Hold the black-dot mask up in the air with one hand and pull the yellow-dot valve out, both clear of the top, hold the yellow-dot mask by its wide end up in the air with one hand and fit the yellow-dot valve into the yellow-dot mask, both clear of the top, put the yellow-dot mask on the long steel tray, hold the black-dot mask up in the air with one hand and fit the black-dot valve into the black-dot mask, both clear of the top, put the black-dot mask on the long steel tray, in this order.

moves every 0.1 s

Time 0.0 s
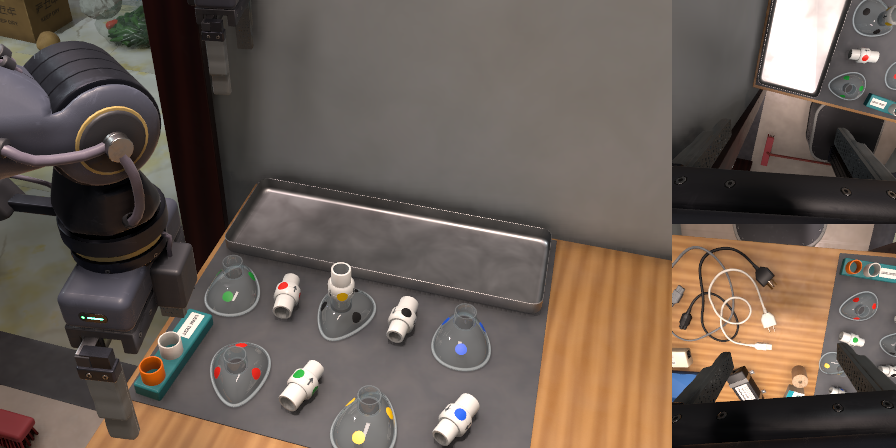C541 R462621344500600500514500599110e401540300 L466619463500600500486500401110e394538441

R499499499500500500471 L499499499500500500460
R501502503501503499500 L501499496499503500460
R505506509504508499500 L503500492498507501460
R510513519507516498500 L508502486496514501500
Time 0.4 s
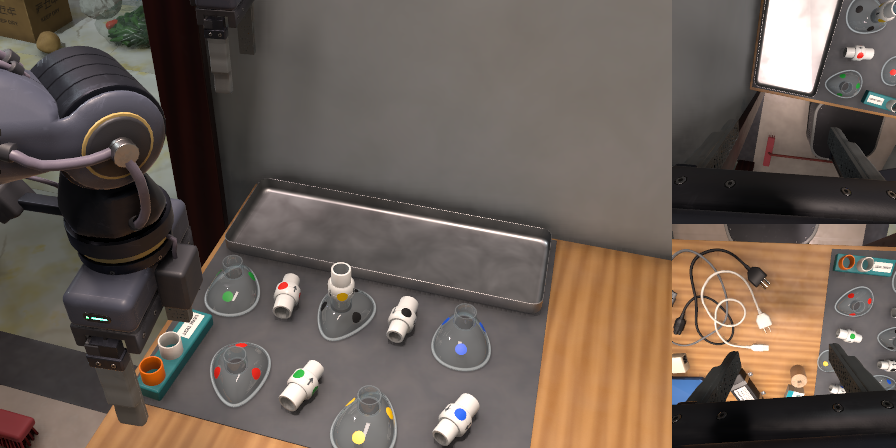C541 R464622347501600503521497598086e402541301 L467619462499600498480498402087e395538442

R516519529511524497500 L513504479493522501460
R519524537513529497500 L516505474491527501472
R521524538515530498500 L516505473490528501500
R521524539516530499500 L517505473489528500500
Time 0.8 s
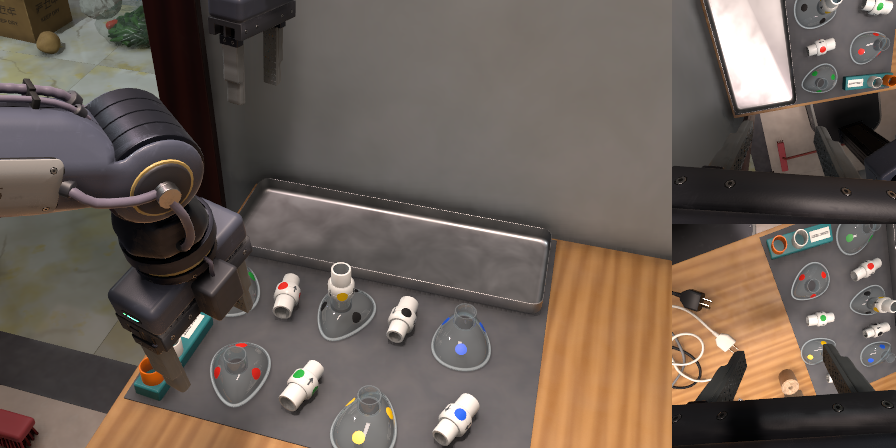C541 R472632362508598520557479579081e408544306 L474622451494599486445485418058e402541443

R521524539517530501500 L517504473489528499500
R520523538517530502500 L516504473489527498500
R521523538518530503500 L516504472489527497500
R521523538518528504500 L517504473488526496500
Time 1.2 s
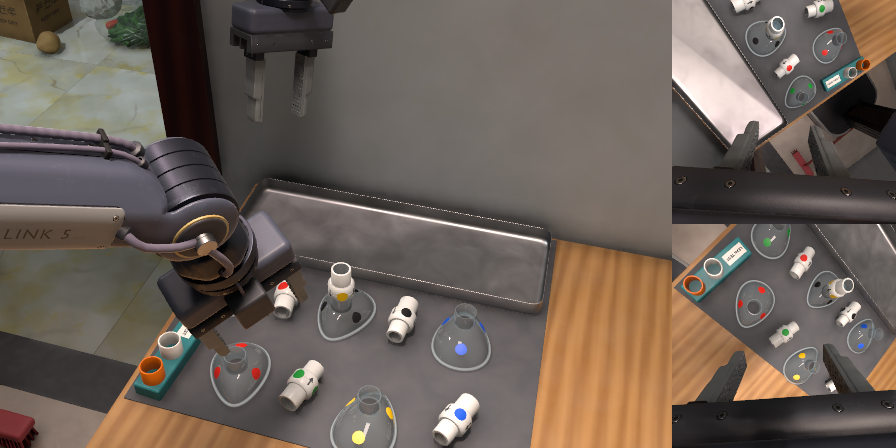C541 R481642378517591537585467542081e416550313 L482624440489596474418476448052e412547445

R521523538519528506500 L517504473488527495500
R520522538520527507500 L516504473488526495500
R520523538520526508500 L516504472487526494500
R521523538521525510500 L517504472487525493500
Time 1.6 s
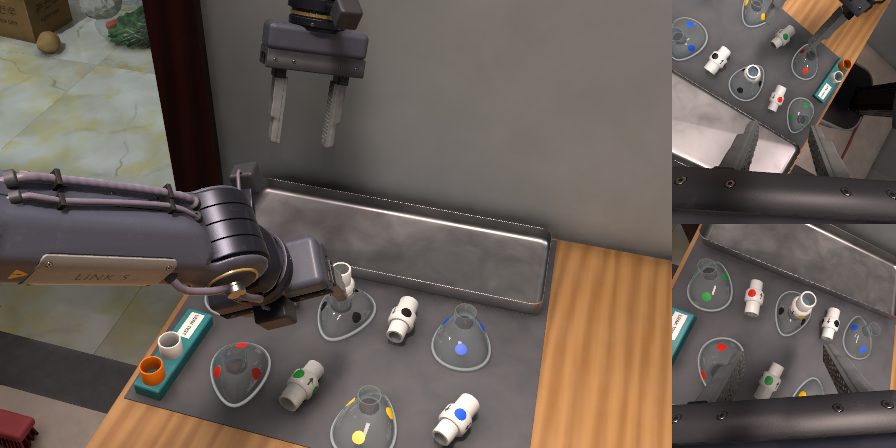C541 R490652394524581553596472499081e424560319 L489626429484591462403477487052e421554446

R521522538521524511500 L517504473486525492500
R519519533520522510500 L517504473486525491500
R516516530518518509500 L516504473486524490500
R513513523515515508500 L515503475487522490500
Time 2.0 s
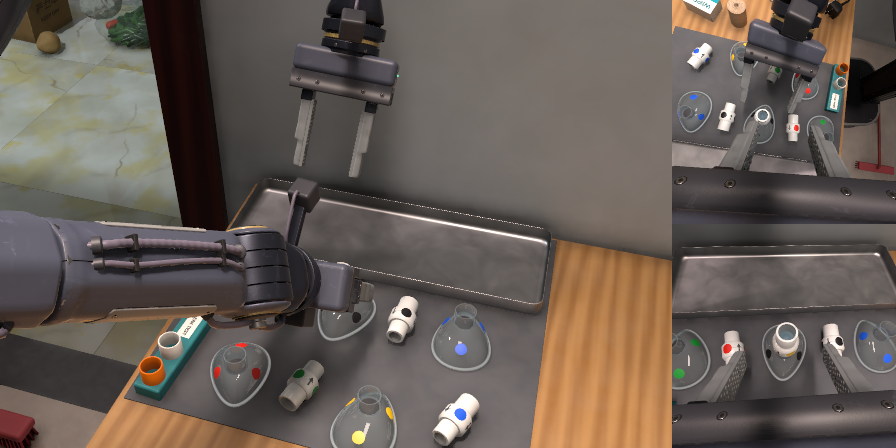C541 R497660406529571564594489469081e433573323 L496628420480585452403489521052e430563447

R509510518512511507500 L513502479489518491500
R505505511507507504500 L507501486492511494500
R502502505 L502500493496505497500
L499499498
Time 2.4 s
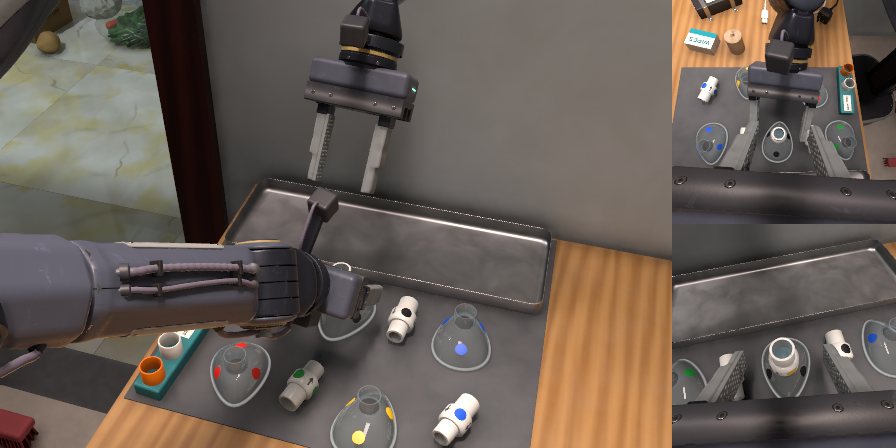C541 R500663411532566568591500458081e436580324 L500629414478581446408501539052e435568447

hold
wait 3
R498498499 L498498499
L498498498
R498498499
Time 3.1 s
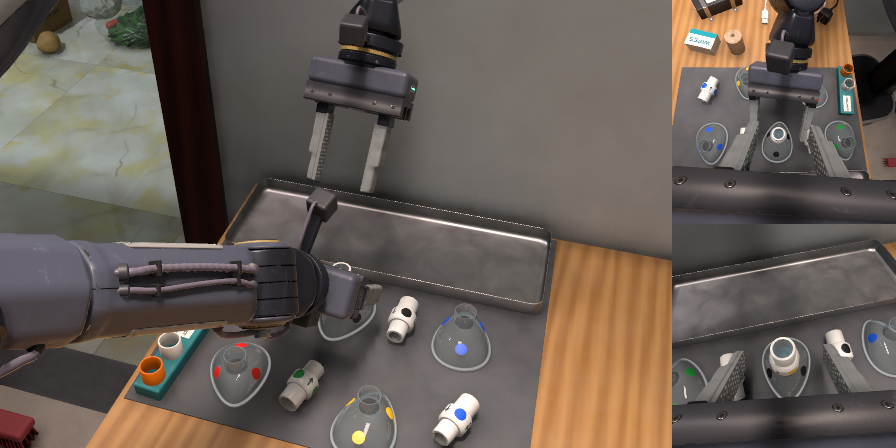C541 R500663411532566568591500458081e436580324 L499628414478581446408501539052e434568447

hold
hold
R500504501501500500500
R501510502
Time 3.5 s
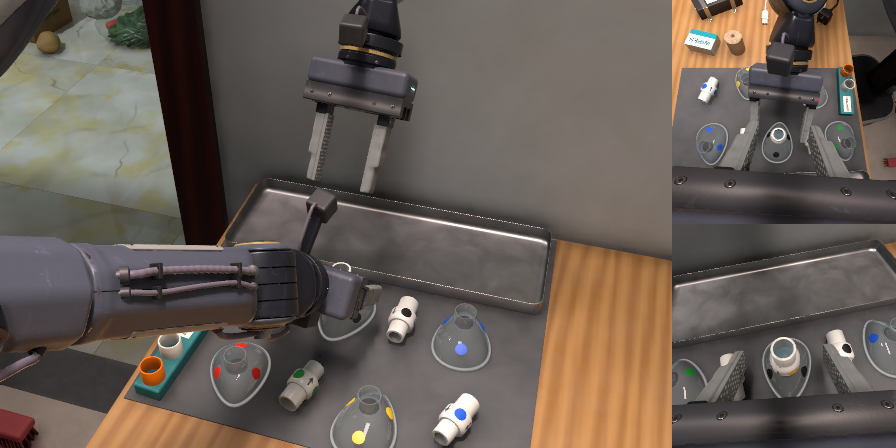C541 R500663412532566568591500458081e437580324 L499628414478581446408501539052e434568447

R502520505
R503525508
R503525507
R502520505
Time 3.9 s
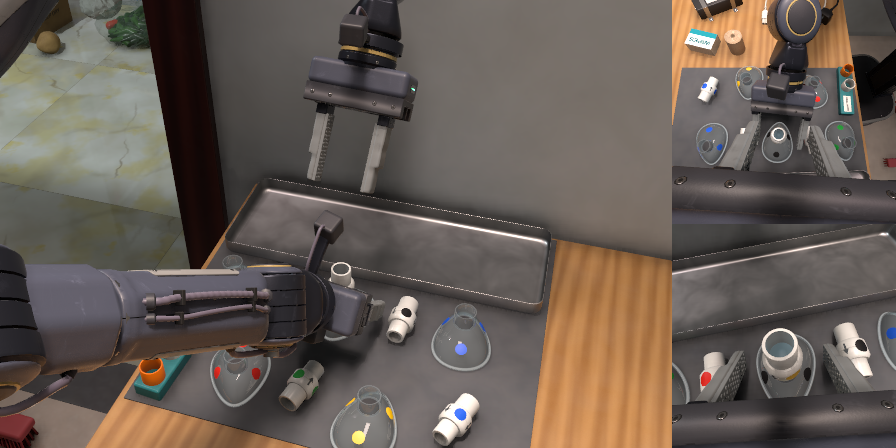C541 R501673415532565569591500458081e439589326 L499628414478581446408501539052e434568447

R501514502
R499509501
R499503500
R499501500
hold
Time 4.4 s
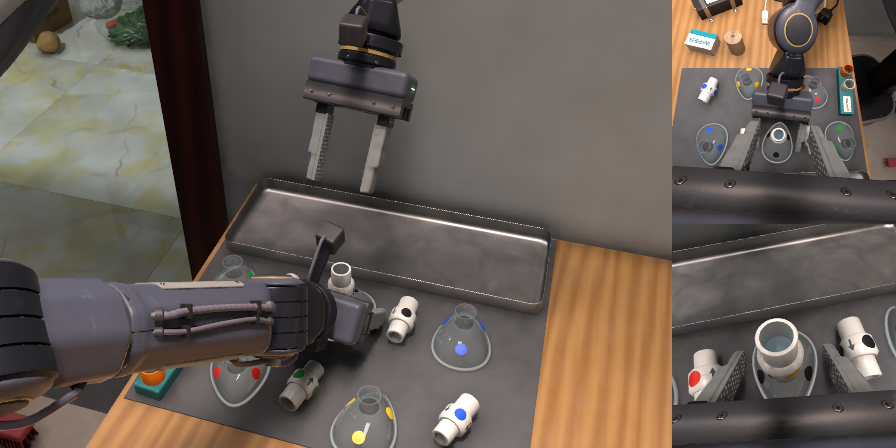C541 R502677415532565569591500458081e440593327 L499628414478581446408501539052e434568447

R499501500500500500475
hold
hold
hold
hold
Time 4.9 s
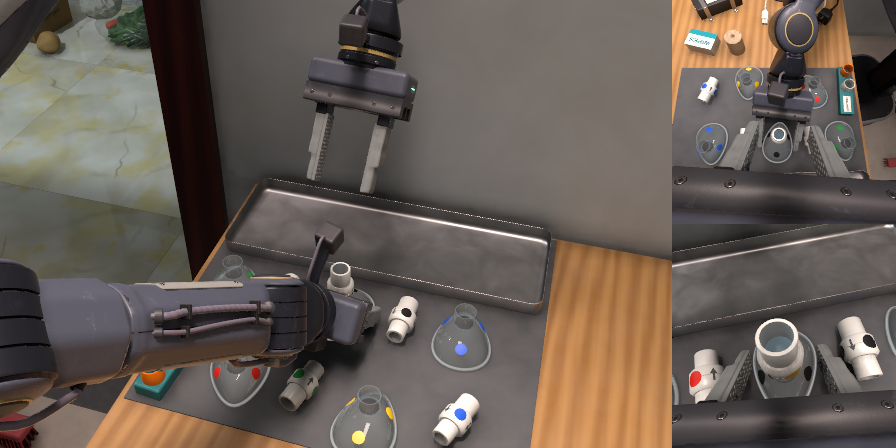C541 R502677415532565569591500457068e440593327 L499628414478581446408501539052e435568447

hold
hold
hold
R498496499 L499499498
R498489499 L498499496
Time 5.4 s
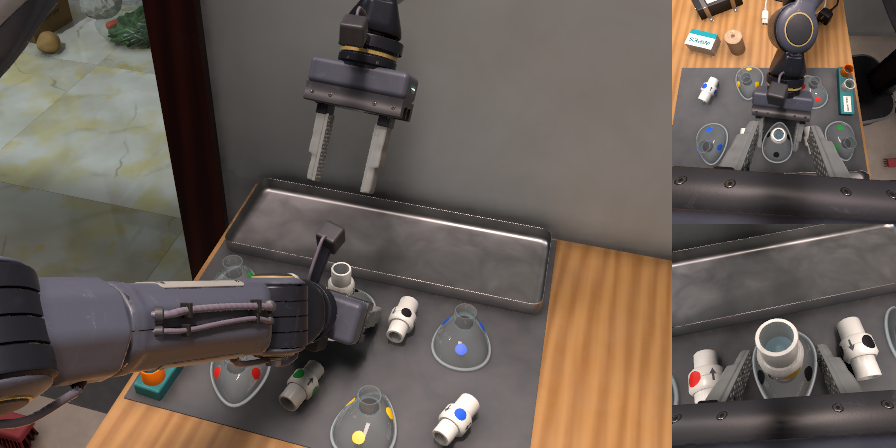C541 R502676415532565569591500458069e440593327 L499628414478581446408501539052e435568446

R497473497503500499500 L497500492
R497459492505499498500 L497500490
R495448486509498496500 L497500488
R494446485511498495500 L497500489
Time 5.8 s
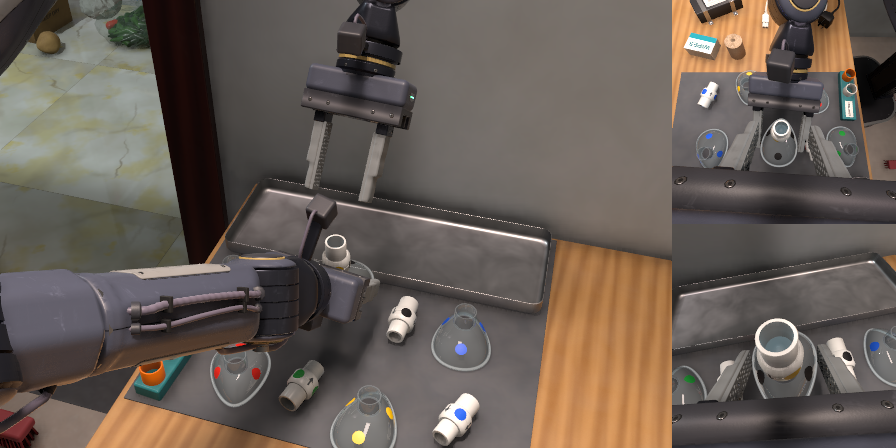C541 R501662413533560573591500459069e439585319 L499629410478581446408501539052e434567446

R494456486509499496500 L497501490
R495471491506499498500 L497500492
R497485496503499499500 L498500495
R499494498502499499500
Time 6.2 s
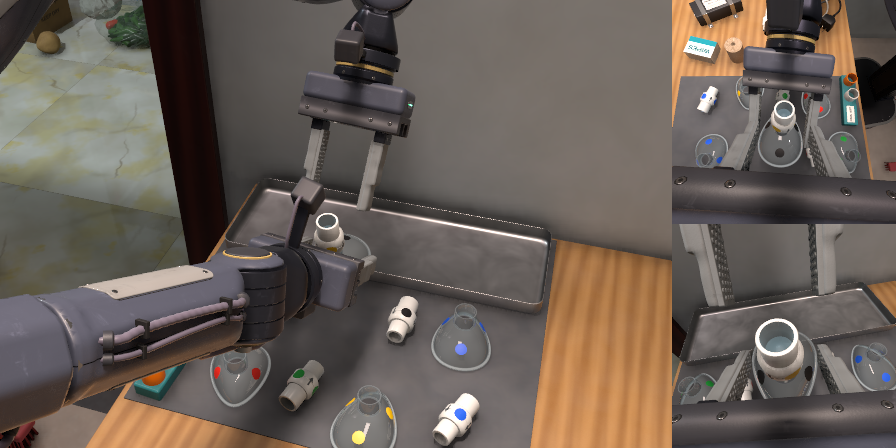C541 R499649409534551579592500460069e438581307 L498629407478581446408501539052e434566445

hold
hold
hold
L497503496
L496509493
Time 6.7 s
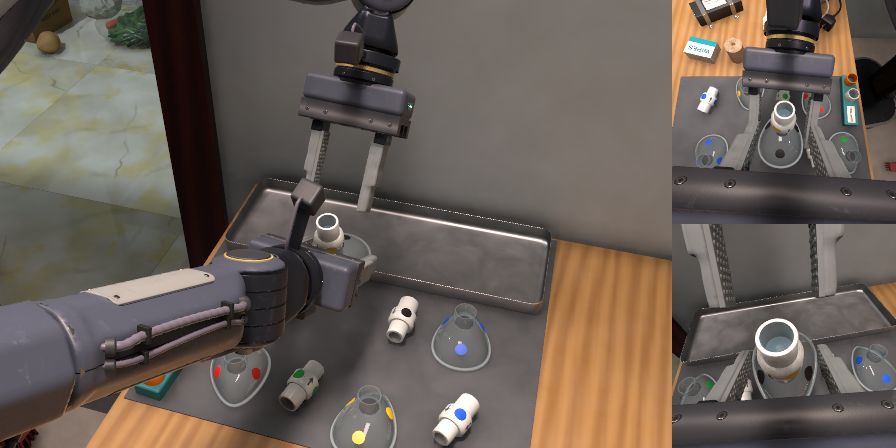C541 R499649409534550579592500460069e439582306 L498630407478581446408501539052e434566445

L495516489501500501500
L494521486
L494519486
L494514490
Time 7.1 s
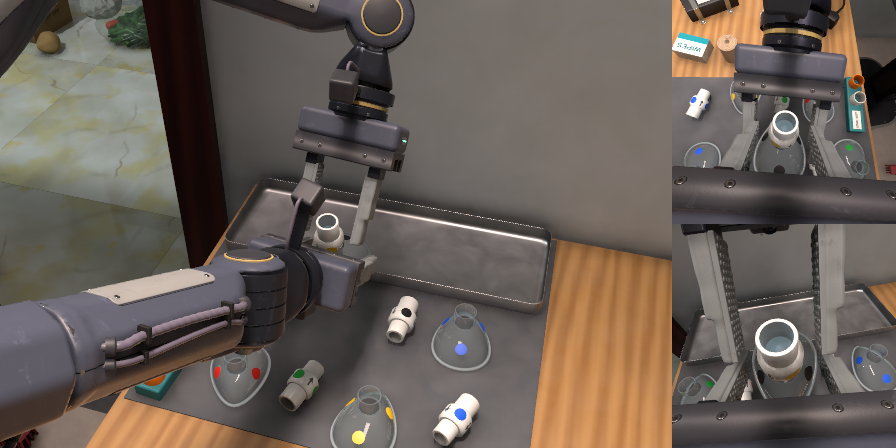C541 R499649409534551579592500460069e439582306 L496638402477581447408499539052e435567445

L496506495
L498502498
hold
L499499499500500500460
hold
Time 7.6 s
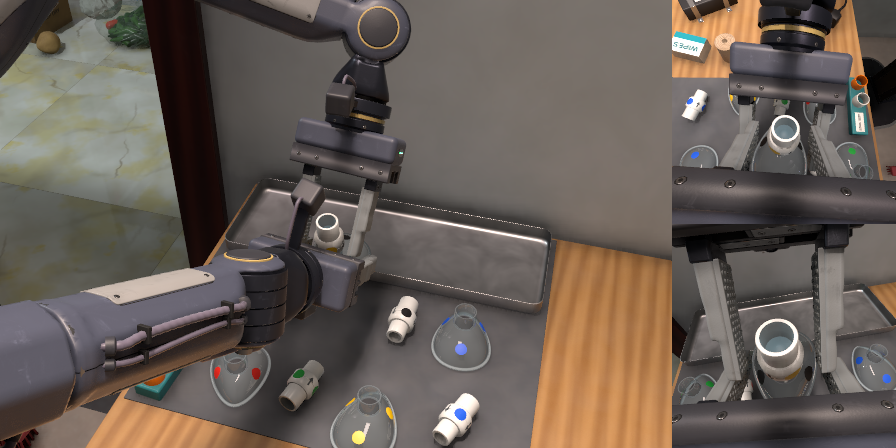C541 R499649409534551579592500460069e439582306 L496640401477581447408500539052e435567445

hold
hold
hold
hold
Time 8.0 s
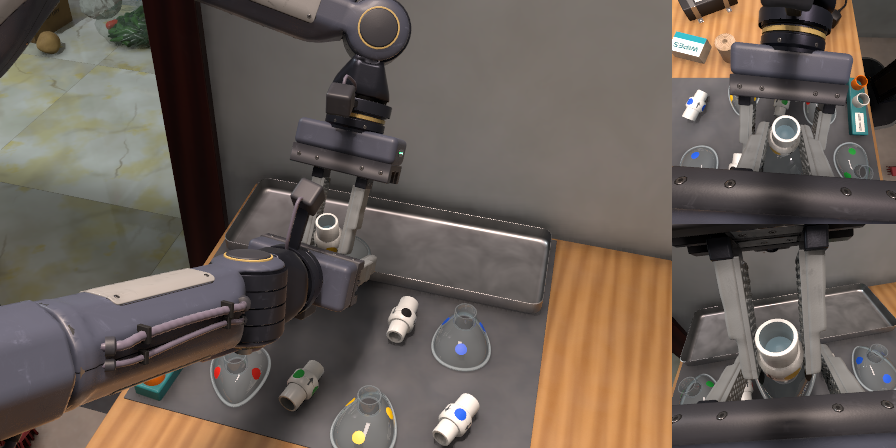C541 R499649409534551579592500460069e439582306 L496639401477581446408500539031e435567445

hold
L499497498500499500500
L498494498500498500500
R499499499 L498491496500495499500
L498488495499492499500
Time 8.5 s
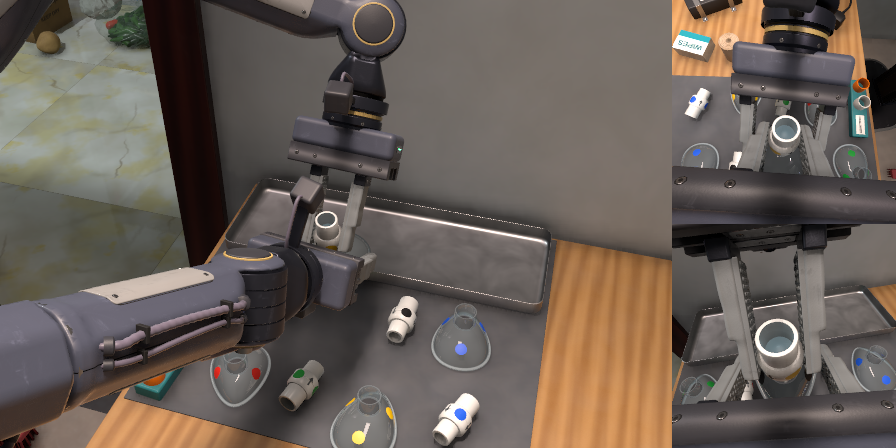C541 R499648409534550580592500461069e438582306 L496638401481582446406500534031e434566445

L498486495499490499500
L498485495498489499500
L498484494498491499500
L497484495498493499500
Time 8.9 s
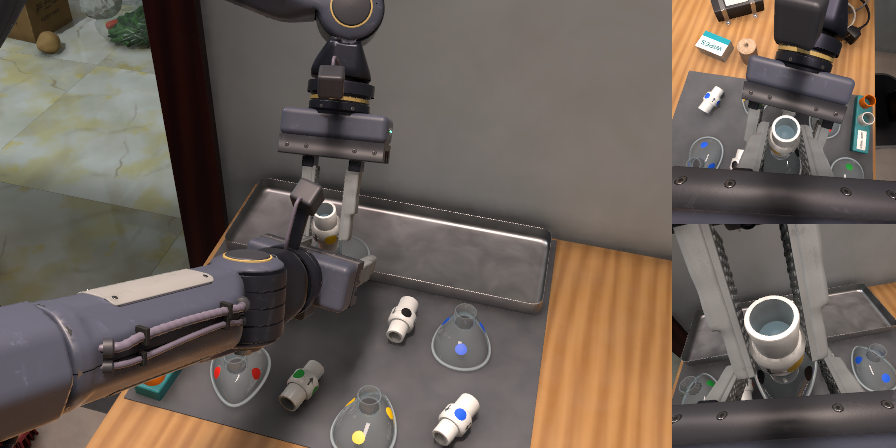C541 R499649409534550579592500460069e438582306 L495634399489581443402502521031e429561446

L498491498
L499496499
hold
hold
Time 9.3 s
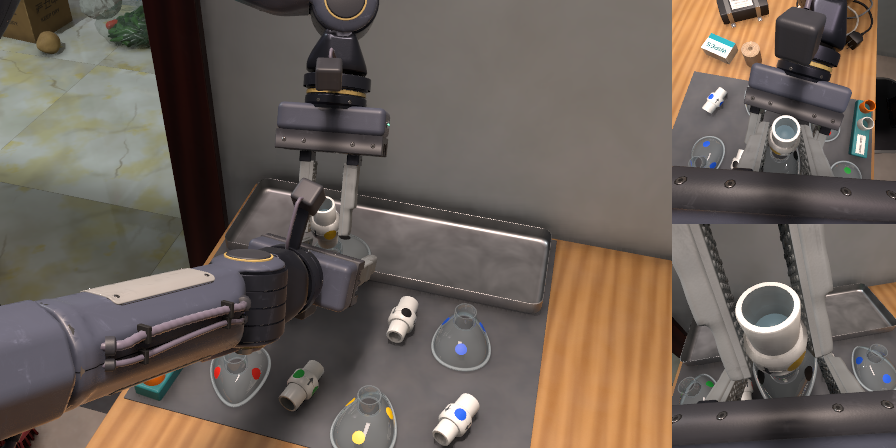C541 R499649409534551579592500460069e439582306 L495632399491581442402503519031e427559446

L500498507
R499502498499499500500e501503500 L502496515
R501515492495497501500e502505503 L503492521499501501500
R503530486492494502500 L501488519497502502500
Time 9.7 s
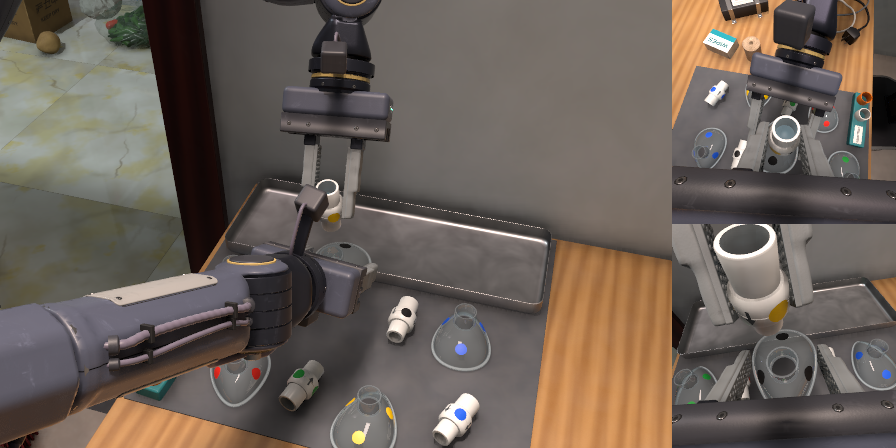C541 R500653407531554578593500463069e439583307 L496630405490580441402502520031e427560447

R505543481489491503500 L499486509495503503500
R505550480489490503500 L496487496495504503500
R503544486492493502500 L496492492497503502500
R500535492496497501500
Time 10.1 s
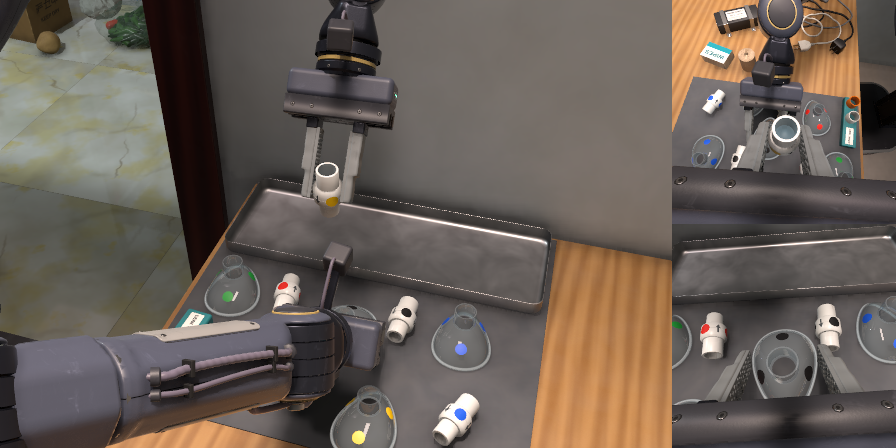C541 R502670401521564574596499474069e442591311 L496626405485577438403500524031e429562448

R499522497
R500513498
R499505499
hold
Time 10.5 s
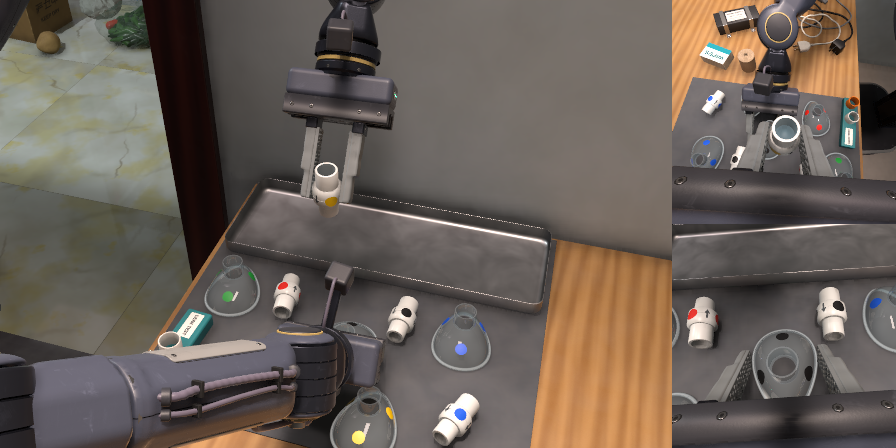C541 R502677400520565573597499474069e443596311 L496626405485577438403500524031e429562448

hold
R499501500499499500512
hold
hold
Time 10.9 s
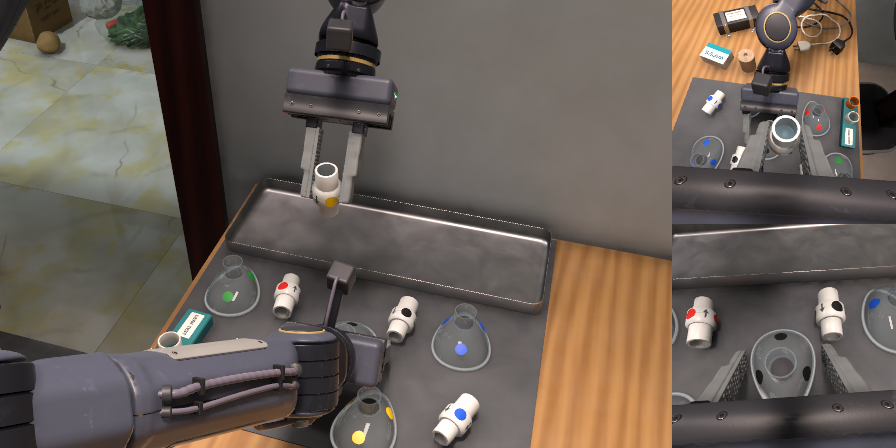C541 R502677400520566573597499474080e443596312 L496626405485577438403500524031e429562448

R497501500500500500500
R496500500
R496496499
R496489498
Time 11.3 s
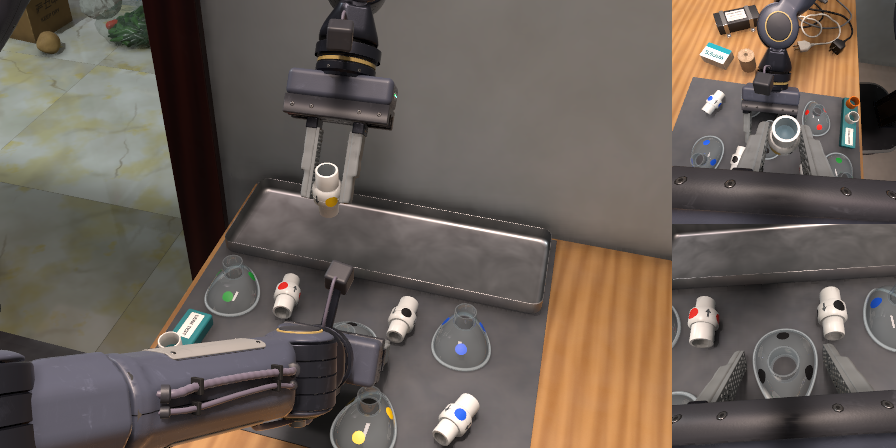C541 R501676400520566573597499474081e443595311 L496626405485577438403500524031e429562448

R498477493
R498469487
R499469475497501501500
R502475462493502502500
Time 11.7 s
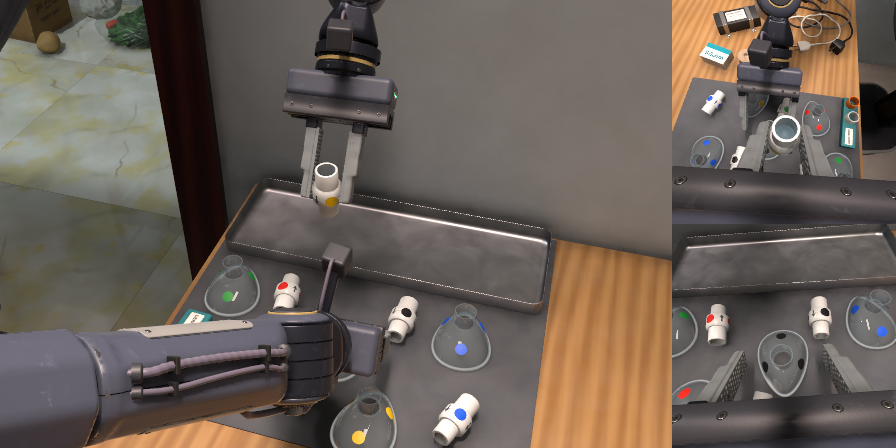C541 R501665393520568571596499473081e440586308 L496626405484577438403500524031e429562448

R505484448490504504500
R508493441488505505500
R508497447488504504500
R505498461491503503500
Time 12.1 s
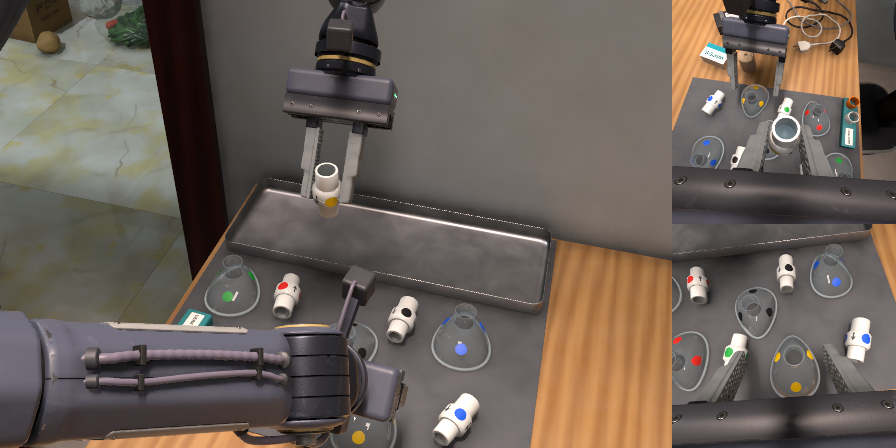C541 R505662372520579558595500468081e435575305 L496626405484577438403500524031e429562448

R502499479495501502500
R501499490
R500499497499500500500
hold
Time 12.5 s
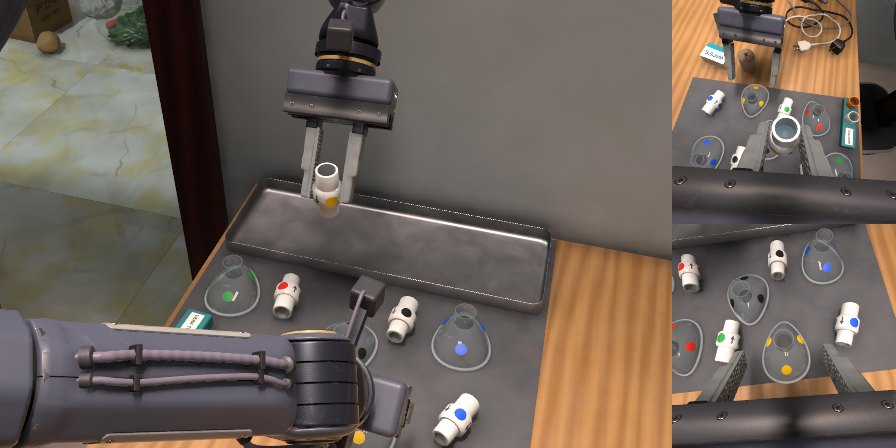C541 R505662368519581555594500467081e434573304 L496626405485577438403500524031e429562448

hold
hold
R499505500
R500511502
R501520504
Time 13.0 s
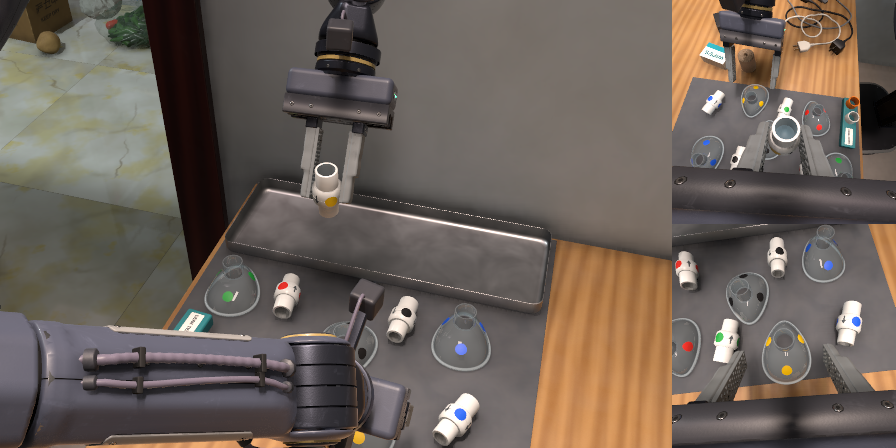C541 R505664368519581555594500467081e435574305 L496626405485577438403500524031e429562448

R501526506e510521502
R501526505
R501522504
R500516503
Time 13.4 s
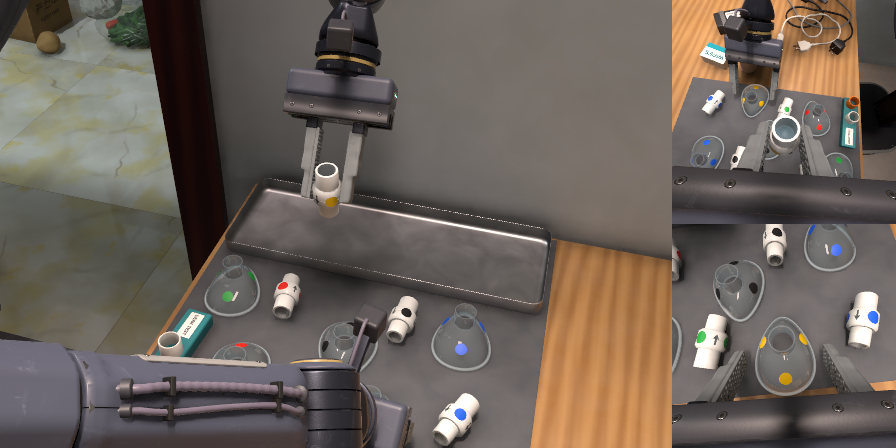C541 R506674370519581555594500467081e439582306 L496626405485577438403500524031e429562448

R499510502
R500504500
R499502499
hold
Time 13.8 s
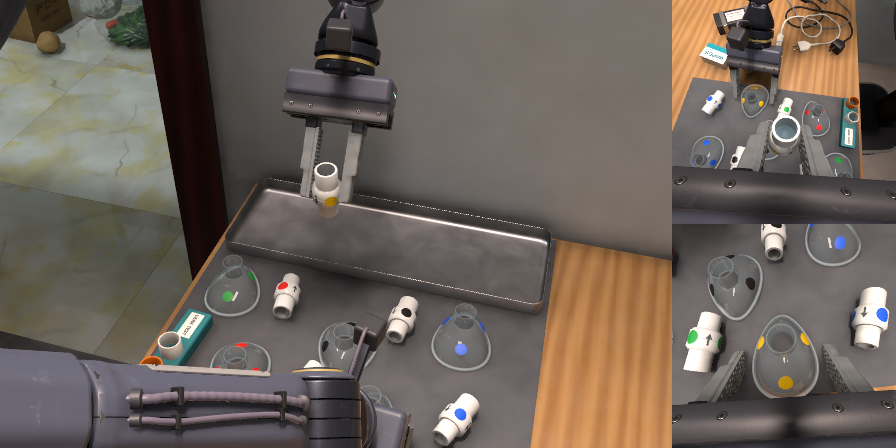C541 R506677371520581555594500467081e439584306 L496626405485577438403500524031e429562448

hold
R499502500500500500479
hold
hold
hold
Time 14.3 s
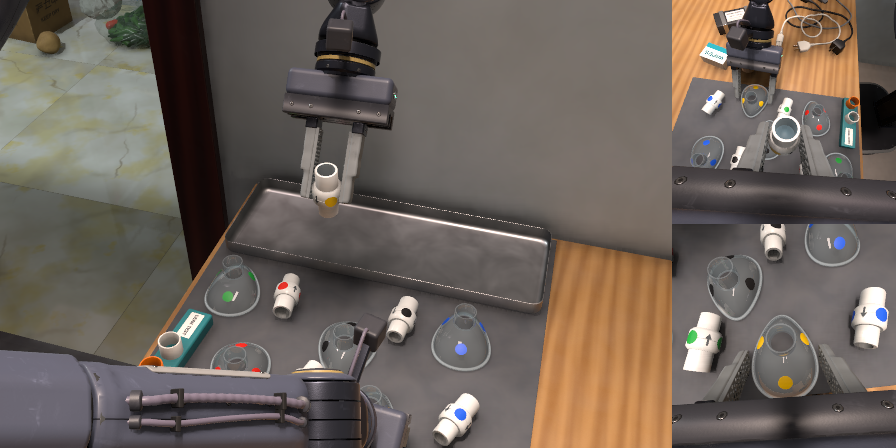C541 R506677371520581556594500467072e439584306 L496626405485577438403500524031e429562448

hold
hold
hold
R498502499500500500493
hold
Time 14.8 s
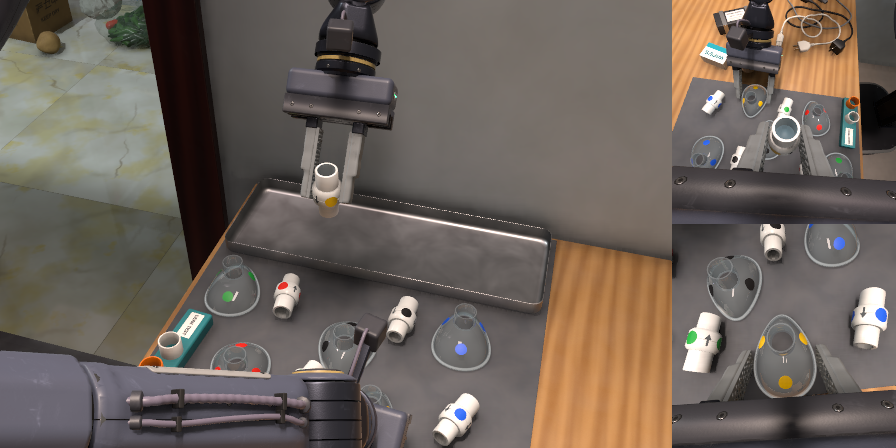C541 R507677371520581556594500467066e439584306 L496626405485577438403500524031e429562448

hold
R498502499499500500500
hold
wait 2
R498497499 L500499495
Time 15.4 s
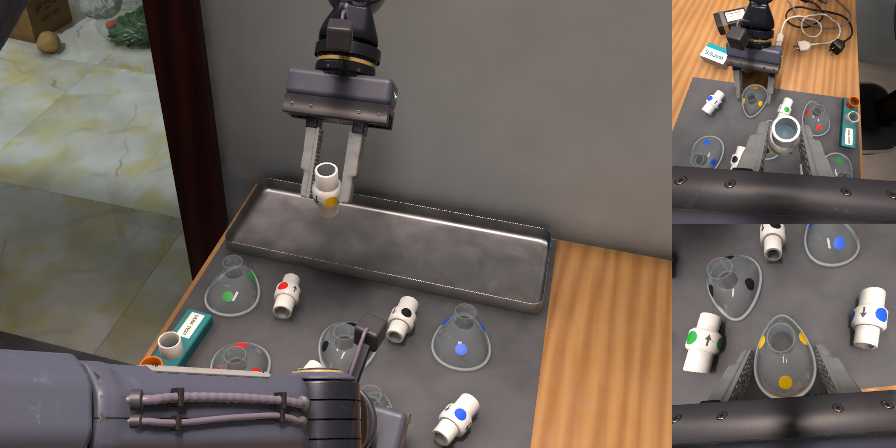C541 R506677371520581556594500467066e439584306 L496626405485577438403500524031e429562448

R498490501 L501499490
R497476507501499499500 L503500482
R495463514503498499500 L504500476
R491454525505497499500 L505500473
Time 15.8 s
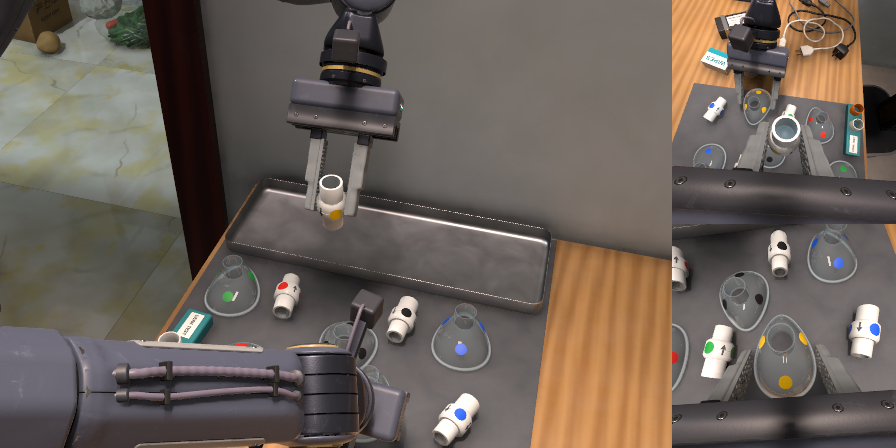C541 R506669374520580557595500468066e437579307 L497627399484577438403500524031e431563446

R488452533506496498500 L506500473
R489458531505496498500 L505500475
R491467524504497498500 L505501477
R495481513503498499500 L503503482
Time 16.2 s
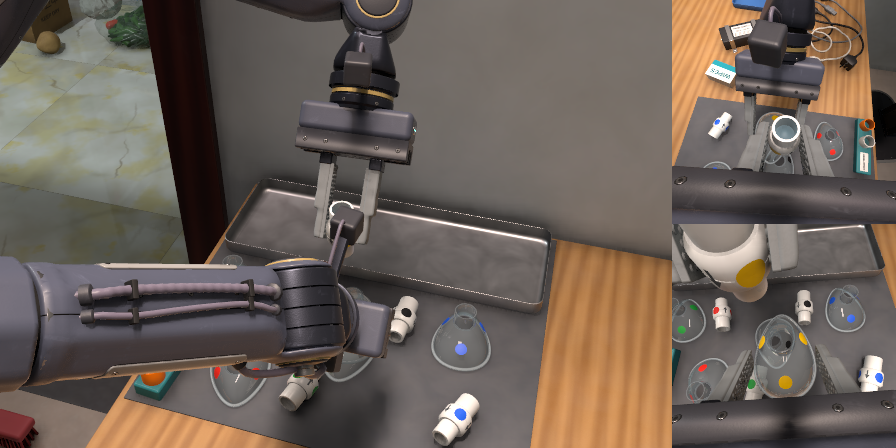C541 R502652386518575563596499473066e433571310 L500627389484577438403500524031e434564442

R497490506 L502506488
L500509495
L500512499
L499510501
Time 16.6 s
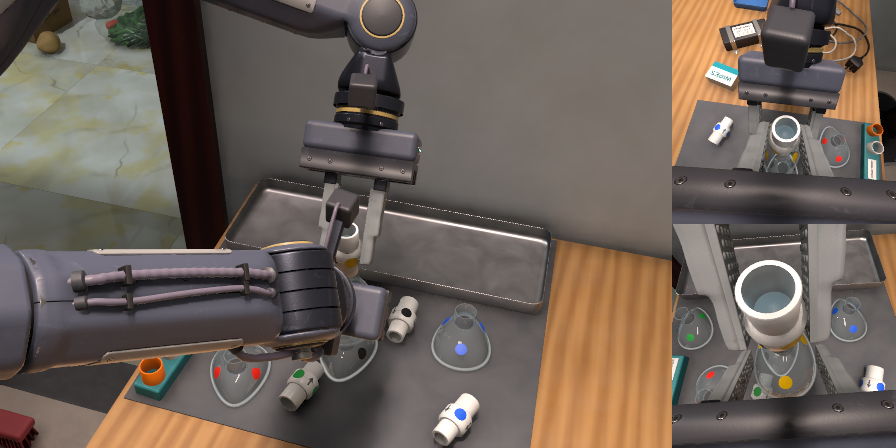C541 R501650388518574564596499473066e433570310 L501631386485577438403500524031e436565441

L499506500
hold
hold
hold
L499500499
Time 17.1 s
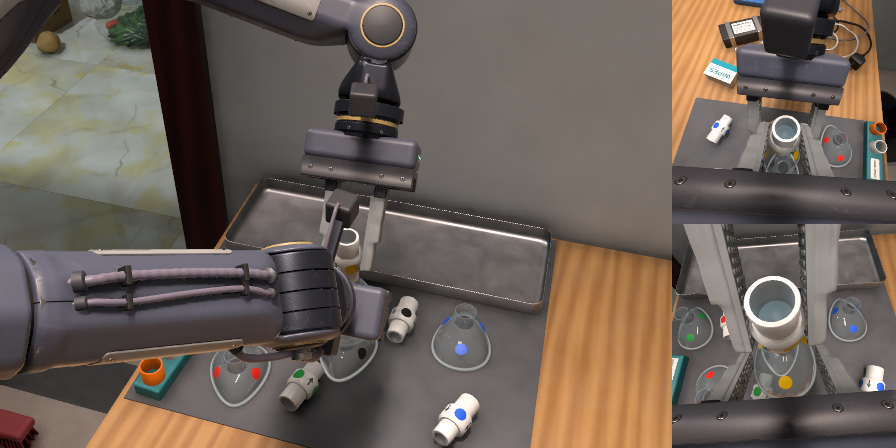C541 R501650388518574564596499473066e433570310 L501633386485577438403500524031e436566441

L499501500
L499503501
L498504501
L498505500500500501500
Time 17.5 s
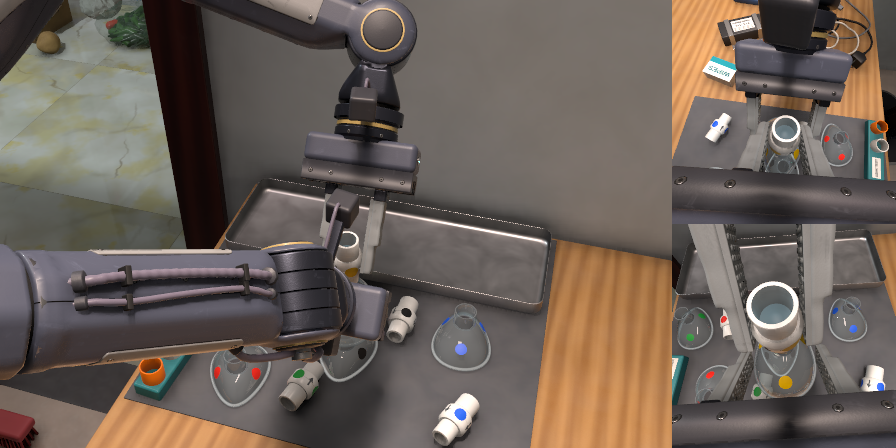C541 R501650388518574564596499473066e433570310 L501634387484577438403500524031e437567441

R499499499 L499504499
L499504499500500500500
hold
L498503499
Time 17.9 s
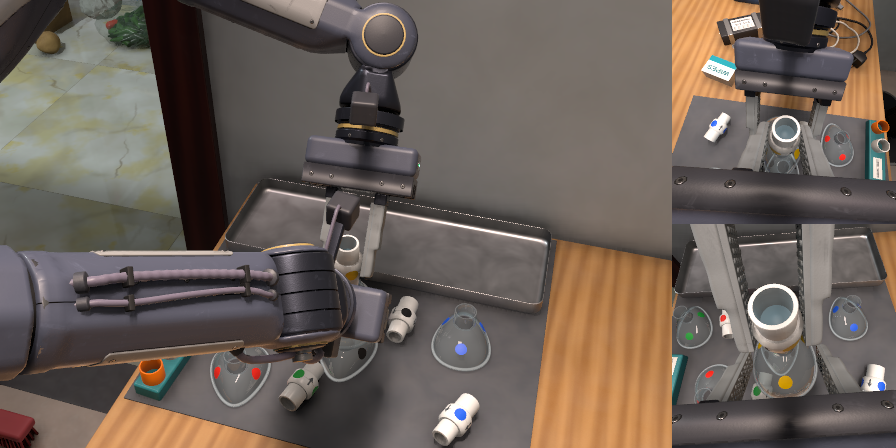C541 R501650388518575564596499473067e433571310 L501636387484576437403500524031e437567441

hold
hold
hold
L498502499
L498503499500502500500
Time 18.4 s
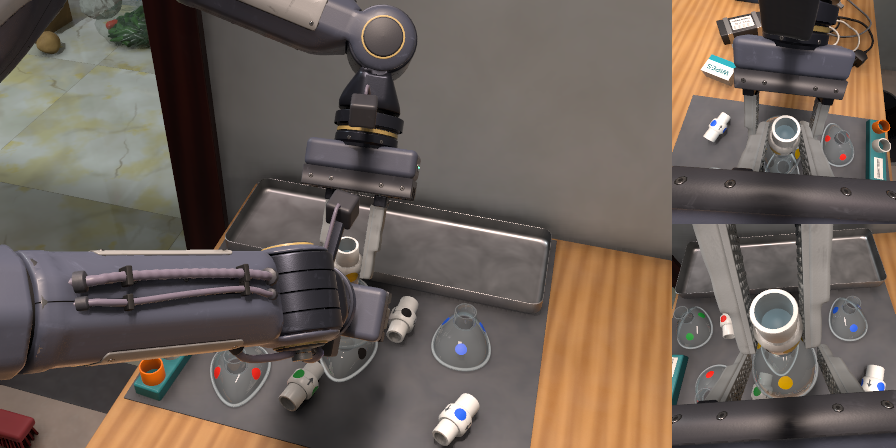C541 R501650388518575564596499473069e433570310 L501636387484576437403500524031e437567442

L498504498500504501500
L498506498501506501500
L497506497501508501500
L497506497500510501500
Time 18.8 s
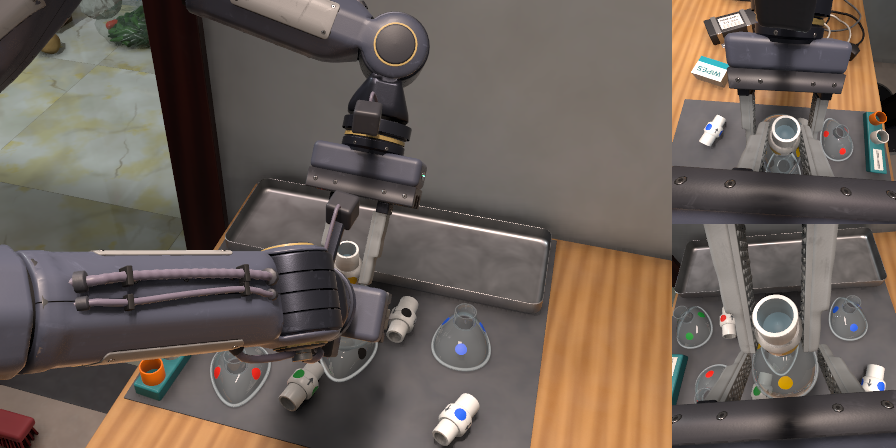C541 R501651388518575564596499473070e433570310 L501637387479577439405499532031e440570440

L497503497500510501500
L497503499500510501500
L497500500501507501500
L498498500501504500500
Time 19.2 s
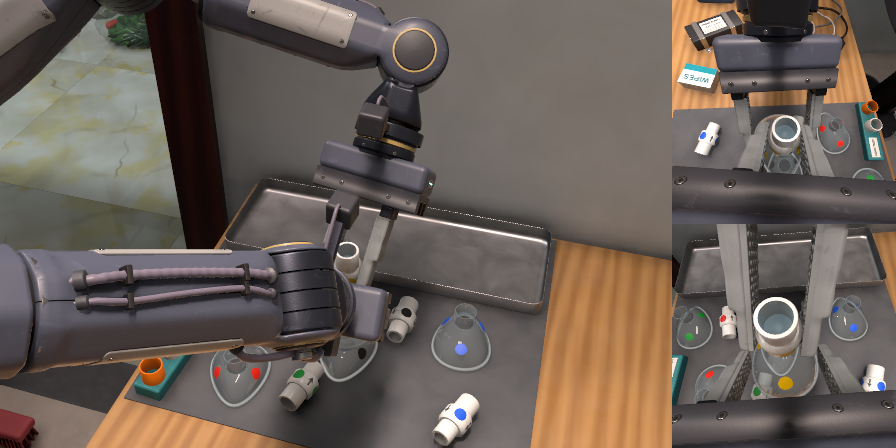C541 R501650388518575564596499473070e433570310 L500637387470576443410497543031e443574437

hold
L498499499500501500500
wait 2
R499499499500500500510
hold
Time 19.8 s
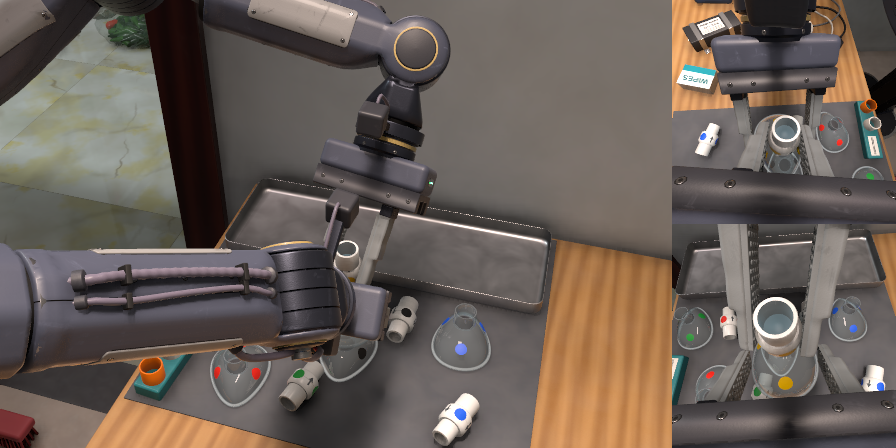C541 R501650388518575564596499473070e433570310 L500637387470577443410497544031e443574437

hold
hold
R498500499 L499499499
R498502497
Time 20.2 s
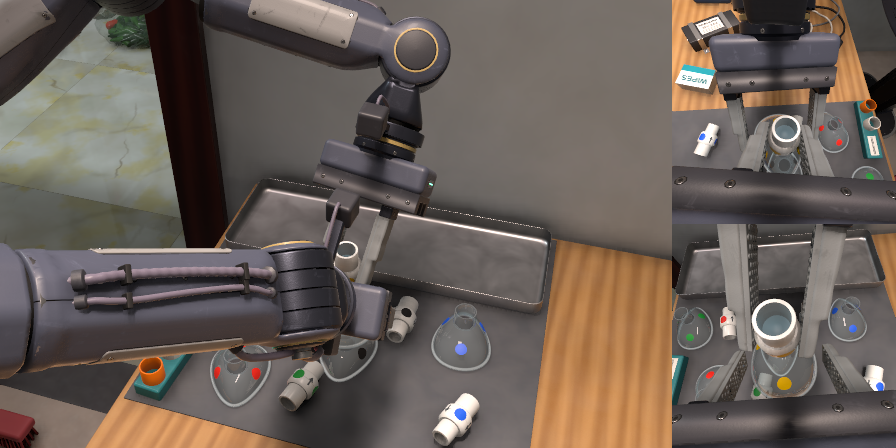C541 R501650388518575564596499473080e433570310 L500637387469577443410497544031e443574437

R497505495501500500500
R497509492
R496512490
R496509491
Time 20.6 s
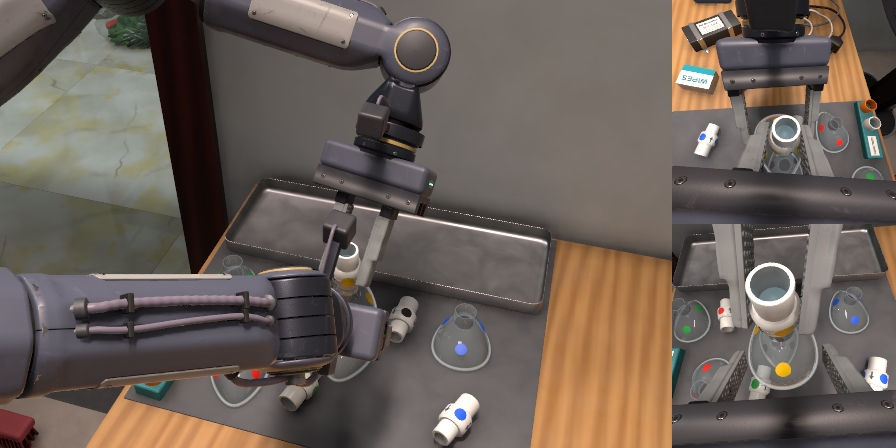C541 R500654385518574565596500473080e434571308 L500637387470577443410497544031e443574437

R497505494
hold
R499500499
R499500499501500500476
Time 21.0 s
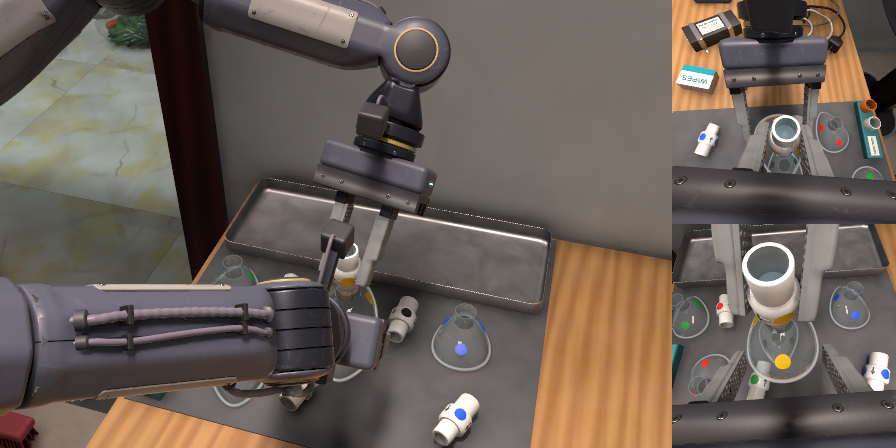C541 R500655384518574565596500473080e434572306 L500637387470577443410497544031e443574437

hold
R499499499
hold
hold
L498502499
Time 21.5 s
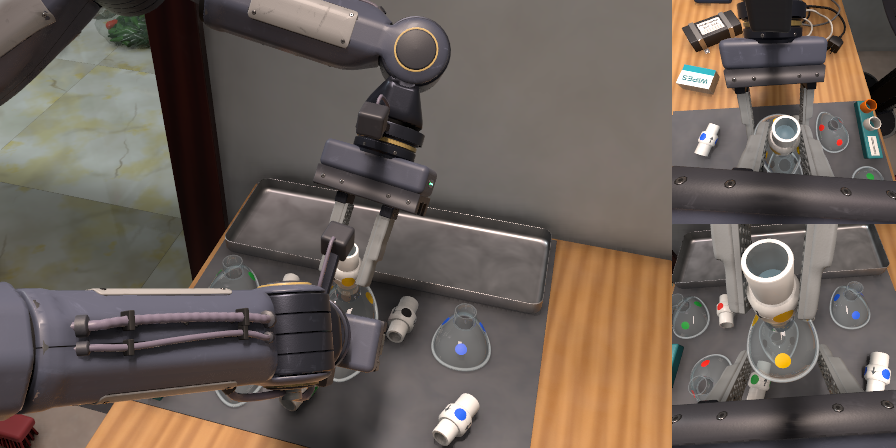C541 R500655384518574565596500473068e434572306 L500637387470577443410497544031e443574437

L498504498500499500500
L498509497500497500500
R500496500500501500500 L498513496501495499500
L498515496501494499500
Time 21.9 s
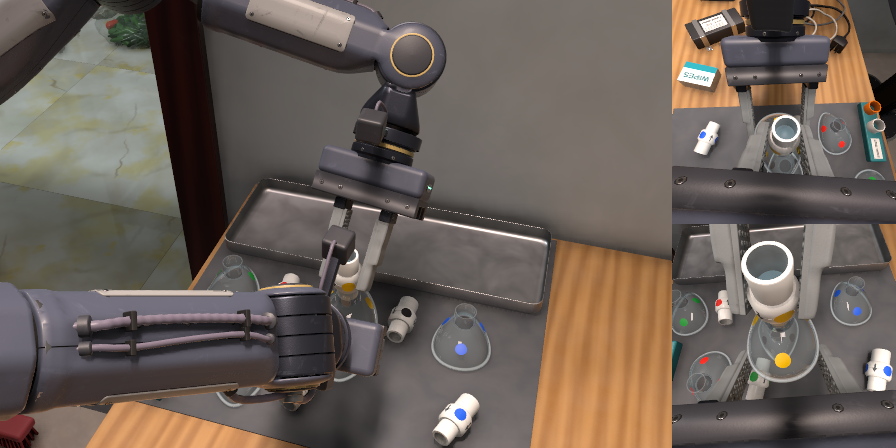C541 R500657383517575564596501473068e434573307 L500639386472577442409498541031e443574438

R500492503 L497515495500492499500
L497514495500489500500
L497513495500487499500
L498512494500486499500
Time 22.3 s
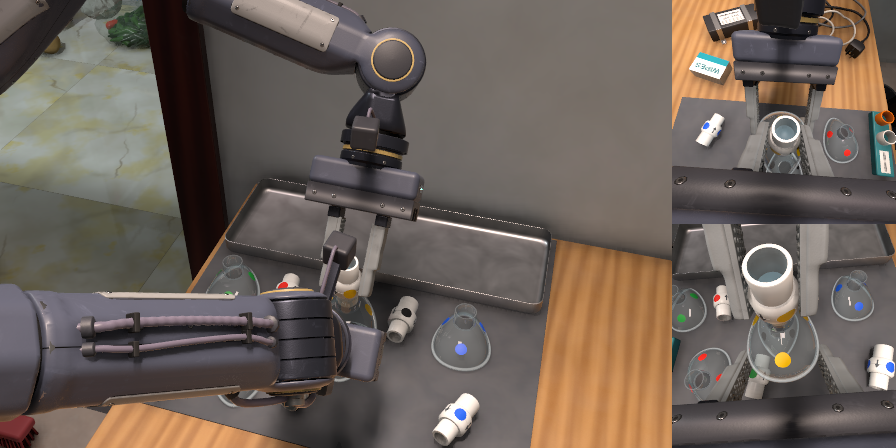C541 R500658382517576563596501473068e434573307 L501641386482576438404500529031e439571441

L498512495500485499500
L497511495500486500500
L497508496500487500500
L498503497501490500500
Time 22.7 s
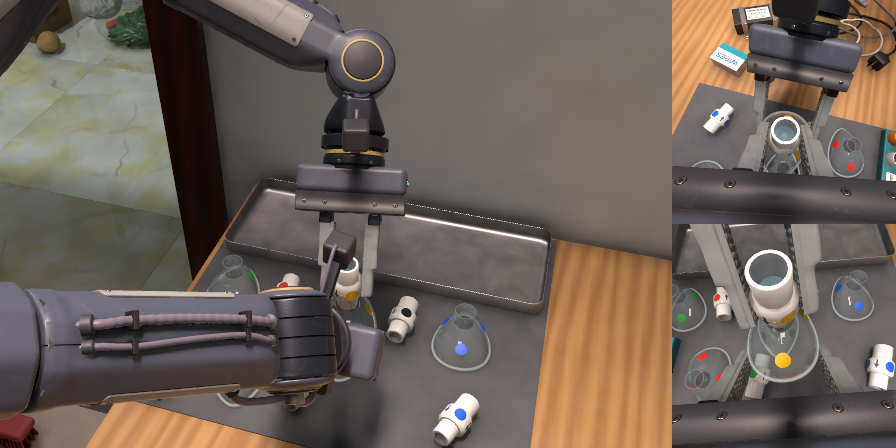C541 R500658382517576563596501473068e434573307 L501642386495576436401502510031e435566444

L498498499502494500500
L498493500
L499491500502499500500
L499492500
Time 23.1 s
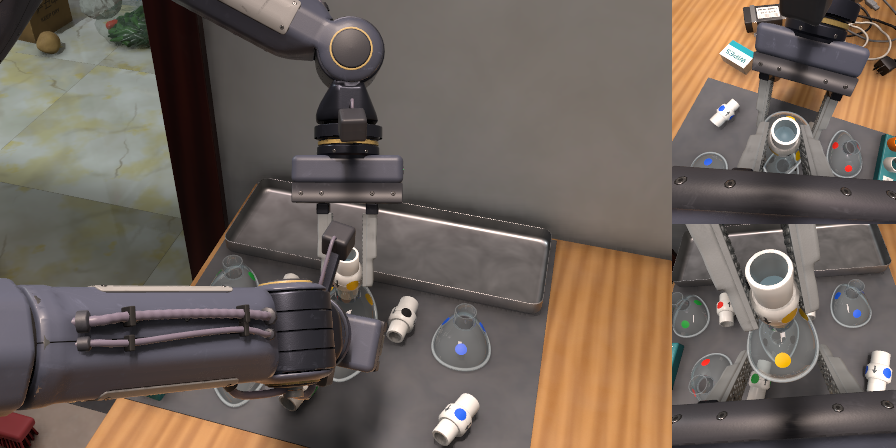C541 R500655384518574565596500473068e434572306 L501639387499578437400503505030e432563444

L498494499
L498496499
hold
hold
R499499499500500500500
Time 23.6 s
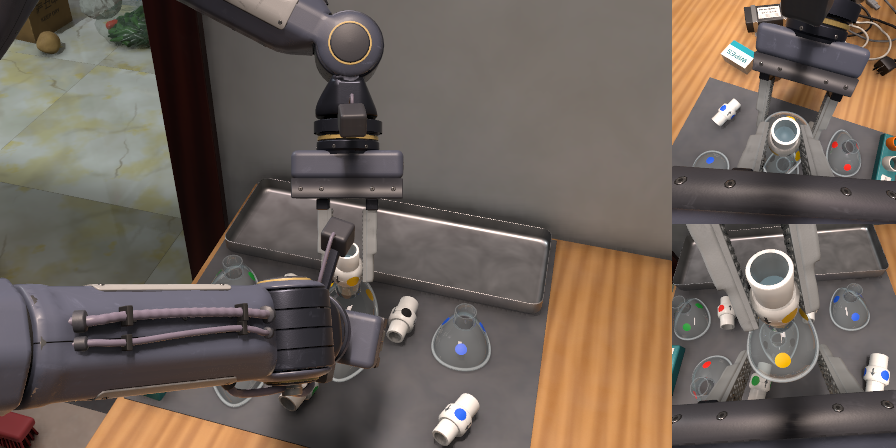C541 R500654384518573565596500473068e434572306 L501638387499578438400503505030e432562444

hold
hold
hold
R499499499
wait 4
R499499500500500500513
hold
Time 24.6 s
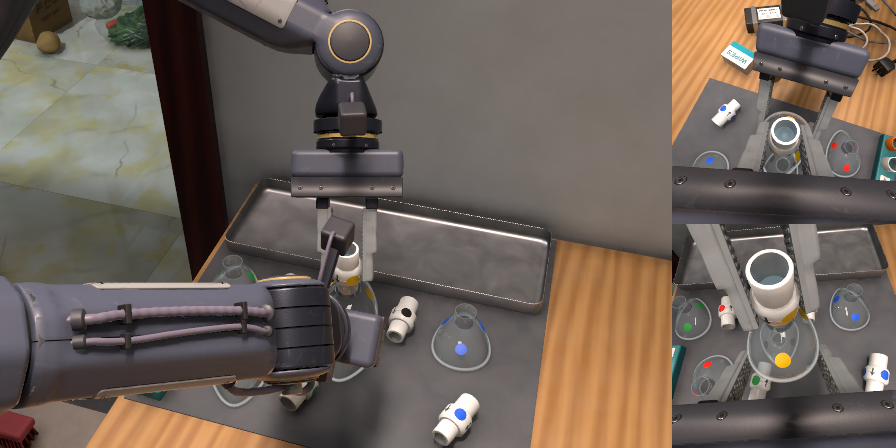C541 R500654384518574565596500473068e433572306 L501638387499578438400503505030e432562444

hold
hold
hold
hold
R498498496
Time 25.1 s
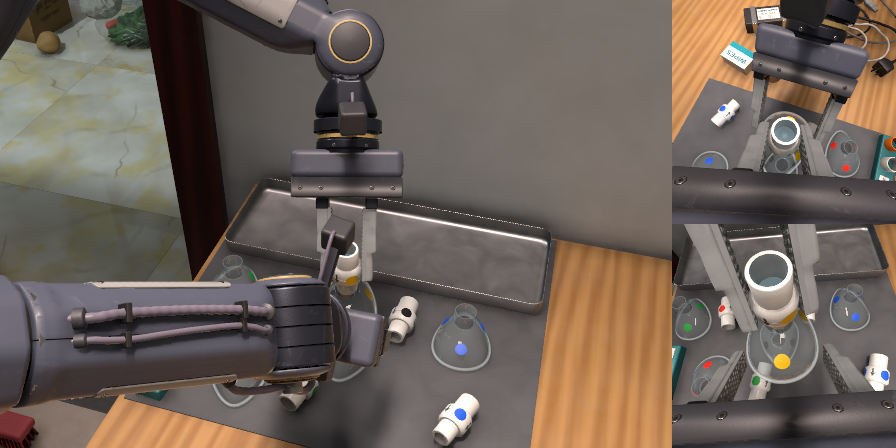C541 R500654384518574565596500473081e434572306 L501638387499578437400502505030e432562444

R497494491
R496488485 L501499501500498500500
R494481482 L504499504501495500500
R495484487501501500500 L513500513503489501500
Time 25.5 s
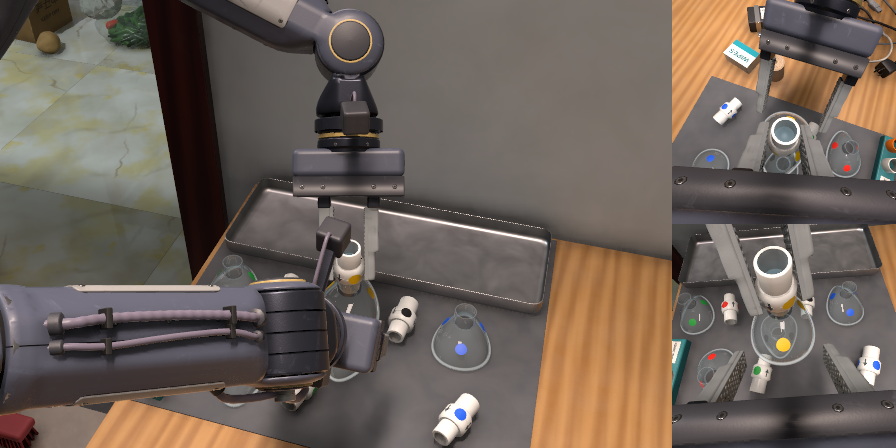C541 R499650379518574565596500473081e431568302 L502638388501578438400502502030e432562444

R497496500502500499500 L523501523506480501500
R500507510502500499500 L533504533507472501500
R501512516503500499500 L537507537507468501500
R502514518503500499500 L538510539505467500500
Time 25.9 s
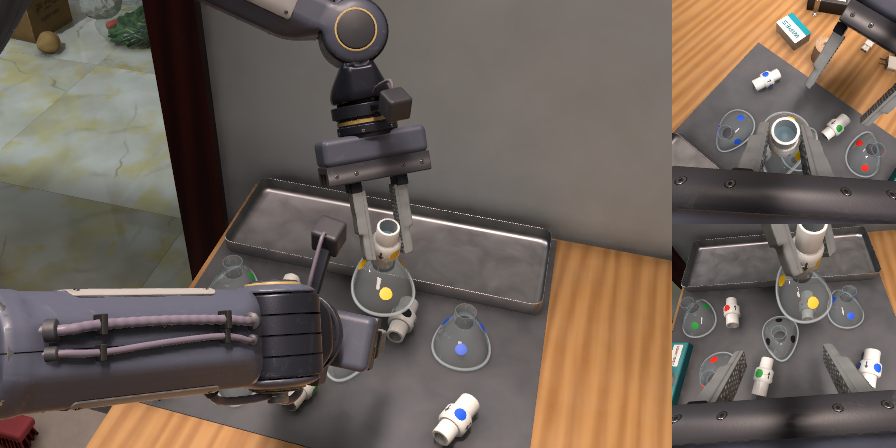C541 R499651382519571567596500473081e432570302 L514640400519583448405501467030e431561442

R502515517503500499500 L539512539503466498500
R501514517503500499500 L538514538501466496500
R501514517503499499500 L539516539499466495500
R502513516503499499500 L538519539496467493500
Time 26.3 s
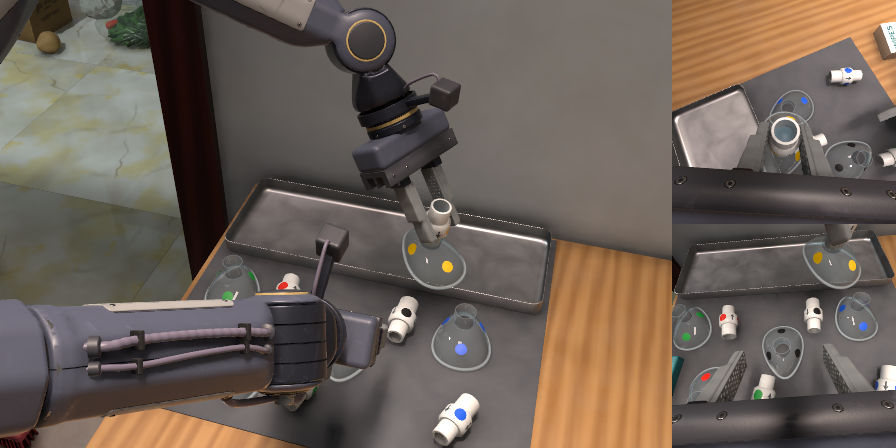C541 R500657389519568570596500473081e436576305 L531646416543583465431505427030e434563440

R501512516503500499500 L539522539494467492500
R501511514503500499500 L535524537493469491500
R500508510 L529526531493474492500
R500505505 L521528523495481493500
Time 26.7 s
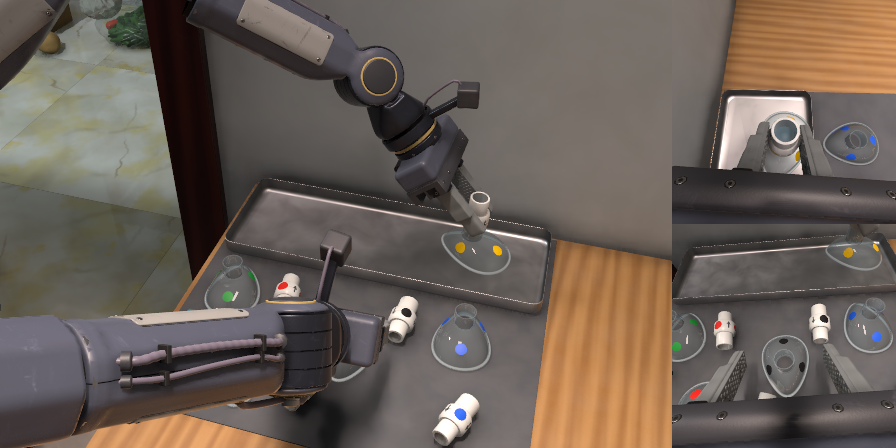C541 R501662395520566573597500474081e439583308 L544654429562575479464503407030e440572441

R499501503 L510526511497491496500
L502521503499497498500
L499514500
R499499499501500500500 L499507498
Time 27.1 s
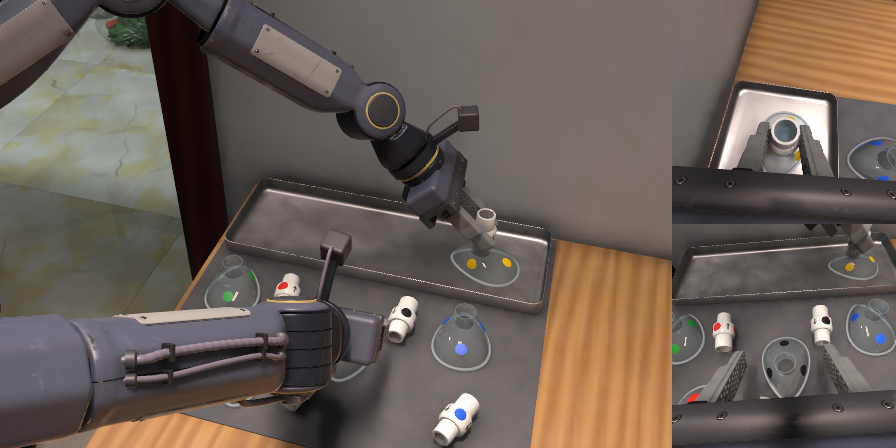C541 R501663396520566573597500474081e439583308 L549665434568571484477500403030e443579443

hold
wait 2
L499499499500500500500
hold
hold
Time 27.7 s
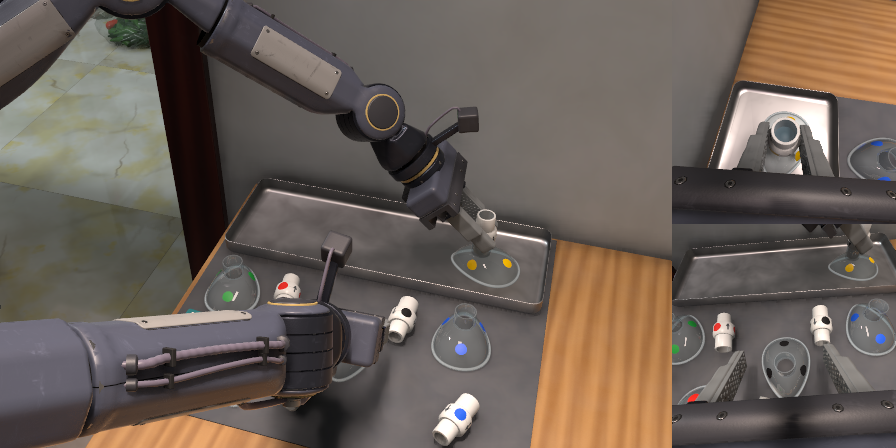C541 R501663396520565573597500474081e439584308 L549665434568571484477500403030e443579443

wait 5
L499499499500500500525
hold
hold
hold
hold
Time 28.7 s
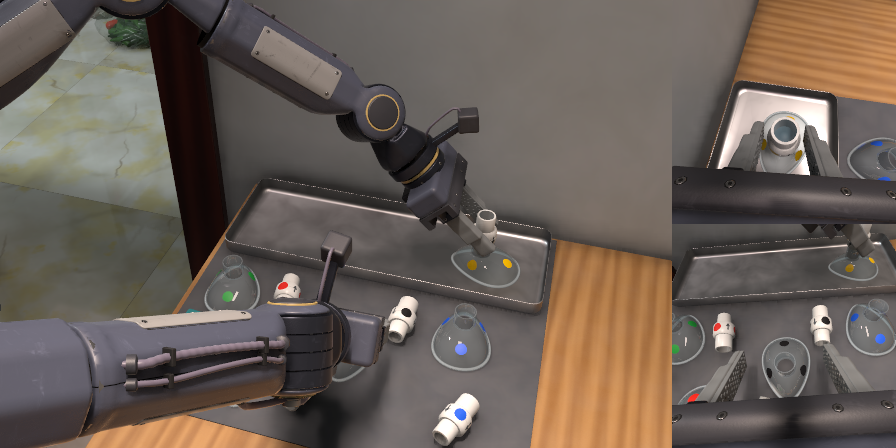C541 R501663396520565573597500474081e439583308 L549665434568571484477500403049e443579443

L499498500
hold
hold
L498498499
L496494500
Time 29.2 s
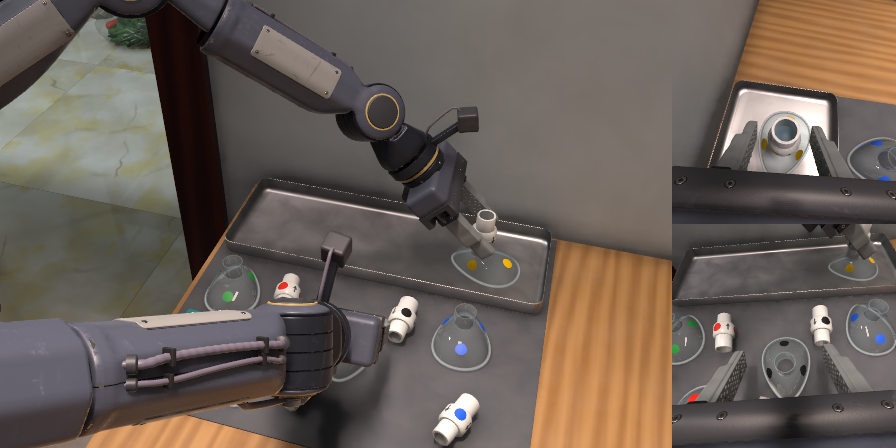C541 R501663396520565573597500474081e439583308 L548665434568571484477500403055e443579443

L492488500
L487478501500500501500
L484472501498499502497
L484476497492495506500
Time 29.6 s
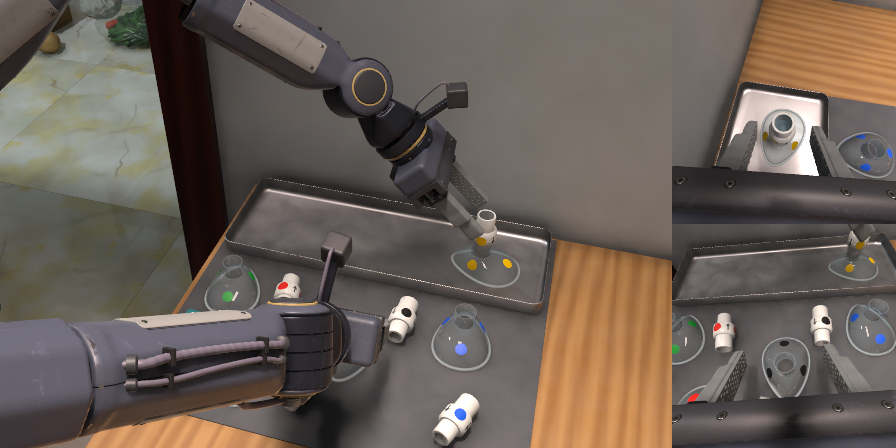C541 R501663396520565573597500474081e439583308 L544656435567572483478498402055e439571443

L485488491486491511500
L487498485481487515500
L488502482479484518500
L488505481478483520500
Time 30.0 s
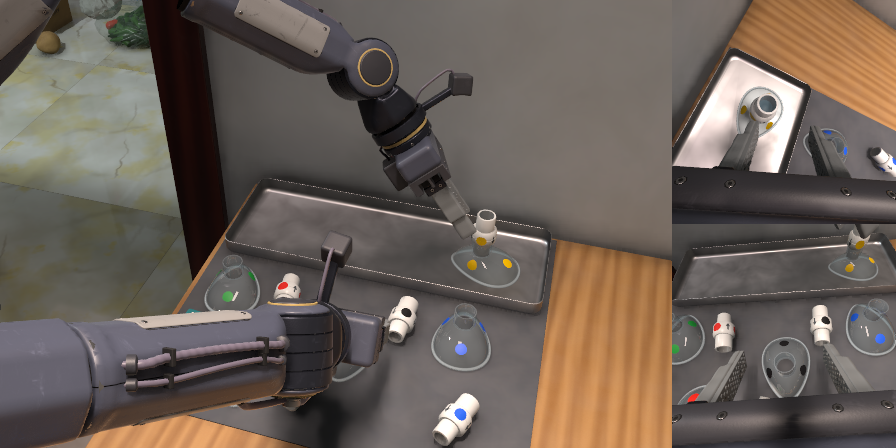C541 R501663396520565573597500474081e439584308 L539656430556579476497473404052e439568439

L487504481479483521500
L487505482480482521500
L487504481481482521500
L487504482482482522500
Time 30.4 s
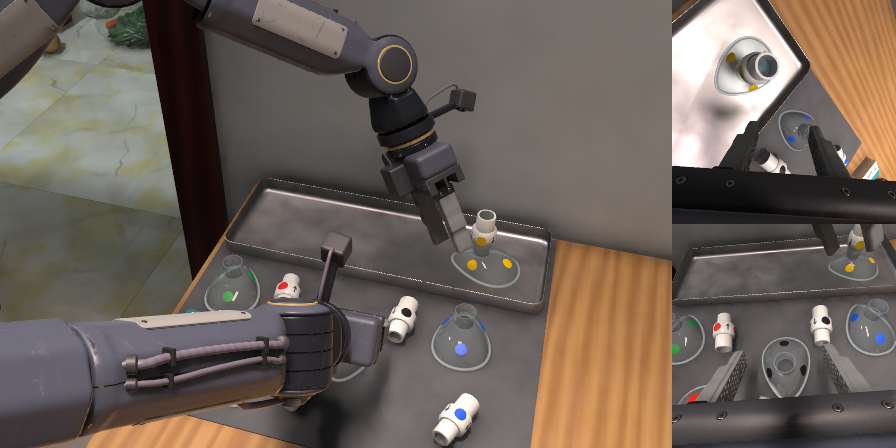C541 R501663396520565573597500474081e439583308 L534658421537585462536449422052e442571434

L488503482483482523500
L487503482485482524500
L487503482486482524500
L488503483488483523500
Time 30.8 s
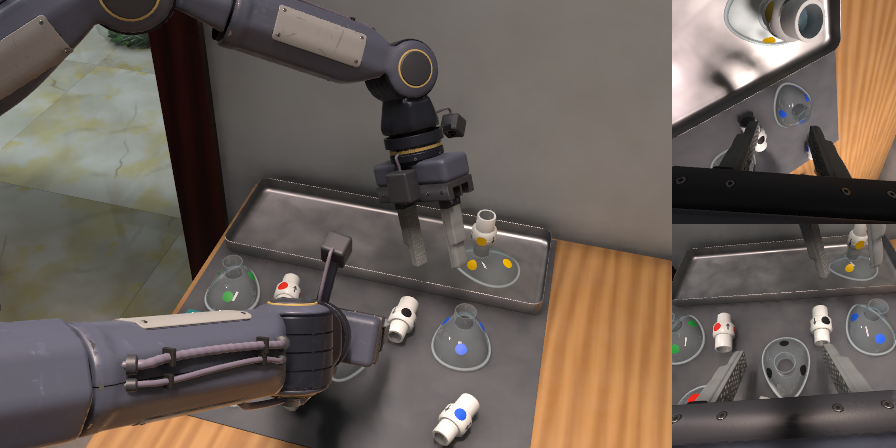C541 R501663396520565573597500474081e439583308 L529660414519585451571454447052e446576431

L489503484489485522500
L491502487492488518500
L492501490494490515500
L495499494497494508500
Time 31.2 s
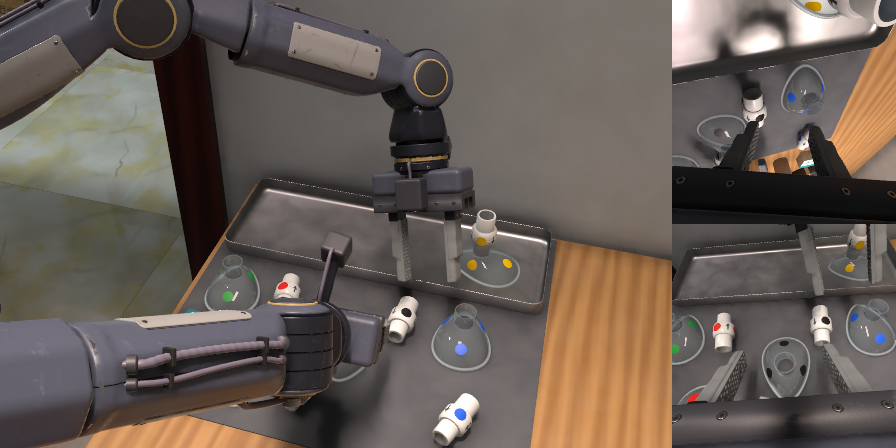C541 R501663396520565573597500474081e439583308 L526661410507583444588469465052e450582429

L498499497
hold
hold
R499504501
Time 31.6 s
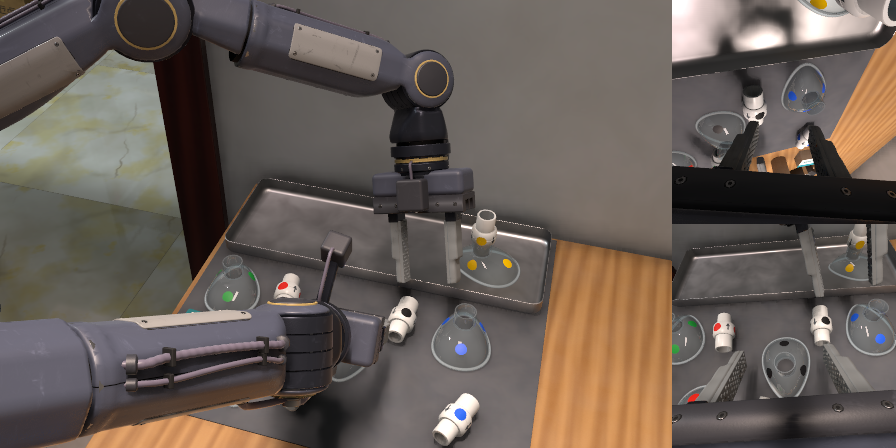C541 R501663396520565573597500474081e439583308 L526661409507583444589469465052e450582429

R500510503
R501519507
R502524509499500499500
R500525508
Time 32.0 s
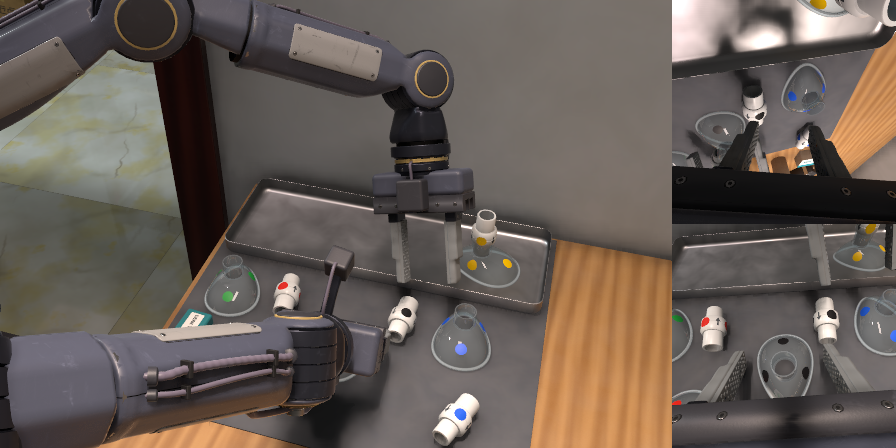C541 R502671399520566573597500474081e441589311 L526661409507583444589469465052e450582429

R500519505
R500514503
R500508502
R499504500
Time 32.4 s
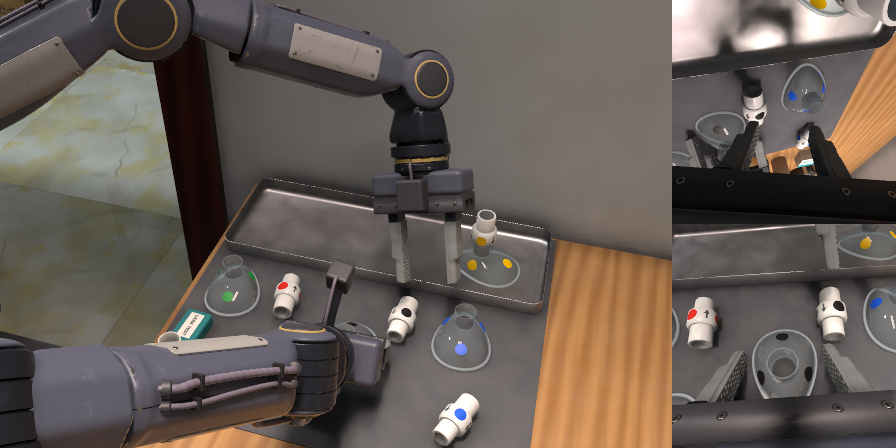C541 R502677400520566573597500474081e442594313 L526661409507583444589469465052e450582429

hold
R499501500500500500500
R499501500500500500479
hold
hold
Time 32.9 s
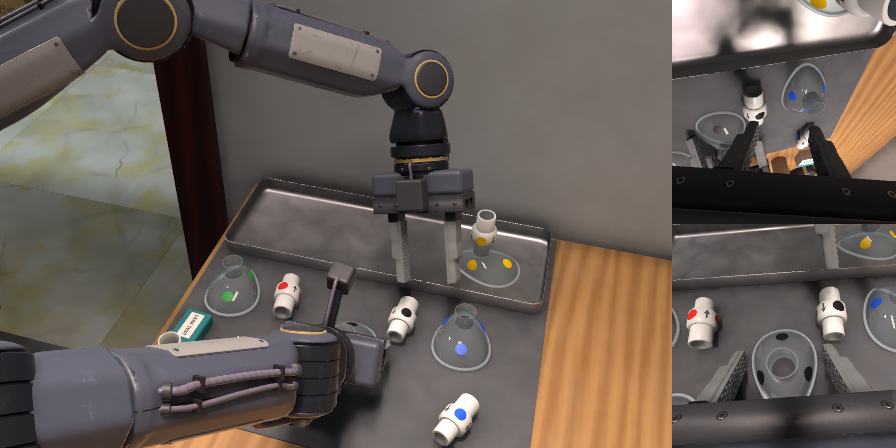C541 R502677401520565573597500474073e443595313 L526661409507583444589469465052e450582429

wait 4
R499501499500500500493
R499501499500500500504
hold
hold
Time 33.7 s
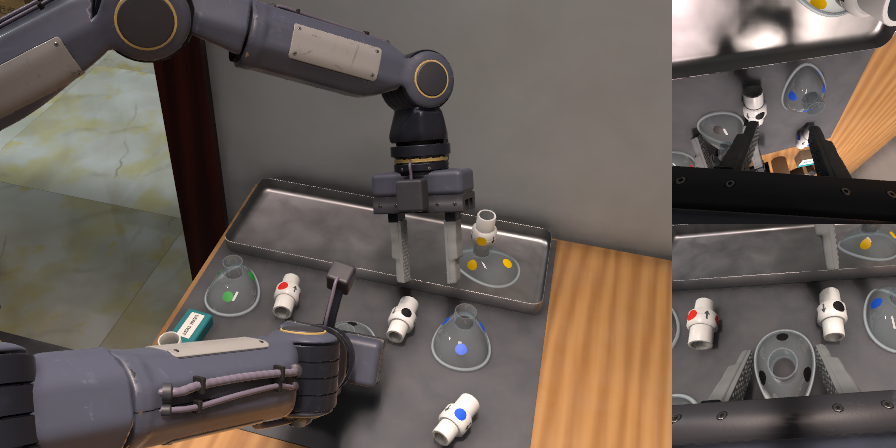C541 R502677401520565573597500474065e443595313 L526661409507583444589469465052e450582429

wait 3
R499496499 L497499500
R498489498499499500500 L496499500
R494475495499495500500 L494498500
R487463489499490500500 L492498500
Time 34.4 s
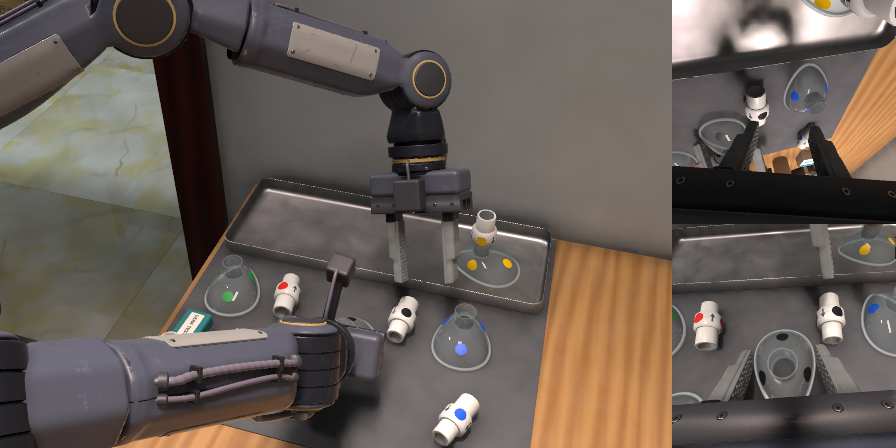C541 R502674400519566573597500475065e442591312 L525661410507583444589469465052e449581429

R478457480500481501500 L491498500
R471455473502473501500 L491499500
R467459467504468502500 L491499500
R466468467506469502500 L491499500
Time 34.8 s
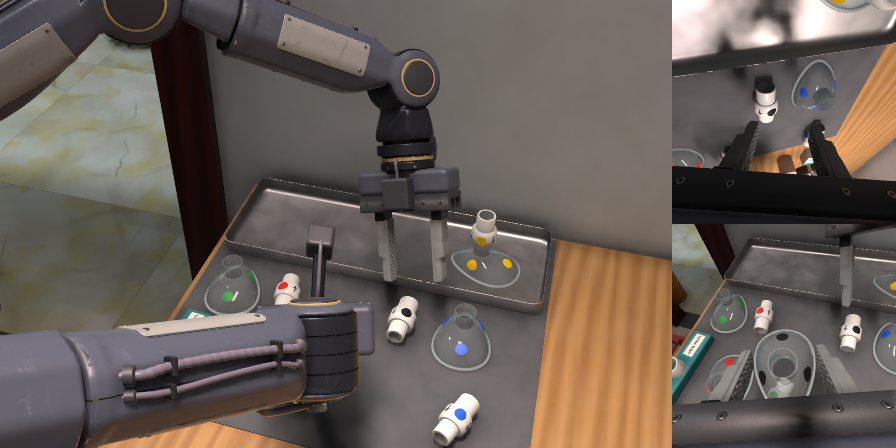C541 R491655390492565576599501510065e439583303 L521661410507583444589469465052e448578430

R471479472507474501500 L491499500
R478488479507481501500 L492499501
R487494487505488501500 L494499501
R493497494502494501500 L496499500
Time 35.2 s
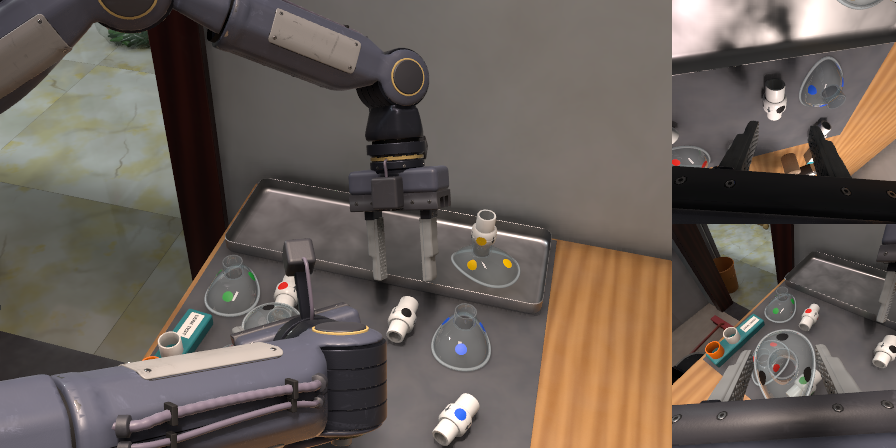C541 R482649381469558576593500538065e439585297 L519661410507583444589469465052e446575431

hold
hold
R499500499
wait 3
L498505498499500500500
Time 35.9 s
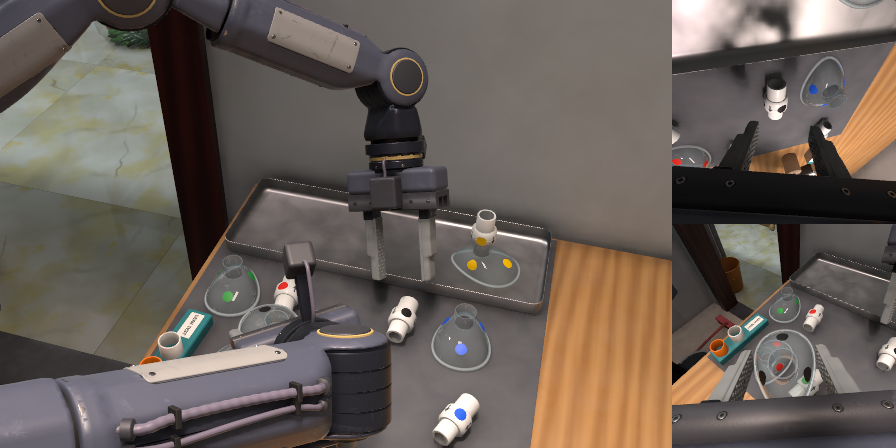C541 R481649381468558575592500539065e439585297 L518661410507583444589469465052e446575431

L499511496
L499520494
L499525493
L499526494
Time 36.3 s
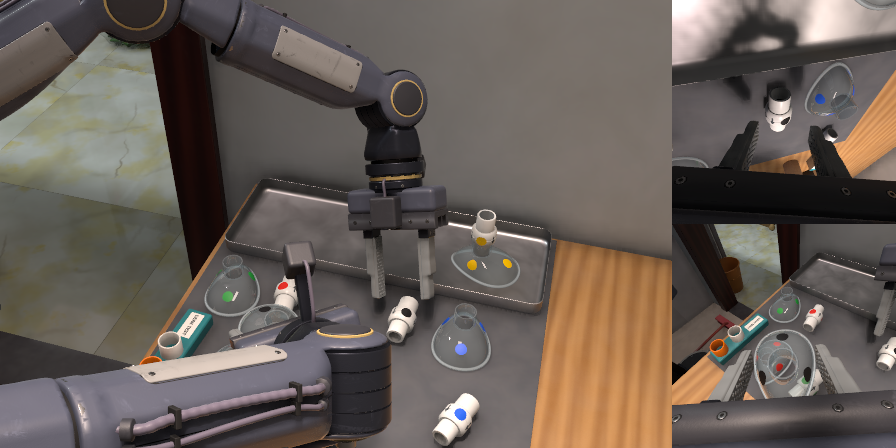C541 R481649381468558575592500539065e439585297 L518668408506582443589469466052e448579431

L499522495
L499514497
L499508498
hold
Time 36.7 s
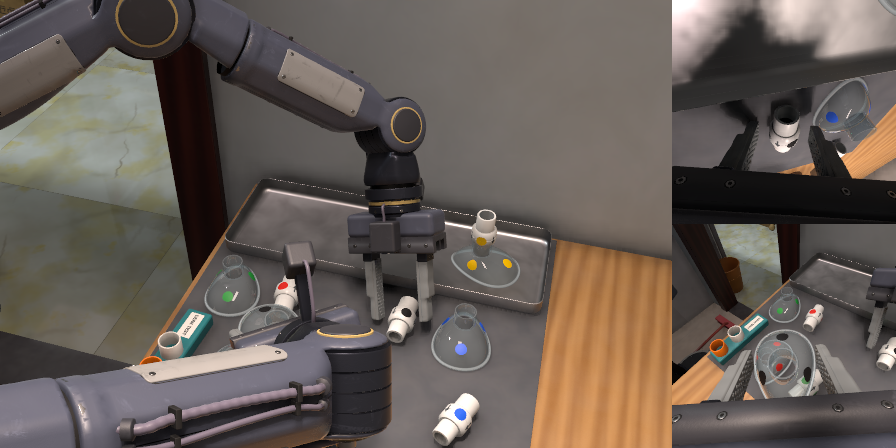C541 R481649381468558575592500539065e439585297 L518675407507582443589469466052e450583431

hold
hold
L499502499500500499460
hold
hold
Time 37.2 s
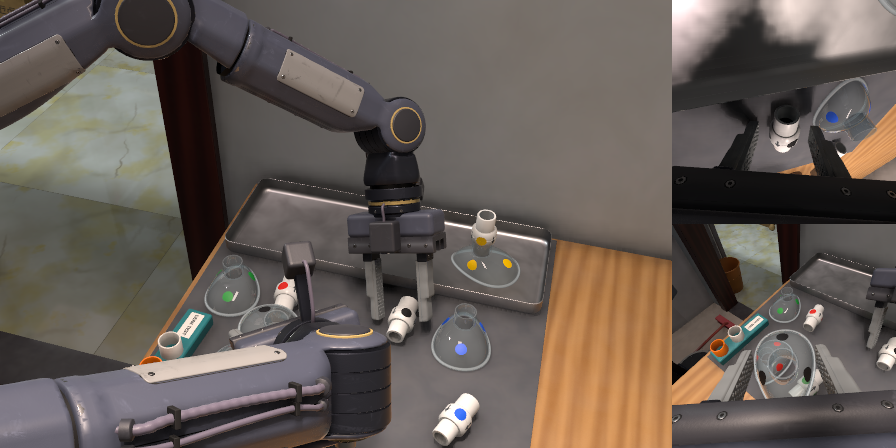C541 R481649381468558575592500539065e439585297 L518675407507582443589469466052e450583431

hold
L500501498
hold
hold
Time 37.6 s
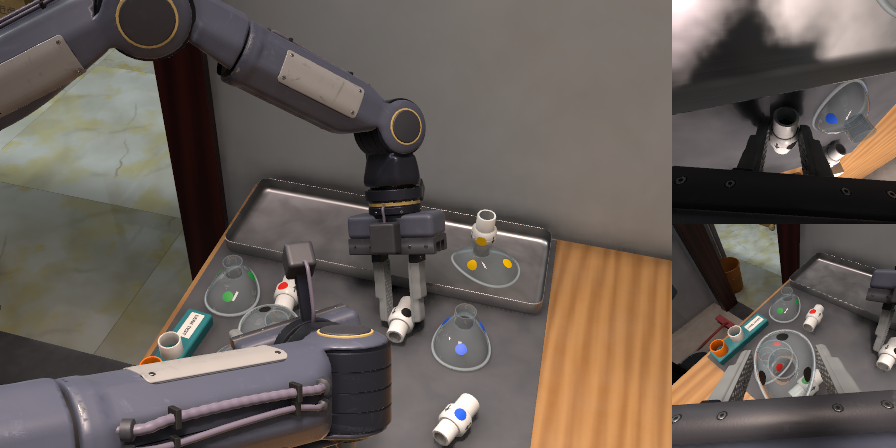C541 R481649381468558575592500539065e439585297 L519675407507582443589468466030e450583431

hold
L498496499
L498489498500501500500
L495479497500506495500
L491472496501512488500
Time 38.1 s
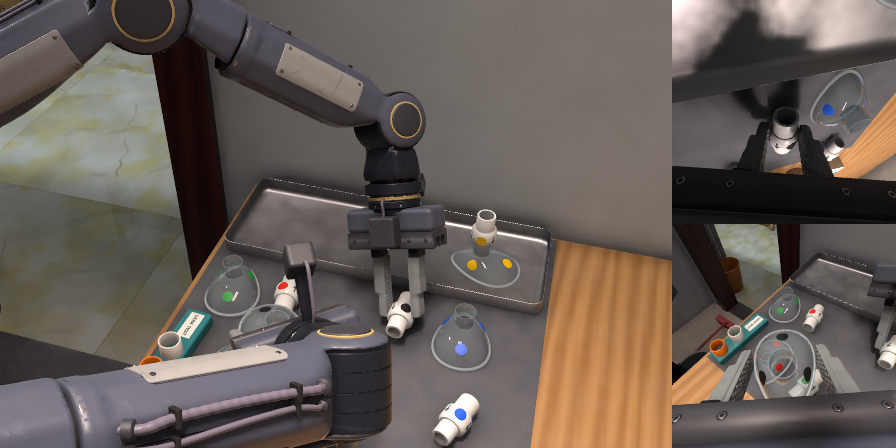C541 R481649381468558575592500539065e439585297 L518671407507582443587466463030e448580431

L485469493501520479500
L480469490501527472500
L478470490502530469500
L478469489503531468500
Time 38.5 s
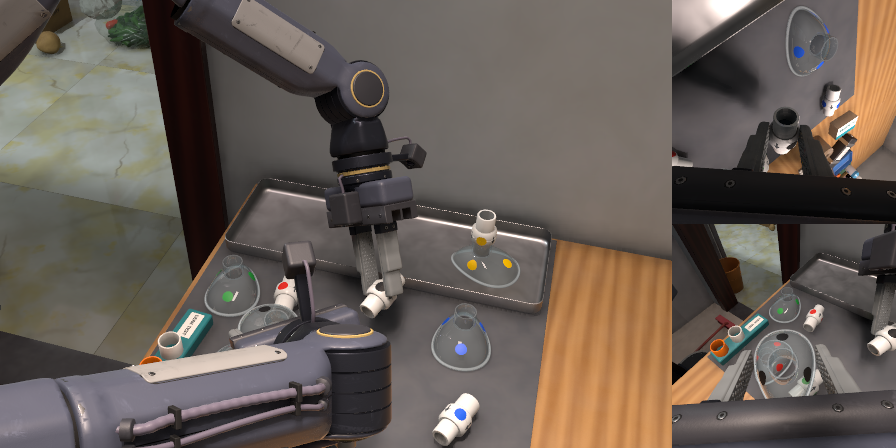C541 R481649381468558575592500539065e439585297 L511659403517578440552441437030e438566437

L477469489504531467500
L477469489505531465500
L477469489507530465500
L478469489508529466500
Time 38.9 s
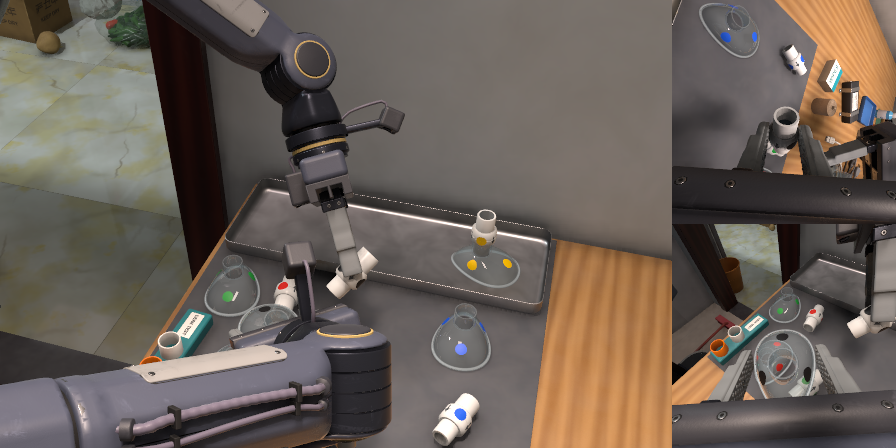C541 R481649381468558575592500539065e439585297 L502647399527572436490437423030e425556445

L477469489509528465500
L477469489509528464500
R499499502 L478470489510526466500
R500499507 L479471490510524467500e471487506
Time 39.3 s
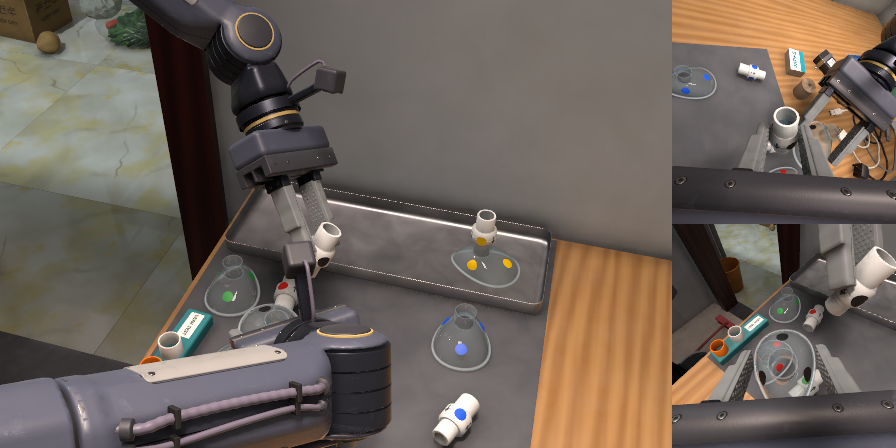C541 R481649381468558575592500539065e439586298 L493634395536565433435466432030e411550451

R502500523 L482476491509519472500
R504500538501501499500 L486483493507515478500
R504500541 L491493496505510486500
R504500534 L494500499503506492500
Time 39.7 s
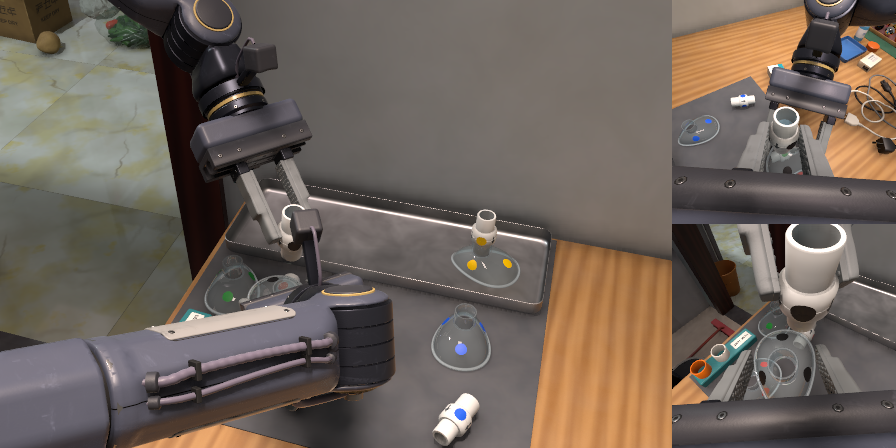C541 R483649394468557575592500539065e441589307 L488627392541560432415497447030e402546452

R502500519 L497507499
R500499509 L498511500
L498509500
L498504500
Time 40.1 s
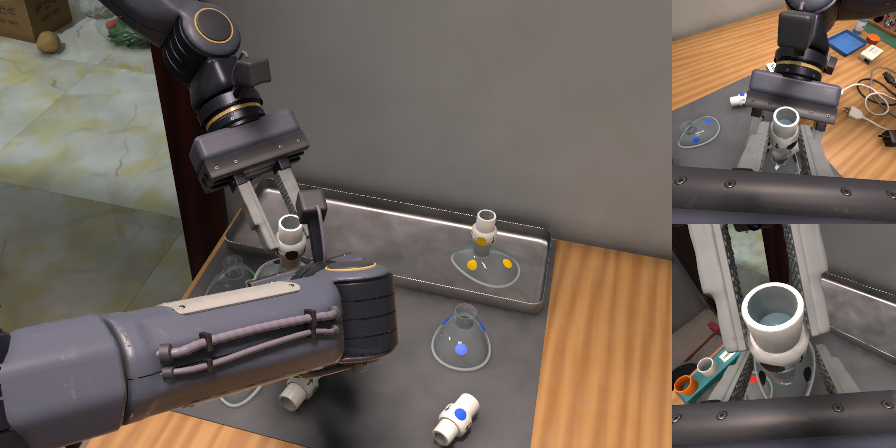C541 R484649399469557576592499539065e441590312 L487631393541560431414500448030e404548454

hold
L499500499
hold
L499499499500500499500
hold
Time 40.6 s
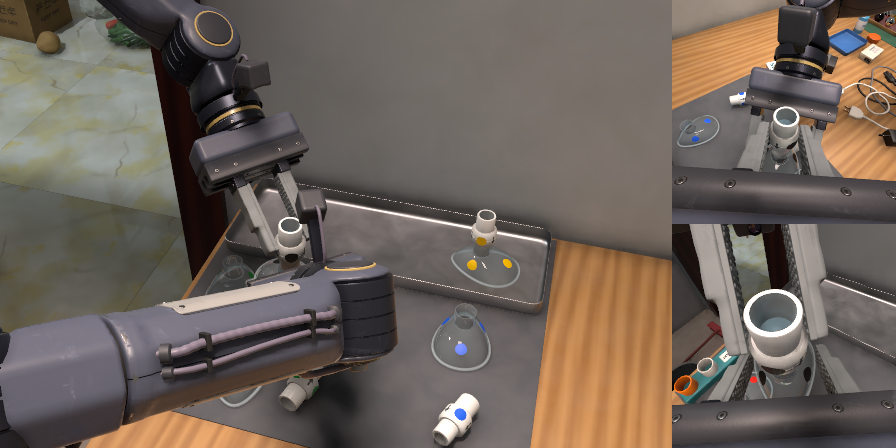C541 R484649399469557576592499539065e441590312 L487631393541560431414500448030e404548454

hold
L499500499
L499501499501500499500
L498502500
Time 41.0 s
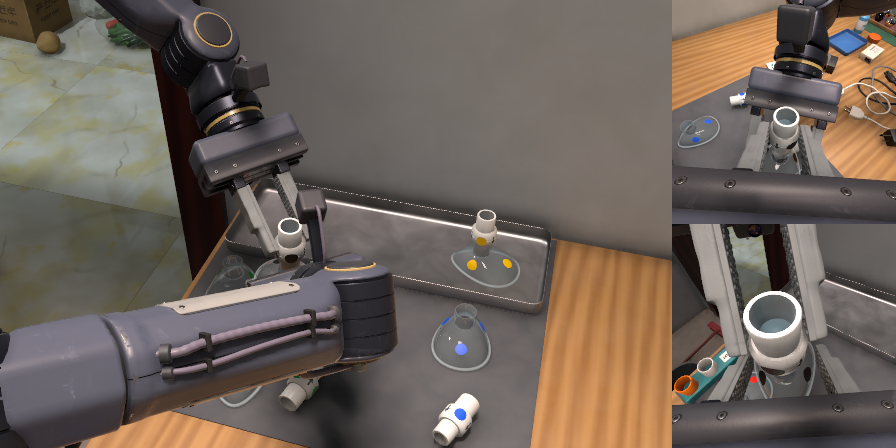C541 R484649399469557576592499539065e441590312 L487632392542559431414501448030e404548454

L498503500501500499500
L499504500
L499504500
L498503500
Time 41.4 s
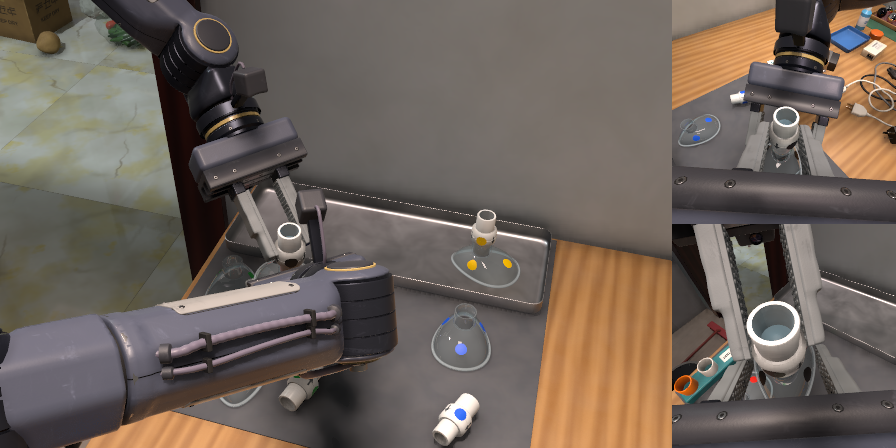C541 R484650399469557576592499539065e441590312 L487633393542560432414502449030e405549455

L498502500
L498502500
hold
R499499499
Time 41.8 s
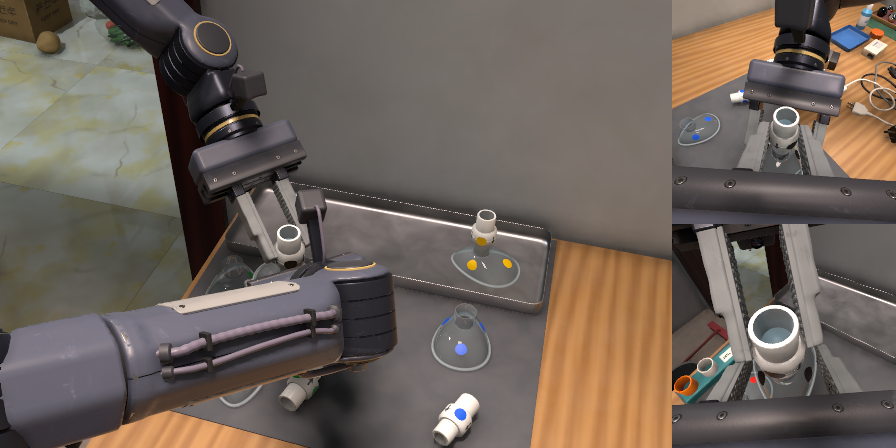C541 R484650400469557576592499539068e441590312 L487634393543559432414502448030e405550456

R499499499500501500490
hold
hold
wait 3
L499500500500501500500
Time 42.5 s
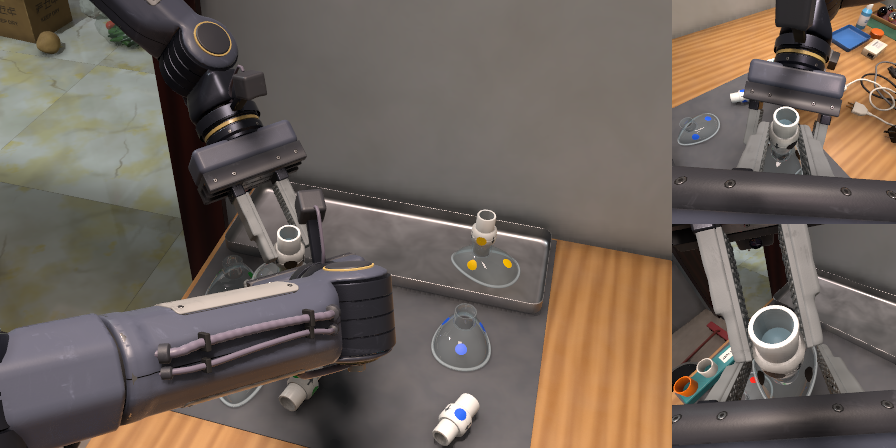C541 R484650400469557576593500538069e441590312 L487634393543559432414502448030e405550456

L498502500500502500500
L498504501500504500500
L498505502501506501500
L498505502501508501500
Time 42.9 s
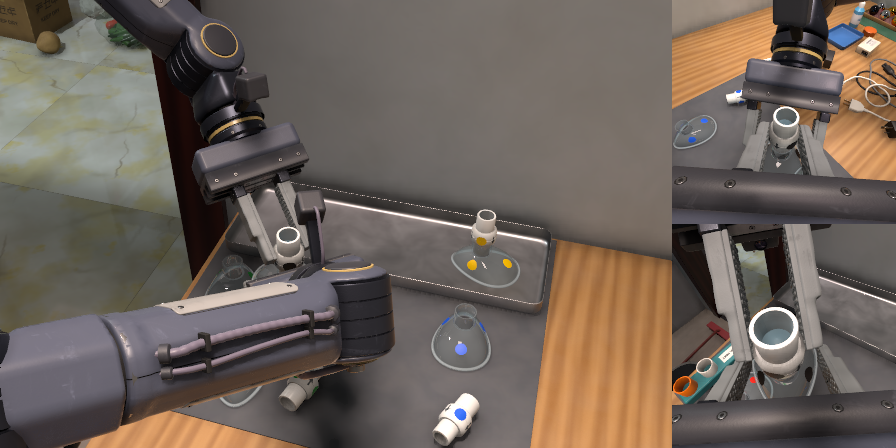C541 R484650400469558576593500538069e441590312 L486635393538559429412502453030e406551456

L498505502501509501500
L498504501501510501500
L498502501501510502500
L499500499500508501500
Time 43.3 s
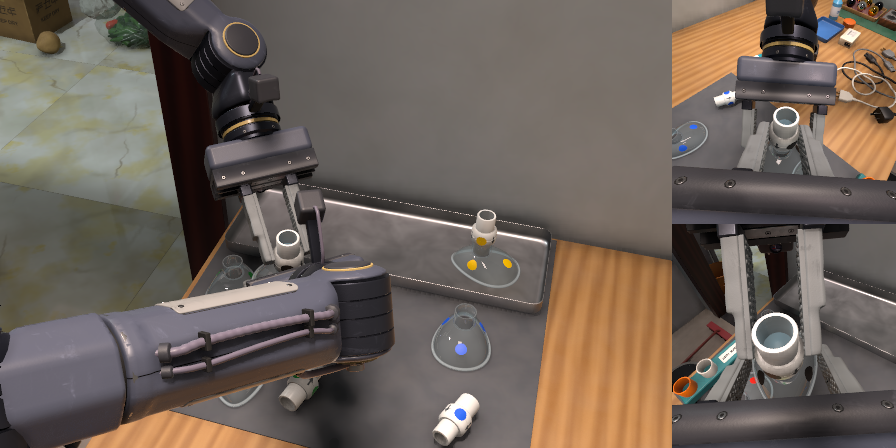C541 R484650400469558576593500538069e441590312 L486636394528559424406500466030e410554457

L499499499500505500500
L499498498
L499498498
hold
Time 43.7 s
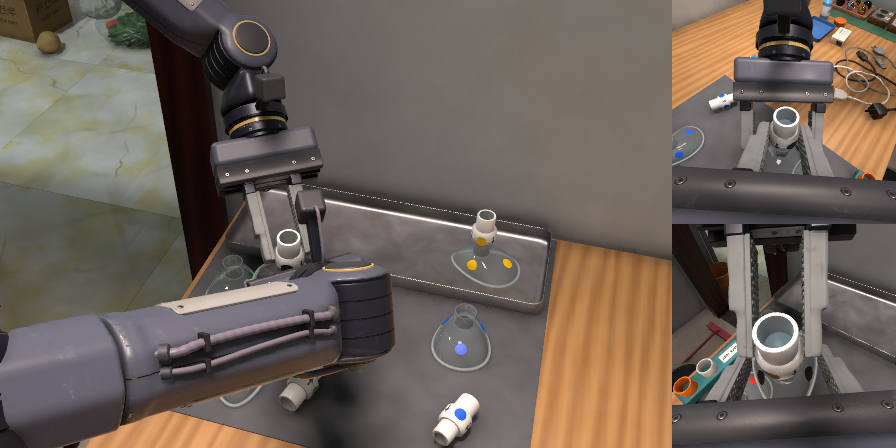C541 R484650400469557576593499538069e441590311 L486636393524559423405500470030e411555457

hold
R499499499500499500510 L499499499
hold
hold
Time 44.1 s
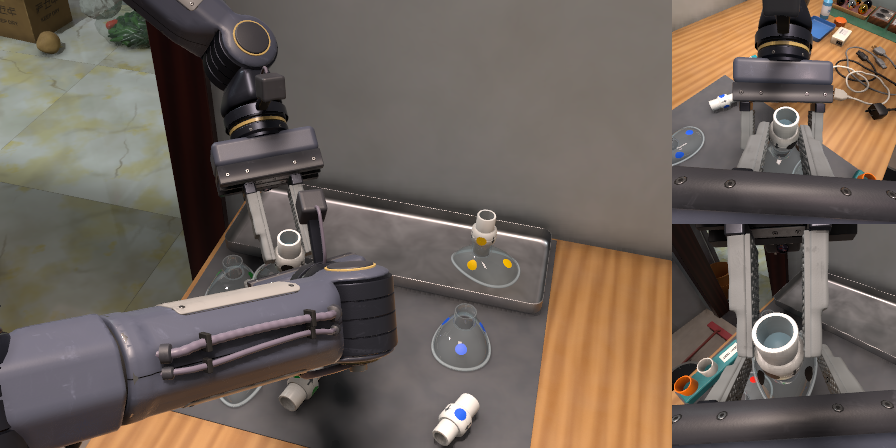C541 R484650399469557576592500538069e441590312 L486636393524559423405500470030e411554457

L499499499500501500500
hold
hold
R498500500501500500500
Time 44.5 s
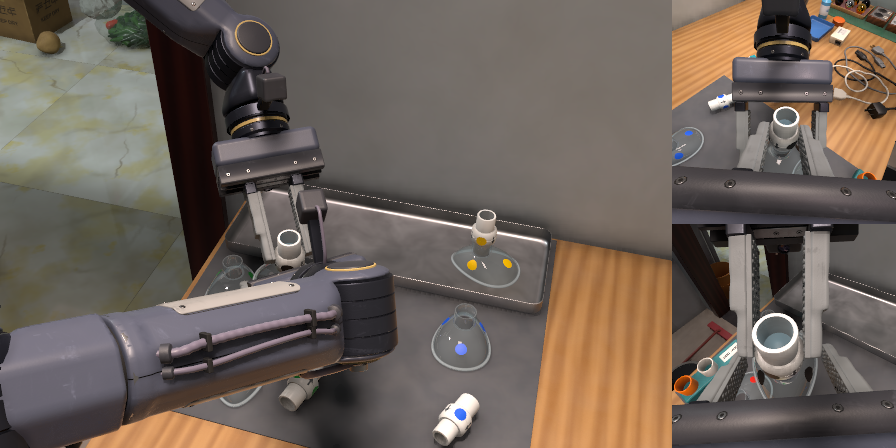C541 R484650399469557576592500539079e441590312 L486636393524559423404500471030e412555457

R498501500503500501500
R498503501505500502500
R498505501507500503500
R498506502508500503500e505522494
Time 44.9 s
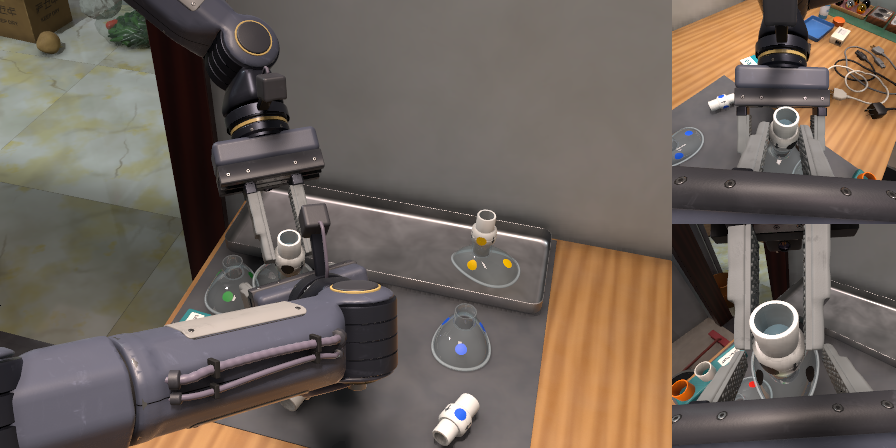C541 R483651400467550580592500539079e442594311 L486636393524559423404500470030e412555457

R498504501506500503500
hold
hold
R499499499500500500477
hold
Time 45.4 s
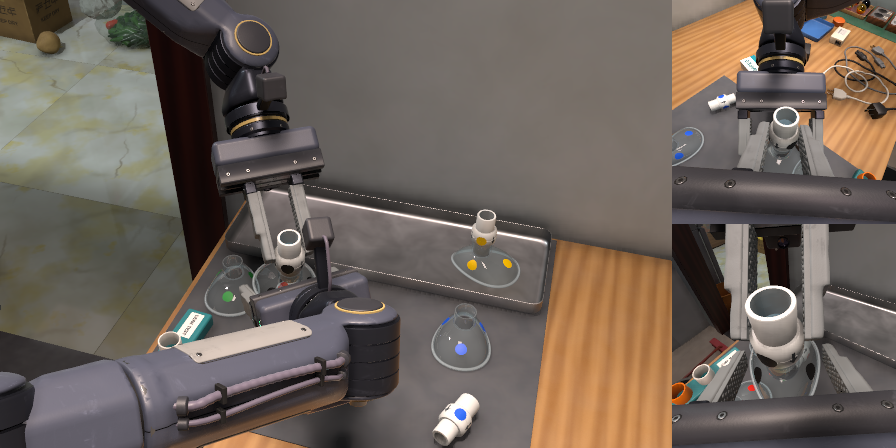C541 R483652401466547582592500538079e443598309 L486636393524559423404500470030e412555457

hold
hold
hold
hold
hold
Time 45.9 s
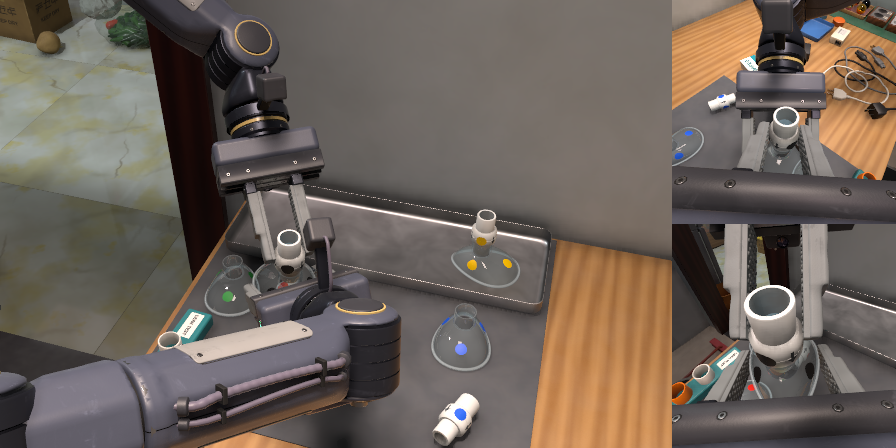C541 R483652401466547582592500538070e443598309 L486636393524559423404500470030e412555457

L498501500500499500500
L498504501500498500500
L497508503501497500500
L497512504501495500500
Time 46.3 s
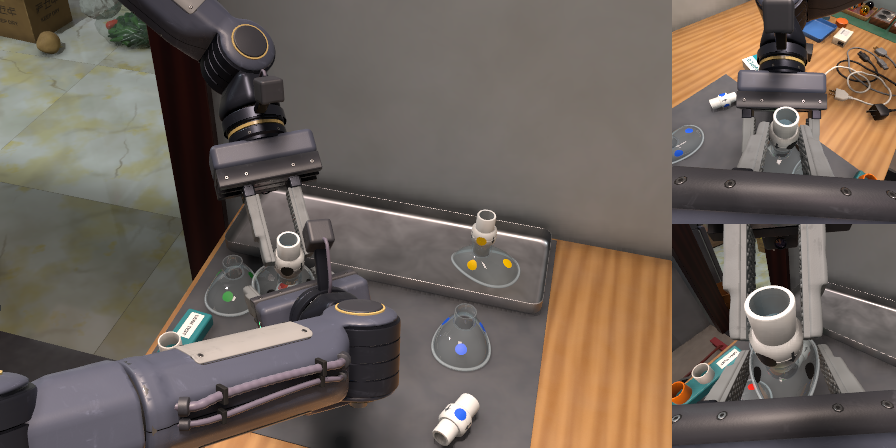C541 R483653401466547581592501539070e443599310 L486637394526559423405500468030e411555458

L497514505502493500500
R500494498501500499500 L497515506502492500500
L497513506503489500500
L498512506504486500500
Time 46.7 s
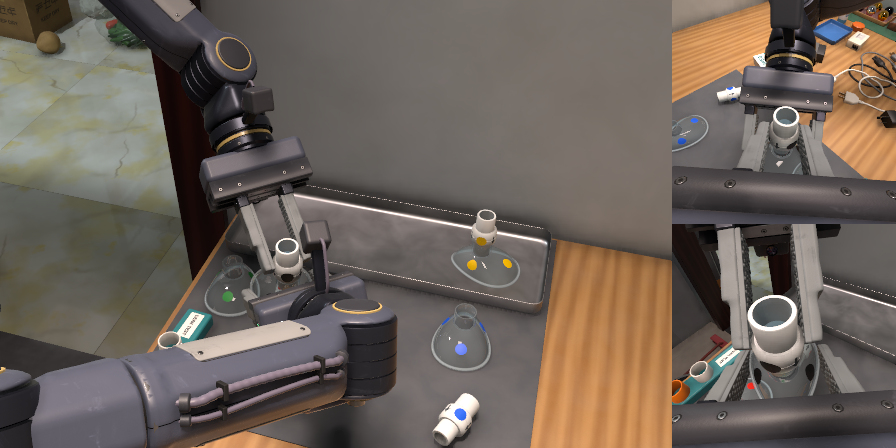C541 R482655401465548580592500540070e443599310 L486640394536558427410501456031e409556459

L498511506504484499500
L498510506503485499500
L498509507503485500500
L499507506503485500500
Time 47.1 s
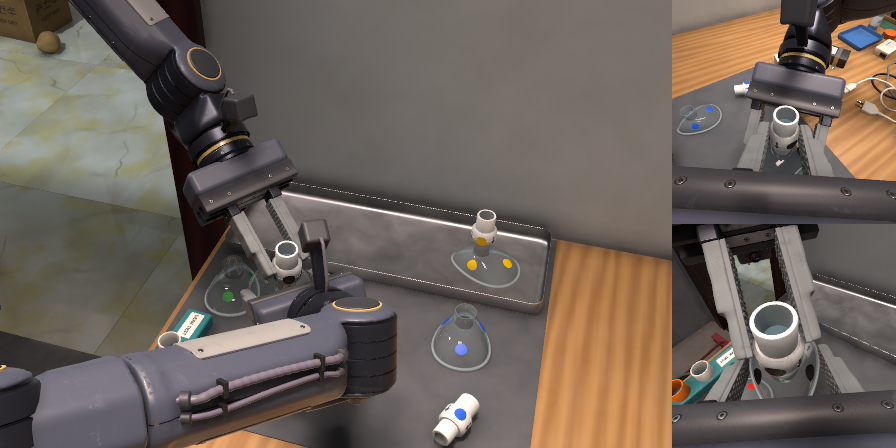C541 R482655402464549580591500541070e443599311 L486641394550557435419503441030e405556462

L499502503503488501500
L500497501502492501500
L501493499501496501500
L501491498
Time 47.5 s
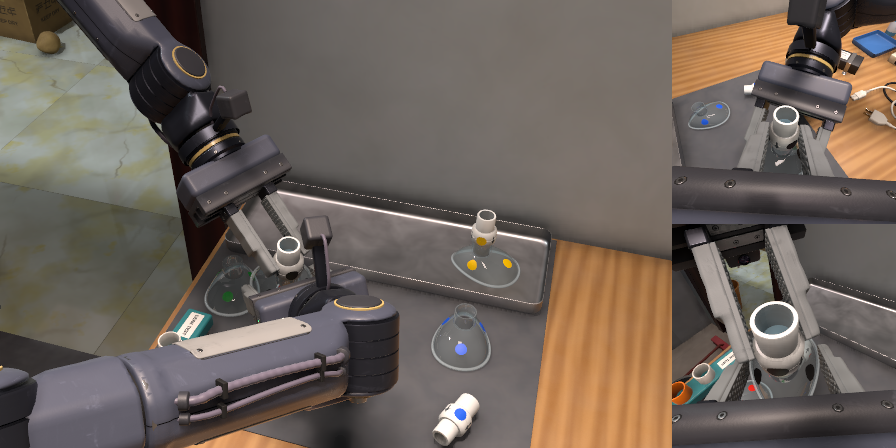C541 R483653401465547581592500540070e443598310 L486638394555558440424504435030e403555463

L500492498
L499494498
R500501498 L499495499499499500500
hold
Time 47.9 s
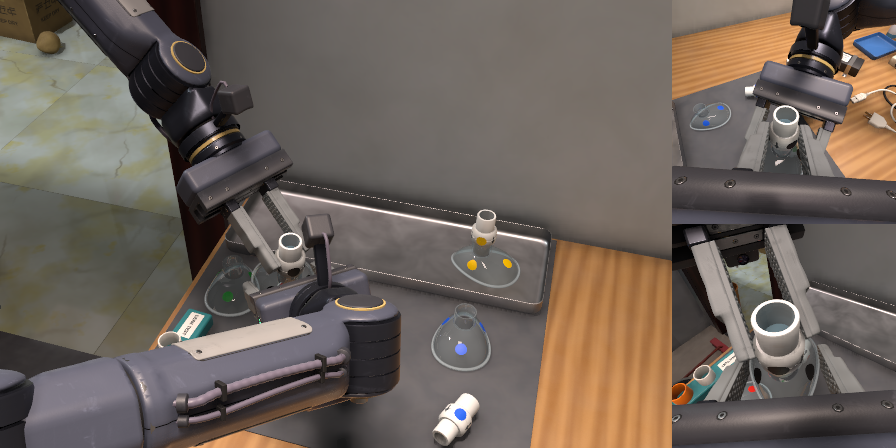C541 R483651401465546582592500539070e443598310 L487637393555558440425503434030e403553461

L498497499
hold
R499499499500500500500
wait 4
R499499499
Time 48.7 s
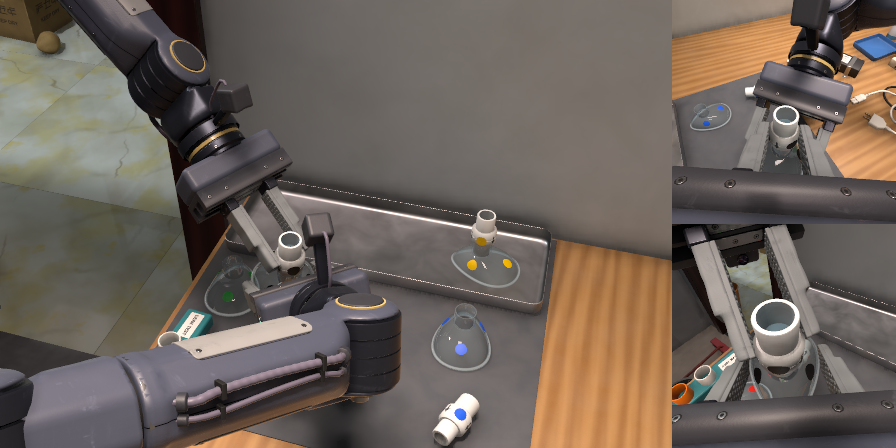C541 R483651401465546581592500539070e443598310 L487637393556558440425504434030e403553461

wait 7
R499499499500500500512
hold
hold
hold
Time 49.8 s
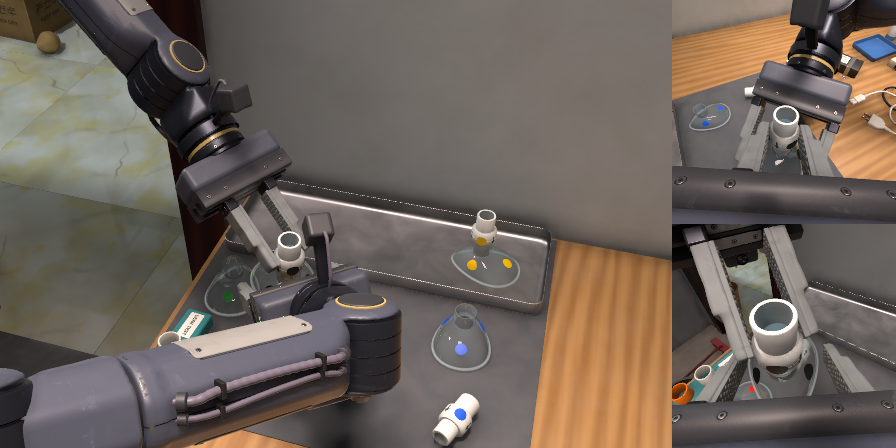C541 R483651401465547581592500539082e443598309 L486636393556558440425503434030e402553461

hold
R501498494
R504497487500501500500
R507491478 L501499502501498501500
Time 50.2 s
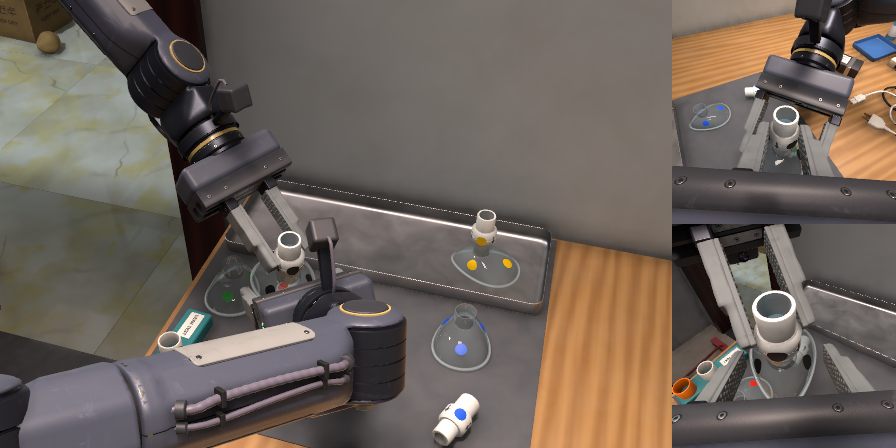C541 R485650397466547582592500539082e443597308 L487637393556558440425503434030e402553461

R507485472 L504500505502495502500
R503484471 L512501514503487506500
R496487477 L519504525505479509500
R492491484 L521503528505476508500
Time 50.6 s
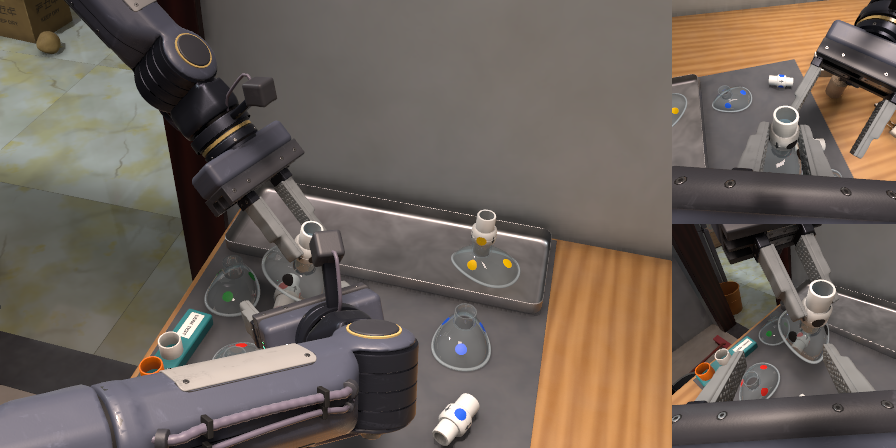C541 R485645387466547582592500538082e442593301 L493638401561566456441500420030e404548453

R491493488 L519503527505476506500
R491494489 L518504525504477505500
R491493488 L520507527504475503500
R490492486 L523510533504470502500e522495459
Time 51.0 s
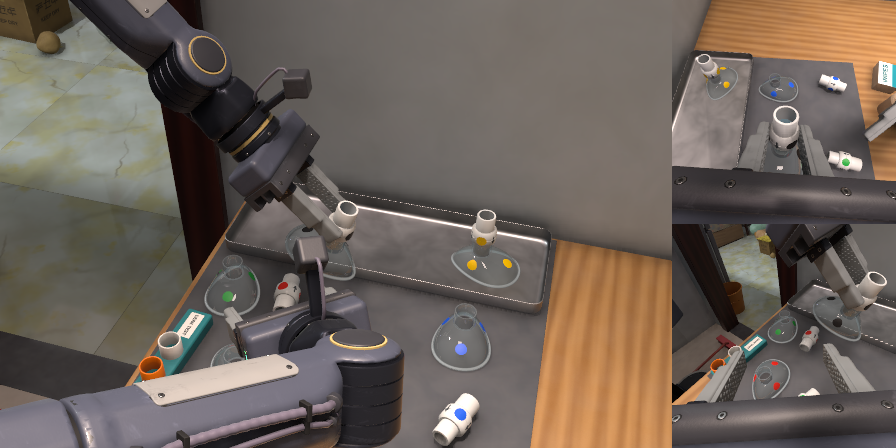C541 R482643383466547582592500539082e440589296 L500640410567571478467501406030e408542440

R489492485 L525512537504467499500e527501463
R487492484 L526511537504467496500e531508473
R488492485 L525515538504467493500e535517487
R488492486 L525517538503467489500e539525492
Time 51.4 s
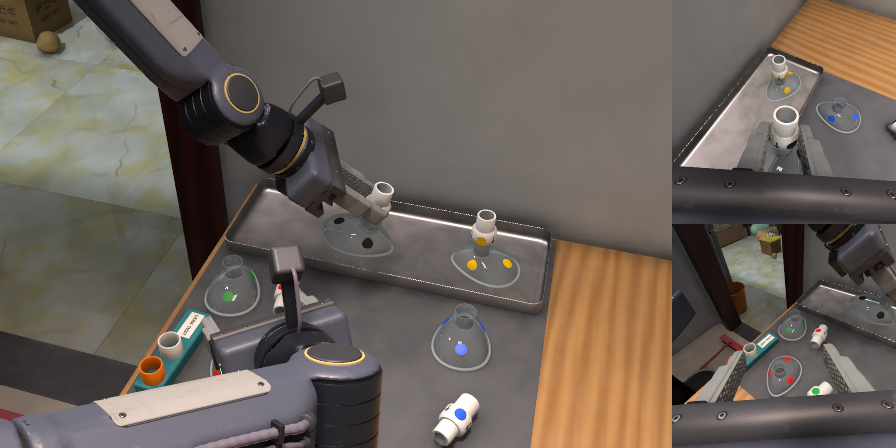C541 R477639377466547582592500538082e437584289 L512646428572567519519507402030e419545429

R490493487 L525520537503469486500
R491494489 L525520535502471484500
R494495492 L520524530502476485500
R495497495 L513527521502484488500
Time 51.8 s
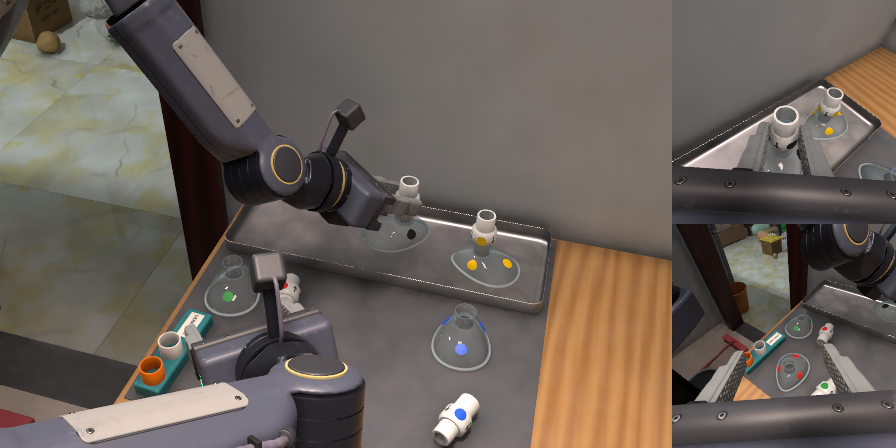C541 R475637373466547582592500538082e434581285 L522655441572551547554501416030e436558425

R497498497 L506527512501491492500
L502523505
L499515501
L499508500
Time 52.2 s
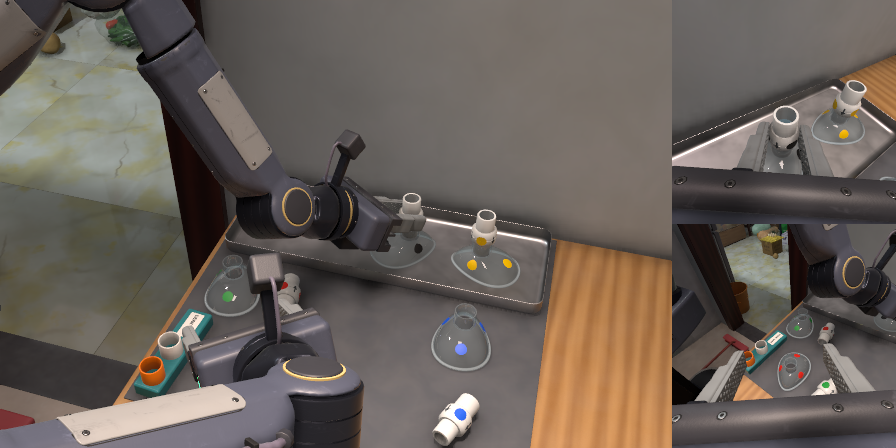C541 R474637372466547582592500538082e433580284 L524663443572547551559499419030e443567424

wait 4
L499499500500500500500
hold
hold
hold
L499499500500500500525
hold
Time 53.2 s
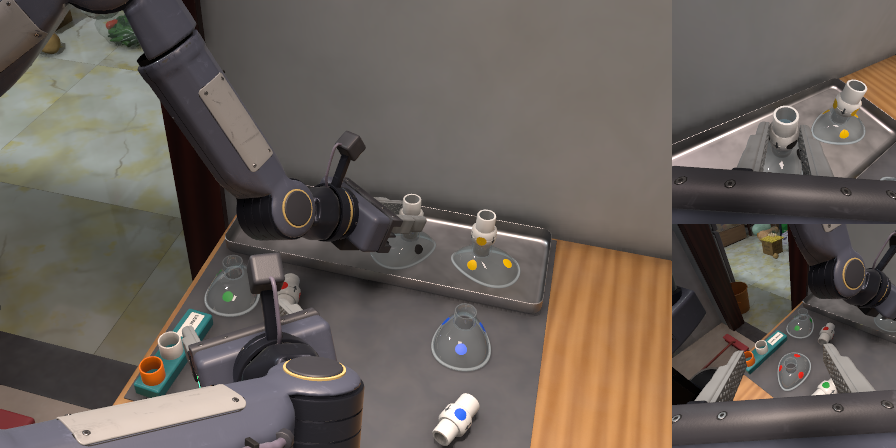C541 R474637372466547582592500539082e433580284 L524663443572547552559499419030e443568424

hold
hold
hold
hold
L498498499
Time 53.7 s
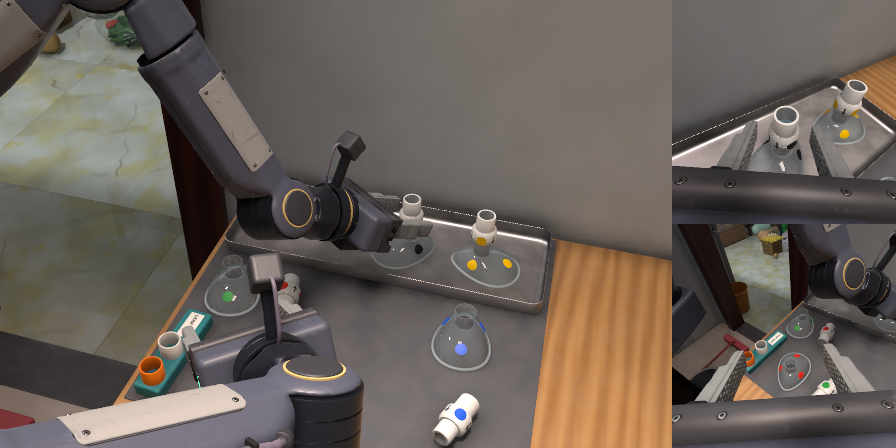C541 R474637372466547582592500539082e433580284 L524663443572547552559499419055e443568424

L495495497
L492489494
L486479490
L481470486500500500526
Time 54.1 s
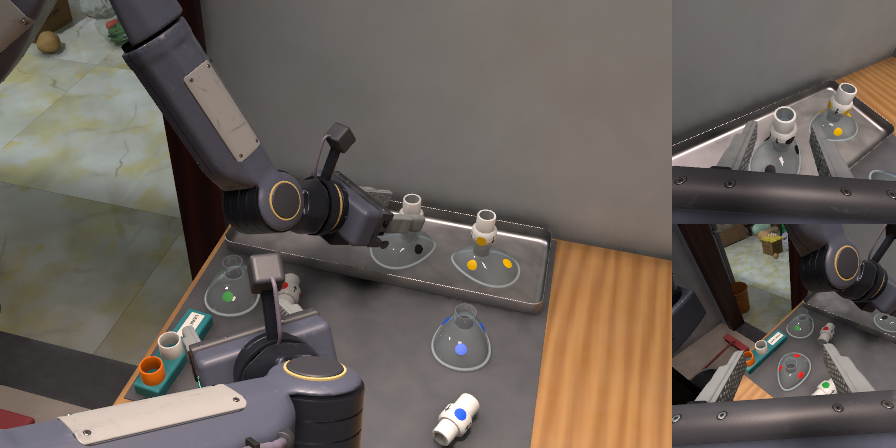C541 R474637372466547582592500539082e433580284 L520657440572547551559499419055e441564424

L475460484
L472454482
L474457484
L479466487
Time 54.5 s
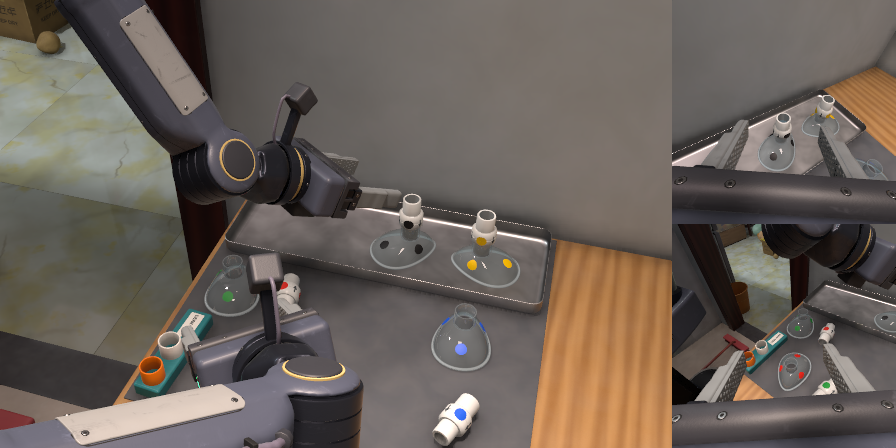C541 R474637372466547582592500539082e434580284 L509641433572547551559499419081e428550423

L488480493
L495492497
hold
hold
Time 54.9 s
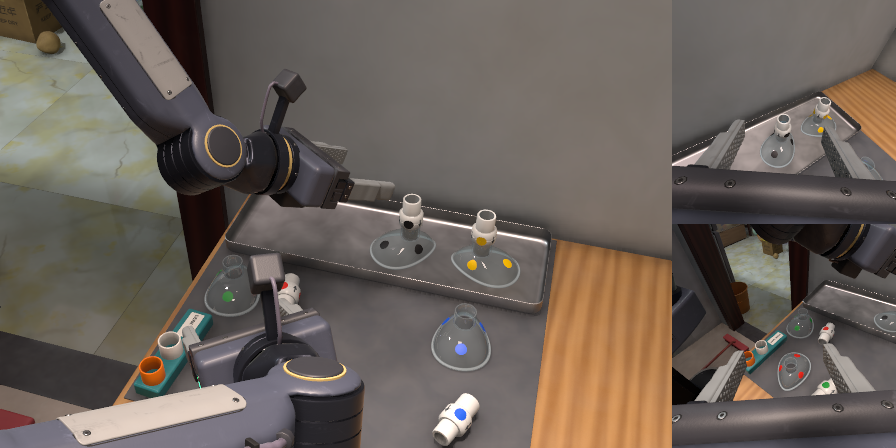C541 R474637372466547582592500539082e434580284 L508637432572547551559499419081e423547423

hold
hold
hold
hold
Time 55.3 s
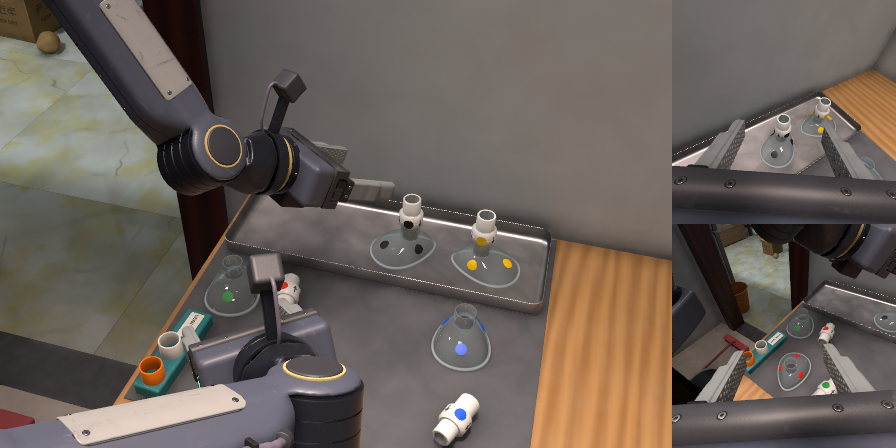C541 R474637372466547582592500539082e434580284 L508637432572547552559499419081e424547423

hold
hold
hold
hold
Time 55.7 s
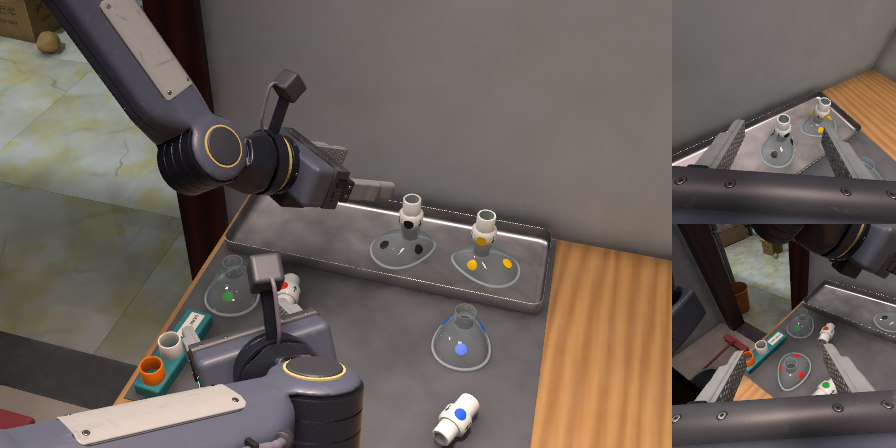C541 R474637372466547582592500539082e434580284 L508637432572547552559499419081e424547423

done
